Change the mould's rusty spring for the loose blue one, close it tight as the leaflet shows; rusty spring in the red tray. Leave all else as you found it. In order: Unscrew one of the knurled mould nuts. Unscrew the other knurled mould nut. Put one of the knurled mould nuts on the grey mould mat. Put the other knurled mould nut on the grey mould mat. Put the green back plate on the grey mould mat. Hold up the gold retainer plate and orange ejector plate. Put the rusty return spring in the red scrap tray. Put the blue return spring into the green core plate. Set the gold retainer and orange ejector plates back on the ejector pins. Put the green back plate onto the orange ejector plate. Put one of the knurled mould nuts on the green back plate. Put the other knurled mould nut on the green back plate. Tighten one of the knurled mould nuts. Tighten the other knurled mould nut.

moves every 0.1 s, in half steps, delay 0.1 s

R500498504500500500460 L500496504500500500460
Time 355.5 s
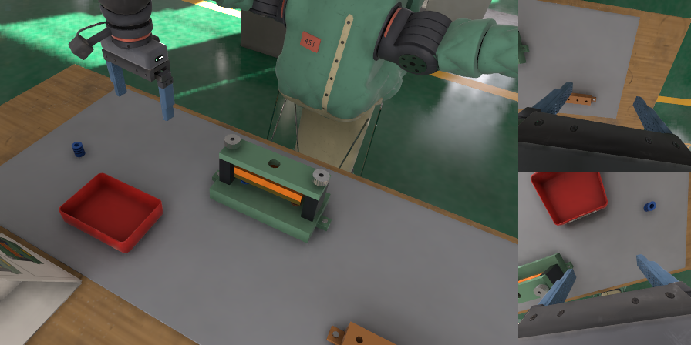C546 R452608390500600500416500555110e393572500 L604588310500600500584500446110e700567385

R508496500500526500460 L481500513500526500460
R520494495500566500460 L457504530500566500460
R528494491500594500460e519474475 L436508543500596500500e471488481
R530494491500602500472e521468477 L428510549500606500500e467484481
R530492493498602500500e521468479 L428510551500608500460e465484478
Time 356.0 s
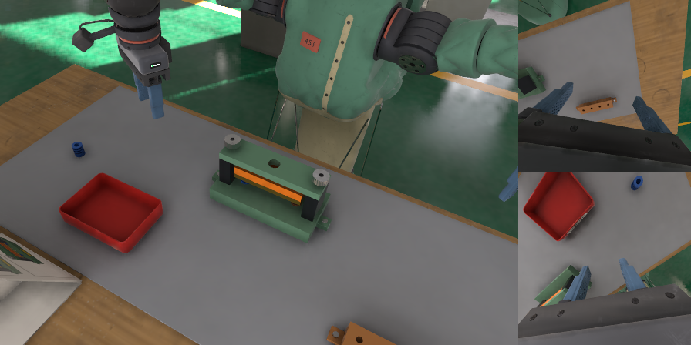C546 R456607388500600501451500587044e394569498 L594590316500600500548500412097e698566384

R532492493498602500500e521470477 L428510551500610502460e461488476
R532492491500604500500e523470475 L426510549500610502476e459488474
R530492491500604500500e525468475 L428510549500610500500e455490472
R532494491500606500500e527466475 L426510549500612500500e451490470
R530492493498602500500e527468479 L428510549500608500500e451490472
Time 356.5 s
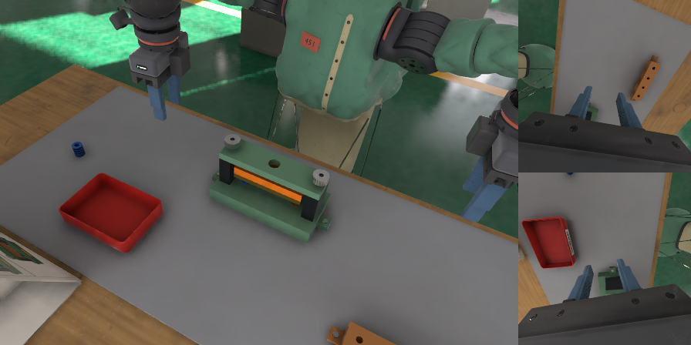C546 R464606385500600501540500592043e400559494 L575594328500600500453500412044e690563379

R532492491498604500500e529466477 L426510551500610502500e449490472
R530492491500602500500e531464477 L428510551500610502500e447492470
R530492491500602500500e531462477 L428510549500610500500e443494469
R532494491500606500500e535462478 L426512549500612500500e437496467
R530494493500604500500e535462480 L428512547502610500500e437498467
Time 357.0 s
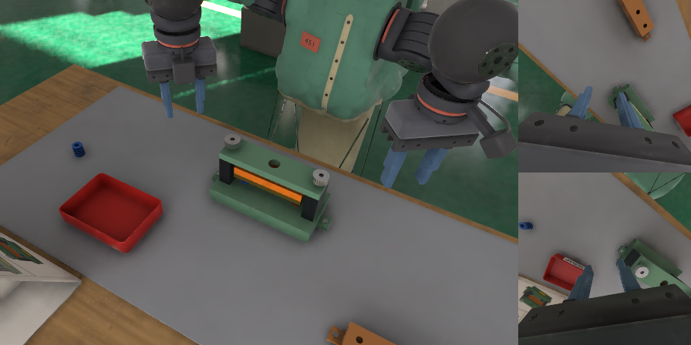C546 R473605382500600500597500523043e407548491 L557597340500600500400500490044e679560373

R532492491498604500500e539458480 L426510549502612500500e435498467
R530490491498604502500e541458480 L426510551500610502500e433500469
R530492493500604500500e543458478 L428510551500610502500e433504469
R532494493500604500500e547456478 L432510547500606500500e433506469
R532492491500604500500e551454480 L438508541500594500500e435506473
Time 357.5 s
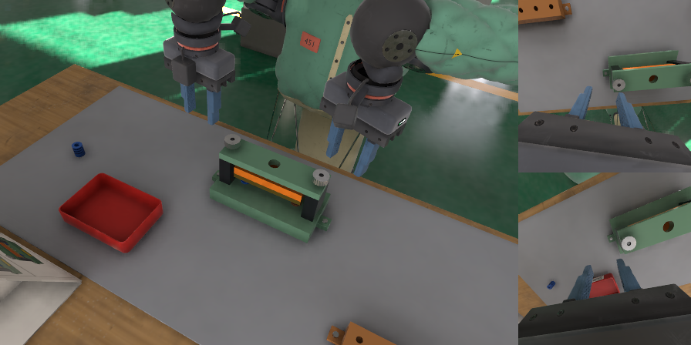C546 R481604380500600500576500435043e417536489 L538601352500600500438500578044e664559366

R530494491500602500500e553458480 L457506530500564502500e453508482
R532492491500602500500e555456480 L481500515500530502500
R532492493500604500500 L496496506
R532490493498604502500 L502496504500500500500
R522494495498578500500
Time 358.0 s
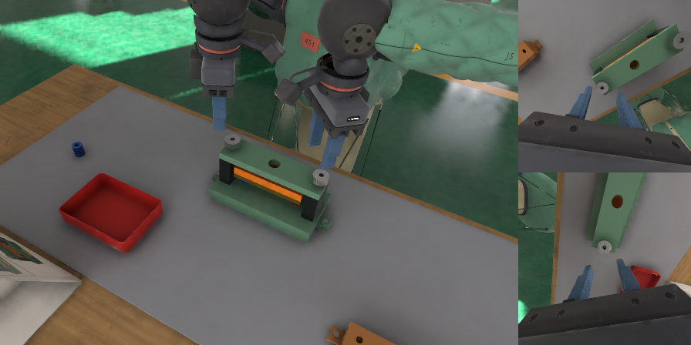C546 R488603377500600501503501400043e431522487 L531602356500600500472500596044e656559363

R510496498500538500500
R498498502
hold
hold
hold
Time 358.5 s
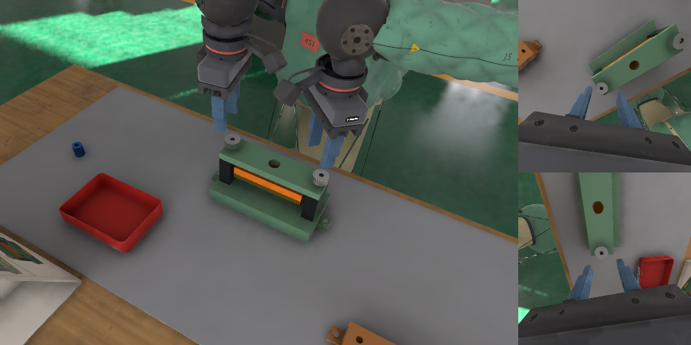C546 R491603376500600500468501405043e437517487 L530602356500600500472500596044e655559363

hold
R502494506 L500494504
L500492506
hold
L500496504
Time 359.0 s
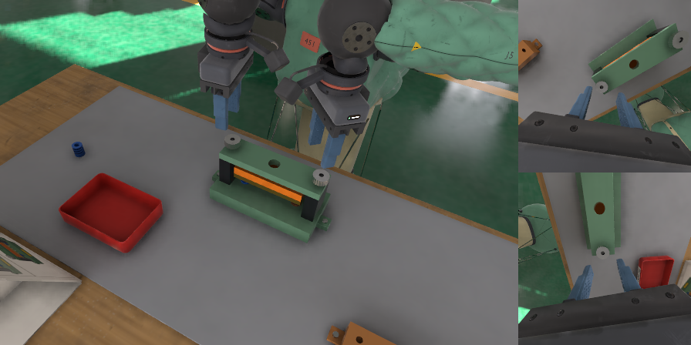C546 R492602376500600500469500405043e437516487 L531602357500600500472500596044e656559363

hold
L500498502
R506512502 L506514500500498500500
R512534503498496500500 L512536501500496500500
R514550501498494500500 L514552499500496500500
R510554500 L512556499500496500500e506526492
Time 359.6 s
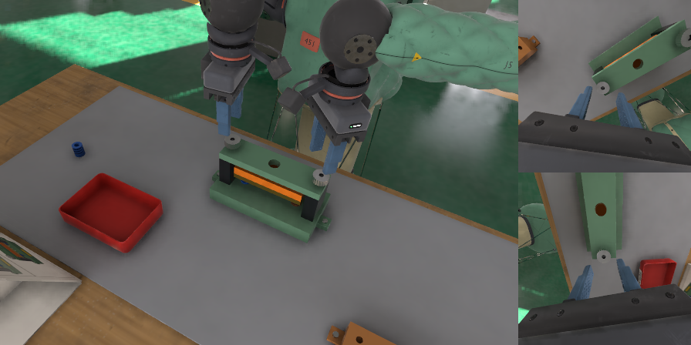C546 R493607376500600500470500405043e437517486 L532607356500600500470500595044e657561362

R506548502500498500500 L506546500
R502536504 L502536504
R500520504 L498522506
hold
hold
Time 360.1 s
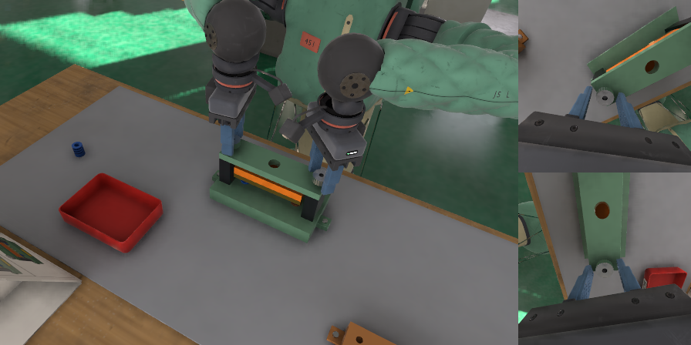C546 R494617376500600500472500404043e436520482 L533617356500600500469500595044e659566361

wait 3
R498498502 L498498502
R496498502
L498496502
hold
R500498504
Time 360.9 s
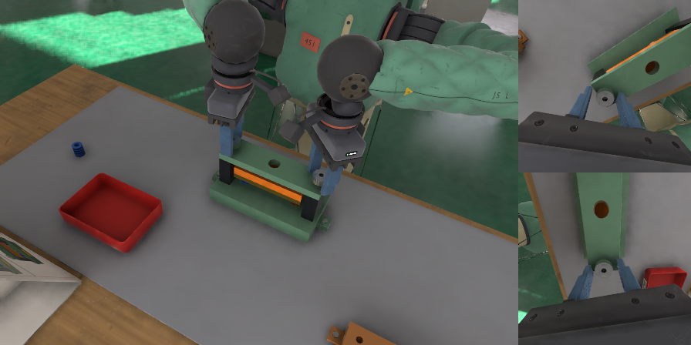C546 R494617376500600500472500404043e436521482 L533617356500600500469500595044e659566361

R500498504500500500460 L500498504500500500460
R500498502500500500460 L500498502500500500460
R500498502500500500460 L500496502500500500460
R500498502498500500490 L500496502500500500468
R500498502498498500490 L500496502500498500500
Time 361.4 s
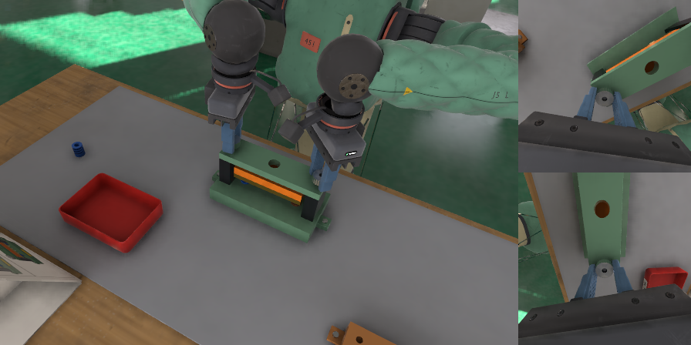C546 R494617376500600500472500404028e436521482 L533617356500600501469500595029e659566361

R500498502500466500490 L500496502498466500500e494494500
R502498502500420500500e467546479 L502496504498422500500e494484504
R502496504500390498500 L502496504500392500500e496476508
R502496504500380498500 L502496504500382500500
R502496504500380498500 L502496504500380500500e492480506
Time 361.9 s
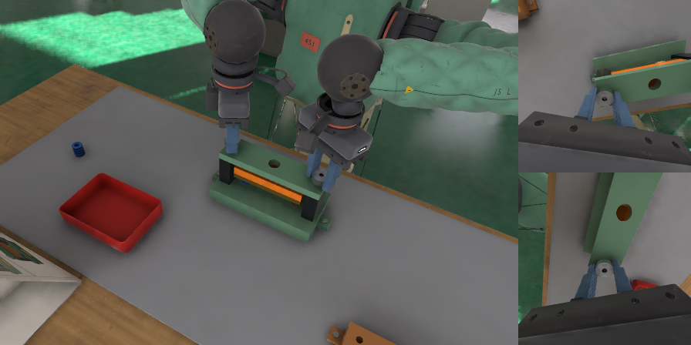C546 R494617376500600500517500402028e431527481 L533617356500600500430500572029e659563362

R504496504500380498500 L502496504500378500500
R504496504500382498500e467564475 L502496504500382500500e488474507
R502496504500380500500 L502496504500380500500
R502496504500380500500 L502496504500382500500e486472509
R502496504500380498500 L500496504500380500500
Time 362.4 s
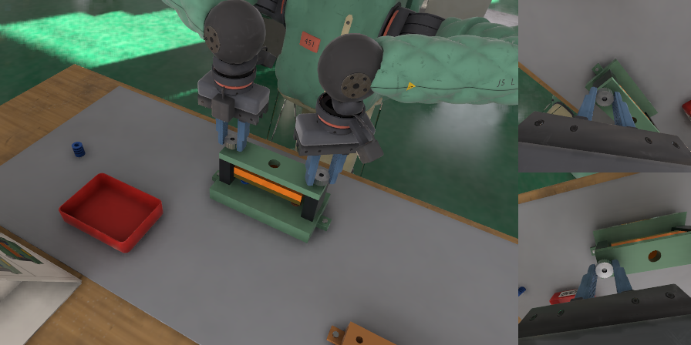C546 R494617376500600500594500467028e421541477 L533617356500600500403500474029e659556365

R502496504500382498500e479558477 L500496504500382500500e486470509
R502496504500378498500 L500496504500380500500
R502496504500382500500 L500496504500384500500e483468511
R500496504500382500500e485554479 L500496504500382500500
R500498504500382498500 L500496504500384500500
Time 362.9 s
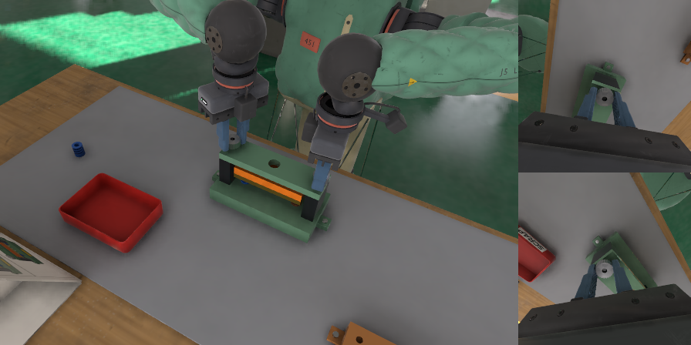C546 R494617376499600500575500567027e415554474 L533617356500600500476500403029e659548369

R500498504500382498500e489550481 L500496504500384500500e481468513
R500498504500380498500 L500496504502380500500e479462517
R500498504502382500500 L500496504500382500500
R500498504502384500500 L500496504500384500500e477462517
R500498502502382500500 L500496502500382500500e475458521
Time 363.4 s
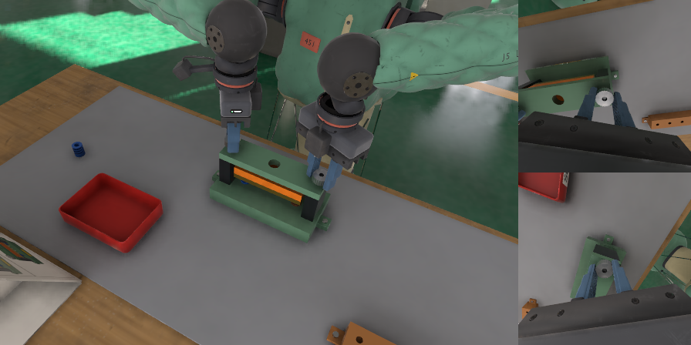C546 R494617376499600499479500598027e411564471 L533617356500600500572500431029e656538375

R500498502502382500500 L500496502500382500500e473454525
R500498502502380500500 L500496502500380500500e471454527
R500498502502380500500 L500496502500380500500e467450529
R500498502502380500500 L500496502500382500500e463450530
R500498502502382500500 L500496502500382500500
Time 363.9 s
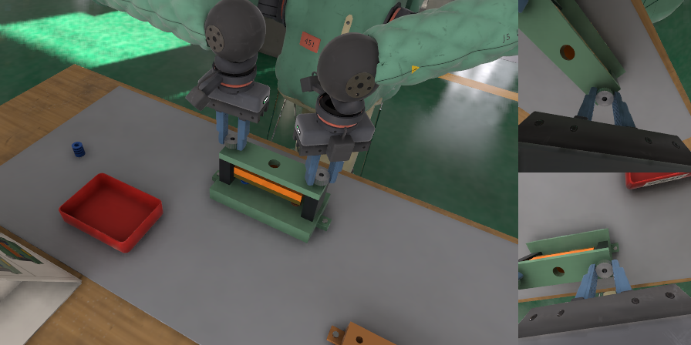C546 R494617376500600499405500530027e409574469 L533617356500600500596500529029e652525383

R502498502500386500500e501534484 L502496502500386500500e467466523
R502498502500416500500 L502496502500416500500e478484507
R502498502500460500500 L502496502500460500500
hold
hold
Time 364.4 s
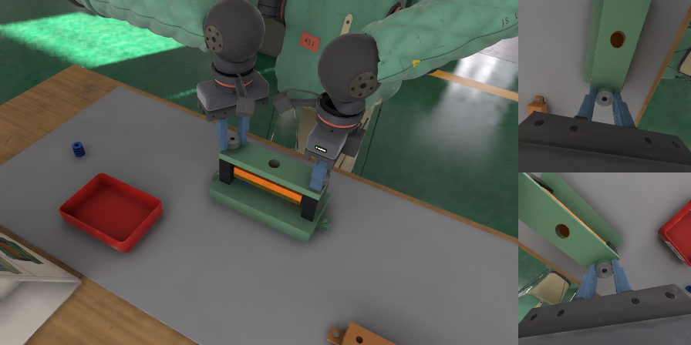C546 R494617376500600499412500452027e409580467 L533617356500600500546500589029e648516390

R500498502500500500514 L502496504500502500512
hold
hold
R502496504
R500496504500502500500
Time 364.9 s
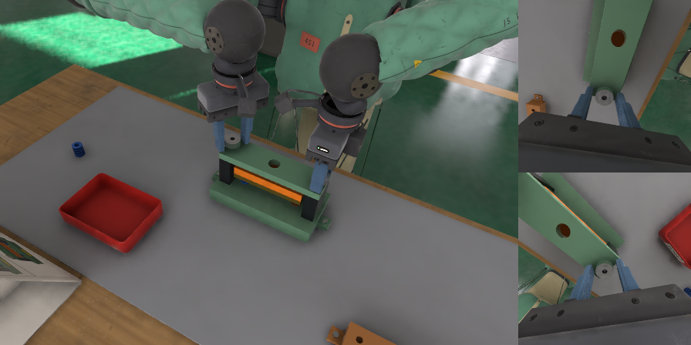C546 R494617376500600500413500451041e409580467 L534617356499600500545500589041e648516390

R498496504500530500500 L498496504500530498500
R498496502500576500500 L498496502500574500500
R500496502500606500500e506478502 L500498500500606500500e516562449
R502498502500616500500 L502498500500616500500
R500496504500618500500 L500496504498618500500e508556456
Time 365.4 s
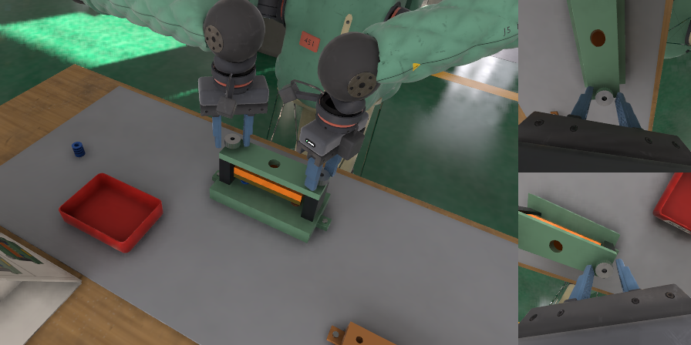C546 R494617376500600500400500494041e409577468 L533617356500600500579500561041e651524384

R498496504500618500500 L498496504500618500500
R498496504500620500500e508472502 L498496504500620500500e504554460
R500498502500620500500 L500498502500620500500e502552464
R500498504500618500500 L500498502500618500500e499546468
R500496504498618500500 L500498504500618500500
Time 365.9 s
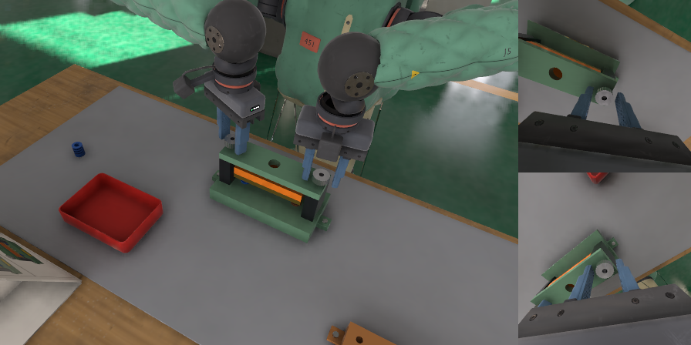C546 R494617376500600500446499584041e411568470 L533617356500600500592500461041e656537376

R498496504498618500500e512470503 L498498504500616500500e497544470
R500496502500618500500 L500498504500618500500
R500496502500618500500e516466501 L500496502500618500500e495538476
R500498502500618500500 L500498502500618500500
R500496504500620500500e518462505 L498496504500620500500e493534478
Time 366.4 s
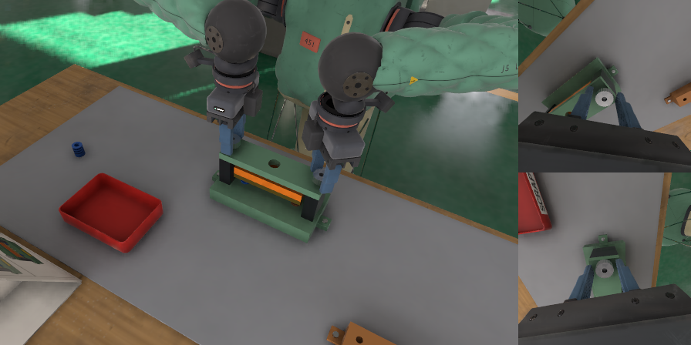C546 R494617376500600501546500589041e413558473 L533617356500600500512500401041e659548370

R500498504500618500500 L500496504500620500500
R500496504498620500500 L500496502500620500500e493532482
R500496504500620500500 L500498502500618500500
R500496502500620500500e528458501 L498496504498618500500e491530484
R500496502500616502500 L500498504500618500500e493530484
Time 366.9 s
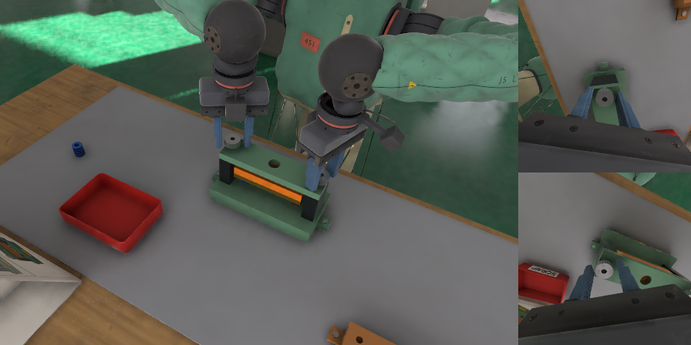C546 R494617376500600501600500502041e418547476 L533617356500600500419500442041e659556366

R500496502500618502500 L500496502500620500500
R498496504500616500500 L500498502500616500500e493530484
R498498502498618500500 L498498502500618502500
R500498504500616500500e542452500 L498496504500616500500e493526486
R500496504500618500500 L500498504500616500500
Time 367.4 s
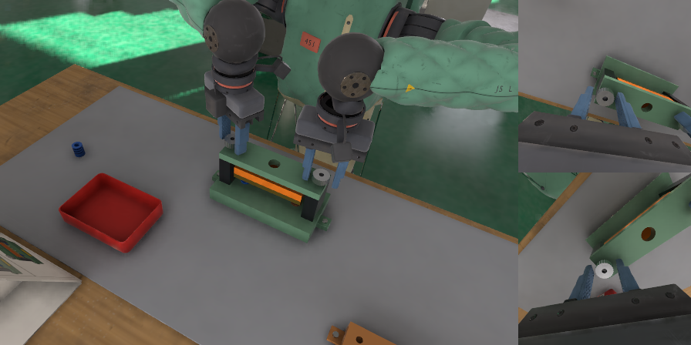C546 R494617376500600500551500414041e426533479 L533617356500600500409500542041e659563362

R500494502500616500500 L500496504500616500500e491524488
R500496502500590500500 L500498502500590500500
R500496502500542500500 L500496502500544500500
R498498504
R498498504500500500500
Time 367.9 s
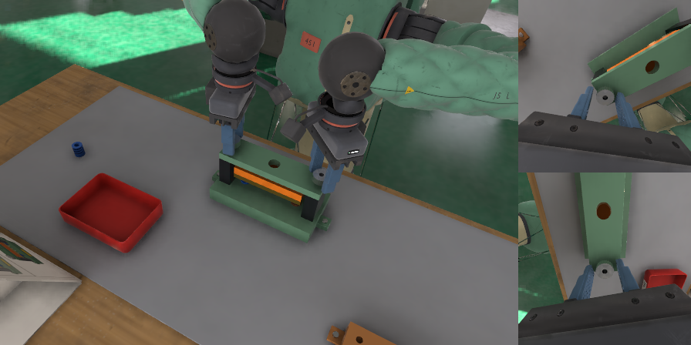C546 R494617376501600500472500404041e435522482 L534617356500600500469500595041e659568361

R500498504500500500460 L498496504498498500460
hold
hold
R500496502
hold
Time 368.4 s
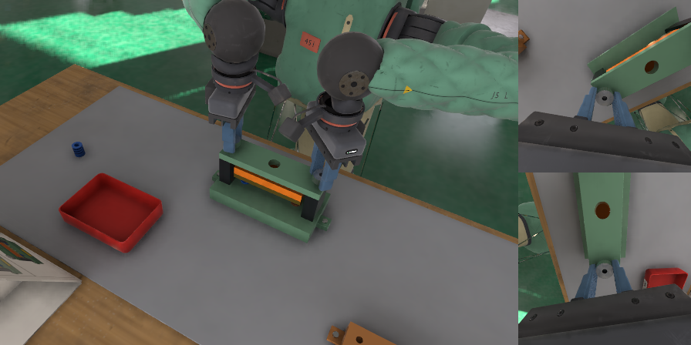C546 R494617376501600500472500404027e435521482 L533617356500600500469500595029e659567361

R500496504500472502500 L500498502500472500500
R498496504500428502500 L500498502500428502500e494490502
R498496504498396500500 L498498504500396502500
R498496504498384500500e455564476 L498496504500382500500e492476506
R500496502500382500500 L500496502500382500500
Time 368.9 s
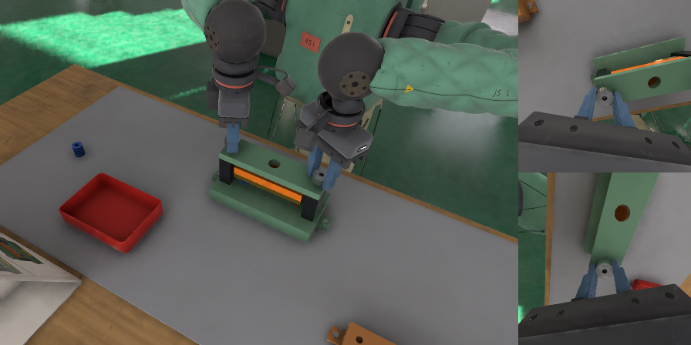C546 R494617376500600500514500401026e430527481 L533617356500600500432500574029e659565361

R500496502500380500500 L500496502500380500500e492476508
R500496502500382498500 L500496502500382500500
R500496502500384498500e469562479 L500496502500382500500e490474508
R500496502500384498500 L500496504500382500500
R500496502500382498500 L500496504500382500500e488472507
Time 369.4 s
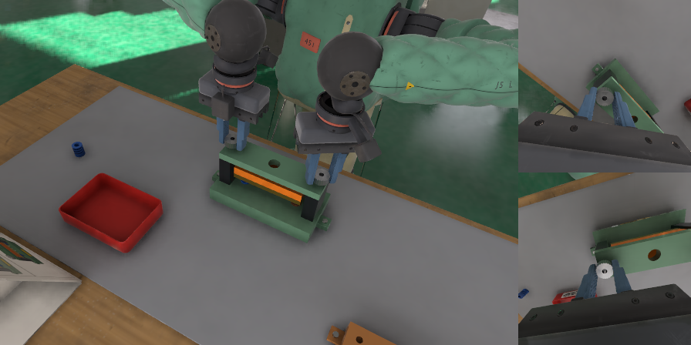C546 R494617376500600500593500463026e420541478 L533617356500600500403500477029e659559364

R500496502500380498500 L500496504500382500500
R500496502500382498500e481556477 L500496504500382500500e485470511
R500496502500382498500 L500496504500382500500
R500496502500380498500 L500496504500380500500e483468511
R500496502500382500500 L500496504500382500500
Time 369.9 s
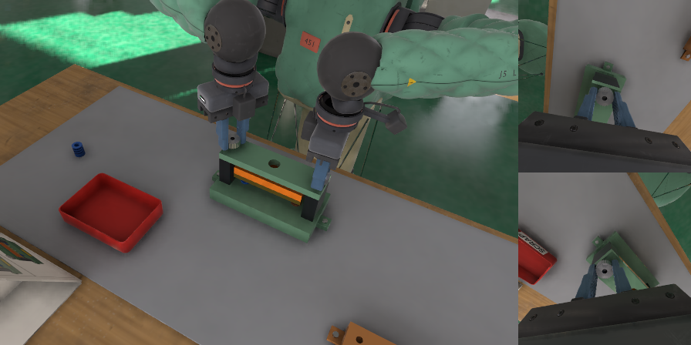C546 R494617376500600500578500563026e414554474 L533617356500600500472500404029e659551368

R502496502500384500500e491548480 L500496504500382500500e483466513
R502496502502382500500 L500496504500382500500e481464515
R502496502502382500500 L500496504500382500500e479462517
R502496504502382500500 L500496504500384500500
R502496504502380500500e497544480 L500496504500382500500e477462517
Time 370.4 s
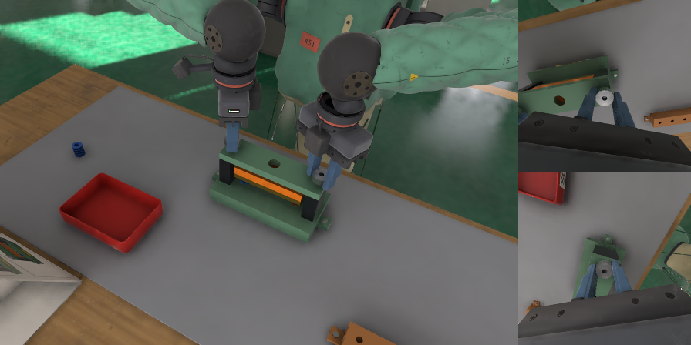C546 R494617376500600500484500599026e411565471 L533617356500600500570500428029e657541373

R502496504502380500500 L500496504500380500500e475458521
R502496504502382500500 L500496504500382500500e471456523
R500496504502382500500 L498496504500382500500e469456523
R500496504502382500500 L498496504500382500500e467452525
R500496504502382500500 L498496504500382500500e465450528
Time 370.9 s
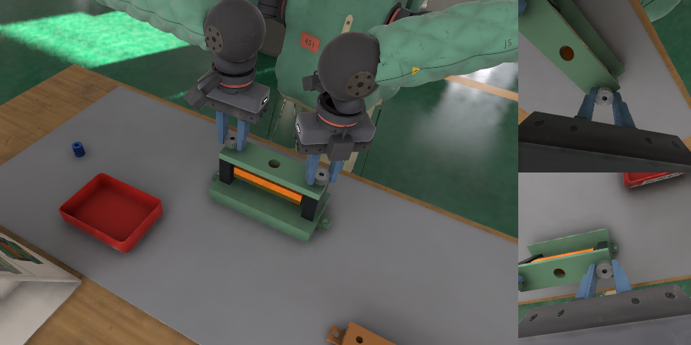C546 R494617376500600500406500533026e409574469 L533617356500600500597500526029e654529381

R500496504500380500500 L500496504500382500500e460448534
R500496504500408500500 L500496504500408500500
R500496504500454502500 L500496504500454500500
hold
hold
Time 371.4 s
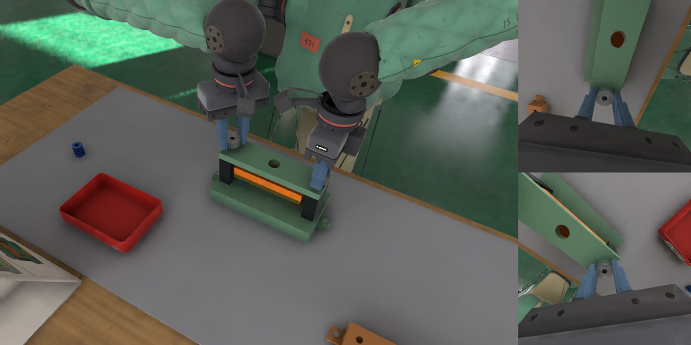C546 R494616376500600500412500452026e409581467 L533617356499600500545500589029e648517389

L498496504500500500500
hold
hold
R500496504500500500514 L498496504500500500512
hold
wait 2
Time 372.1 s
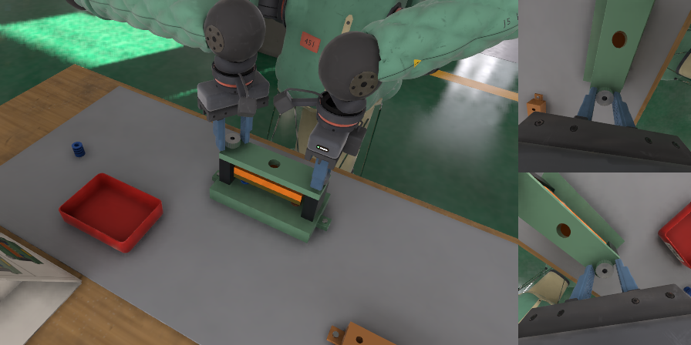C546 R494616376500600500413500452040e409581467 L533617356499600500544500590029e648517389

L500498502
hold
R500498502500526500500 L500498502500526500500
R500498504500570500500e504484500 L500496502500570500500e506540464
R500496502500604500500 L500496502500604500500
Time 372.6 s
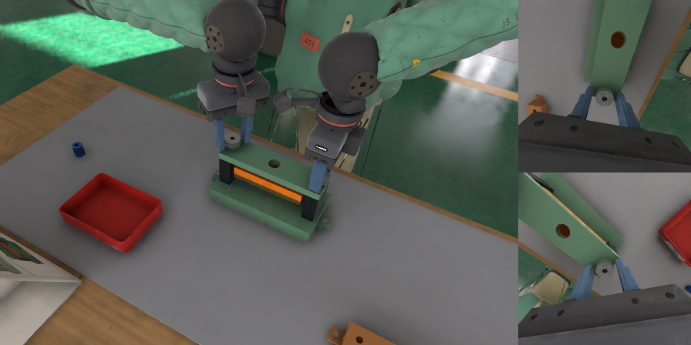C546 R494616376500600500409500458040e409580467 L533617356499600500550500587041e649519388

R500494502500616500500 L500496504500618500500e512560450
R500498502500620500500 L500498504500620500500
R498496504500618500500e506474504 L500498504500618500500e504554458
R498496504500618500500 L500498502500616500500
R500494504500618500500 L500496504500618500500e500548466
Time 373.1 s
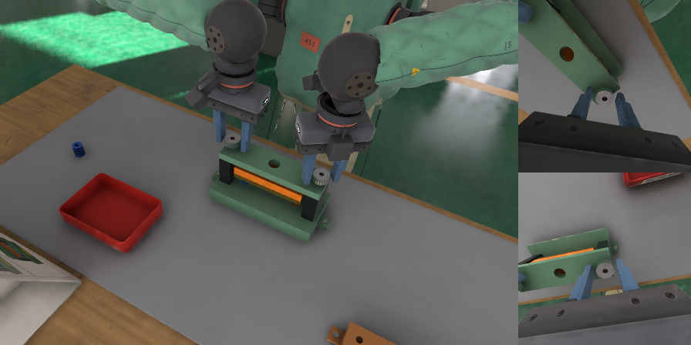C546 R494617376500600501415500553040e410572469 L533617356500600501600500505041e655532378

R502498504500618500500e510472502 L500496502500618500500
R500498502500618500500 L500496502500618500500
R500496502498618500500 L500498502500618500500e497546470
R500496502498618500500e512468505 L498498504500618500500
R498496504500618500500 L498496504500618500500
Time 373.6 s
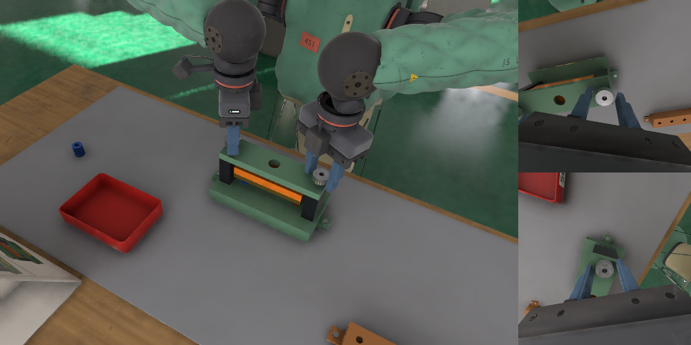C546 R494616376500600501504499600040e412563472 L533617356500600501553500415041e657544371

R498496504500620500500e516464503 L500496504500620500500e495540476
R500498502500620500500 L500498502500620500500
R502496502498618500500 L500496502500618500500e493534480
R500496504498616500500e520462503 L500498502500616500500e493532482
R498496504500618500500 L500496504500618500500
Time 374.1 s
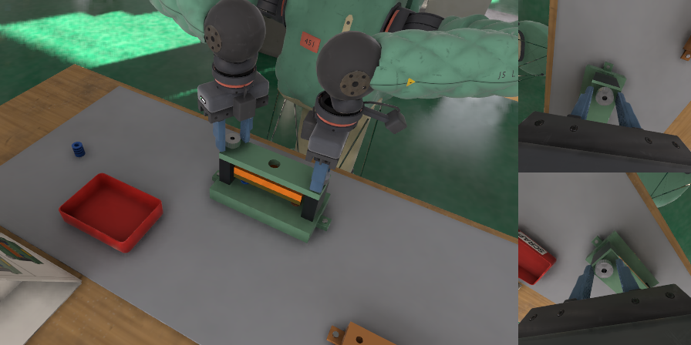C546 R494616376500600500584499554040e415552475 L533616356501600500462501408041e658553367

R498496504500620500500e526458501 L500498504500620500500e493534482
R500498502500616500500 L498498502500616500500
R500496502500616500500 L498496502500616502500e493528486
R500496502500620500500e536454500 L500498502500620502500
R500496504500618500500 L500498504500618500500
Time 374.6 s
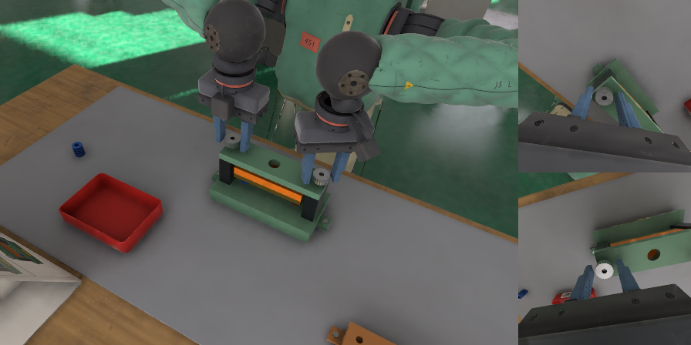C546 R494617376500600500589500454040e421540478 L533616356501600500401501488041e659560363

R500496504500618502500 L500496504498618500500e491532484
R500498504500616502500 L498498504500616500500e493526488
R500496502500618500500 L500496502500618500500
R500496502498592500500e542462498 L500498502500592500500e493524488
R498496502500548500500 L500496502500548500500
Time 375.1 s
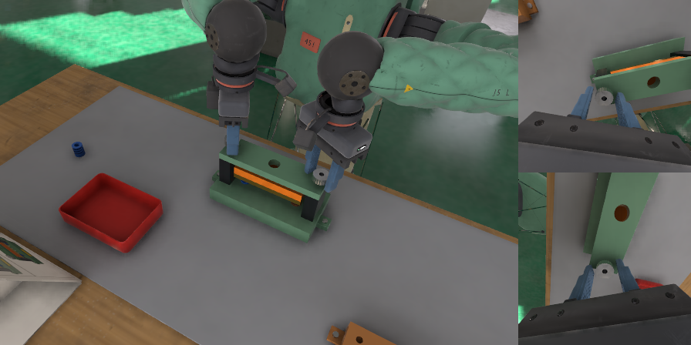C546 R494617376500600500493500400040e432525481 L533617356500600500449500586041e659567361

hold
L498498504
hold
hold
hold
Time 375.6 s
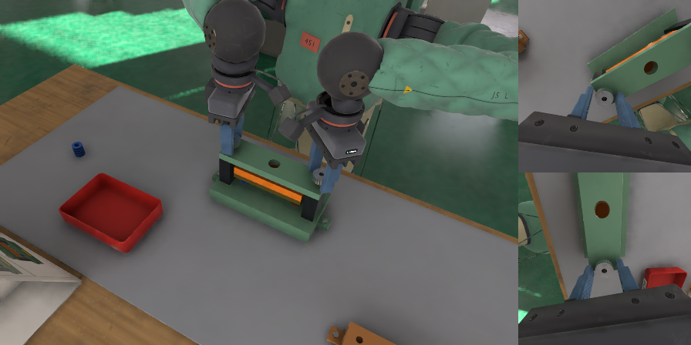C546 R494616376500600500472500404040e435522482 L533617356500600500468500595041e659568360

R502496504
R502496504
hold
hold
R500496502498500500460 L500496502500500500460
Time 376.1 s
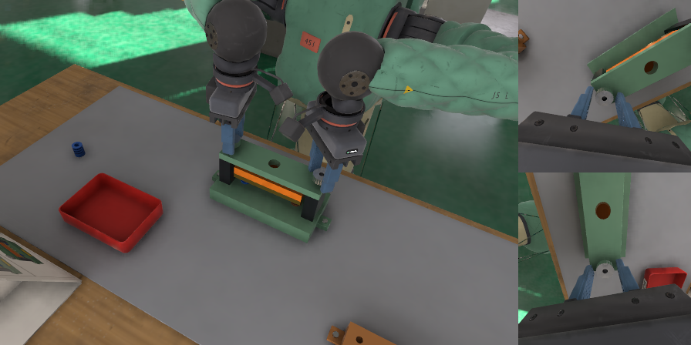C546 R494616376500600500472500404040e435522482 L533617356500600500468500595041e659568361

hold
hold
R500498504
hold
hold
R500498504500476500500 L500496504498476500500
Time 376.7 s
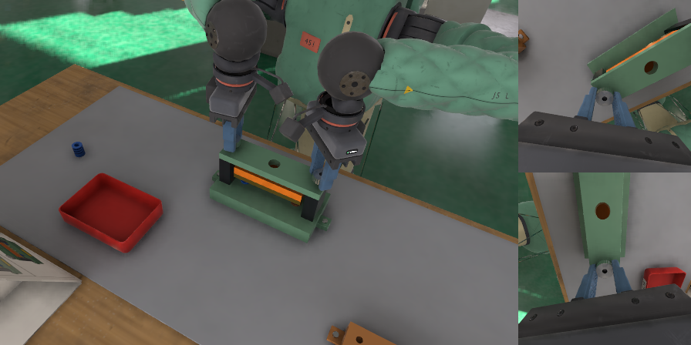C546 R494616376500600500472500404026e435521482 L533617356500600500468500595029e659568361

R498498504500430500500 L500496504500432500500e494490502
R498498504500396500500 L500496504500398500500
R498498504500384498500 L500496504500384500500e494480506
R500498502500382498500 L500496504500382500500
R500498502500380500500e463566474 L500496504500380500500e492476506
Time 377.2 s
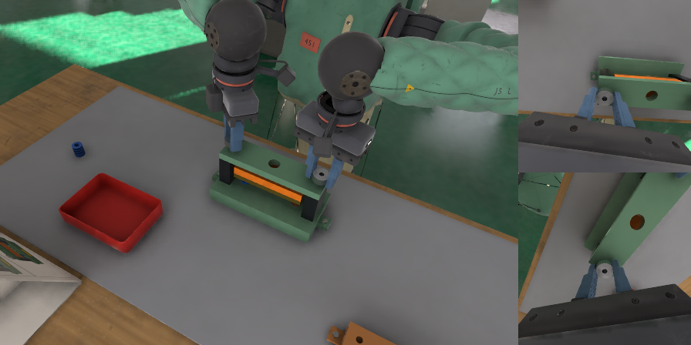C546 R494616376500600500543500410026e427531480 L533617356500600500413500550029e659564362

R500498502500380500500 L500496504500380500500
R500498502500380500500e471562475 L500496504500382500500e490474508
R500498502500380498500 L500496504500382500500
R500498502500382500500 L500496504500382500500e488474507
R500498502500382500500 L500496504500382500500e488472509
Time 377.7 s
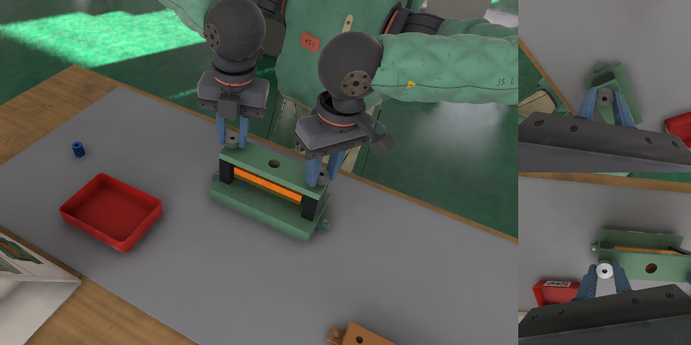C546 R494616376500600500600500494026e418545477 L533617356500600500415500448029e659558365

R502498502502382500500e485554475 L500496504500384500500e488470509
R502498502502380500500 L500496504500382500500
R502498502500382500500e487552477 L500496504500382500500e486472509
R502498502500382498500 L500496504500382500500e483468511
R502498502500380498500 L500496504500382500500e483466513
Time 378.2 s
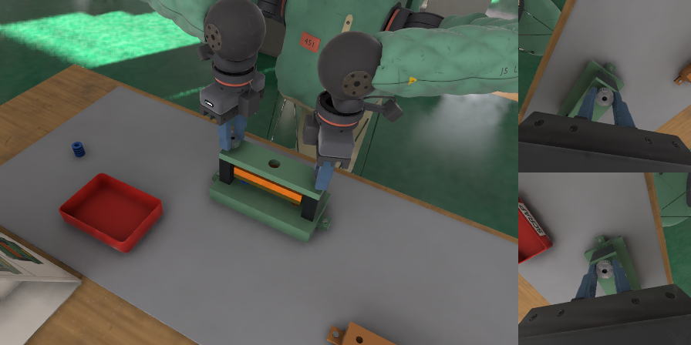C546 R494616376500600500555500584026e413557474 L533616356500600500503500400029e659549369

R502498502500380500500 L500496504500382500500e481466513
R502498502502382500500 L500496504500382500500e481466515
R504498504502382500500 L500496504500384500500e479466515
R504498504502380500500 L500496504500382500500e477462517
R502498504502380500500 L500496504500382500500e477460519
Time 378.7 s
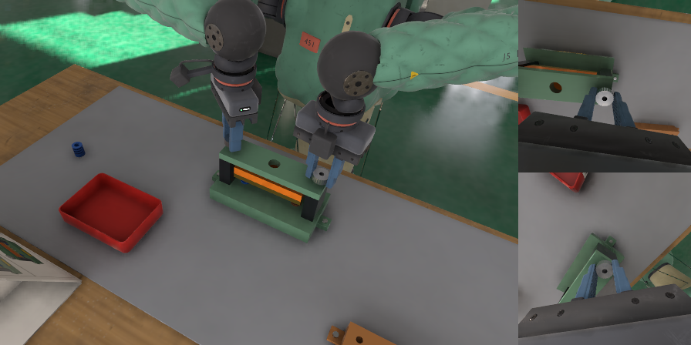C546 R494616376499600500454500589026e411567471 L533616356500600500588500453029e657539374

R502498504502380500500 L500496502500380500500e473458521
R502498504502378500500 L500496502500380500500e471456523
R502498504502380500500 L500496502500380500500e469452525
R502498506502382500500 L500496502500382500500
R502498506502380500500e501536484 L500496502500382500500e463450532
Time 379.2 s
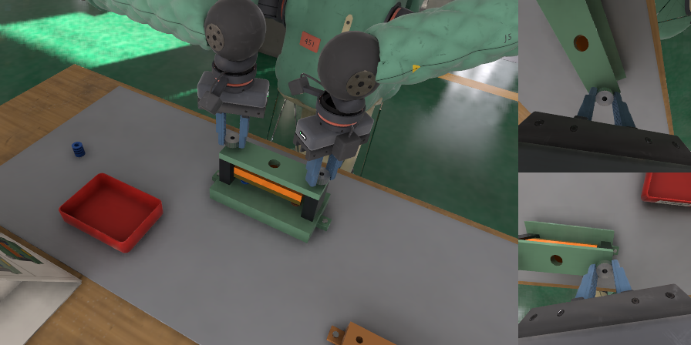C546 R494616376500600499400500504026e409576468 L533616356500600500584500554029e653527382

R500498506502404500500 L500496502500408500500
R500498506500450500500 L500496502498452500500
hold
hold
hold
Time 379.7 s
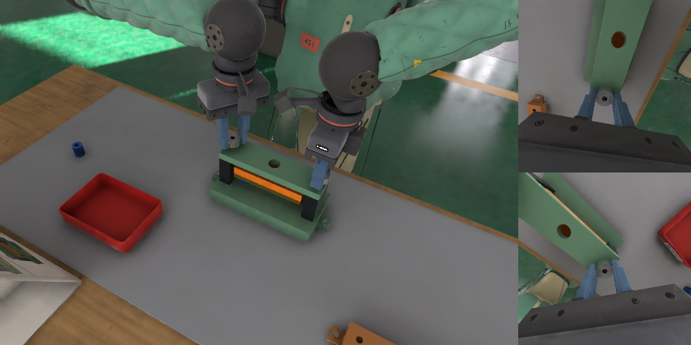C546 R494616376500600499412500452026e409581467 L533616356499600500545500589029e649518388

R500498506500500502514 L500496502498500500512
hold
hold
L500496504
R498496502500500500500
hold
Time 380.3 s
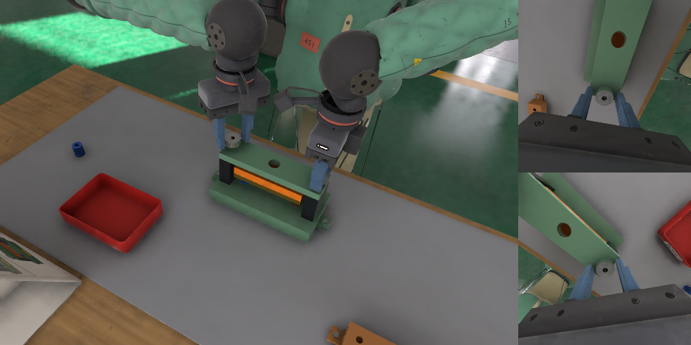C546 R494616376499600499412499452040e409580467 L533616356499600500545501589041e649518388

R500498502500526500500 L500498502500526498500
R500498504500570500500 L500498502500570498500e504540462
R500498502500604500500 L500498502500604500500e512556452
R500496502500618500500 L500496502500618500500e512560450
R500496504500620500500 L500496504500620500500e510560454
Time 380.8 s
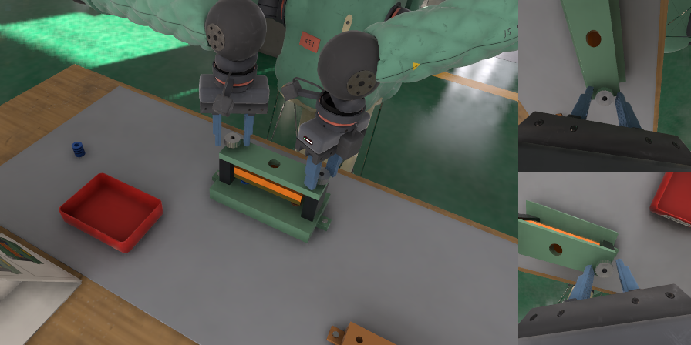C546 R494616376499600500400499492040e409578467 L533616356500600500578500563041e652524384

R500496504500618500500e506474504 L500496504500618500500e506556458
R500498504500620500500 L500498504500620500500
R500496502498618500500e508472502 L498496504500618500500e500550464
R500496502498618500500 L500498502500618500500
R498496504498618500500e510470504 L500496502500618500500e495544470
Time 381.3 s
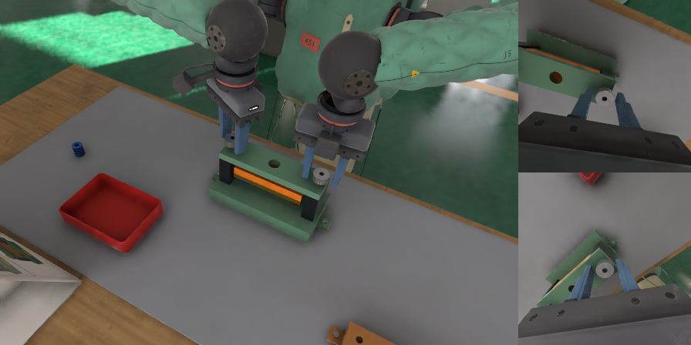C546 R494616376499600500453499589040e410569470 L533616356500600500588500453041e657538375

R500498504500618500500 L500498504500618498500
R500496504500618500500e512468505 L498498504500618500500e493538474
R500496502498618500500 L500498502500618500500
R500496502498616500500e514468505 L500496502500616500500e493536478
R500498504500618500500 L500498504500616500500
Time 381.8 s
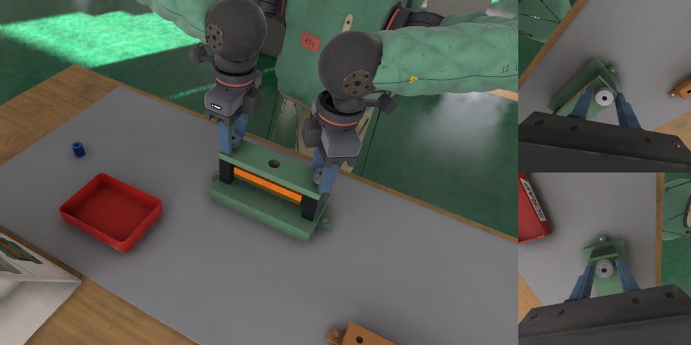C546 R494616376500600500554500584040e413559473 L533616356500600500503500400041e658548369

R498496504500618500500e518464505 L500498504500618500500e493534480
R500496502498618500500 L500498502500618500500
R500496502498616500500e522462503 L500496502498616500500e491530482
R500496502500616500500 L500496502498618500500e493530484
R500496504500616500500 L498496504500618500500e493528484
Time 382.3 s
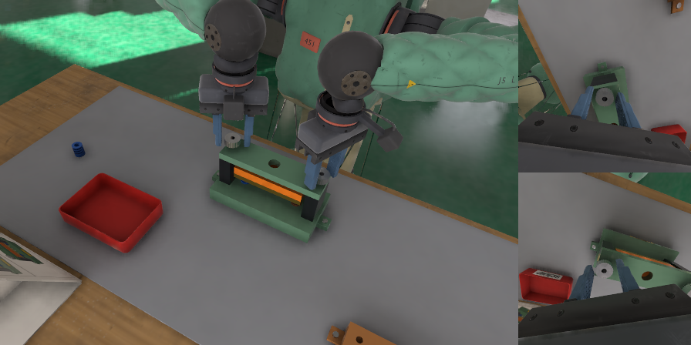C546 R494616376500600500600500494040e417548476 L533616356500600500414500449041e659556365

R500498504500618500500 L500498504500616500500
R500496502500618500500e532456501 L500496502500616500500e493530484
R498496502500618500500 L500498502500620500500
R500496502500618502500 L498496504500620500500e491524488
R500498504500618500500 L498498504500618500500
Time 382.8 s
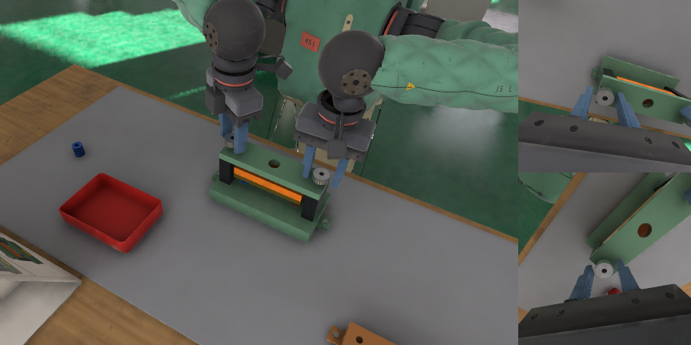C546 R494616376501600500544500410040e425534479 L533616356500600500413500549041e659563362

R500496504498618500500e550448500 L498496504500618500500e491526488
R498496504498594500500 L500498502500594500500
R500496504500548500500 L500496502500548500500
hold
hold
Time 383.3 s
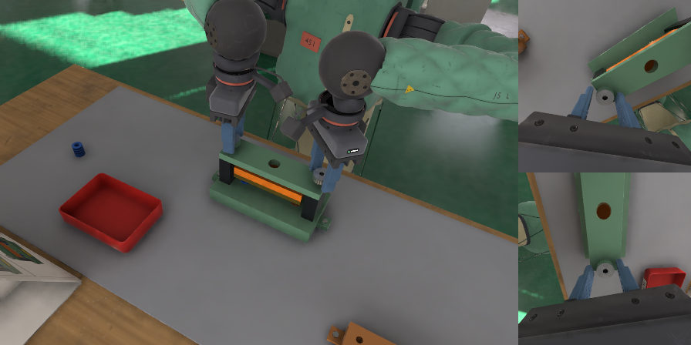C546 R494616376500600500472500404040e434522482 L533616356500600500469500595041e659568360

hold
hold
L502496504
L502496504
hold
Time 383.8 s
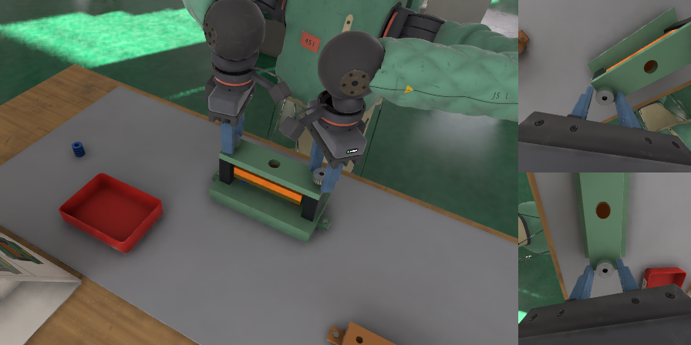C546 R494616376500600500472500404040e434522482 L533616356500600500469500595041e659568360

L500496504
hold
hold
R500496502500500500460 L500496502500500500460
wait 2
L500498504
hold
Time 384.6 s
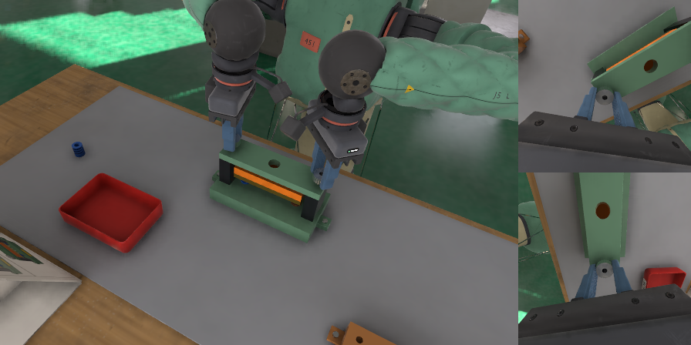C546 R494616376500600500472500404027e434522482 L533616356500600500469500595029e659568360

hold
R500498504500494500500 L500498504500492500500
R500498502500454502500 L500498504498454500500e494490502
R500498502500410502500 L500498502498410500500
R500498502500386500500 L500498502500386500500e494480506
R500498502500380500500 L500498502500380500500
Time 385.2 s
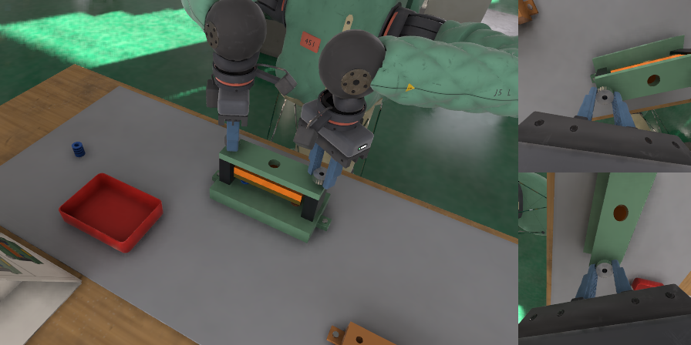C546 R494616376500600500513500401026e430527481 L533616356500600500433500574029e659566361

R500498502500382500500e463564474 L500498502498382500500e492476506
R500498502500382500500 L500498502500382500500
R500498502500384500500 L500498502500382500500e490474508
R500498502500382500500e473562477 L502498502500380498500
R500498502500380500500 L502498502500380498500
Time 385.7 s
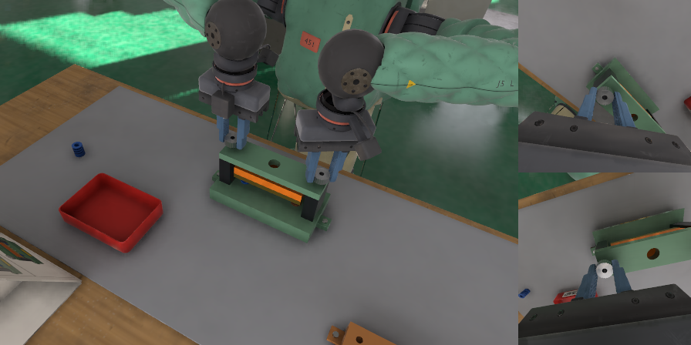C546 R494616376500600500593500463026e420541478 L533616356500600500402500478029e659560364

R500498500500382500500e479558477 L502498502500380498500e490478506
R500498500500382500500 L502498502500380498500e488470509
R502498502500382500500 L502498502500380498500
R502498502500380500500e485556477 L504498502500380498500e488472509
R502498502500382500500 L504498502500382500500e485470511
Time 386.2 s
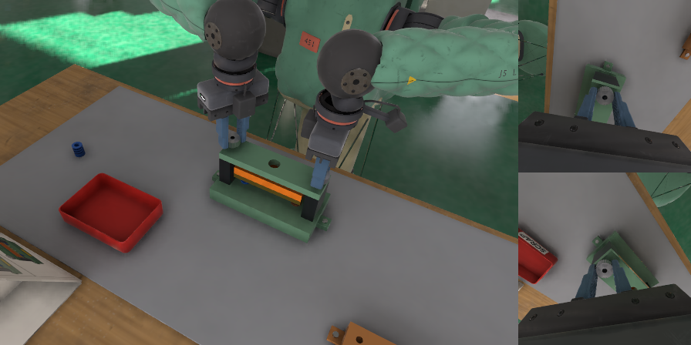C546 R494616376500600500578500562026e415554474 L533616356500600500471500404029e659552367

R502498502500382500500 L504498504500380498500
R502498502500382500500e491550480 L504498504502382498500e483468511
R502498502500382500500 L504498504502382500500
R502498502500382500500 L504498504500380500500e479460517
R502498502502382500500 L504498504502380498500
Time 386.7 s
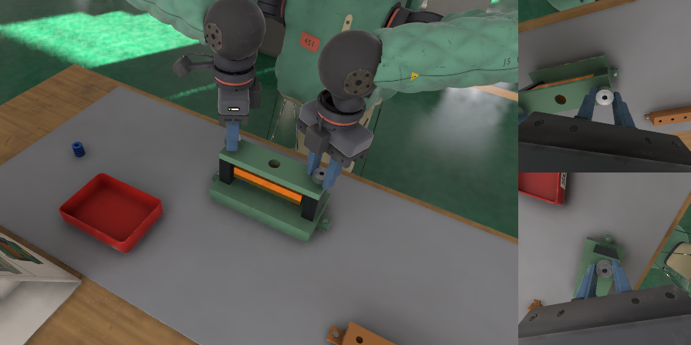C546 R494616376500600500484500599026e411565471 L533616356499600500569500428029e658544372

R502498502500382500500e497542482 L502498506502380498500e475458519
R502498502500380500500 L502498506502380500500
R502498502500382500500 L502498506500382500500e473454523
R502498502500380500500 L502496506500380500500e469450527
R502498502500382500500 L502496506502382500500e467450529
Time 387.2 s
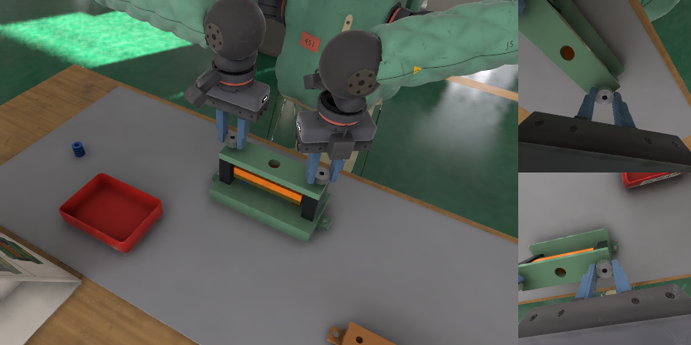C546 R494616376500600500406500535026e409574469 L533616356499600500597501524029e655532379

R502498502500380500500 L502496506502380500500
R502498502500390500500e503532484 L500496506500388500500e461452530
R502498502500428500500 L500496504500428498500
L500496504500470498500
hold
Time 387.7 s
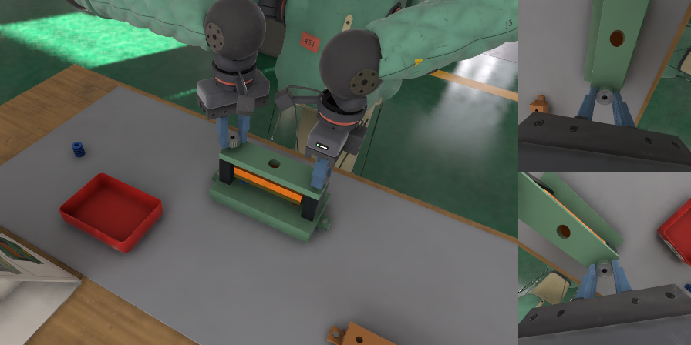C546 R494616376500600500412500453026e409581467 L533616356500600500546500589029e650519388

R500498502500500500500
hold
hold
R500498502500500500514 L500496504500500500512
hold
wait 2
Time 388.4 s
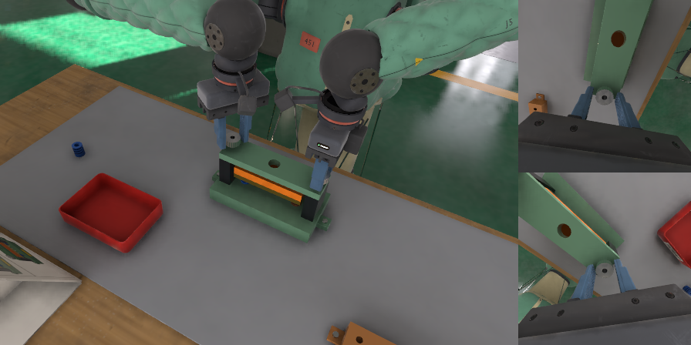C546 R494616376500600500412500452041e409581466 L533616356499600500545501589041e650519388

R500498504500508500500 L500498504500506500500
R500496504500542500500 L498498504500542500500e510556452
R500496504500580500500 L500498504500580500500
R500498502500602500500 L502500500500602500500
R500498502500608500500e504478502 L500498502500608500500e504552460
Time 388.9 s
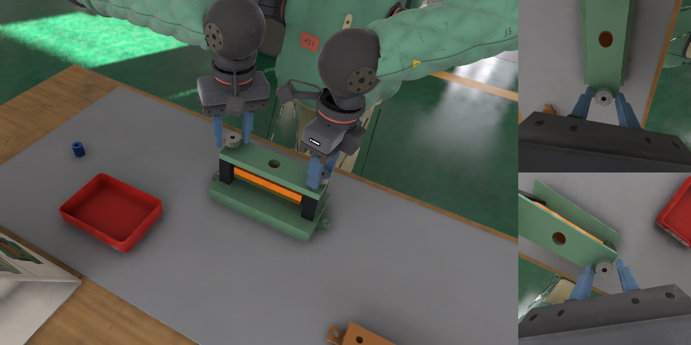C546 R494616376500600500402500479040e409579467 L533616356500600500569500573041e653527382

R498496504500610500500 L498496504500610500500
R498494504500612500500 L498496504500610500500e500546466
R500496504500610500500 L500498502500610500500
R500498502500608500500e508474502 L500498502500608500500e495542470
R500498502500608500500 L502498502500608500500
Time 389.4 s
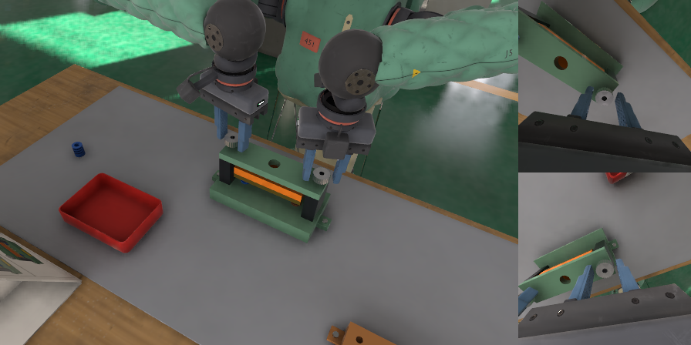C546 R494616376500600501428500569040e410572469 L533616356500600500599501484041e657539374

R502496502498610500500 L500496504500610500500e493538476
R500496504498608500500 L500498504500608500500
R500496504500608500500e512472503 L498498504498608500500e491534478
R500498504500608500500 L500498502498608500500
R500498502500608500500 L500496502500608500500e491532480
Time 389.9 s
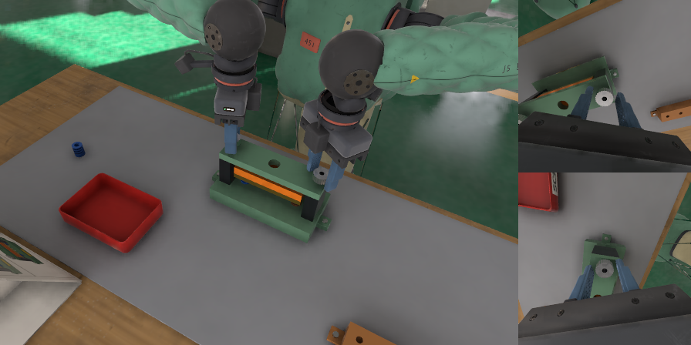C546 R494616376500600500517500599040e412563472 L533616356500600501542500409041e659549369

R500498502500612500500 L500498502500612500500
R498496502500612500500e518464503 L498496504500612500500e491528482
R500496504498610500500 L500498504500610500500
R500496504498610500500 L500496504498610500500e491528484
R500498504500608500500 L500498502498608500500
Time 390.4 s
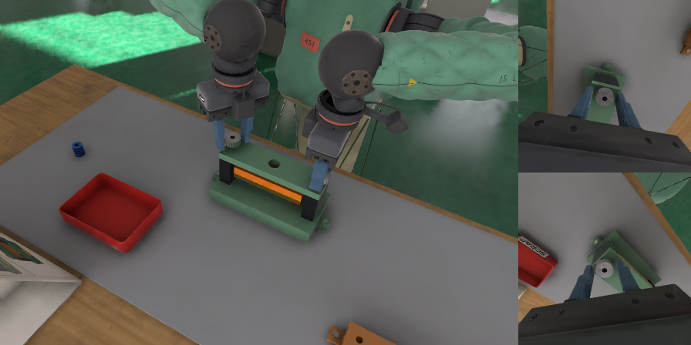C546 R494616376500600500587499549040e415552475 L533616356500600500456500410041e659556365

R500496502500604500500e524464499 L500498502500604500500e491526486
R498496502500570500500 L500498502500570500500
R500496502500528500500
hold
L498498504500500500500
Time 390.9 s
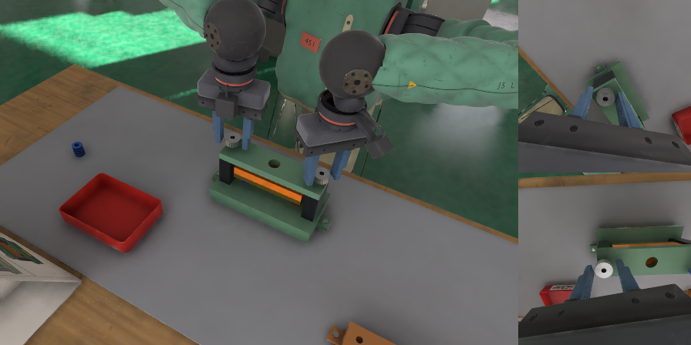C546 R494616376500600500596500471040e419544477 L534616356500600500405500469041e659561363

hold
R500498504500500500460 L500496502500500500460
hold
hold
hold
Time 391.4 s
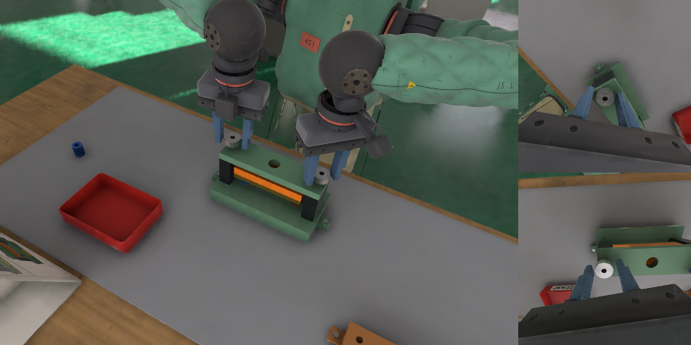C546 R494616376500600500596500471039e419544477 L533616356500600500405500469030e659561363

hold
hold
R500496502500494500500 L502498504500496500500
R502496504500460500500 L500498504500460500500
R502496504500418500500 L500498504500420500500e488484503
R500496504500396500500 L500496504500396500500
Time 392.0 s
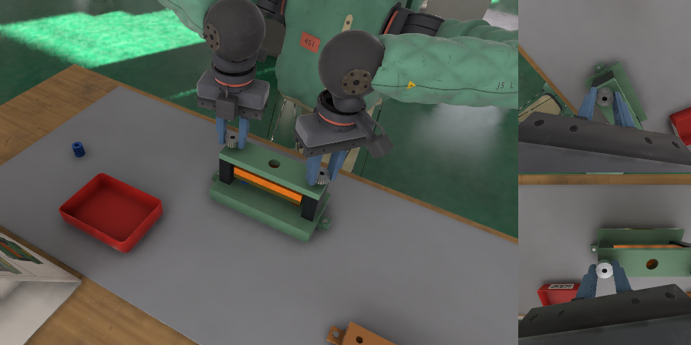C546 R494616376500600500598500482026e418546476 L533616356500600500409500460029e659561363

R502496504500390500500e485548479 L500496504500390500500e488476505
R502496504500390500500 L500496502502390500500e488474507
R502496504498390500500 L500496502500392500500
R500496504500390500500 L500496502500390500500e488478507
R500496504500390500500 L500496502500390500500
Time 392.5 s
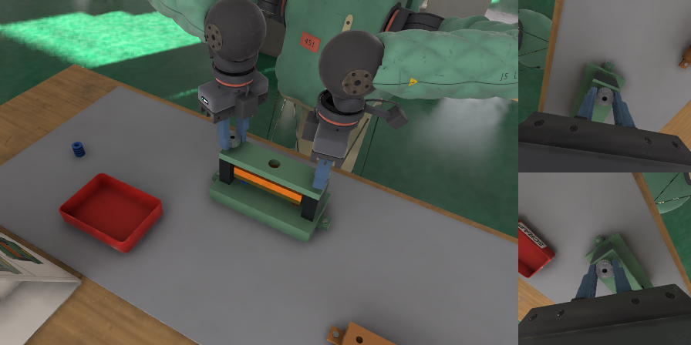C546 R494616376500600500571500570026e414557474 L533616356500600500481500402029e659553367

R500496504500390500500e491544484 L500496502500390500500e486470509
R500496504500392500500 L500496502500392500500
R500496504500390498500 L500496502500390500500e483468511
R500496504500390498500 L500496502500390500500
R500496504500392500500e497538484 L500496502500392500500e481466513
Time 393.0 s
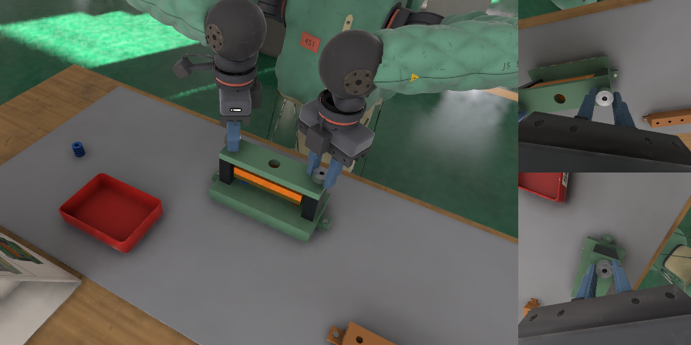C546 R494616376500600500481500598026e411567471 L533616356500600500571500430029e658545371

R500496504500390500500 L500496502500390500500
R500496502500388498500 L500496502500390500500e479462517
R500496502500390500500 L500496502500390500500
R500496502500392500500e501534484 L500496502500390500500e475460521
R502496502500388500500 L500496502500388500500
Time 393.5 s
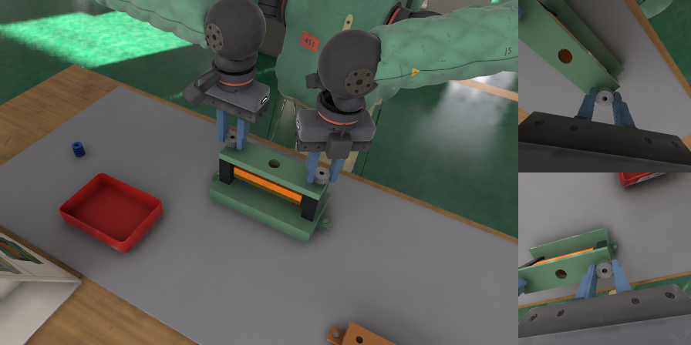C546 R494616376500600500408500540026e409575468 L533616356500600500598500519029e656536376

R502496502500388500500 L500496502500390500500e471454525
R500496502502396500500 L500496502500398500500
R500492504500432500500 L500492502500432500500
R500488504500472500500 L500488502498470500500e488502495
R500488502500494500500 L502488502e493512488
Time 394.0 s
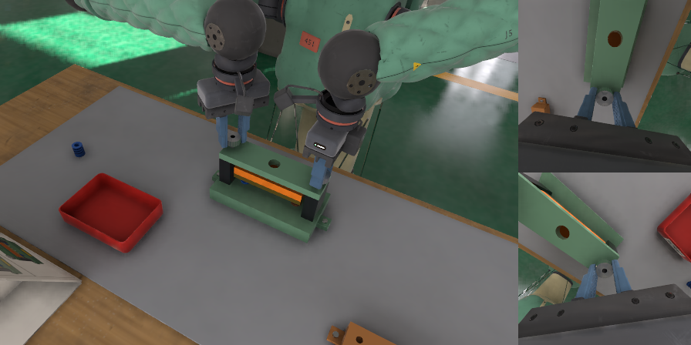C546 R494615376500600500411500454026e409582466 L533616356500600500548500588029e652525383

hold
hold
hold
hold
R500472504500510500500e504488498 L500470502500512500500e501530476
R496450502500522500500e506474502 L498450496500526500500e512560456
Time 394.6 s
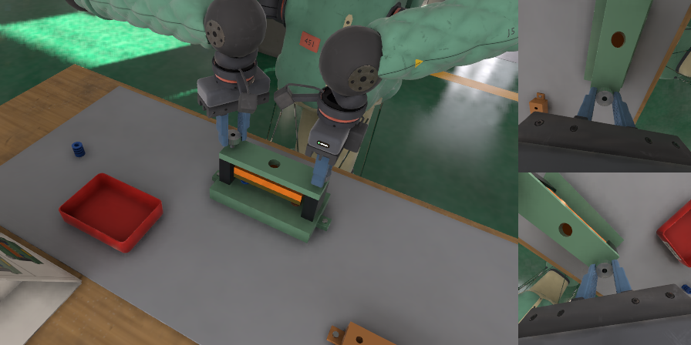C546 R494614376500600501412500452026e409581466 L533614356500600500546500589029e653526383

R482460499498542500500e500478508 L501462482500548500500e508574446
R466492498498558500500e491494516 L499492470500568500500e496564452
R452512498500574500500e485502519 L496510462500582500500e488554459
R448524496500588500500e485506519 L494520460500594500500e486552461
R448534496500598500500e483508519 L496528456500604500500e486554461
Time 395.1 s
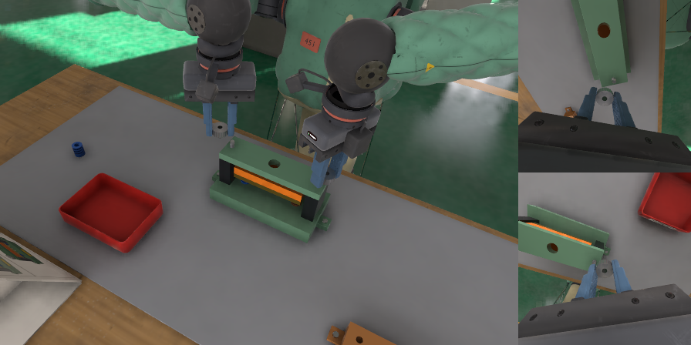C546 R487610375500600500400500498026e408576470 L533610349500600500585500553029e657540374

R450540496498602500500e483510519 L500532456498608500500e484556461
R456542496498600500500e485512515 L500532458498608500500e484554465
R454546498500602500500e487512513 L500536460500608500500e483554467
R456546498500600500500 L498538462500606500500e481550469
R454546496498602500500 L498540462500608500500e481550469
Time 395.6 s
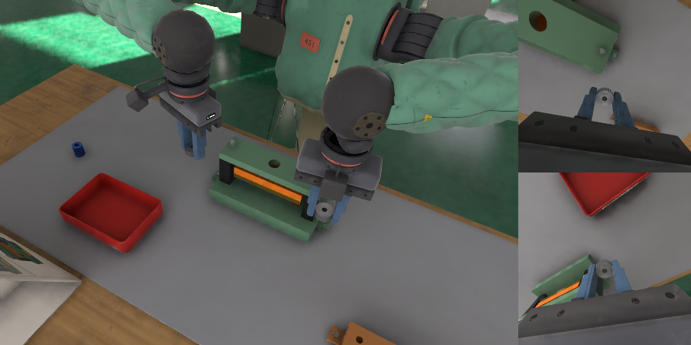C546 R475622373500600500437500578026e403576476 L533620337500600501592500461029e656553366

R456546496498602500500 L498540464498608500500e481550471
R456550498500602500500 L498540462498608500500e477548473
R462550498500598500500 L498540464500606500500e479542477
R470550499500594502500 L498540464500606500500e479542477
R480550501500576502500 L497542468498608502500e479546477
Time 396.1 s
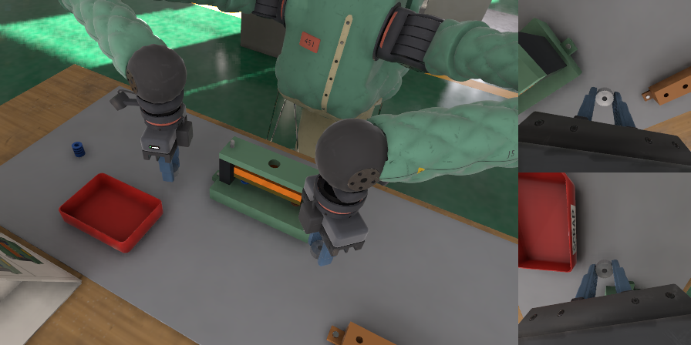C546 R464635372500600500521500598026e400578481 L532631327500600501521501402029e654564360

R492540502500540500500 L499546474498604502500e481544479
R498526502498512500500 L499544484500584500500e483536483
R500510502498502500500 L500538494500550500500
L500526502498518500500
L500512504
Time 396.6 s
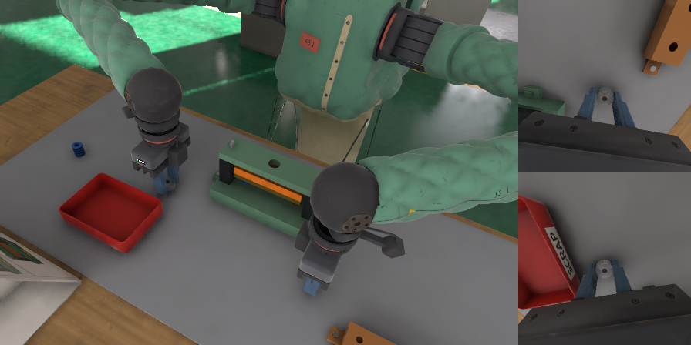C546 R462644371500600500546500589026e399581481 L532642321500600501454500411029e653573357

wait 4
R498498502
hold
hold
hold
R500498502500500500540 L500498502500500500540
R500498502500500500540 L500498502500500500540
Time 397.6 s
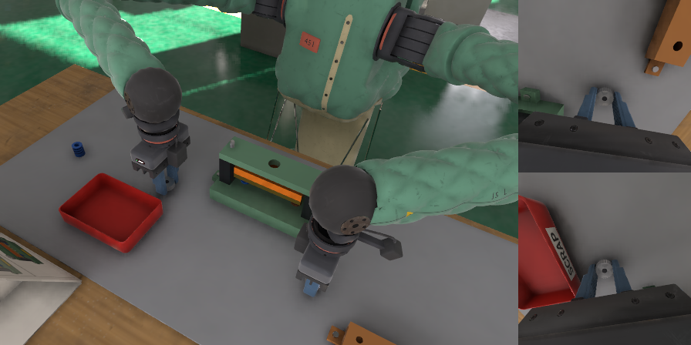C546 R462644371500600500546500589026e399581481 L532644321500600500454500411029e653573357

R500498502500500500540 L500498502500500500540
R500498502500500500540 L500496502500500500526
R500496504500500500521
R500496504
R500484504 L500486504
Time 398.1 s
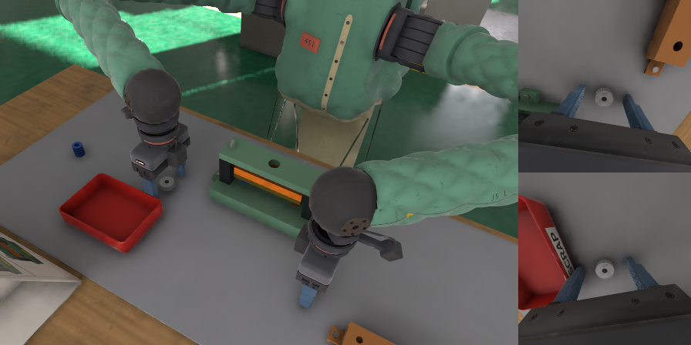C546 R462644371500600500546500589075e399581481 L532644321500600500454500411069e653574357

R500454502 L500460502
R506422500 L500430502e488478503
R524402499 L504408500e488472505
R546406500 L508404500e490474506
R568418495 L508412498e490476506
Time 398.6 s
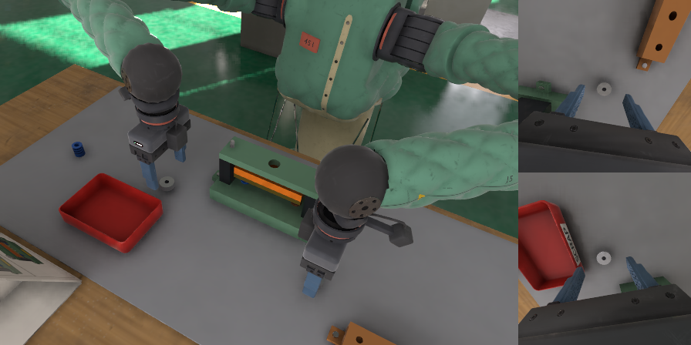C546 R463633371500600500546500589075e401575481 L532635321500600500454500411069e654569358

R584428492 L506426498e488478503
R591434490 L504442498e486484501
R594446492 L504458500
R602470493
R606490493 L500492504
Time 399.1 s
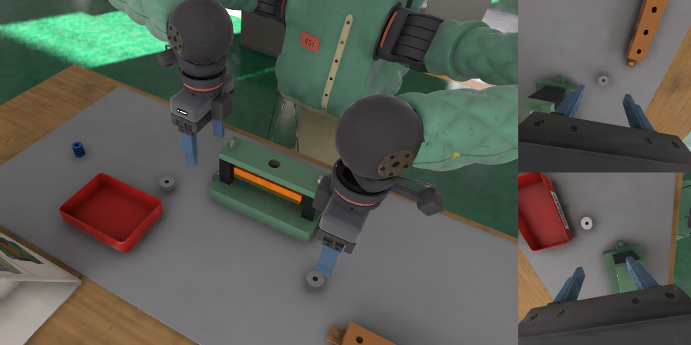C546 R485613369499600500546500589075e411564471 L534615320500600500454500411069e654564360

R613500491
R602508493e557498438
R576524495e542506452
R548534498
R520538501
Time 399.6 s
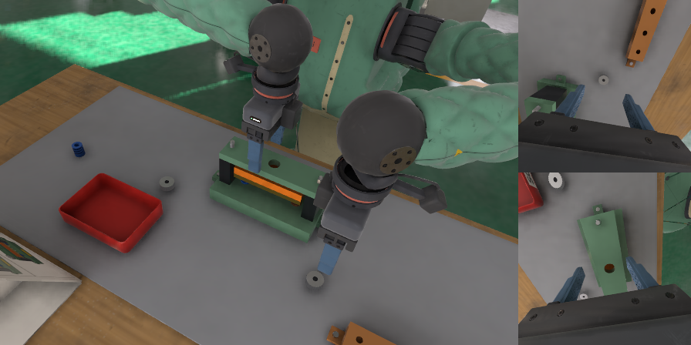C546 R511614366499600500546500589075e424561458 L534615320500600500454500411069e654563360

R504532502
hold
hold
R500496504
hold
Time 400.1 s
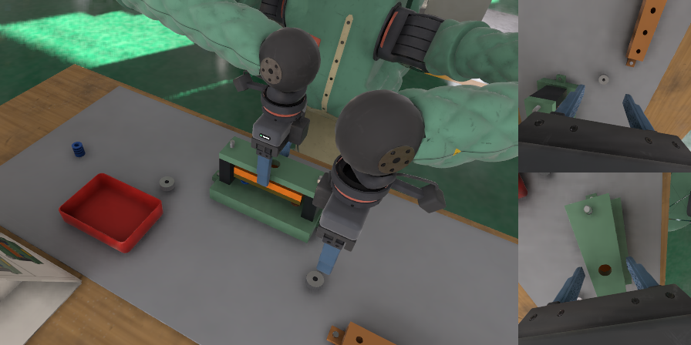C546 R513621366500600500546500589075e425564456 L534615320500600500454500411069e654563361

hold
L498496502
L496496502
hold
hold
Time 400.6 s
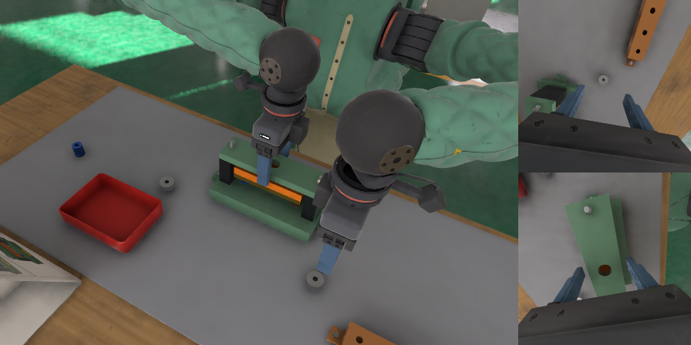C546 R513621366500600500546500589075e425564456 L534614320500600500454500411069e654563360

hold
R500496504500500500460
R500496504500500500460
R498496502500500500460
R498498502
R500498502500500500460
R500498502500500500490
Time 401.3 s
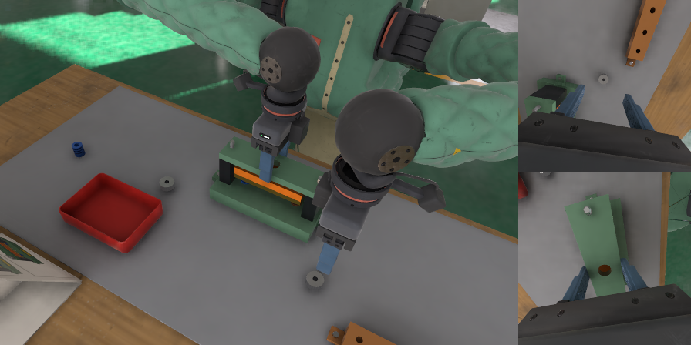C546 R513621366500600500546500589055e425564456 L534614320500600500454500411069e654563360

R500490502500500500490
R500474504500500500490
R500454502
R500436502
R490440494
R471462471
R452494450
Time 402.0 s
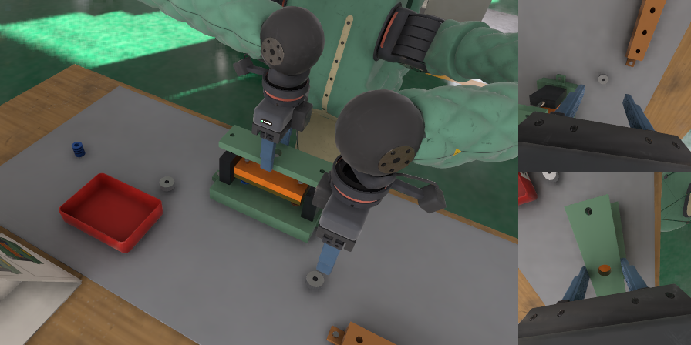C546 R513614366500600501546499589055e426561457 L534614320500600500454500411069e654563360

R441528435e507534476
R437546433
R439554435
R441558439
R443564441
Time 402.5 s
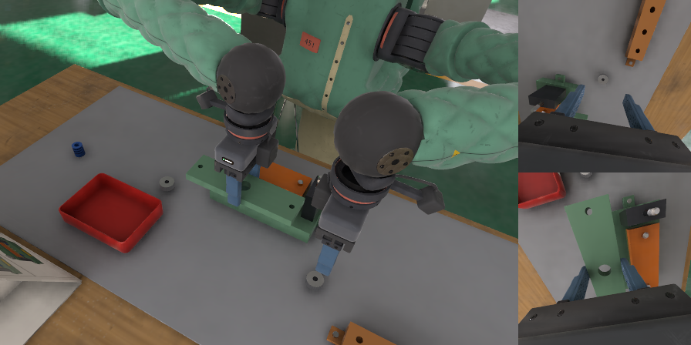C546 R499622349500600501546499589055e426568453 L534615320500600500454500411069e654563360

R446566446 L500496504
R460564458
R475552475
R490536492
R498520500 L495494516
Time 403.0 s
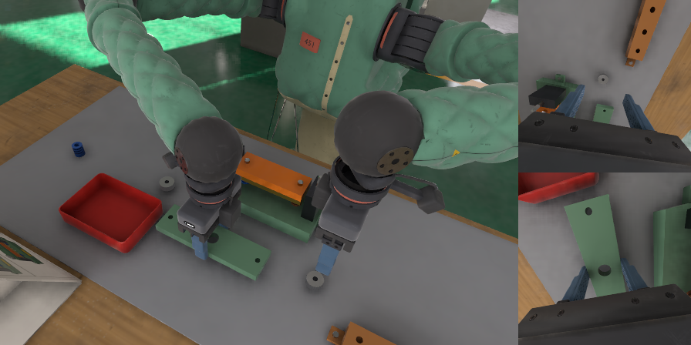C546 R487640336500600501546499589055e426580448 L534615320500600500454500411069e654563361

R500504504 L484492539
R500494504 L473490565
L464488582e472488497
L460488592e468482499
Re511508488 L458486596e464482498
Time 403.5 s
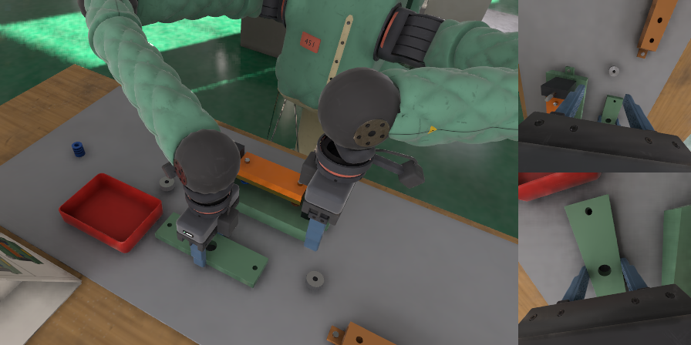C546 R487644336499600501546500589055e426582448 L529614331500600500454500411069e652561361

L460494594e462486496
L460508594e460492492
L462518588e460496490
L466520583502498502500e460496492
L473518567
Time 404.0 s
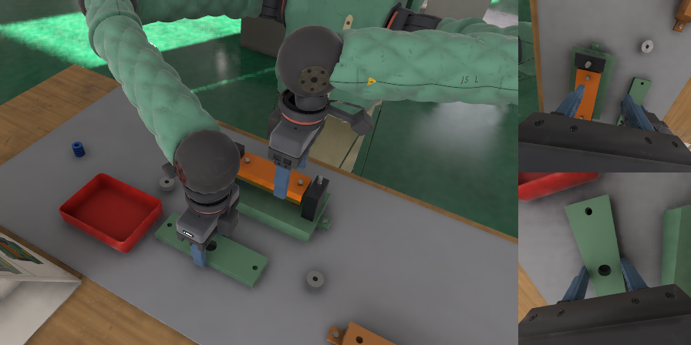C546 R487644336499600501546500589055e427581447 L518615355500600500454500411069e645556361

L480514553500500500500
L486508535
L493502520
L498498508
hold
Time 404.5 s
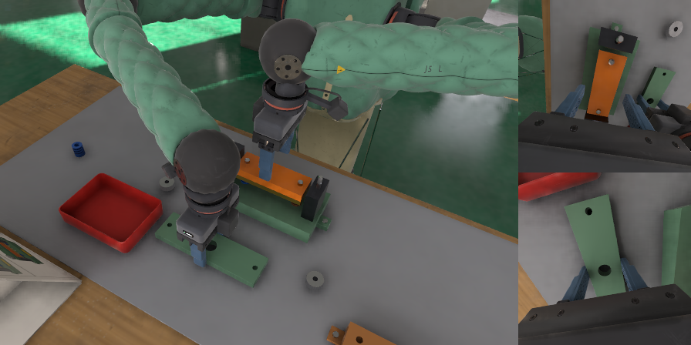C546 R487644336499600500546500589055e427581447 L514618366500600500455500411069e640554361

hold
R500500502500500500520
hold
hold
hold
hold
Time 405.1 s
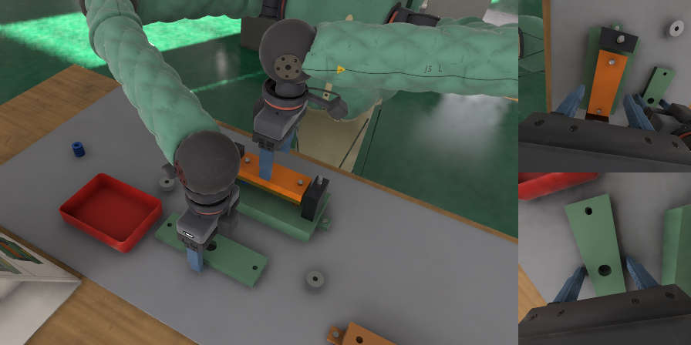C546 R487644336499600501546500589075e427582447 L514618366500600500454500411069e640554360

hold
R500486504 L498504504
R498458504 L498528504
R492428504 L498548502
R482408505 L500558502e487528485
R474406507 L500554504e487524487
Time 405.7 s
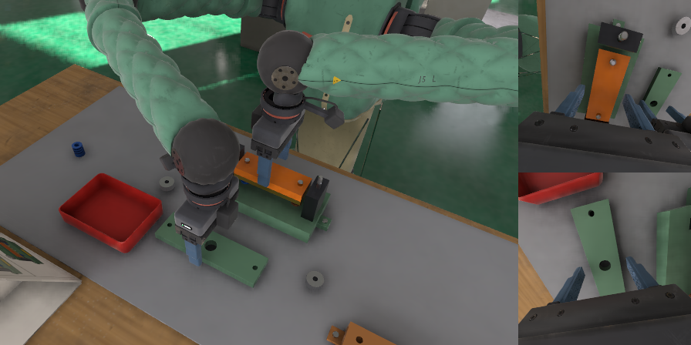C546 R486637336499600500546500589075e427578448 L513624366500600500454500411069e639557359

R470410507 L500546504e487524487
R474422507 L500534502500500500500e489524487
R482442507 L500518502e490516492
R486458503498500500500
R492480504
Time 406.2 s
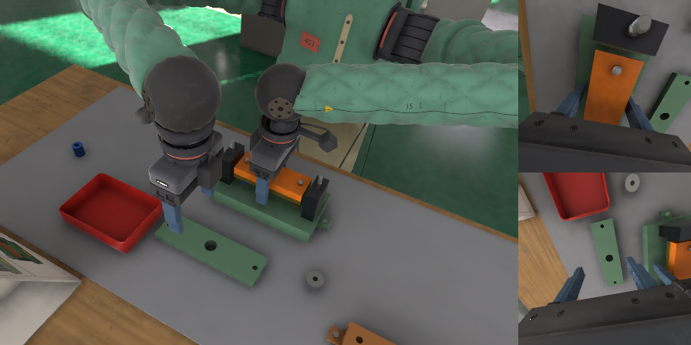C546 R480617337500600500546500589075e427569452 L514635366500600500455500411069e638561357

hold
hold
hold
R500496502500500500464 L500496504500500500460
L500496504500500500460
L500496502500500500460
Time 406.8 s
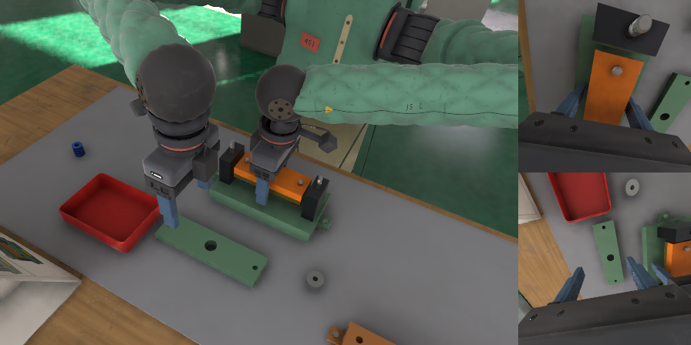C546 R479615337500600500546500589075e426568452 L514635366500600500454500411069e638561357

L498496502500500500460
L498496502500500500490
L500496502500500500490
L500492502500500500490
L500478502
L500462502
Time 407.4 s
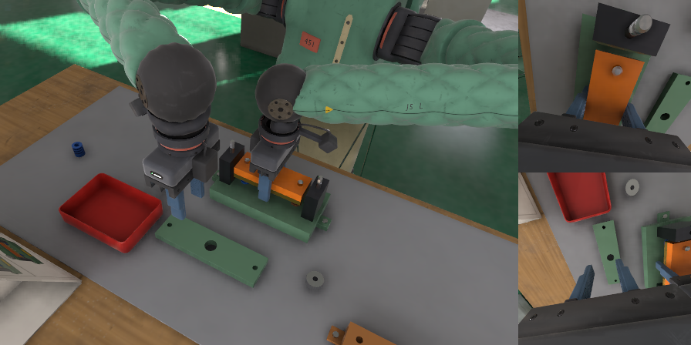C546 R479615337500600500546500589039e426568452 L514635366500600501454501411050e638561357

L498450504
L498436504
L500438504e494484506
L500438502e496480508
R500498504 L502428500e496482508
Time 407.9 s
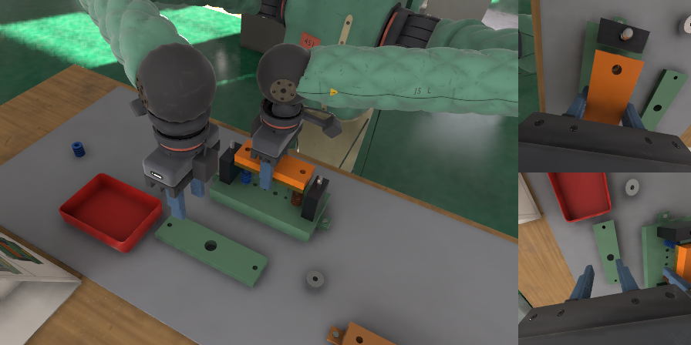C546 R479614337500600500546500589039e426568453 L514626366500600501454501411050e639558359

L508414490e506484508
L527412475e524488511
L548424458498500500500e540498510
L563450445e550514506
R510496510 L569476437e552526502
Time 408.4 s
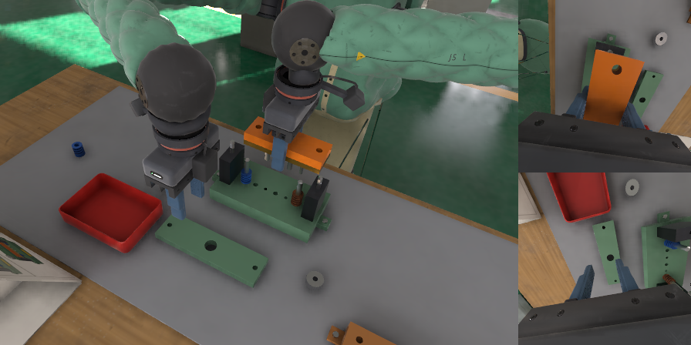C546 R479615337500600500546500589039e426568453 L519609361500600500454500411050e646553362

R533496529 L569498433e552534500
R556492551 L571506433e552536500
R573490565 L571508437e548536502
R579488572500502498500e502490502 L571508437e546536502
R585492574e506490500 L571510435e544538502
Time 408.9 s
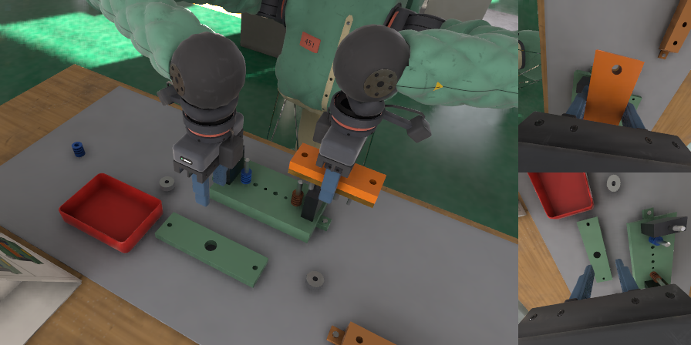C546 R489614346499600500546501589039e425566455 L537610344500600500454500411050e662561364

R583492572 L569510435e540534504
R577494567 L567510437e536534504
R564492557 L559506445e528526503
R550492544 L546502458e516520501
R533494531 L529498473e510514500
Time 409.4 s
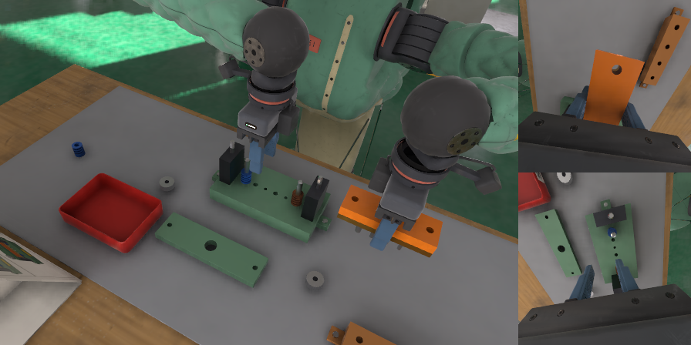C546 R509613362500600500547500588039e425561458 L555615327500600500454500411050e675569367

R515496517 L513492489e500506498
Le492502496
hold
R500496504
hold
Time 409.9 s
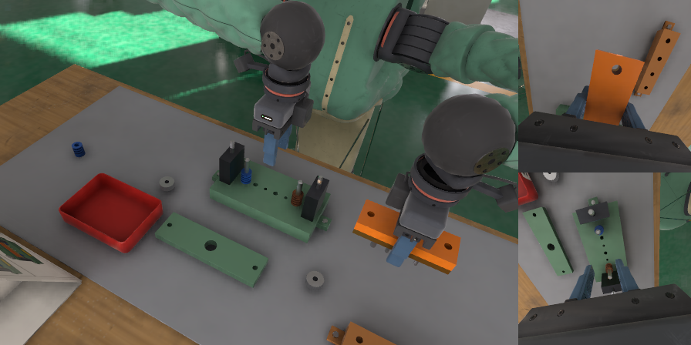C546 R514612366500600500547500589039e426560458 L559616323500600500454500411050e677571368

hold
R502496504 L502486504
R502496504
hold
hold
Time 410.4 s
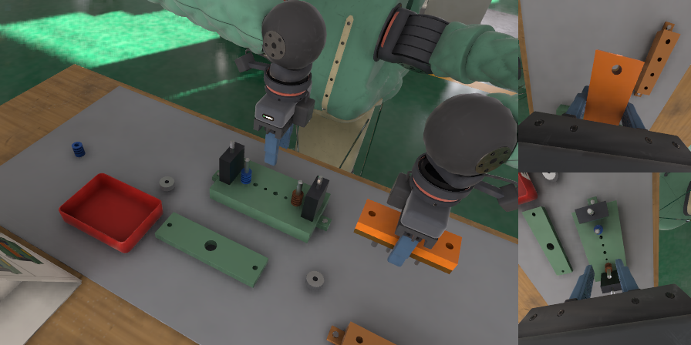C546 R514612366500600500547500589039e426560457 L559616323500600500454500411050e677571368

R525510489
R549524476500498500500
R559540471
R551550474
R529564487500500500500
R508570498
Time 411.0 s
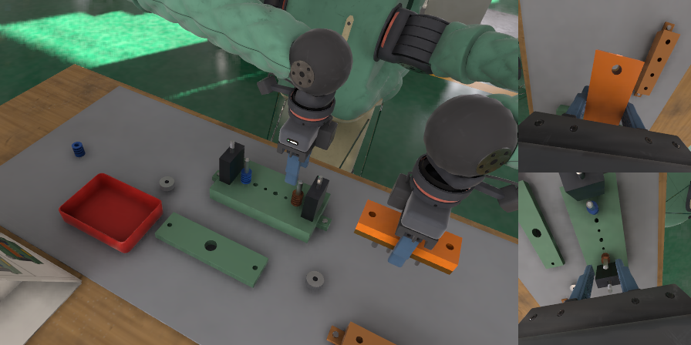C546 R523618361500600501546499589039e434564449 L559616323500600500454500411050e677571368

R498564504e501538482
R500548504
R502524504
hold
hold
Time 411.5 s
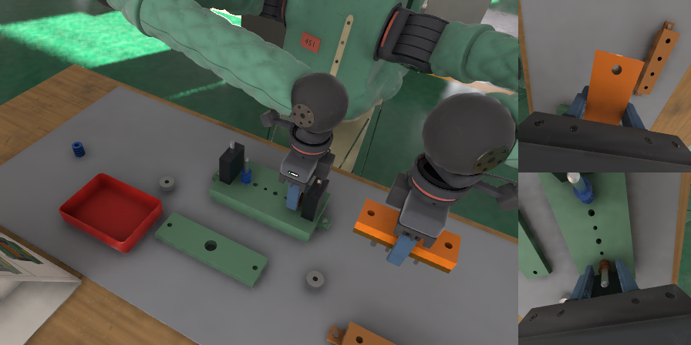C546 R526634360500600501546499589039e433570446 L559616323500600500454500411050e677571368

hold
hold
hold
hold
R498498502
hold
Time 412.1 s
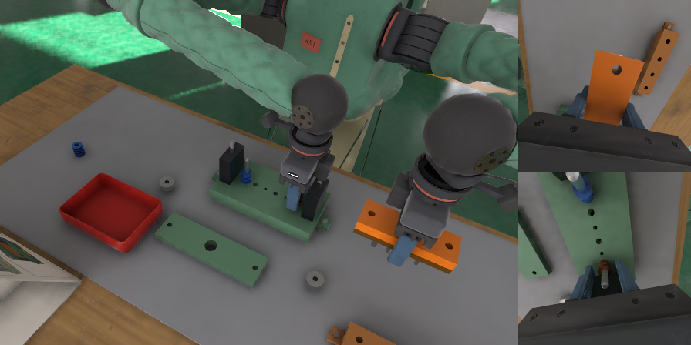C546 R526635360500600501546499589039e433570446 L559616323500600500454500411050e677571368

hold
hold
R500496504500500500460
hold
hold
hold
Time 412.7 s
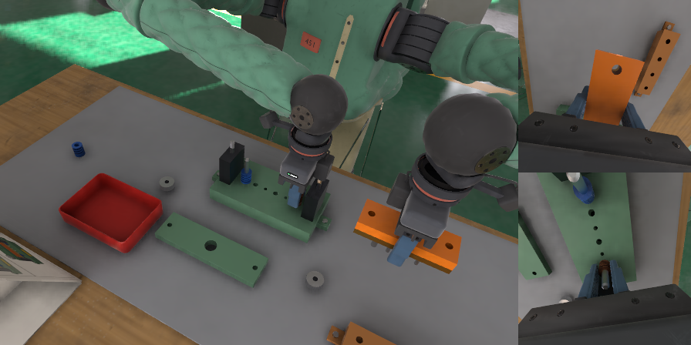C546 R526635360500600501546499589020e433570446 L559616323500600500454500411050e677571368

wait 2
R500484502
R500462504498500500500
R500444504
R500438504
R498436504
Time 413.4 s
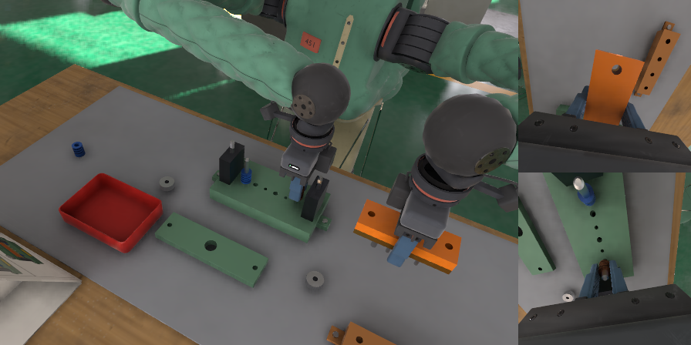C546 R525629360500600500546500589019e433567447 L559616323500600500454500411050e677571368

R492430502
R466444500
R428474497
R400500496e459518526
R386512493
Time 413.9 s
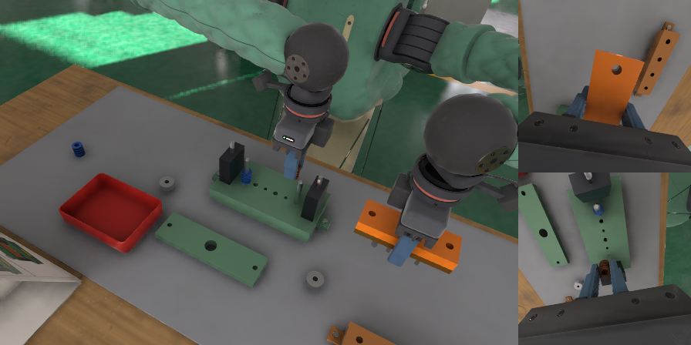C546 R519616359500600500546500589019e431563451 L559616323500600500454500411050e677571368

R386512493
R388514493
R388512493
R386512493
R386512493e469526525
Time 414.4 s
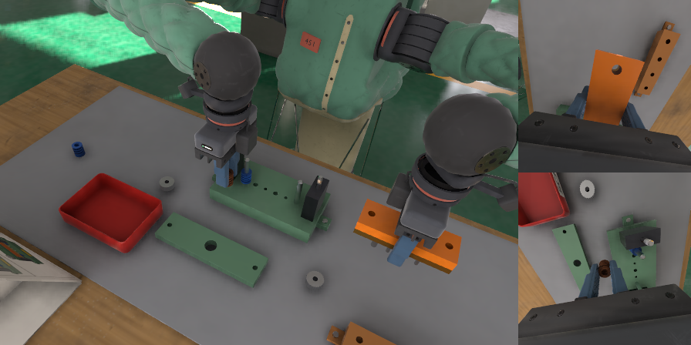C546 R490620356500600500546500589019e418568461 L559616323500600500454500411050e677571368

R388512493e473524523
R386512493e475526519
R384512493
R390512493
R402512494
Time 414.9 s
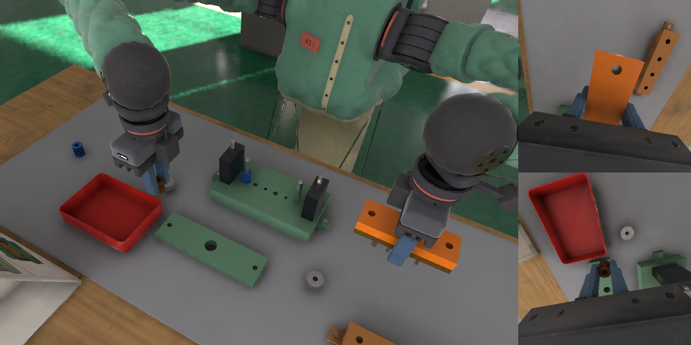C546 R460624354500600500546500589019e408573470 L559616323500600500454500411050e678571368

R416508496
R436506497
R462502500
R482498501
hold
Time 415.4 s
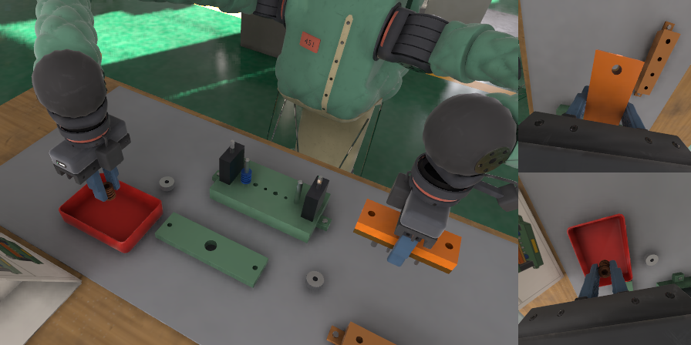C546 R441627352500600500546500589019e404577474 L559616323500600500454500411050e678571368

hold
hold
hold
R500522504
R498544504
R498556504e503530484
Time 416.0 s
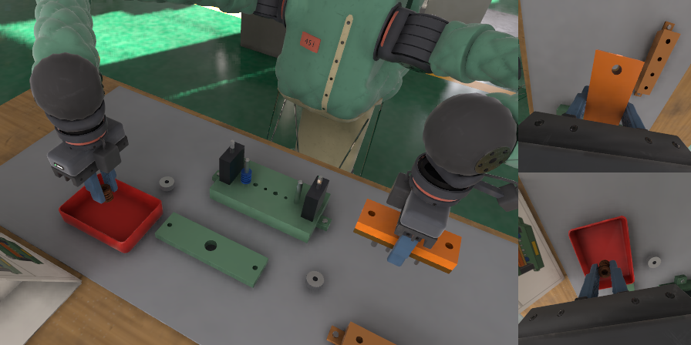C546 R440630352500600500546500589019e404578474 L559616323500600500454500411050e678571368

R498548502
R502540504
R500528504
R500512504
hold
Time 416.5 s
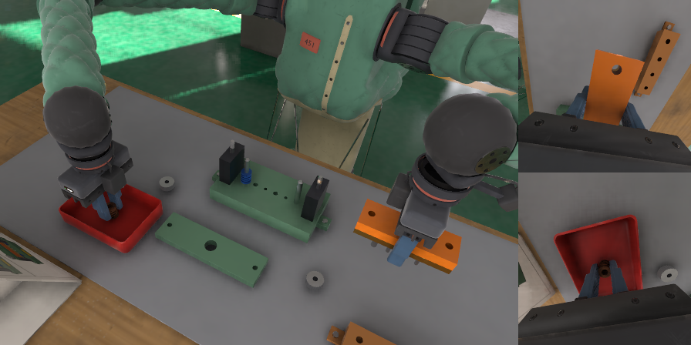C546 R440641352500600500546500589019e403583474 L559616323500600500454500411050e678571368

hold
R500498502500500500520
hold
hold
hold
R500490504
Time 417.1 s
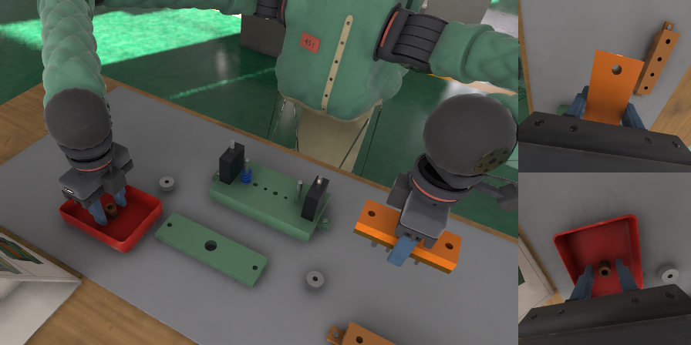C546 R440642352500600500546500589039e403583474 L559616323500600500454500411050e678571368

R500462504
R496436508
R481436531
R459460560
R440482585
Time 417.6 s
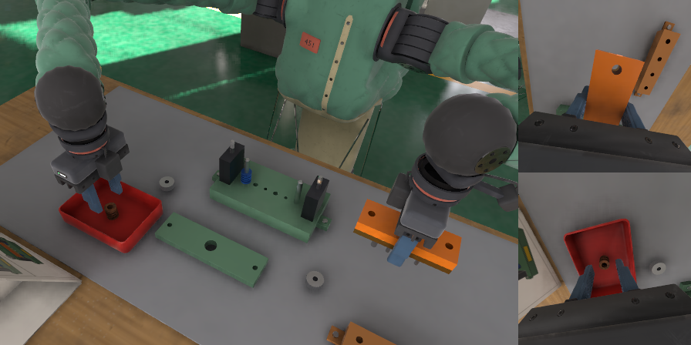C546 R439632354500600500546500589039e402579476 L559616323500600500454500411050e678571368

R432496597e454508582
R432504599e458510582
R434502599
R438502595
R442502586
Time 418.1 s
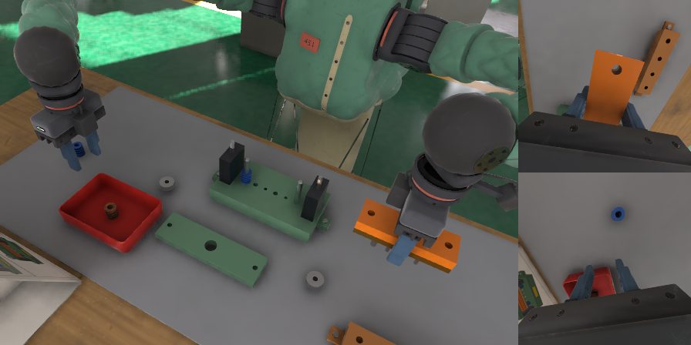C546 R422631377500600500546500589039e390580501 L559616323500600500454500411050e678571368

R455502568
R466500551
R483498527
hold
hold
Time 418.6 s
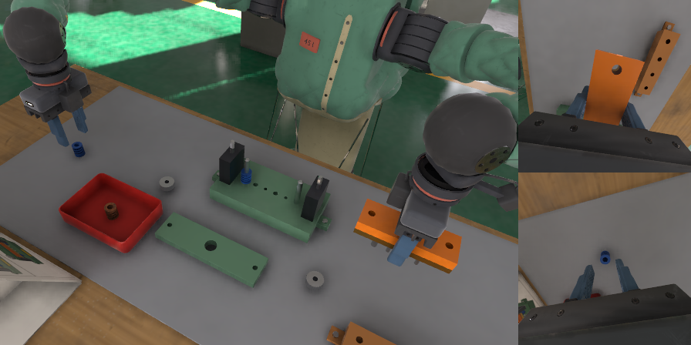C546 R412632392500600500546500589039e385583516 L559616323500600500454500411050e678571368

hold
hold
R496520506e500508490
R496544508
R498550508500502500500
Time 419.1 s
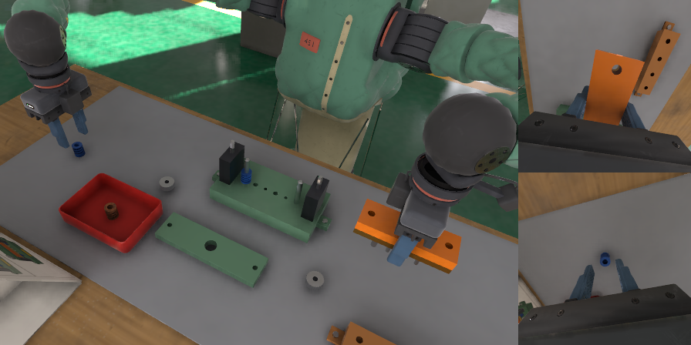C546 R411635393500600500546500589039e384583517 L559616323500600500454500411050e678571368

R500538504
R500520502
hold
hold
hold
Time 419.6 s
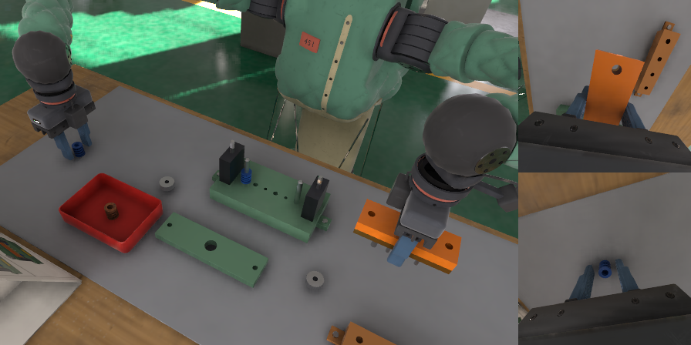C546 R411642393500600500547500589039e384586517 L559616323500600500454500411050e678571368

hold
R500496504498500500460
hold
hold
hold
R500498502
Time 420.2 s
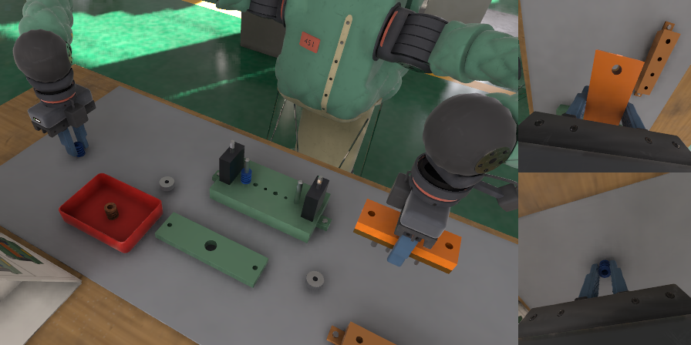C546 R411642393500600499547501589019e384586517 L559616323500600500454500411050e678571368

hold
R502492502
R512466499
R530440493
R563432485e518470453
R591444478e525468435
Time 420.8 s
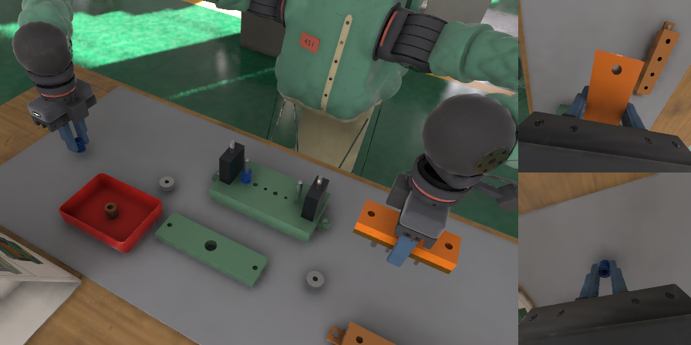C546 R414636392500600499546501589019e384584516 L559616323500600500454500411050e678571368

R605454473e527472431
R611460471500498500500e531476423
R609464471e534478421
R607466471e535478423
R611464471e540476422
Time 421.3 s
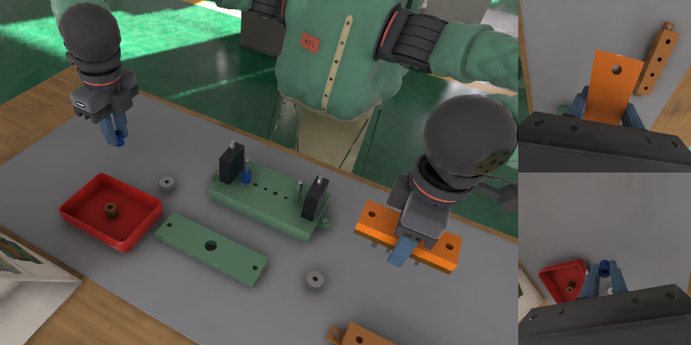C546 R440625384499600500546501589019e391575502 L559616323500600500454500411050e678571368

R609466473e544478420
R611464471e548478418
R609464471e550480420
R607466471e554480420
R609468471e558482420
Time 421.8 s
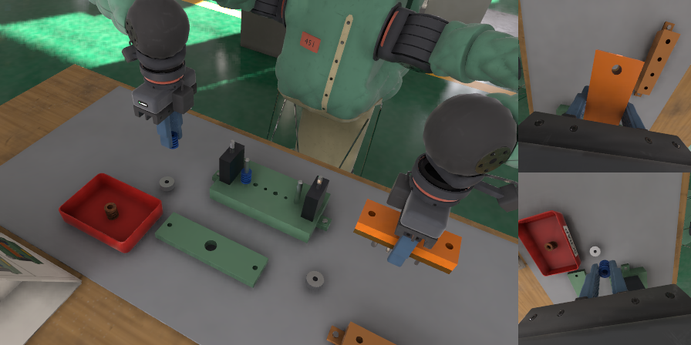C546 R469617376499600500546501589019e402567484 L559616323500600500454500411050e678571368

R609474471e562486421
R611484473e564490421
R611492471e568492419
R611496469e572496419
R611498471e576500419
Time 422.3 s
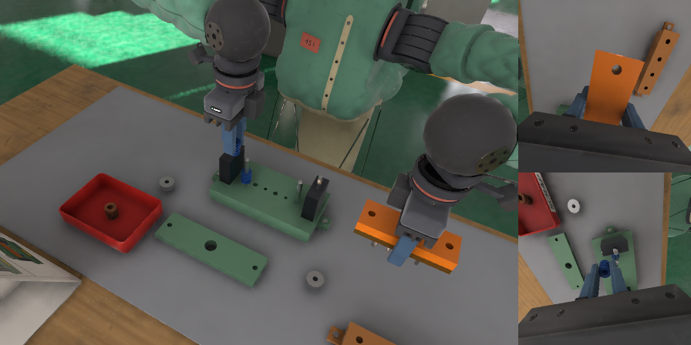C546 R498612368499600500546500589019e417561466 L559616323500600500454500411050e677571368

R611500473e577502423
R597506476e569506433
R573518483 L500488504
R540526492
R514528499
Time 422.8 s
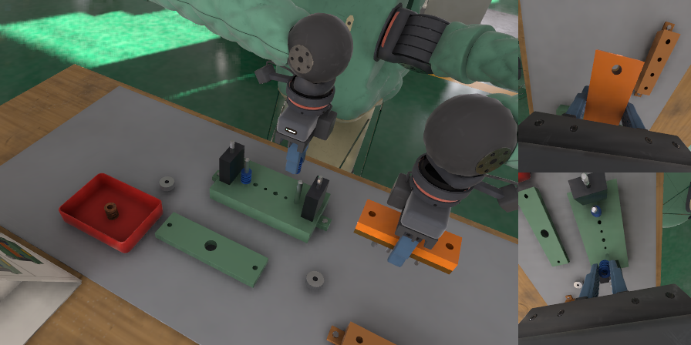C546 R524614360499600500546500589019e434559450 L559616323500600500454500411050e677571368

R500516502
R500504504
hold
hold
hold
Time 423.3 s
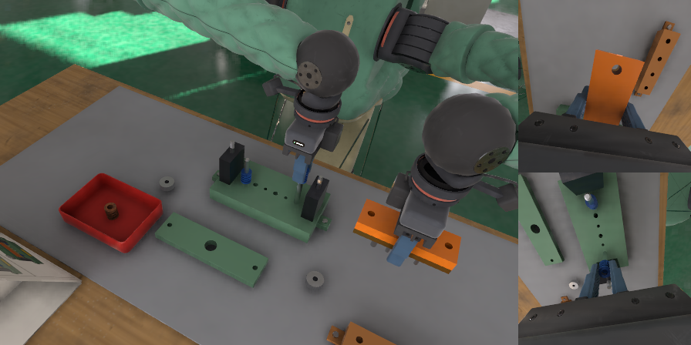C546 R526618360500600500546501589019e435561449 L559616323500600500454500411050e677571368

hold
R498498504
R496500504
R498504504502500498500
R500506502
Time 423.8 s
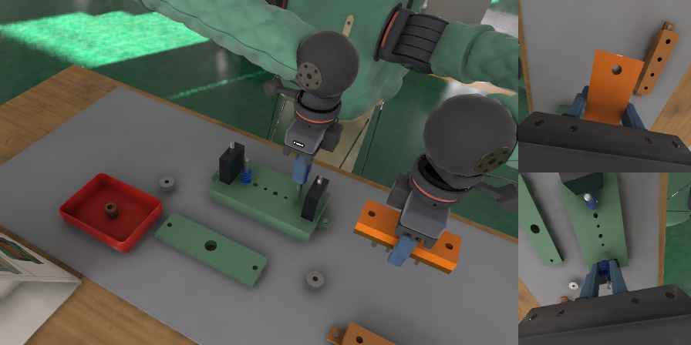C546 R525619360500600500546501589019e435561449 L559616323500600500454500411050e677571368

R500508502500500500500
R500506504
R498504504
hold
hold
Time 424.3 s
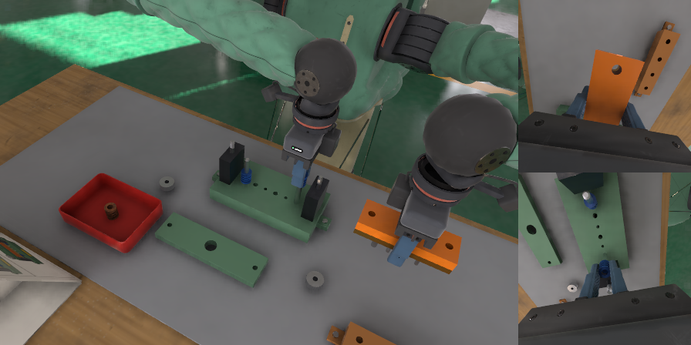C546 R525621360500600500546500589019e434563448 L559616323500600500454500411050e677571368

R500514502
R500532504
R498544504
R498540502
R498540504
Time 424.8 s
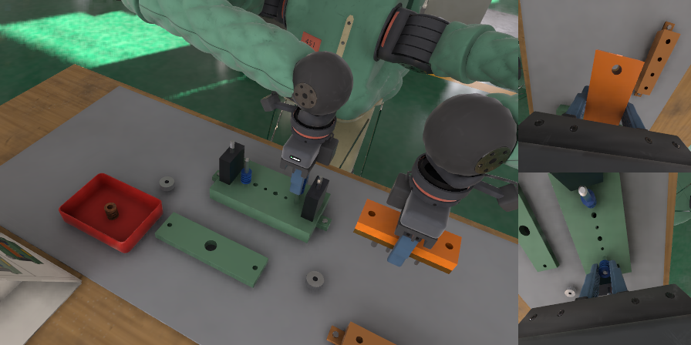C546 R525627360500600500546500589019e434566447 L559616323500600500454500411050e677571368

R500538504
R500524502
R500506502
hold
hold
R500500504500500500540
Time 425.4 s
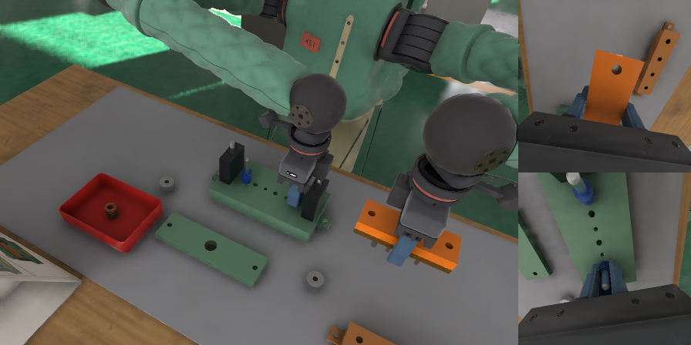C546 R525635360500600500546500589018e433570446 L559616323500600500454500411050e677571368

R500500504500500500540
R500500504500500500540
R500500504500500500540
R500496502500500500536
hold
hold
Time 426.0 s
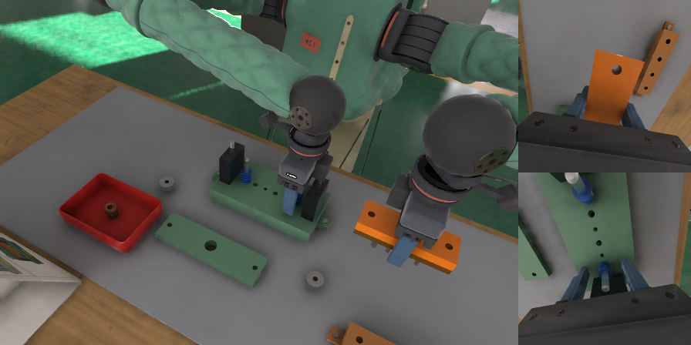C546 R525635360500600500546500589058e433570446 L559616323500600500454500411050e677571368

hold
hold
hold
R500478504e508496494
R500448504e512482499
R496422502e512474503
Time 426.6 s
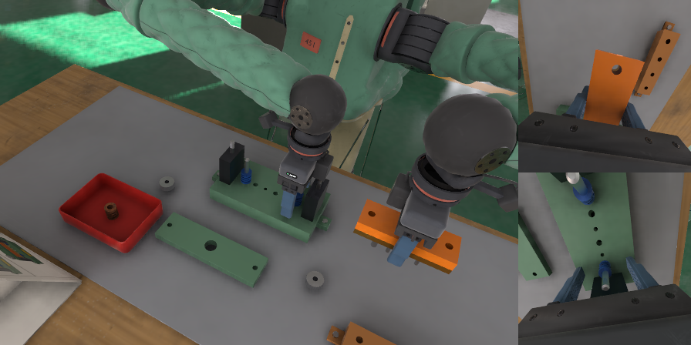C546 R525634360500600501546500589075e433569446 L559616323500600500454500411050e677571368

R492416498e512476503
R473436487
R445476470
R424512457 L485486513
R412530450 L464480534
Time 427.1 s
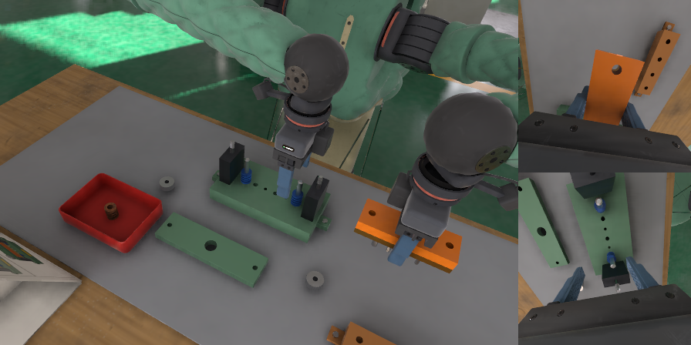C546 R520619356500600500546500589075e433563449 L559616323500600500454500411050e677571368

R412534450 L445472556e459478486
R412538452 L435468565e451470486
R418534454 L433468569e445470486
R426534457 L435470567e443472485
R438526463 L435470565e441472485
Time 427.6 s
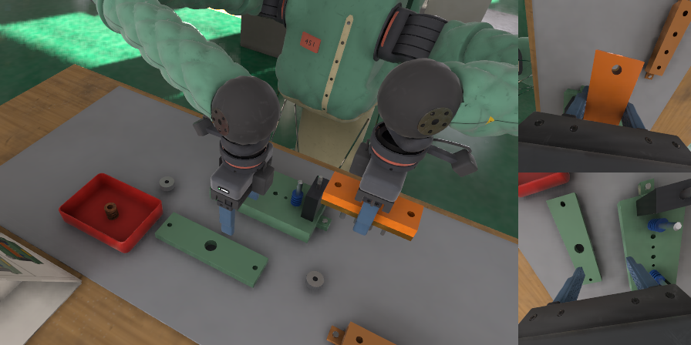C546 R497629343500600501546499589075e428572449 L546612335500600500454500411050e669565366

R453520472 L433470567e435470487
R471512485 L431470569e433472487
R486502495 L433470567e432472489
R496494502 L431478567e428474489
L435494565e430482489
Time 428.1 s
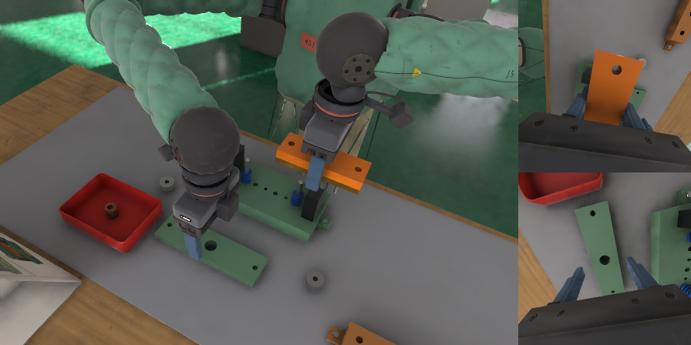C546 R487634336500600501546499589075e427576449 L529607352500600500454500411050e654556363

L439516561e433494485
L446536554e437502483
L462550538e451514482
L483554519e471524483
L496546506e485526485
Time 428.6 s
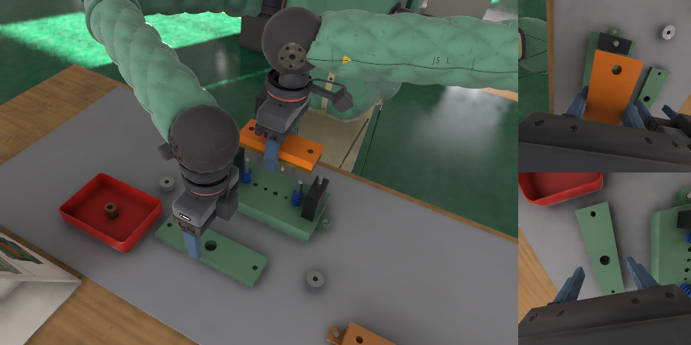C546 R487634336500600500546500589075e428576448 L514616366500600500454500411050e640554361

L502536502e491524488
L502516502e490516492
L500500502e490510494
Le490506496
hold
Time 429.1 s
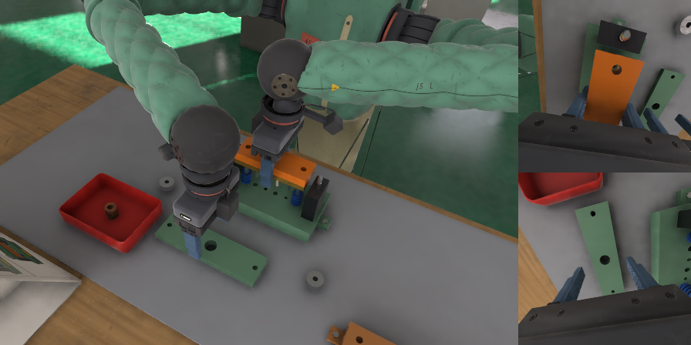C546 R487634336500600500546500589075e427576449 L514625366500600500454500411050e639557359

hold
R502522502 L500494504
R502546502 L500500504
R500552504 L500504504
R500536504 L500500502
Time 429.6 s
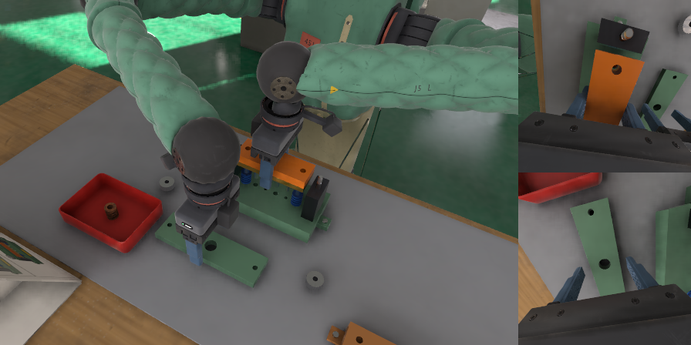C546 R487640336500600500546500589075e427578448 L514627366500600500454500411050e639558359

R500518504 L500494504
hold
L500488504
hold
L500490502
L500498502
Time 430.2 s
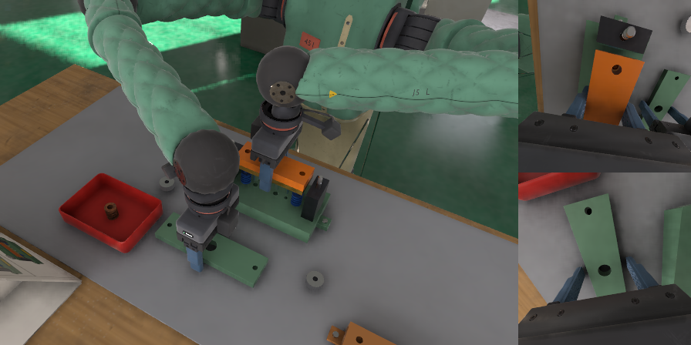C546 R487644336500600500546500589075e426581448 L514628366500600500454500411050e639559358

L500506504e490512494
L500512504e490512494
L500510504e490510494
L500502504e490510494
Le492510494
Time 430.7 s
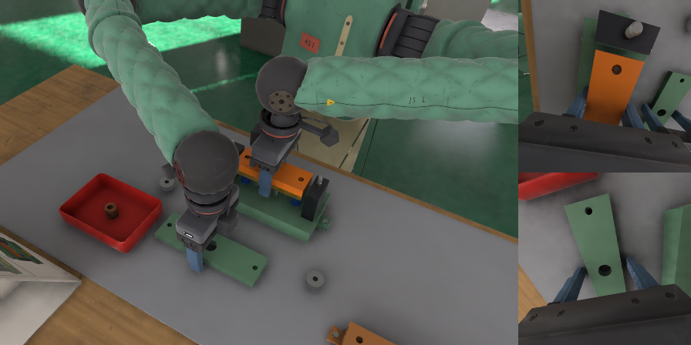C546 R487644336500600500546500589075e427581448 L514633366500600500454500411050e638560358

hold
hold
L500498504e490508496
L500508504e490512494
L500506504e490512494
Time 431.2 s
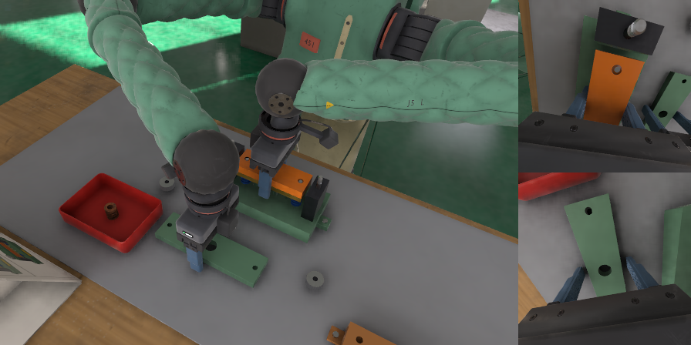C546 R487644336500600500546500589075e426581448 L514634366500600500454500411050e638561358

Le490506496
hold
hold
R500498502498500500460 L500502504500500500520
R500496502498500500460
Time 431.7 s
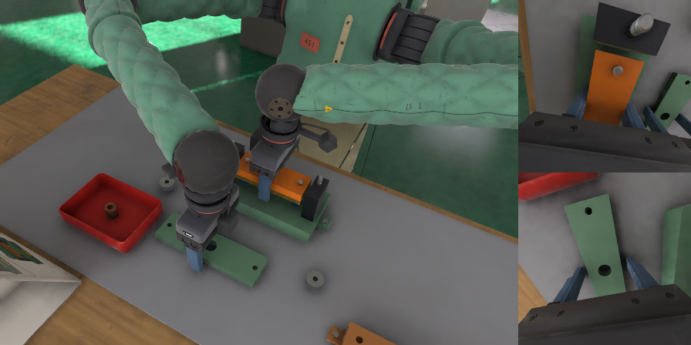C546 R487644336500600500546500589075e426581448 L514635366500600500454500411050e638561357

R500496504500500500460
R500496502500500500460
R500498502500500500490
R500498502500500500490
R500498502500500500490 L500490502
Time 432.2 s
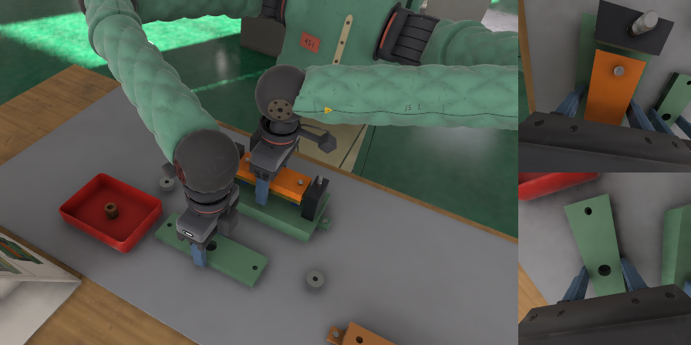C546 R487644336500600500546500589055e426581448 L513636366500600500454500411070e638561357

L500462502e498492502
L500430500e500480508
L504420492e504478510
L511432476e508488506
L523450443e520504501
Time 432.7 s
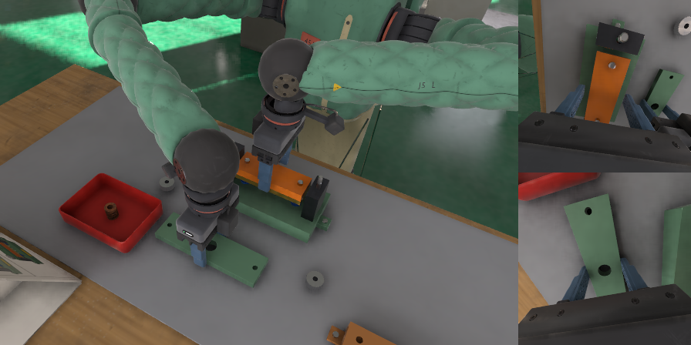C546 R487644336500600500546500589055e426581448 L514623365500600500454500411070e640557359

L534468413e528518497
L543482398e528528495
L543492396e524528495
L540518404e518530493
L536542410
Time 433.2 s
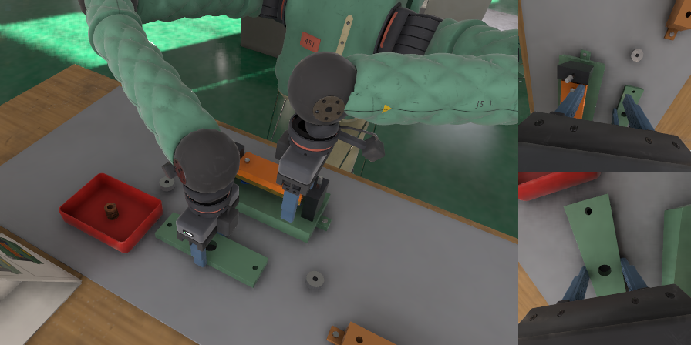C546 R487644336500600500546500589055e426581448 L524618342500600501454500411070e648560360

L534560419
L527558433
L520548451
R500492504 L514534465e494520492
R506468508 L507516484
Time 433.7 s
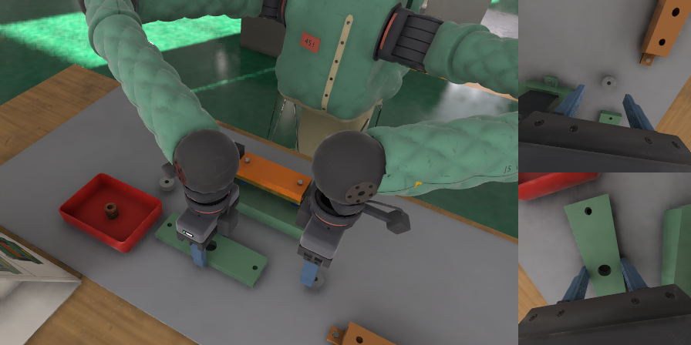C546 R487644336500600500546500589055e426581448 L531632323500600501454500411070e653569358

R513440517e512476497
R528414535e510458504
R544402552
R551408560
R553416560
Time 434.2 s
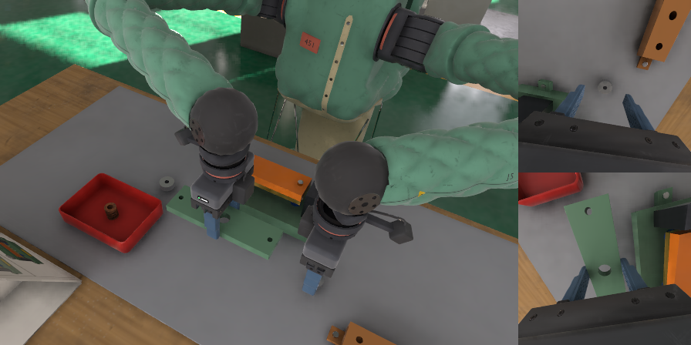C546 R494629344500600500546500589055e426573451 L532633322500600500454500411070e653569358

R551422558
R553420560
R553424564
R553434564e510470506
R546458554e508482502
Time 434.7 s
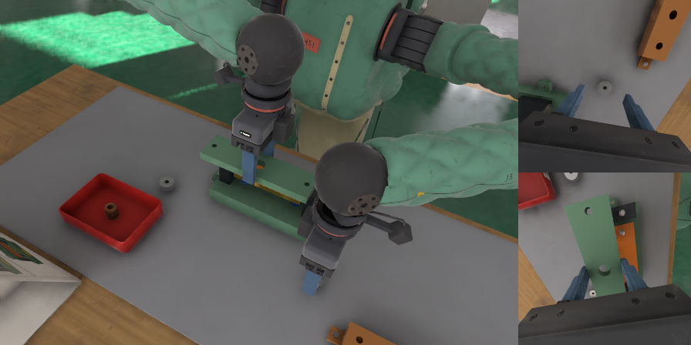C546 R507612359500600500546500589055e426562456 L532634322500600500454500411070e653569358

R534484542e506496496
R519508523e502510492
R508516510e503518488
R500508504e503516488
R500496504e504510490
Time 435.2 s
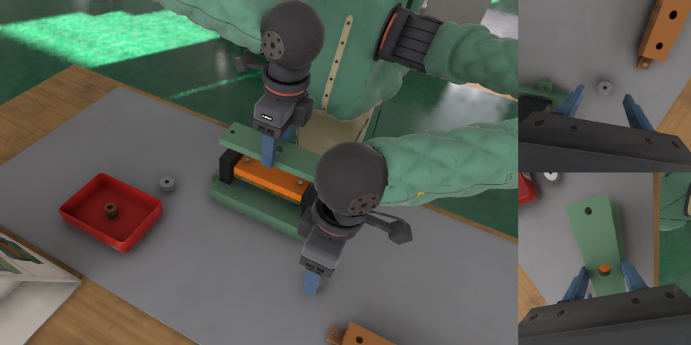C546 R514613366500600500546500589055e426559458 L532634322500600500454500411070e653569358

Re504506490
hold
L500496502
R500496502
R500500502
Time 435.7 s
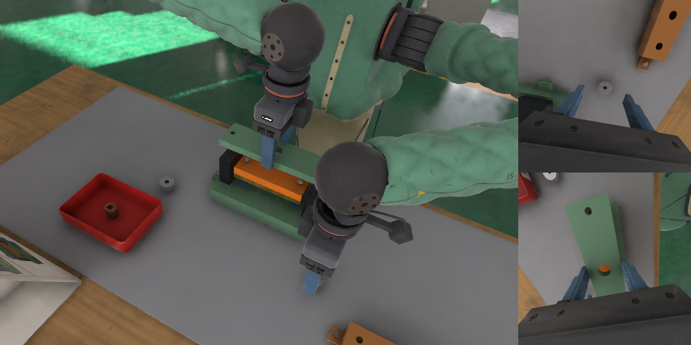C546 R514613366500600500546500589055e426559458 L532634322500600500454500411070e653569358

R500502504
R500500504
R500498504
hold
hold
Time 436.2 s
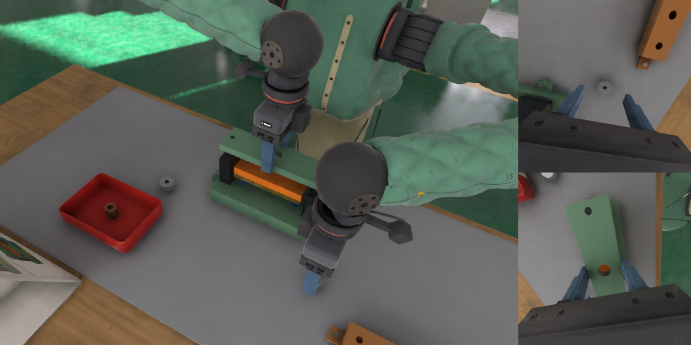C546 R514615366500600500546500589055e425560457 L532634322500600500454500411070e653569358

hold
R496492502502500494500
R494494502502500490500
R494500502
R496506502
R496510502
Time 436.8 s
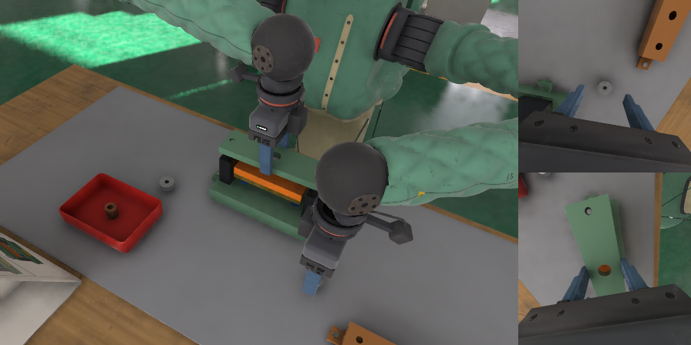C546 R513617366505600502546497589055e424563457 L532634322500600500454500411070e653569358

R496510502
R498508502498498504500
R502506504498498510500
R502500504
R502494502498500502500
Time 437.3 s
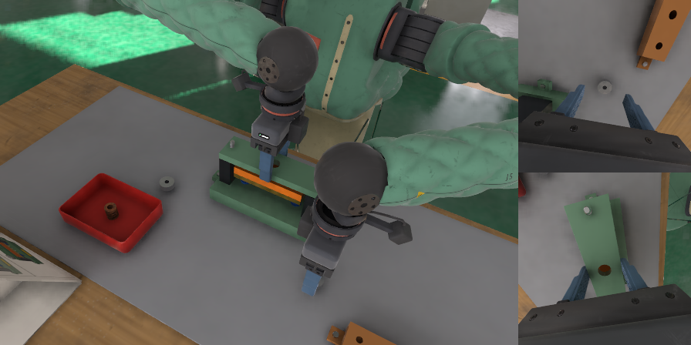C546 R513621366500600500546500589055e424564456 L532634322500600500454500411070e653569358

R500492504500500500500
hold
R500498504500500500520
hold
hold
hold
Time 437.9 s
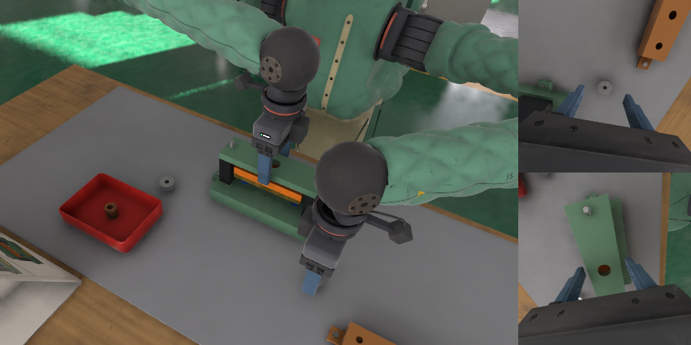C546 R514621366500600500546500589075e425563456 L532634322500600500454500411070e653569358

R498496502
R494470504500496500500e506494498
R484446505500490500500e502486506
R454446508500478500500e483498519
R419468512500468500500e461520530
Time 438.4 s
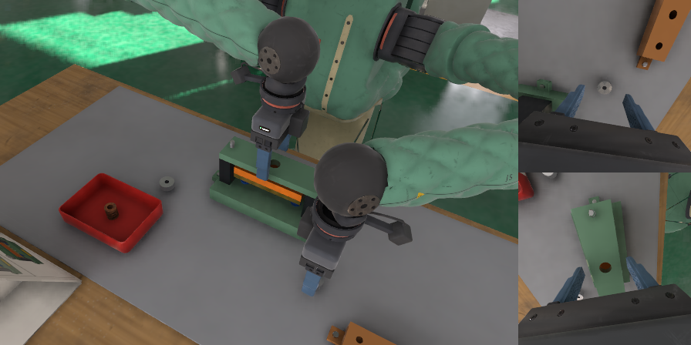C546 R512616366500600500543500590075e425561458 L532634322500600500454500411070e653569358

R395484513500462500500e448530540
R391496513500460500500e448534542
R397520513500460500500e450544538
R409542514500460500500
R413556512500460500500
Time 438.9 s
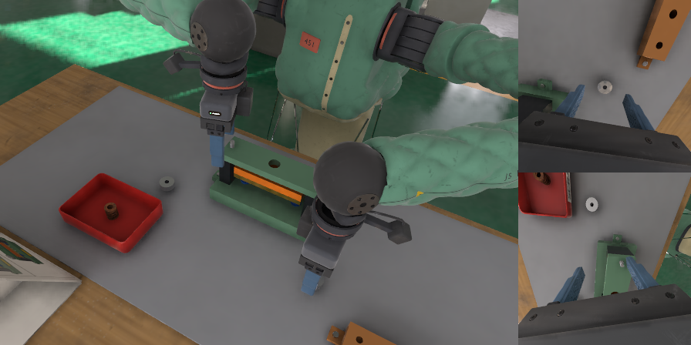C546 R488614369500600500511500599075e412566470 L531634322500600500454500411070e653570358

R413564512500460500500
R419562510500464500500
R427556511500466500500
R448540510500474500500
R462528506500482502500
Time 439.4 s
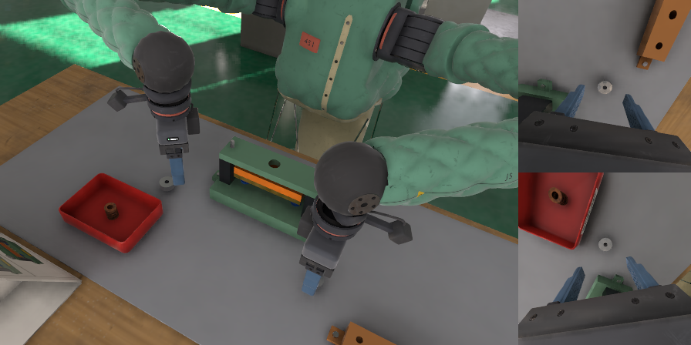C546 R467629371501600500478500597075e401580479 L532634322500600500454500411070e653570358

R482512505
R494502504500496500500
Re504500492
hold
hold
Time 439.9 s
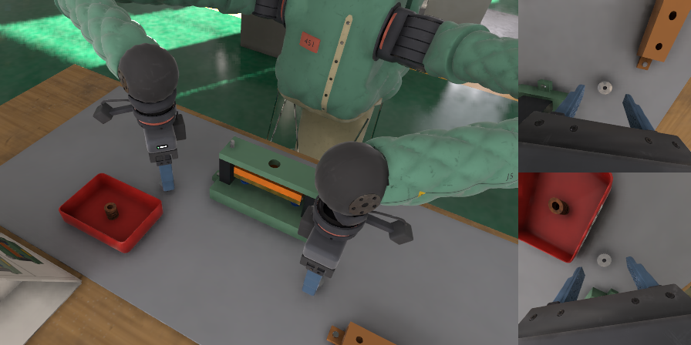C546 R462634372500600500469500595075e399582481 L532634322500600500454500411070e653570358

hold
hold
R500498502
hold
R500498502
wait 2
R500522502498502500468 L500520502500500500474
R500544502 L500544502
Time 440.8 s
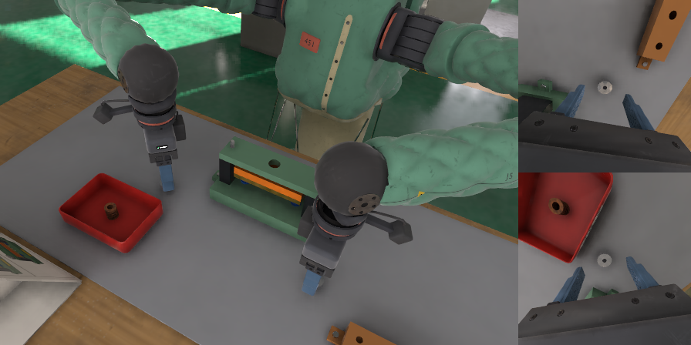C546 R462634371500600500469500595075e399582481 L532634322500600500454500411070e653570358

R498550502 L500550502
R500536502500500502500 L500536504
R500518504 L500516504
hold
hold
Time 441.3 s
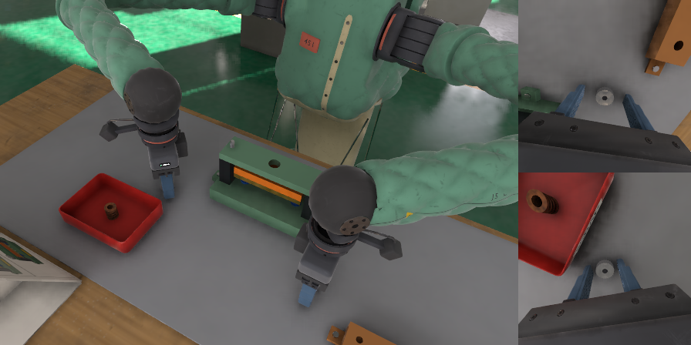C546 R462644371499600500470500595043e398586481 L532644322500600500454500411064e653574357

R500496502
hold
L500498502
hold
hold
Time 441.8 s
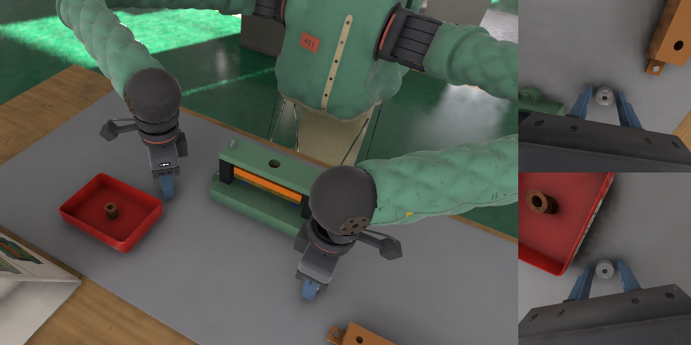C546 R462644371499600500470500595043e398586481 L532644322500600500454500411044e653574356

hold
R500496502500500500460 L500496504500500500460
R500498502500500500460 L500496502500500500460
R500498502500500500460 L500496502500500500460e484498495
R500498504500500500462 L500496502500500500471
hold
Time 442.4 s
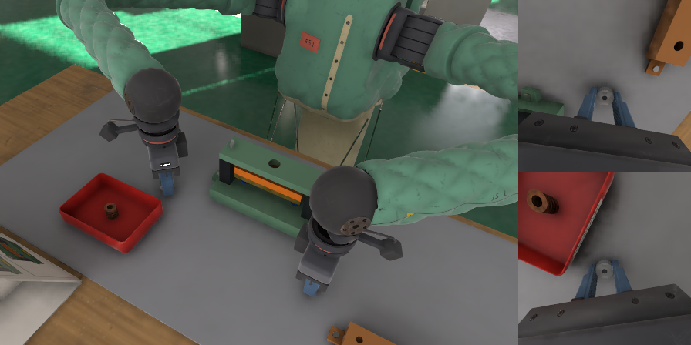C546 R462644371499600500470500595027e398586481 L532644322500600501454500411029e653574357

hold
R504478502500486500500 L500484506500486500500
R514446505500460500500 L500462508500462500500
R532418507500432500500 L501444516500436500500e488474505
R552410512500408500500 L501442526500414500500e490464510
R563412513500392498500 L500446534500402498500e490464510
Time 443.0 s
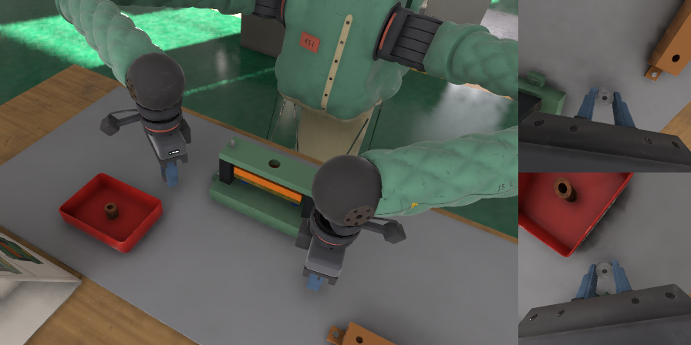C546 R465635372499600500447500585026e399583480 L532638323499600501477500403029e654570358

R566414511500390498500 L500452536500402498500e490468508
R572418511500388500500 L500454540500400500500e494468510
R575424513500390500500 L502454540500400500500e493466512
R579436514500394500500 L502452540500398500500e493464514
R571460513500410500500 L502454540500400500500e491464514
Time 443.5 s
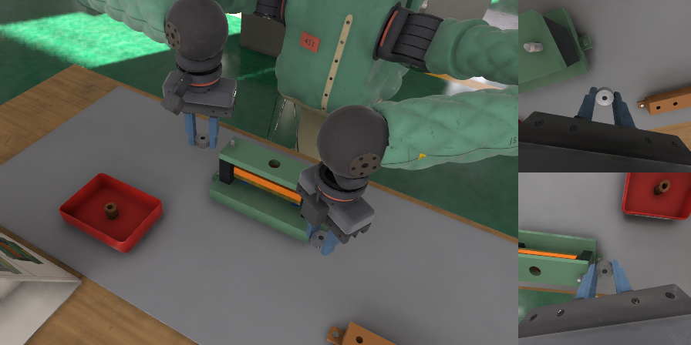C546 R483614374500600499400500502026e405577473 L532626332500600500561500421029e655560362

R556488510500430500500 L500452542500398500500e491462516
R526514507500462500500 L500456542500400500500e491462516
R506520504500484500500 L500458544502400500500e491460518
R498512504 L500458546500398500500e493458520
L502462548500398500500e493456524
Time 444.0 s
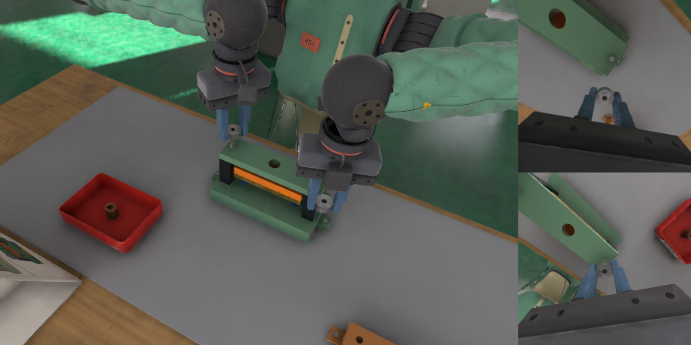C546 R494612376500600500412500453026e409578467 L533615342500600500600500498029e656549368

L504464550500398500500e491456524
L504474550500400500500e491458524
L502486548500402500500e487460521
L500502538500420500500e488482509
L499516520500452500500e491516486
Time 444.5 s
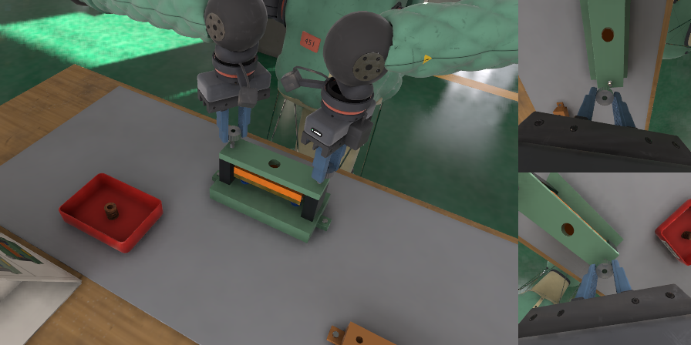C546 R494612376500600500412500452026e409579467 L533609354500600499563500577029e657537376

L500522506502480500500e493534474
Le493524480
hold
L500494506498500500500
hold
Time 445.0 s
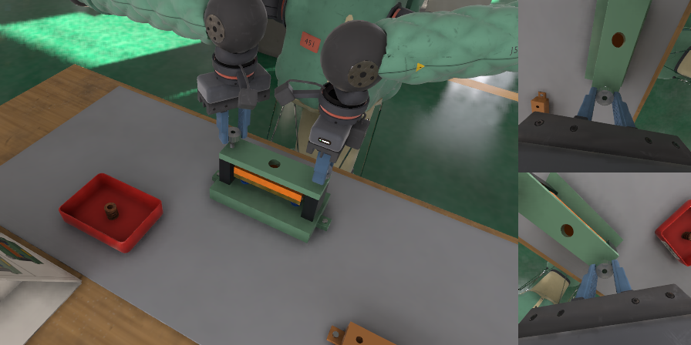C546 R494613376500600500412500452026e409579467 L533613356500600501545499589029e658539374

hold
hold
L500498500
L500498500
hold
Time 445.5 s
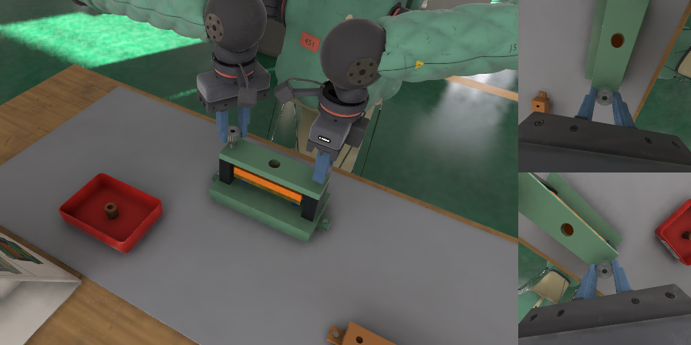C546 R494612376500600500412500452026e409579467 L533612356500600500545500589029e657539374

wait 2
R500498502 L500498502
R500500502500498498500 L500500504
R500504502 L500504504
R498506502 L500506504
R500508502 L500506502
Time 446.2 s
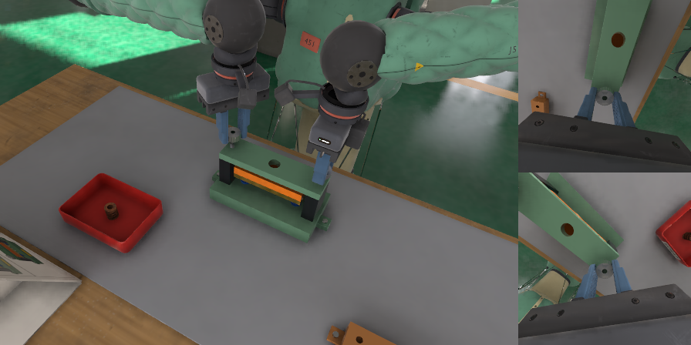C546 R494613376501600500413501452026e409579467 L533613356500600500545500589029e657540374

R500508504 L500506502
hold
L500500504
hold
hold
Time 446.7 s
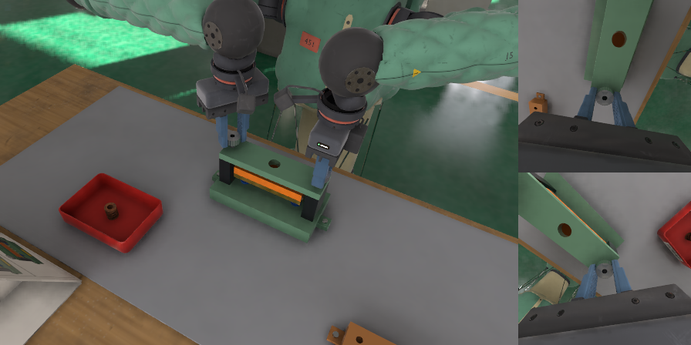C546 R494615376501600500412501452026e409581467 L533615356500600500545500589029e657540373

hold
hold
hold
L498494504
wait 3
R500502502 L500502504
R500506502500508500500 L500506504500508500500
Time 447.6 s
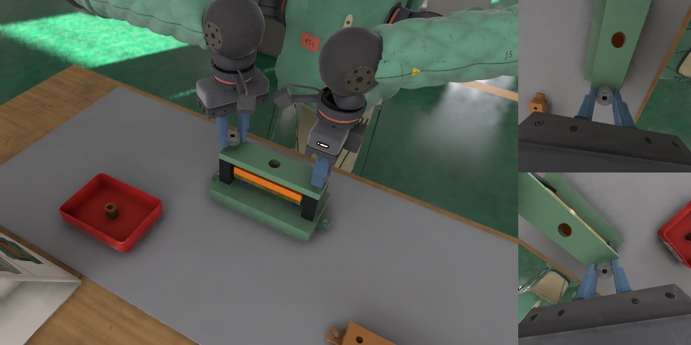C546 R494615376501600500412501452026e409581467 L533615356500600500545500589029e657540374

R500506502500546502500 L500506504500548500500
R500502502500590500500e504482500 L500502504500590500500e493536476
R500502502500612500500 L500502504500612500500
R500502504500620500500 L500502504500620500500e493542474
R500502504500620500500 L500502504500622500500
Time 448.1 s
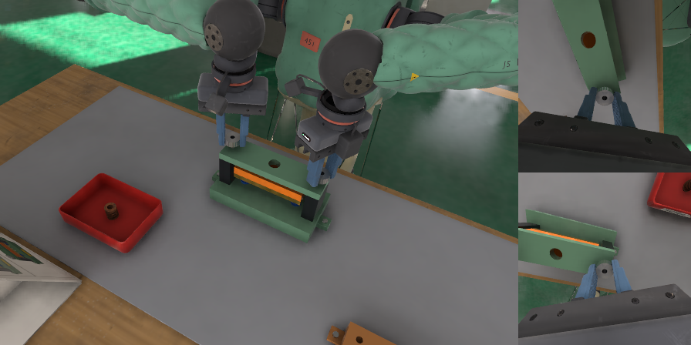C546 R494616376500600500401500512026e409577468 L533616356500600500589500546029e658546370

R500502504500620500500e510472502 L500502504500622500500e493538478
R502502502502618500500 L500502504500618500500
R502502502500620500500 L500502504500620500500e491536480
R502502502500620500500 L500502504500620498500
R502502502500620500500e512470503 L500502504500620500500e491534482
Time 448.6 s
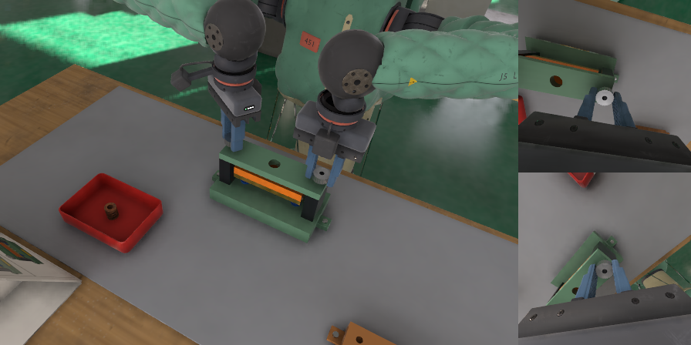C546 R494616376500600500462500593026e410568470 L533616356500600500583500445029e659555366

R502502502500620500500 L500502504500620500500
R502502502500618500500e514468501 L500502504500618500500e491530484
R502502502500616500500 L500502504500618500500
R502502502500618500500e518466501 L500502504500620500500e489528483
R502502502500618500500 L500502504500618500500
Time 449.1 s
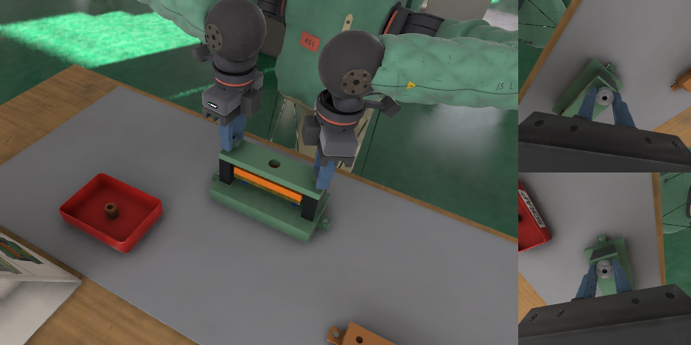C546 R494616376500600500562500578026e413558473 L533616356500600500493500400029e659562363

R502502500500618500500e520464501 L500502504500618500500e491528486
R502502500500618500500 L500502504500618500500
R500502500500620500500e524460501 L500502504500620500500e491526488
R500502500500620500500 L500502504500622500500
R500502500500620500500 L500502504500620500500e491526488
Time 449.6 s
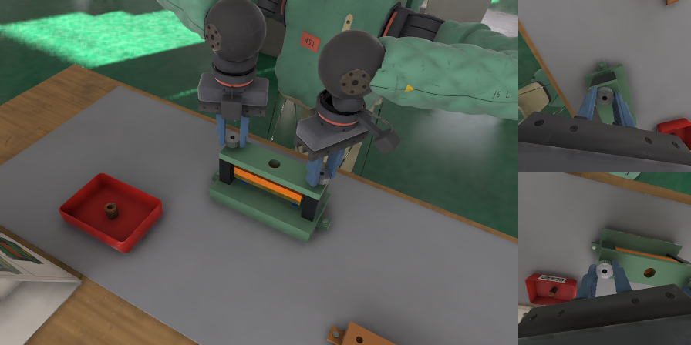C546 R494616376500600500599500485026e418547476 L533616356500600500410500457029e659568360

R500502500500620500500 L500502504500620500500
R500502500500620500500e536454502 L500502504500620500500e492526490
R500502502500618500500 L500502504500618500500
R500502502500620500500 L500502504500620500500e492524490
R500502502500620500500 L500502504500620500500
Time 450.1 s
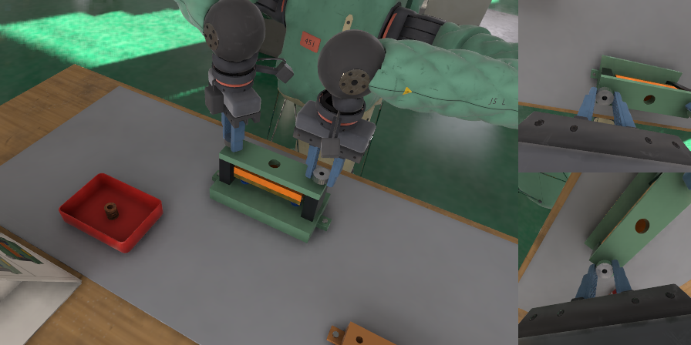C546 R494616376500600500535500406026e426533479 L533616356500600500418500558029e658574358

R500502502500610502500 L500502504500612500500e492520492
R500502502500570502500 L500502504500572500500
R500502502500528500500
R500502502500506500500 L500502504500506500500
hold
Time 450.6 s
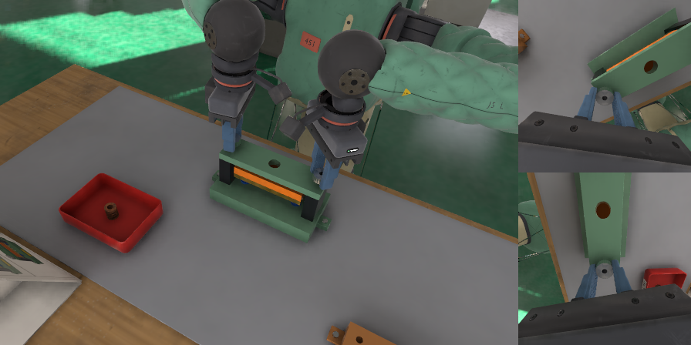C546 R494616376500600500473500404026e434524481 L533616356500600500468500595029e658577357

hold
R500502502500500500514 L500502504500500500512
hold
hold
hold
R500498504500492500500 L500496504500492500500
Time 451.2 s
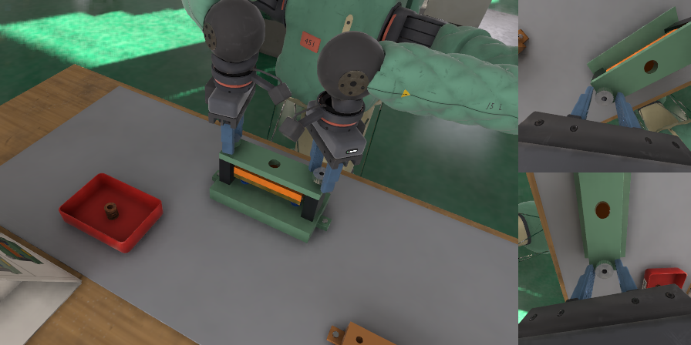C546 R494617376500600500472500404040e434524481 L533617356500600500469500595041e658577357

R500496504500454500500 L500494504500454500500
R500496504500410500500e467550479 L500496504500410500500e496490500
R500498502500386500500 L498498502500386500500
R500498502498382500500 L498496502500382500500e496482504
R500498504500382500500 L500496502500382500500
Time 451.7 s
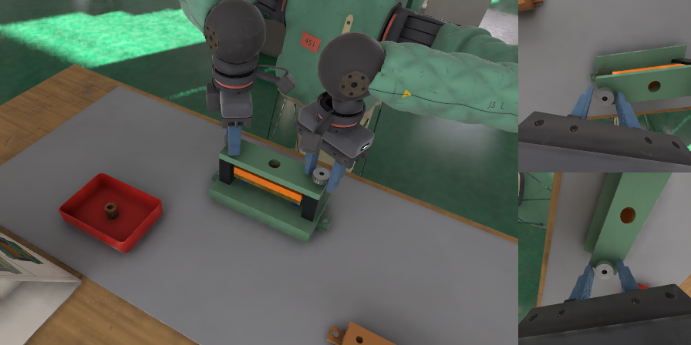C546 R494617376500600501524501403040e428530480 L533617356500600500425500566041e658575358

R500496504500380500500e465564476 L500494504500380500500e496482504
R502496502500382500500 L500496504500382500500
R500498502500380498500e473560479 L500496504498380500500e494480504
R498498504500380498500 L500498502500380500500
R498498504500382500500 L500496502500382500500e492478506
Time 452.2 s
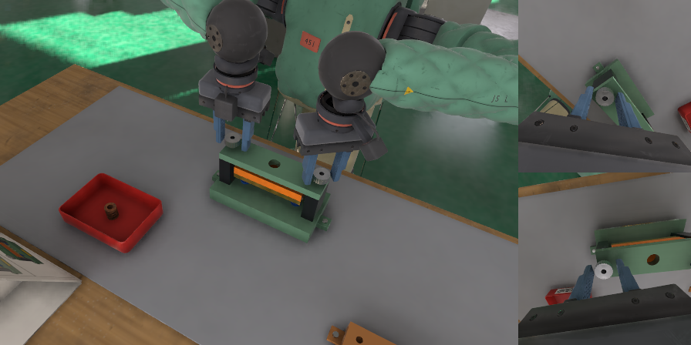C546 R494616376500600500597500474040e419544476 L533617356500600500405500467041e659570360

R500498502500384500500 L500496502500382500500
R502498502500384500500e485552479 L500494504500382500500e490476506
R500498502500384500500 L500496504500384500500
R500496504500380500500e487550481 L500496504500382500500e490476506
R500496504500384500500 L498498502500384500500
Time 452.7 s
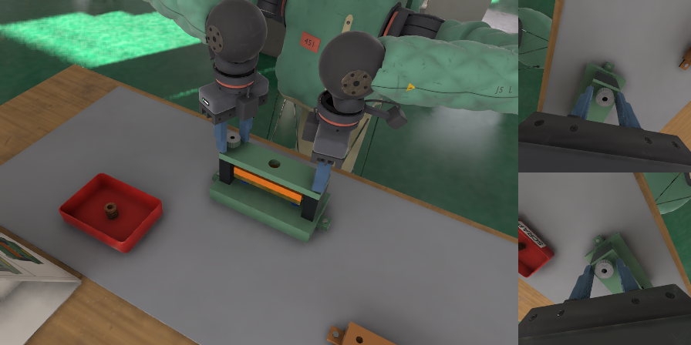C546 R494616376499600500570500571040e414556473 L533616356499600500483500402041e660563362

R500496504500382500500e491546482 L498496502500382500500e488476505
R500498502500380498500 L500496504500380500500
R500498502500384498500e493544482 L500496504500384500500e490474510
R500500502500382500500 L500496502500382500500
R500496502500380500500 L500496502500380500500e488470509
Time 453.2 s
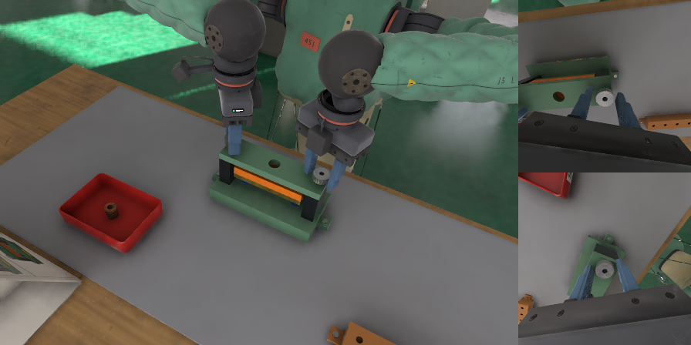C546 R494616376500600500473500596040e410567471 L533616356500600500576500435041e659556365

R500496504500382500500 L500496504500382500500
R500496504500384500500e499538484 L500496504500384500500e485470511
R500498504500380500500 L500496504500380500500
R500496502500380500500 L500494502500380500500e485466513
R500498502500382500500 L500496502500382500500
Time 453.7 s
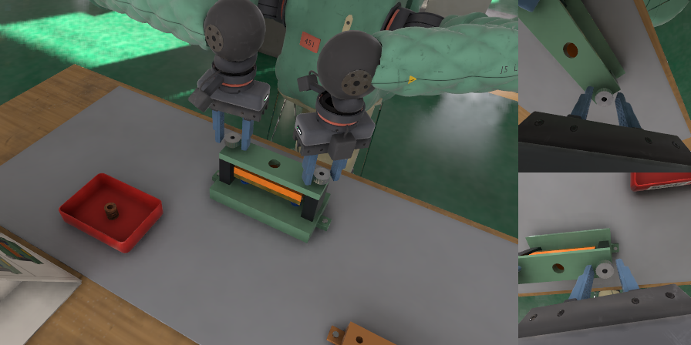C546 R494616376500600500403500523040e409576468 L533616356500600500594500535041e658548369

R500498502500388500500e501532486 L500496502500388500500e481466513
R500498502500428500500 L500496502500428500500
R500496504
L500498504
hold
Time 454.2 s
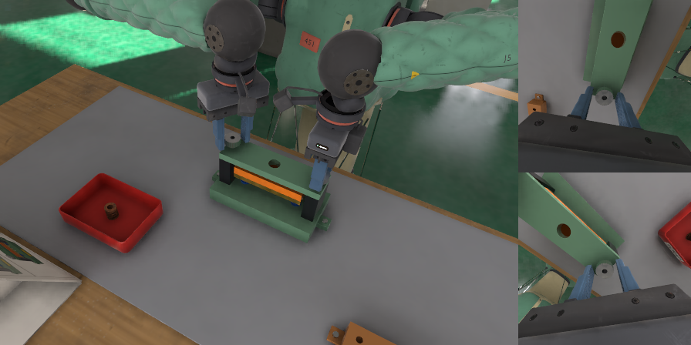C546 R494616376500600500412500452040e409581466 L533616356500600501545499589041e657541373

hold
L498498504498500500500
hold
R498496504 L500496504
hold
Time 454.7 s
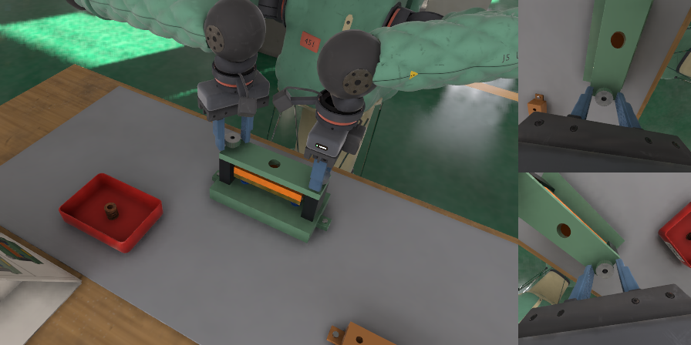C546 R494616376500600500412500452040e409581467 L533616356500600500545500589041e657541373

L500496502
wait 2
R500498502500500500460 L500498504500500500460
hold
L500496502
hold
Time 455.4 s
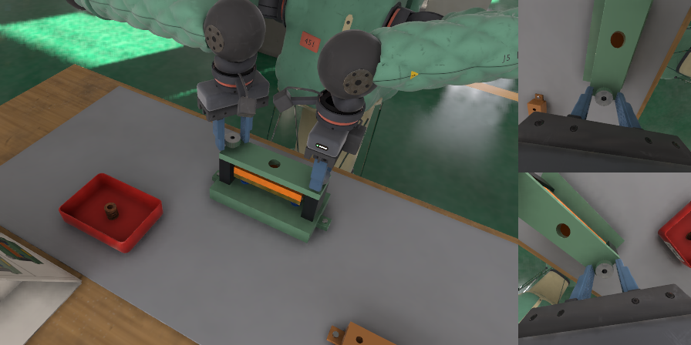C546 R494616376500600501412500452029e409581467 L533616356500600500545500589031e657541373

hold
L500496504
R500496504498524500500 L500496504500526500500
R500496502498570500500 L500496502500570500500e493528480
R500496502500604500500 L502496502500604500500
R500496502498618500500e506476502 L502496502500618500500e495542474
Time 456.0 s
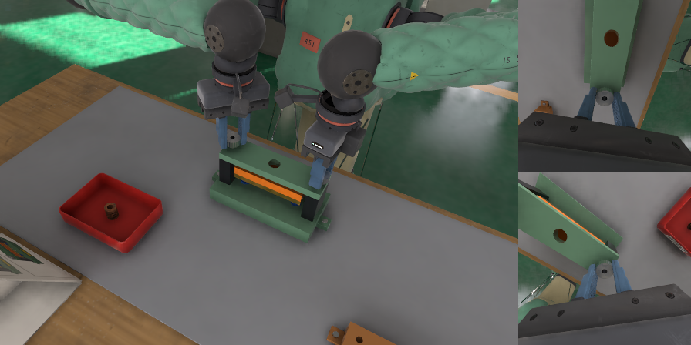C546 R494616376500600500404500471026e409580467 L533616356500600500563500578029e658543372

R500496502500618502500 L500496502500618500500
R500498502500618502500e508472502 L500496502500616500500e491536478
R500498502500618502500 L500496502500618500500
R500498502500616502500 L500496502500618500500e491532482
R500498502500618502500e510470502 L500496502500620500500
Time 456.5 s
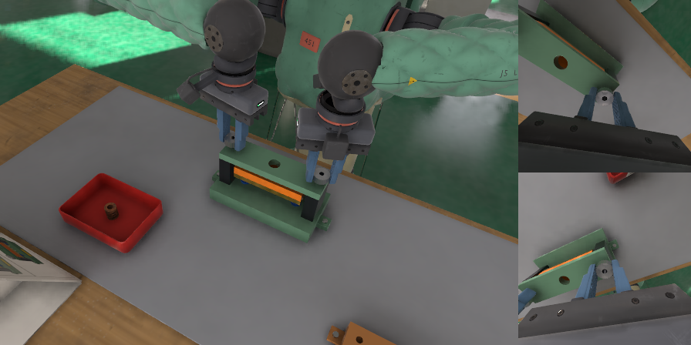C546 R494616376500600500428500569026e410571469 L533616356500600500599500484029e659553367

R500498502500618502500 L500496502500618500500
R500498502500618502500e514468503 L500496502500618500500e489532481
R500498502500618502500 L500496502500618500500
R502498502500620500500e516466501 L500496502500618500500e491528484
R502498502500620500500 L500496502500620500500
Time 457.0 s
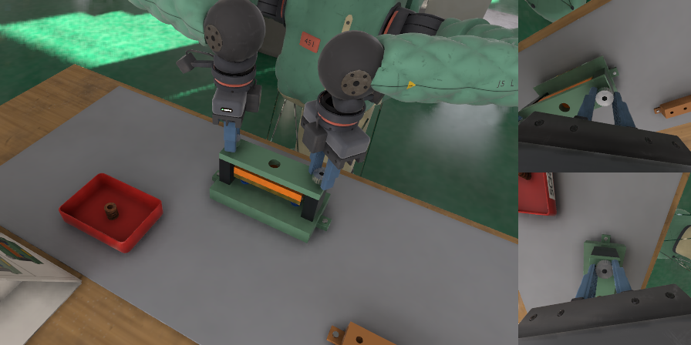C546 R494616376500600500524500597026e412562472 L533616356500600500535500406029e659560364

R502498502500616500500 L500496502498616500500e491526486
R502498502500618500500e520464501 L500496502500618500500
R500498502500618500500 L500496502500618500500
R500498502500618500500e524462501 L500496502498618500500e491526488
R500498502500616500500 L500496502500618500500
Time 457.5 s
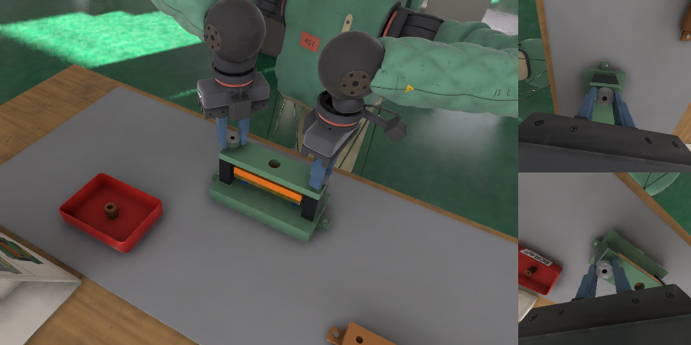C546 R494616376500600500597500526026e416551475 L533616356500600500435500424029e659567361

R500498502500618500500 L500496502500618500500e490520490
R500498502500618500500 L500496502500618500500
R500498502500620500500e534454500 L500496502500618500500e492522490
R500498502500618500500 L500496502500618500500
R500498502500620500500 L500496502500620500500e492524490
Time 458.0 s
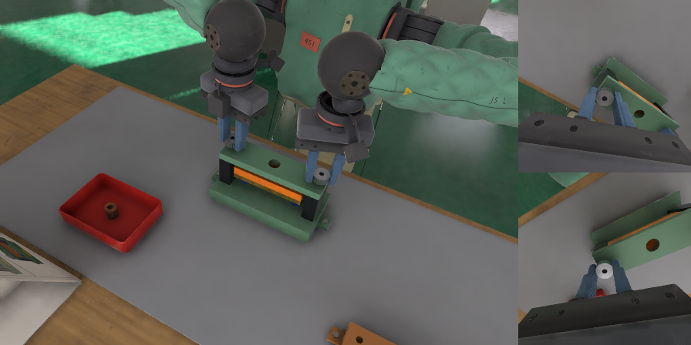C546 R494616376500600500570500429026e422538478 L533616356500600500402500519029e659572359

R500498502500616500500e544454500 L500496502500616500500
R500498502500618500500 L500496502500618500500e492520492
R500498502500592500500 L500496502500594500500
R500498502500548500500 L500496502500548500500
hold
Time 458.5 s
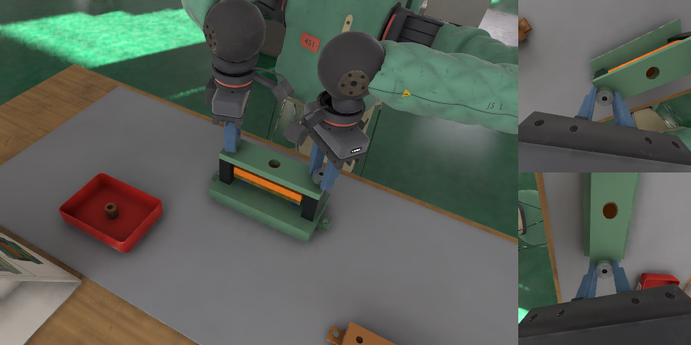C546 R494616376500600500479500402026e433524481 L533616356500600500463500593029e658577357

hold
hold
R500498502500500500514 L500496502500500500512
hold
hold
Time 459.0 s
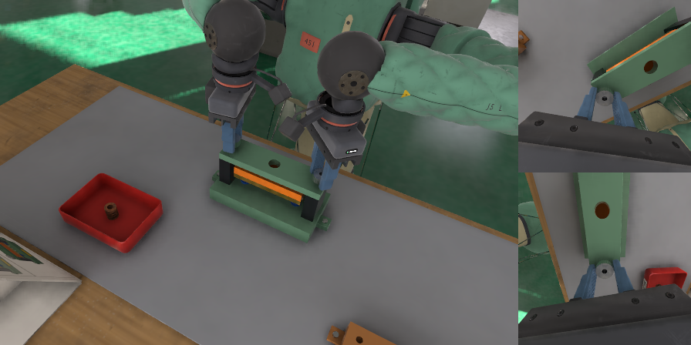C546 R494616376500600500472500404040e434524481 L533616356500600500469500595032e658578357

hold
R500496504500474500500 L500496504500474500500
R500496504500428500500 L500496504500430500500e498488502
R498496504500394500500 L500498504500394500500
R498498504500384498500 L498498504500384500500e498482504
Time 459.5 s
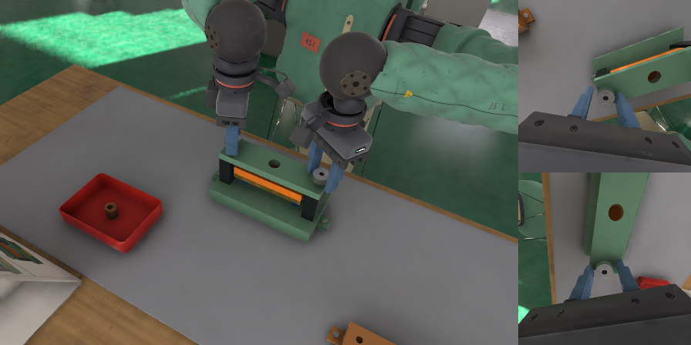C546 R494616376500600500504500400040e431527481 L534616356500600500441500581041e658576358

R500498502500382498500e463564476 L498498502500382500500
R500498502500384500500 L500496502500382500500
R502496502498380500500 L502496502500380500500e492488502
R502498504500380500500 L502496504500380500500e494482504
R498496504500382500500 L498496504500380500500
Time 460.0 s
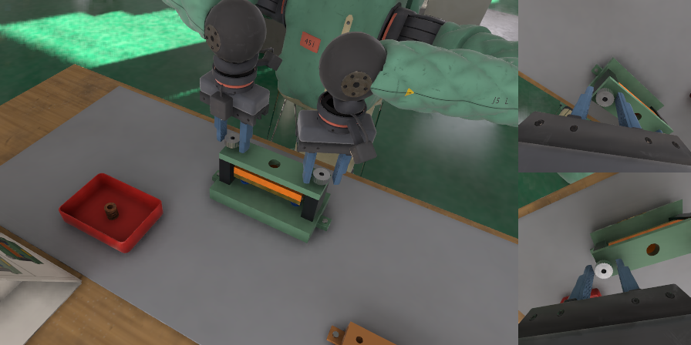C546 R494616376500600500589500455040e421541477 L533616356500600500401500488041e659571359

R498498504500384500500e479556479 L498496504500384500500e492482504
R500498502500384498500 L500498502500384498500
R502498502500380498500 L500494502500382498500e492480504
R500498502500380500500 L500496502500382500500e492478506
R500498502498384500500 L500496502498382500500
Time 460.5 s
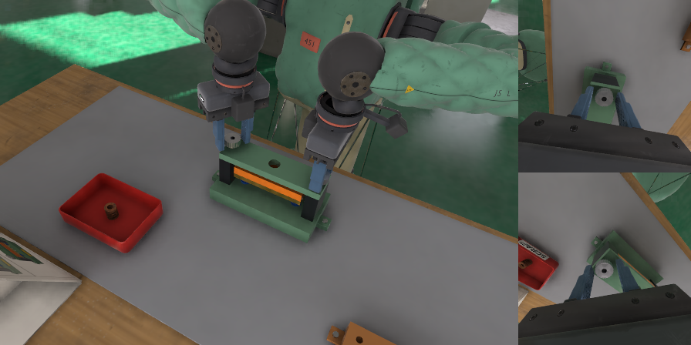C546 R494616376500600501583500556040e415554474 L533616356500600500462500408041e659566361

R500496504500384500500e489546481 L500498504500382500500e490478506
R498498504500382500500 L500496504500382500500
R500498502500380500500e493544482 L500496504500380500500e490474508
R500498502500384500500 L500498504500384500500
R500496502500382500500 L500496502500382500500e488474507
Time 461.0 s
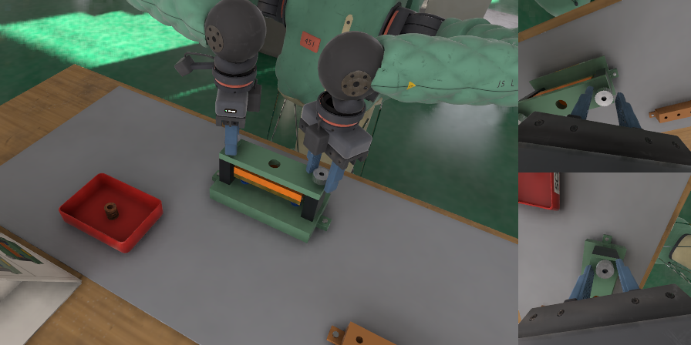C546 R494616376500600500493500600040e411564471 L533617356500600500562500421041e659559364

R500496504500382500500 L500496502500382500500
R500498504500380500500e497542484 L498494504500380500500e488472509
R500498504500384500500 L500498504500384500500
R500498502500382500500e499538484 L500496502500382500500e485470511
R500498502500380500500 L500496502500380500500
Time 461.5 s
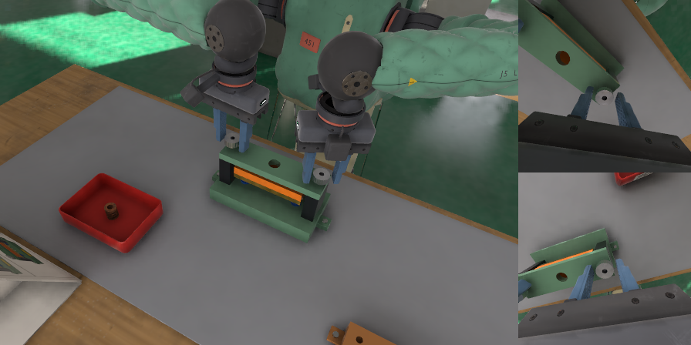C546 R494616376500600500410500543040e409574469 L533617356500600500599500515041e659551368

R500498502500384500500 L500494502500384500500e483466513
R500498502500384500500 L500498504500384500500
R500498504500408500500e503526486 L500496504500408500500
R500496504500452500500 L500496504498452500500
L500496502
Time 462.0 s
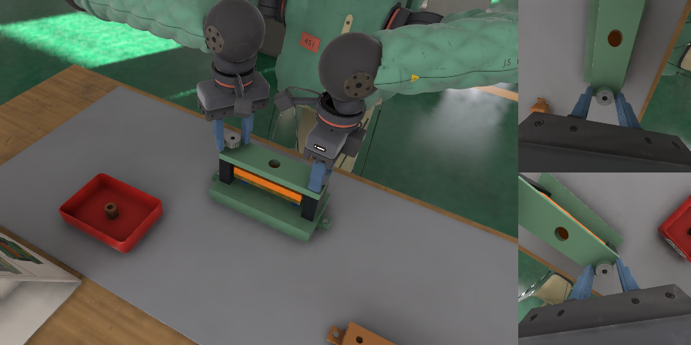C546 R494616376500600500411500454040e409582467 L533616356500600501547499588041e658543372

hold
R500498502
hold
R500498504500500500460 L500496504500500500460
hold
hold
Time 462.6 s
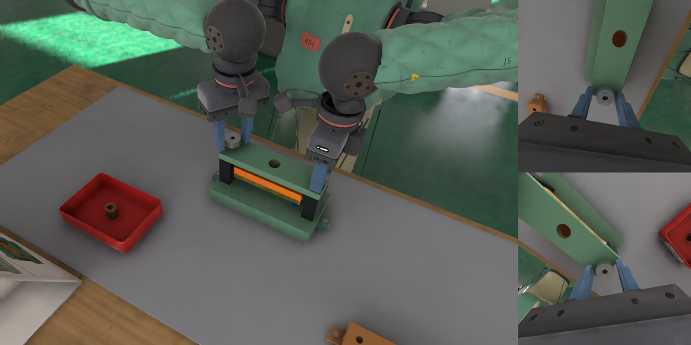C546 R494616376500600500413500451040e409581466 L533616356500600500545500589041e658542372

hold
R500496502500508500500 L498496502500508500500
R500496502500546500500 L498496504500546500500e489518485
R500496502500586502500 L498496504500588500500
R500496502500610502500 L498496504500612500500e493538476
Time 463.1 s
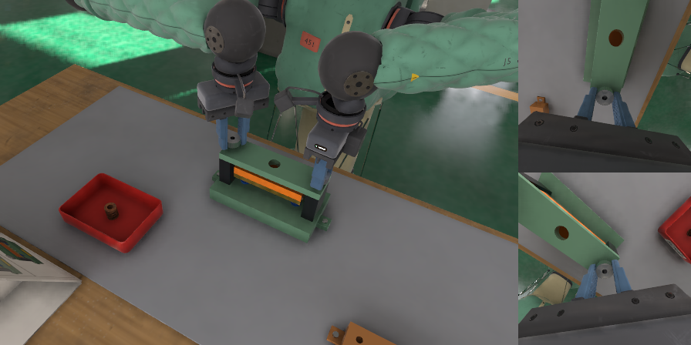C546 R494616376500600500407500463026e409581467 L533616356500600500555500583029e658543372

R500496504500616500500e506476502 L500496504500616500500
R500496504500618502500 L500496504500616500500
R500496504500620502500e508472502 L500496504500620500500e491538478
R500496504500616500500 L500496504500618500500
R500496504500616500500e510472500 L500496504500618500500e491534480
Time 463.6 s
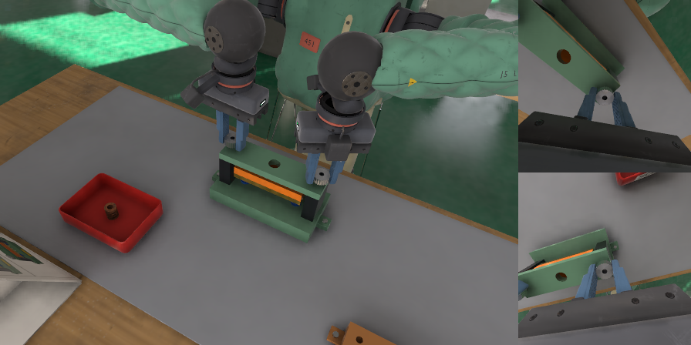C546 R494617376500600500420500560026e409573469 L533616356500600500600500495029e659552367

R500496502500620500500 L500496504500620500500
R502498502500618500500 L502496504500616500500e491530484
R502498502500618500500e514470501 L502496504500618500500
R502498502500616500500 L502496504500618500500
R502498502500618500500 L502496504500620500500e491530484
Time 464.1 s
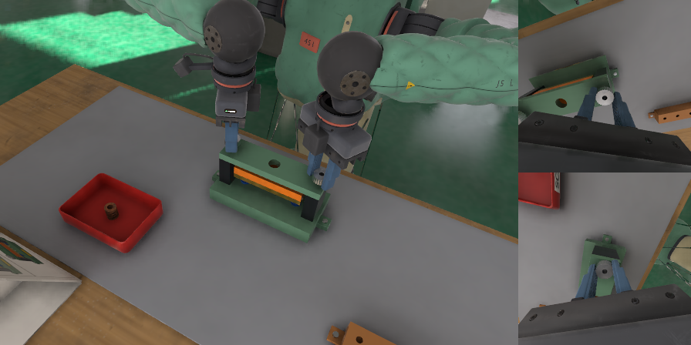C546 R494617376500600500513500599026e411564472 L533617356500600500546500411029e659559364

R500498502500620500500 L502496502500618500500
R500498502500618500500e518464501 L502496502500618500500e491526486
R500498502500618500500 L502496502500618500500
R500498502500620500500 L502496502500620500500e491524488
R500498500500620500500e524462501 L502496502500618500500
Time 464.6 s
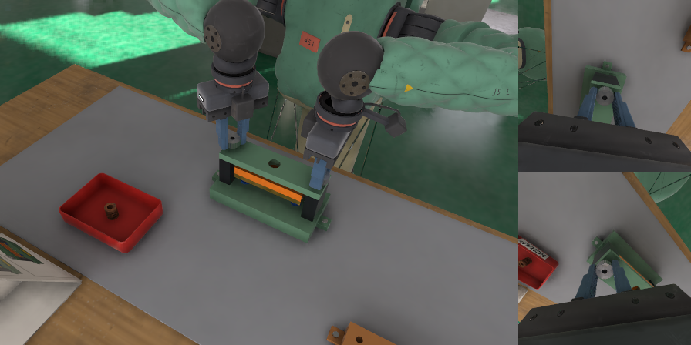C546 R494617376500600500593500538026e415553475 L533617356500600500445500417029e659566361

R500498500500616500500 L502498500500616500500
R500498500500618500500e528458501 L502498500500618500500e491528488
R500498500500616500500 L500498500500616500500
R500498500500616500500 L500498500500616500500e491526488
R500498500500618500500 L500498500500618500500e490522490
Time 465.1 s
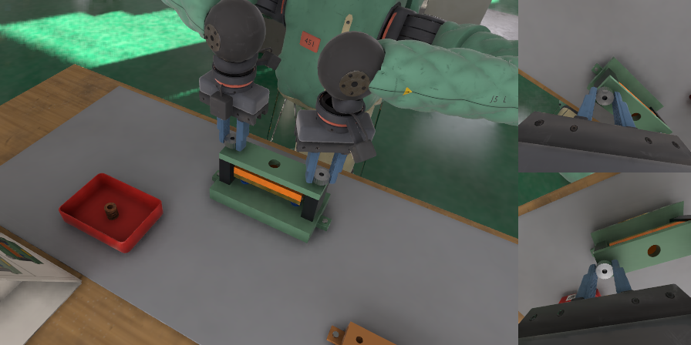C546 R494617376500600500578500438026e421540478 L533617356500600500400500507029e659572359

R500498500500618500500 L500498500500618502500
R500498502500620500500e546450502 L500498500500620502500e490524490
R500498502500612500500 L500498500500612502500
R500498502500576500500 L498498502500576502500
R498498502500532500500 L498496502500532500500
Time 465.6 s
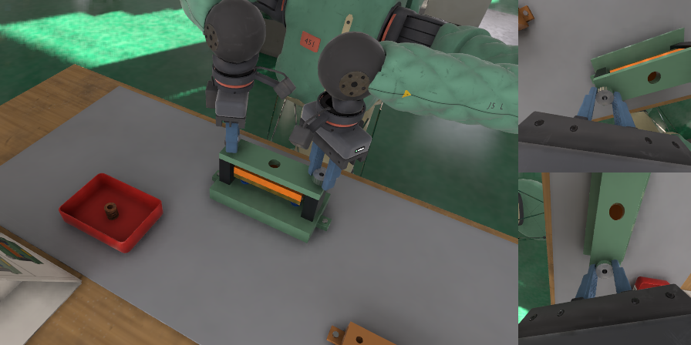C546 R494617376500600500485500401026e431526481 L533617356500600500456500590029e658577357

hold
hold
R500498502500498500514 L498496502500498500512
hold
hold
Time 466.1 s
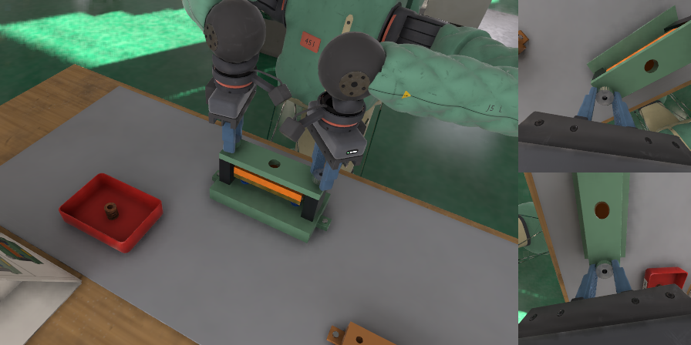C546 R494617376500600500471500404030e433524481 L533617356500600500470500595035e658578357

hold
R500494504500494500500 L500496504500494500500
R500494504500458500500 L500496504500458500500e496494500
R500496504500414500500 L500498504500414500500
R498500504500388500500 L500498502500388500500e498484504
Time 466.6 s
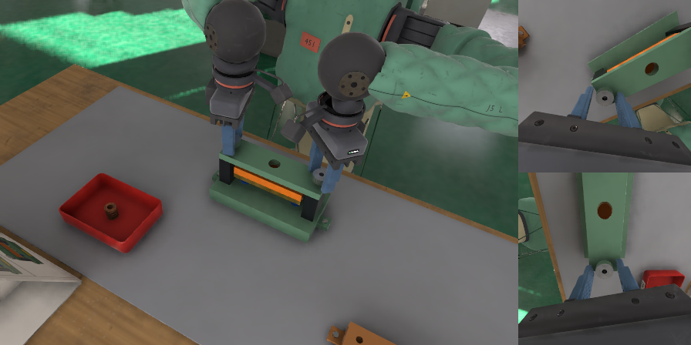C546 R494616376500600500483500401040e431526481 L533617356500600501459500591041e658577357

R498500502500380500500 L500498502500380500500
R500498502500382500500e465564476 L500496502500380500500e496480504
R502496502500384498500 L500496504500384500500
R502496504500380500500e471560479 L500496504498382500500e494480504
R498498504500380500500 L500496504500382500500
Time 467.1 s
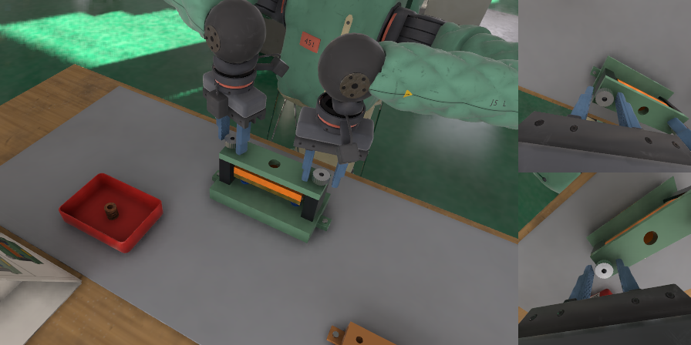C546 R494617376500600500575500434040e421540477 L533617356500600500401500512041e659572359

R500498504500382500500e479556479 L500496502500382500500e492480504
R500500502500382498500 L500496502500380500500
R500498502500382498500e483554479 L500496502500380500500e492478504
R498498502500382500500 L500498504500380500500
R500496504500382500500 L500496504500382500500e490478506
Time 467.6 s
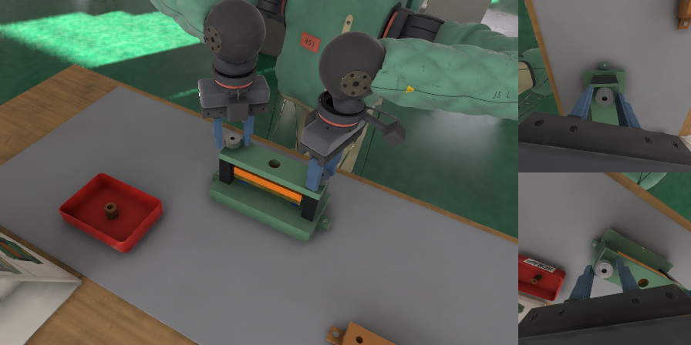C546 R494617376500600501594499533040e415553474 L533617356499600500441499419041e659567361

R500498504500380500500 L500498504500382500500
R500498502500380498500e489550481 L498496502500380500500e490476506
R500498502500382500500 L500496502500382500500
R500498502500380500500 L500496504500382500500e488474507
R500498504500382500500e495544482 L500498504500384500500
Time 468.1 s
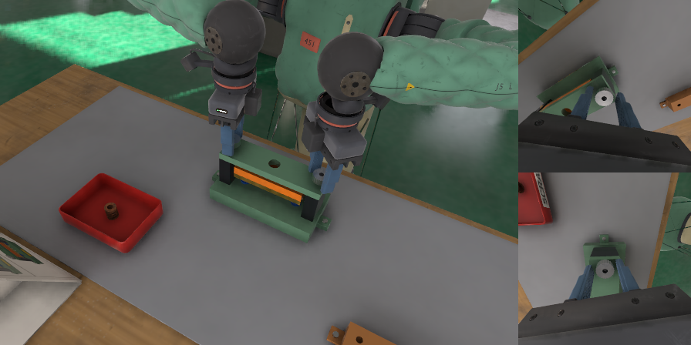C546 R494617376500600501527499596040e411564471 L533617356500600500532500405041e659560364

R500496504500380500500 L500496502500380500500
R500496502500384500500 L500496502500382500500e488476507
R500498502500384500500e497540484 L500496504500384500500
R500498502500384500500 L500496504500384500500
R500496504500384500500 L498496504500382500500e486472509
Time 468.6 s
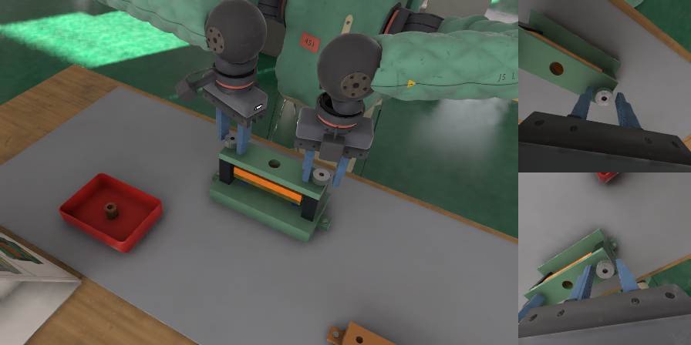C546 R494617376500600500422500563040e410573469 L533617356501600500600499492041e659552367

R500498504500382500500 L500498502500382500500
R500498502500382500500e501534486 L500496502500382500500e485468513
R500498502500388500500 L500496502500388500500
R500496502500424500500 L500494504498424500500
R498498504500470500500 L500496504498470500500
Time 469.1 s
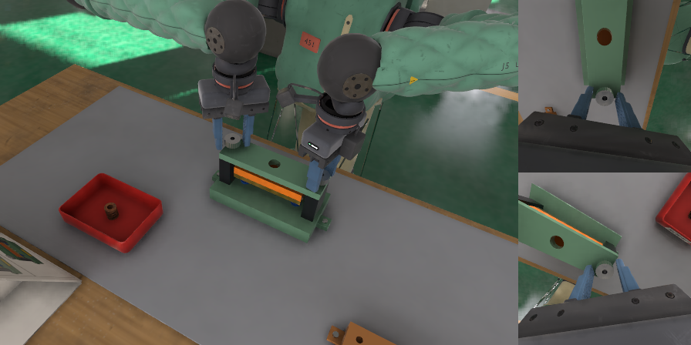C546 R494617376500600500407500465040e409581467 L533617356500600501557499582041e658544371

R500498504500494500500 L500496502500494500500
hold
R500496502500500500460 L500496502500500500460
hold
hold
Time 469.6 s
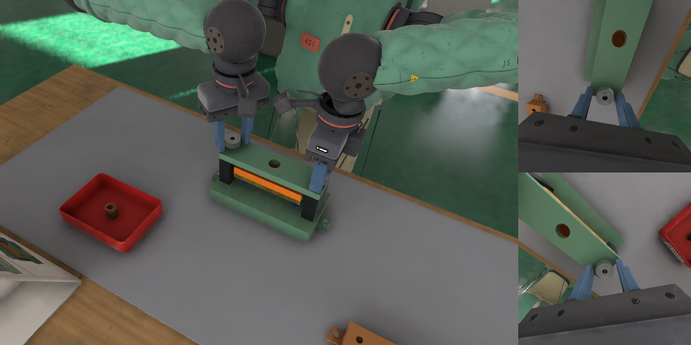C546 R494617376500600500412500452040e409582466 L533617356500600501545499589041e657543372

hold
hold
hold
R500498504500506500500 L498498504500506500500
R500498504500542500500 L500498502500544500500e491514488
R500498502500586500500 L500498502500586500500
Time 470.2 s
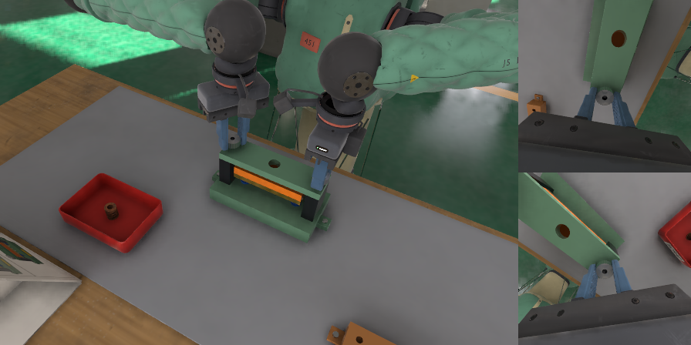C546 R494617376500600500412500453026e409582466 L533617356500600501546499589029e657543372

R500498502500612500500e506476500 L500498502500612502500e497540476
R500498504500620500500 L500498502500618502500
R502498504500620500500 L500498502500620502500e495538478
R502498504500618500500 L500498504500620500500
R502498504500616500500e508472502 L500498504500616500500e493536480
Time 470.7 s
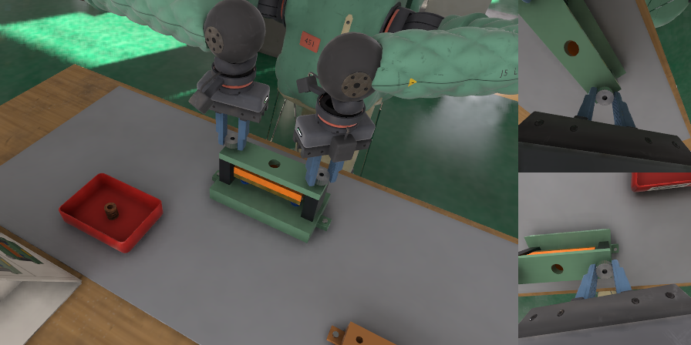C546 R494617376500600500409500542026e409575468 L533617356500600501599500516029e659551368

R502498504500620500500 L500498504500618502500
R502498502500618500500 L500498504500616502500e493532482
R502498502500618500500 L502498502500620500500
R502498502500618500500e512470503 L502498502500618500500e491530484
R502498502500618500500 L502498502500618500500
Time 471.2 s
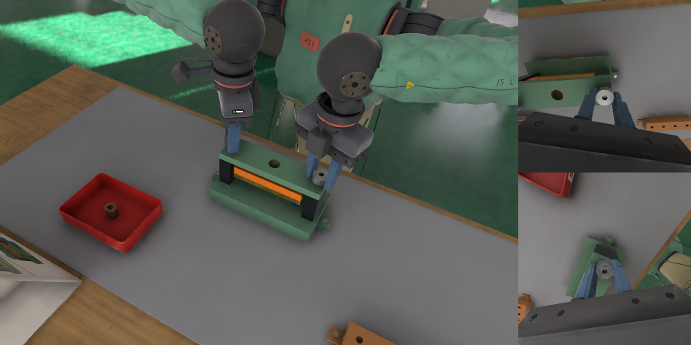C546 R494617376500600500491500600026e411567471 L533617356500600500563500423029e659559364

R502498502500618500500e514466503 L502498502500618500500e491528486
R502498500500620500500 L502498502500620500500
R502498500500618500500 L502498502500618500500e491528486
R502498500500616500500e518464503 L502498500500616500500
R502498500500618500500 L502498500500618500500
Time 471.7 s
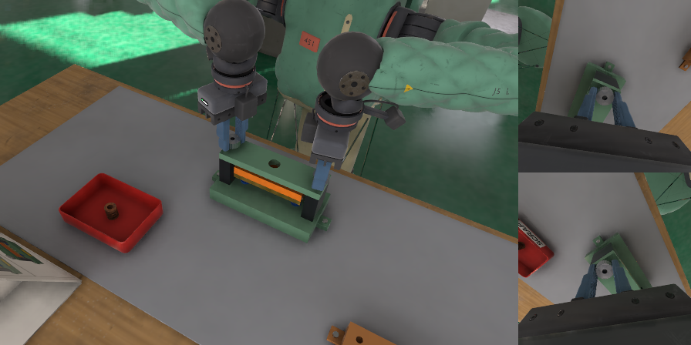C546 R494617376500600500583500556026e414556474 L533617356500600500464500407029e659565361

R502498500500618500500 L502498500500618500500e491526488
R502498500500618500500 L502498500500618500500
R502498500500618500500e528458501 L502498500500618500500e490522490
R502498500500620500500 L502498500500620500500
R500498500500616500500 L502498500500618500500e490522490
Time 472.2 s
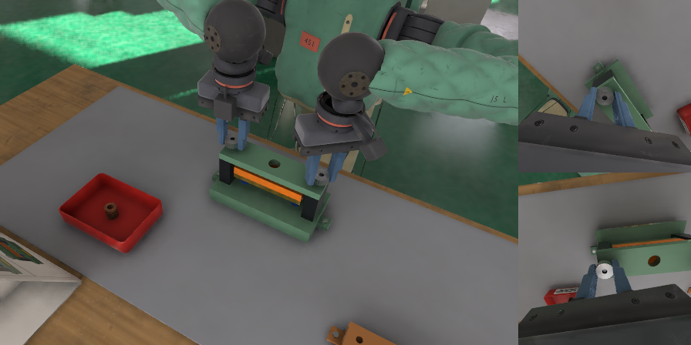C546 R494617376500600500589500455026e419544476 L533617356500600500401500486029e659571359

R500498500500618500500 L500498500500620500500
R500498500500618500500e540452502 L500498500498616500500e490522490
R500498500500618500500 L500498500500616500500
R500498500500614500500 L500498500500614500500e492520492
R500498502500578502500 L500498500500578500500
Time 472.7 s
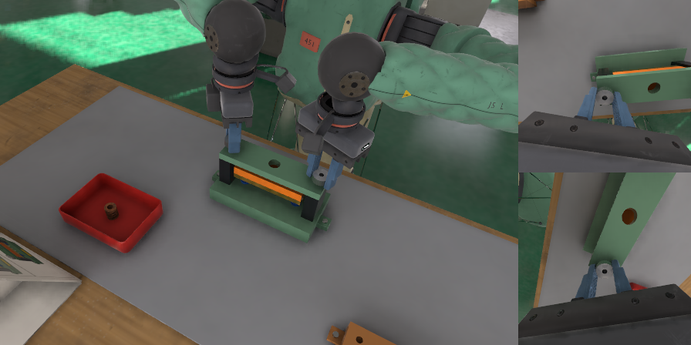C546 R494617376500600500506500400026e428530480 L533617356500600500438500579029e658577357

hold
R500498502500506500500 L500498500500506500500
hold
hold
R500498502500500500514 L500498500500498500512
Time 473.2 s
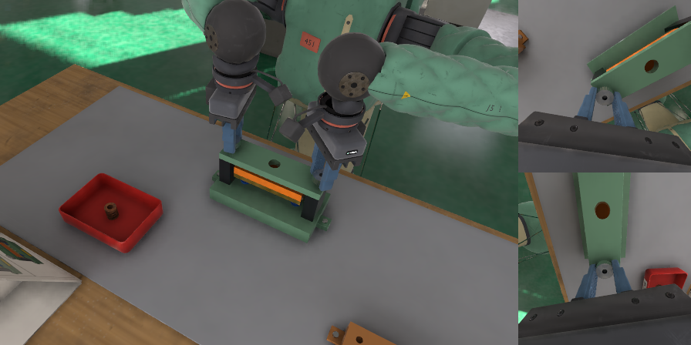C546 R494617376500600500472500404026e432526481 L533617356500600500469500595029e658578357

hold
hold
hold
R498496504500494500500 L498496506498496500500
R498496504500458500500 L498494506498460500500
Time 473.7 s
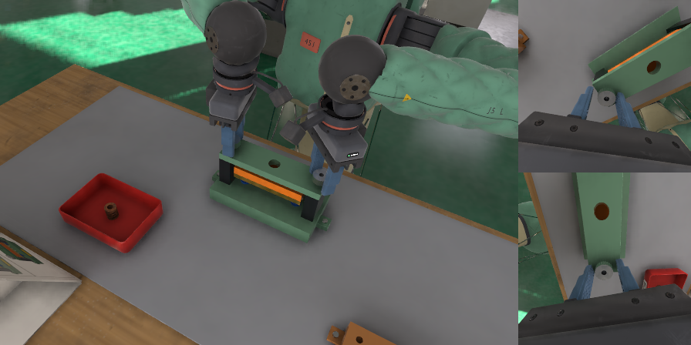C546 R494617376500600500472500404040e432526481 L534617355500600500469500595041e658578357

R500496504500418500500 L498496504500416500500e496492500
R500498504500392500500 L500498502500390500500
R500498502500388500500e465560476 L500498502500388500500e498482504
R500498502500388500500 L500496504500388500500
R502496502500384500500 L500494504500384500500e496482504
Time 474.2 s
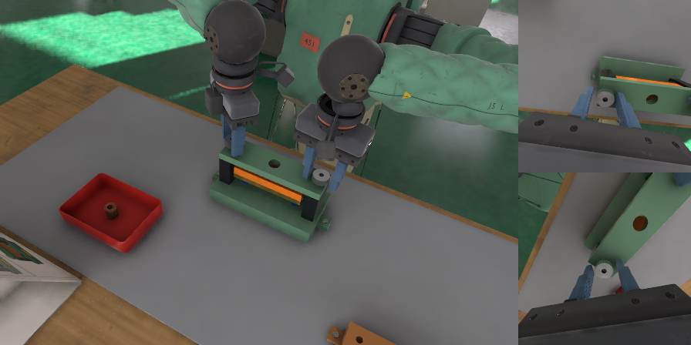C546 R494617376500600500549500413040e424535479 L533617356500600500410500544041e659575358

R500498504500386500500 L500498502500386500500
R500498504500386498500e475558479 L500496502498386500500e494482504
R500498504500388498500 L500498502500388500500
R500496502500386500500 L500496504500386500500e494482504
R500498502500386500500 L500498504500386500500
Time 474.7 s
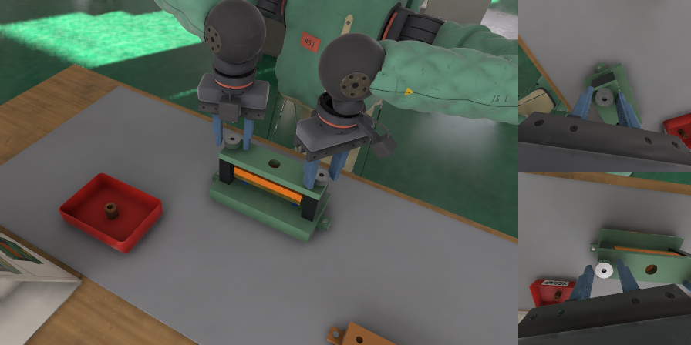C546 R494617376500600500600500496040e417548476 L533617356500600500415500447041e659570360

R500498502500386500500e485550479 L500496504500386500500e490476506
R498498504500388498500 L500498502500388500500
R500496504500388498500e489548481 L500494502500388500500e490478506
R500498502500384500500 L498496504500384500500
R500498502498382500500 L498496504500382500500e490478506
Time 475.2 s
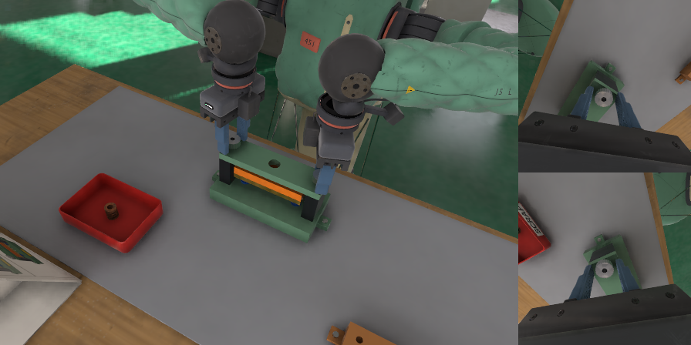C546 R494617376500600500556499583040e413560473 L533617356500600500500500400041e660564362

R500498502500380500500e493546482 L500498504500380500500
R500496504500380500500 L500496502500380500500
R502496504500382500500 L500496502500380500500e490476508
R500498504500380500500e497542482 L500496502500380500500
R500498502500382500500 L500496504500382500500
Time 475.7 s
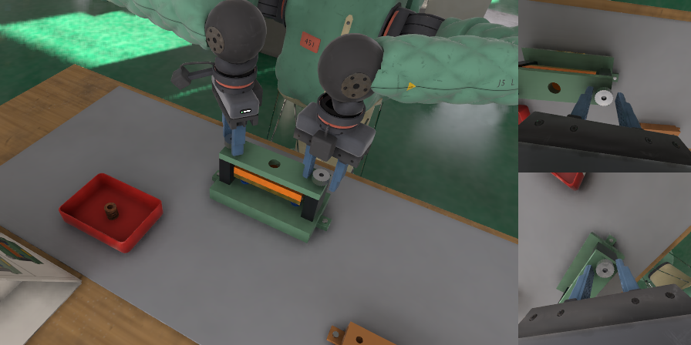C546 R494617376500600500455500589040e410570470 L533617356500600500588500452041e659557365

R500498502500382500500 L500496504500382500500e488474507
R500500502500394500500 L500498502500394500500
R500496504500436500500 L498496502500438500500
L500496504500478500500
hold
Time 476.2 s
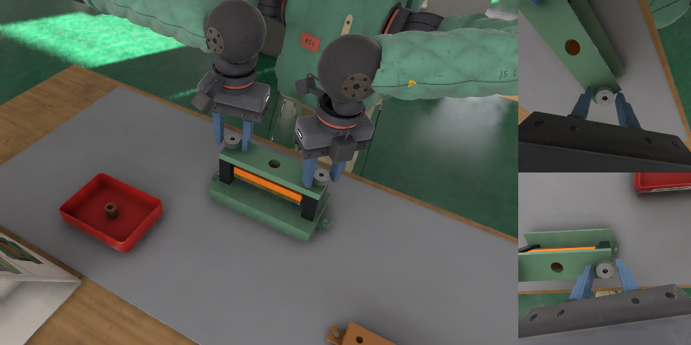C546 R494617376500600500404500528040e409577468 L533617356500600500595500531041e659550368

hold
R498498502500500500460 L500496502500500500460
R498498502
hold
hold
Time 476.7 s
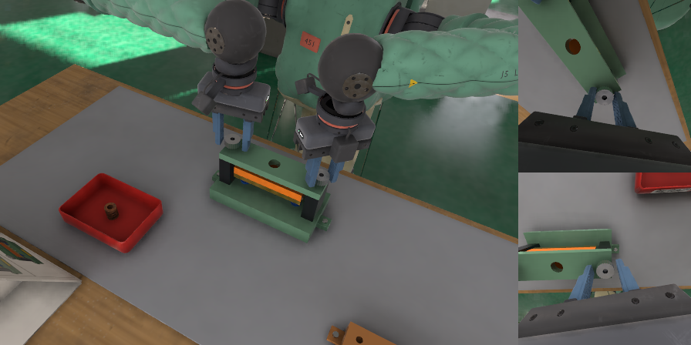C546 R494617376500600500404500528030e409577467 L533617356500600500595500531029e659550368

hold
hold
R502496504500512500500 L500498504500510500500
R502496504500552500500e504488500 L500498504500552500500e490514490
R500496504500592500500 L500498504500594500500
R500496504500614500500 L500498504500614500500e493530482
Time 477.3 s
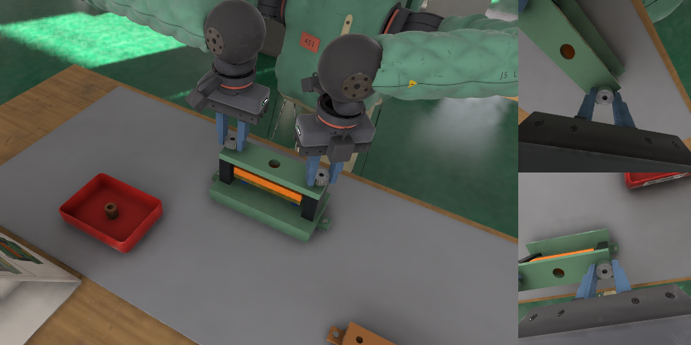C546 R494617376500600500413500549026e409576468 L533617356500600500600500508029e659551368

R500496504500618500500 L502498504500618500500
R502496502500616500500e508472502 L502498504500618500500e493534482
R502496502500618500500 L502498504500620500500
R502496502500616500500 L502498504500616500500e493530484
R502496502500618500500 L502498504500618500500
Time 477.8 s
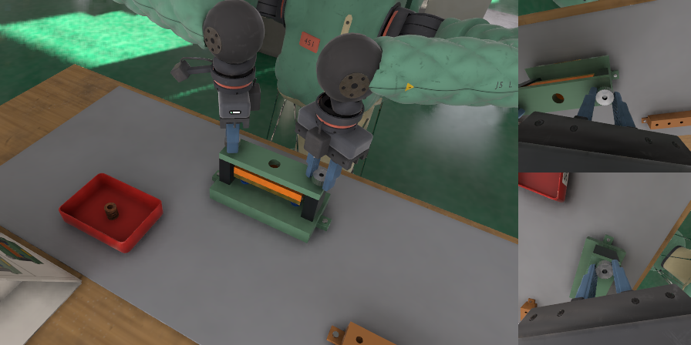C546 R494617376500600500500500600026e411567471 L533617356500600500557500418029e659559364

R502496502500616500500e514466503 L504498504500618500500e493528486
R502496502500616500500 L504498502500618500500
R502496500500616500500 L504498502500618500500e491528486
R500496500500618502500 L504498502500620500500
R500496500500618502500e520462503 L504498502500620500500e491524488
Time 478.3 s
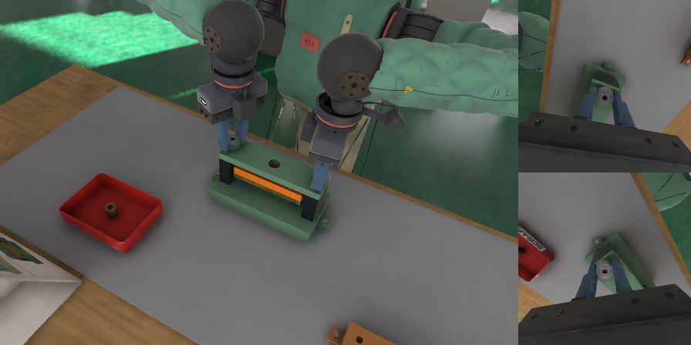C546 R494617376501600500586500550026e413557473 L533617356500600500458500409029e659565362

R500496500500616500500 L504498500500616500500
R500496500500618500500e524458503 L504498500500618500500e491524488
R500496500500618502500 L504498500500620500500
R500498500500614502500 L502498500498616500500e490522490
R500498500500610500500 L502498500498610500500
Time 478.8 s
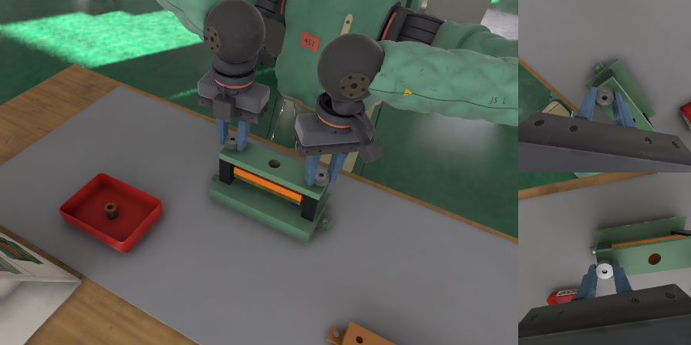C546 R494617376500600500588500452026e418545476 L533617356500600501400500490029e659571359

R498498500500596500500 L502498500498596500500e490518492
R498498500500578500500 L502498500500580500500
R498498500500562500500 L502498502500560500500
R500496502500546502500e518482495 L502498502500542500500
R500496502500528502500 L502498502500524500500
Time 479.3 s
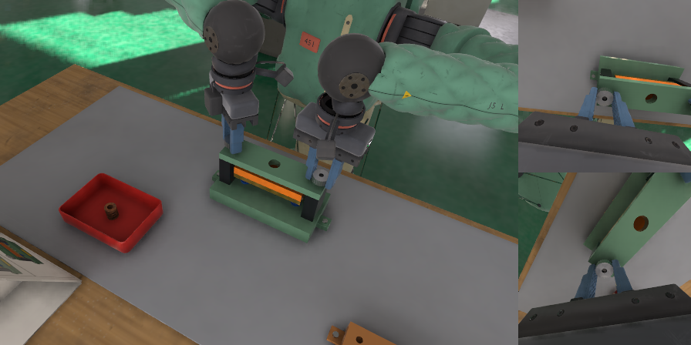C546 R494617376500600500537500407028e423537478 L533617356500600500418500557027e659575358

hold
hold
R500496502498504500540 L502498502498504498540
R500496502498504500540 L502498502498504498540
R500496502500502500540 L502498502500504500537
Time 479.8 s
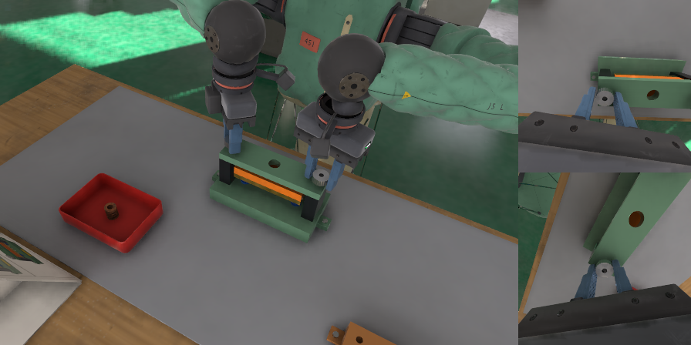C546 R494617376499600500529500404038e425534479 L533617356500600500421500562043e659576358

R500498504500500500520 L500496504
R500498504
R498480504 L498478504
R496452504 L502450502e490484502
R479432513 L518432493e506478508
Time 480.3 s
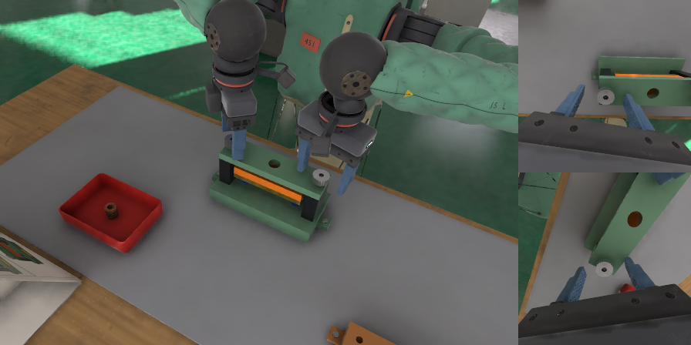C546 R494615376499600500529500404069e425534479 L534615356500600500422500563070e659576358

R459428526 L543426482
R440434533 L559434473
R432442535 L566440467
R436452533 L559452469e535500516
R451462528 L547462476
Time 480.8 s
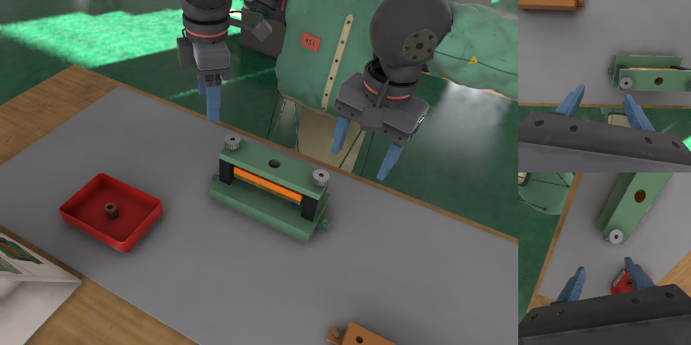C546 R483600382500600500529500404069e420530491 L545600350499600500422499563070e667573362

R467474519 L531472485
R484486509 L514486495
R498496504
L500498502
L500496504
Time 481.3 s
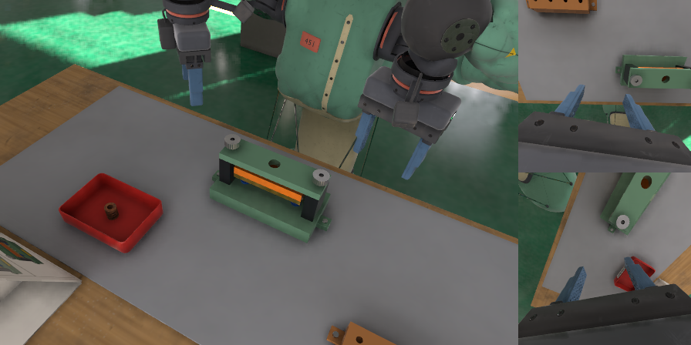C546 R476595385500600500529500404069e417530497 L552595346500600500422500563070e672572364

hold
hold
L500496506
hold
hold
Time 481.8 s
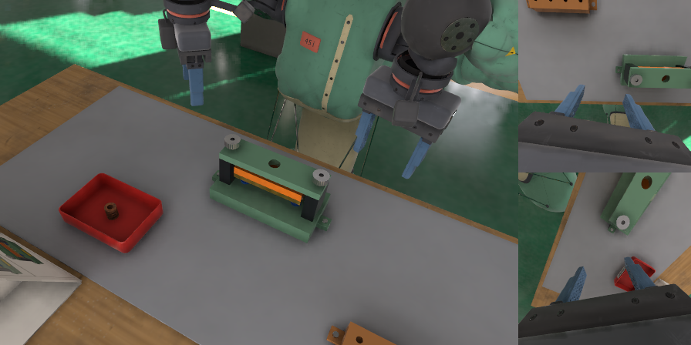C546 R476595385499600500529500404069e417530497 L552595347500600500422500563070e672572364

hold
hold
hold
hold
hold
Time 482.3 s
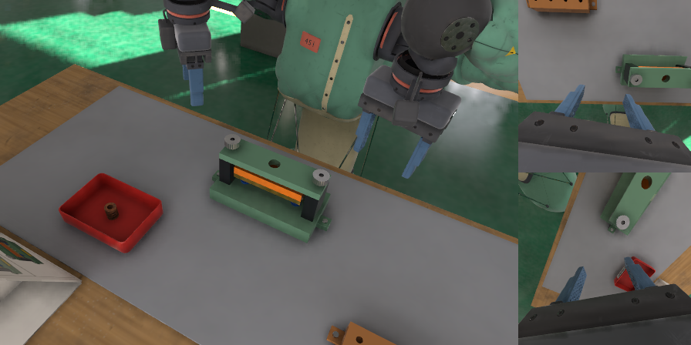C546 R476595385499600500529500404069e417530497 L552595347500600500422500563070e672572364

hold
hold
hold
hold
hold
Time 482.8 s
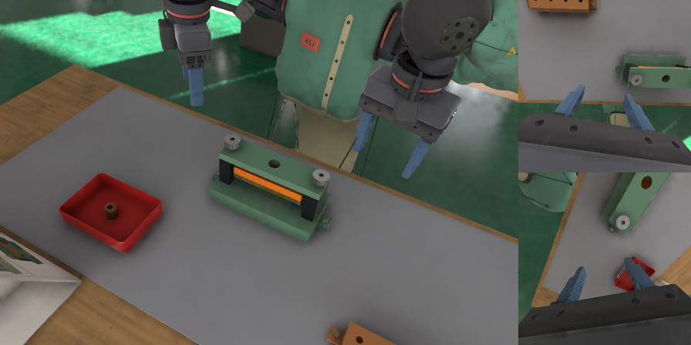C546 R476595385499600500529500404069e417530497 L552595347500600500422500563070e672572364

done
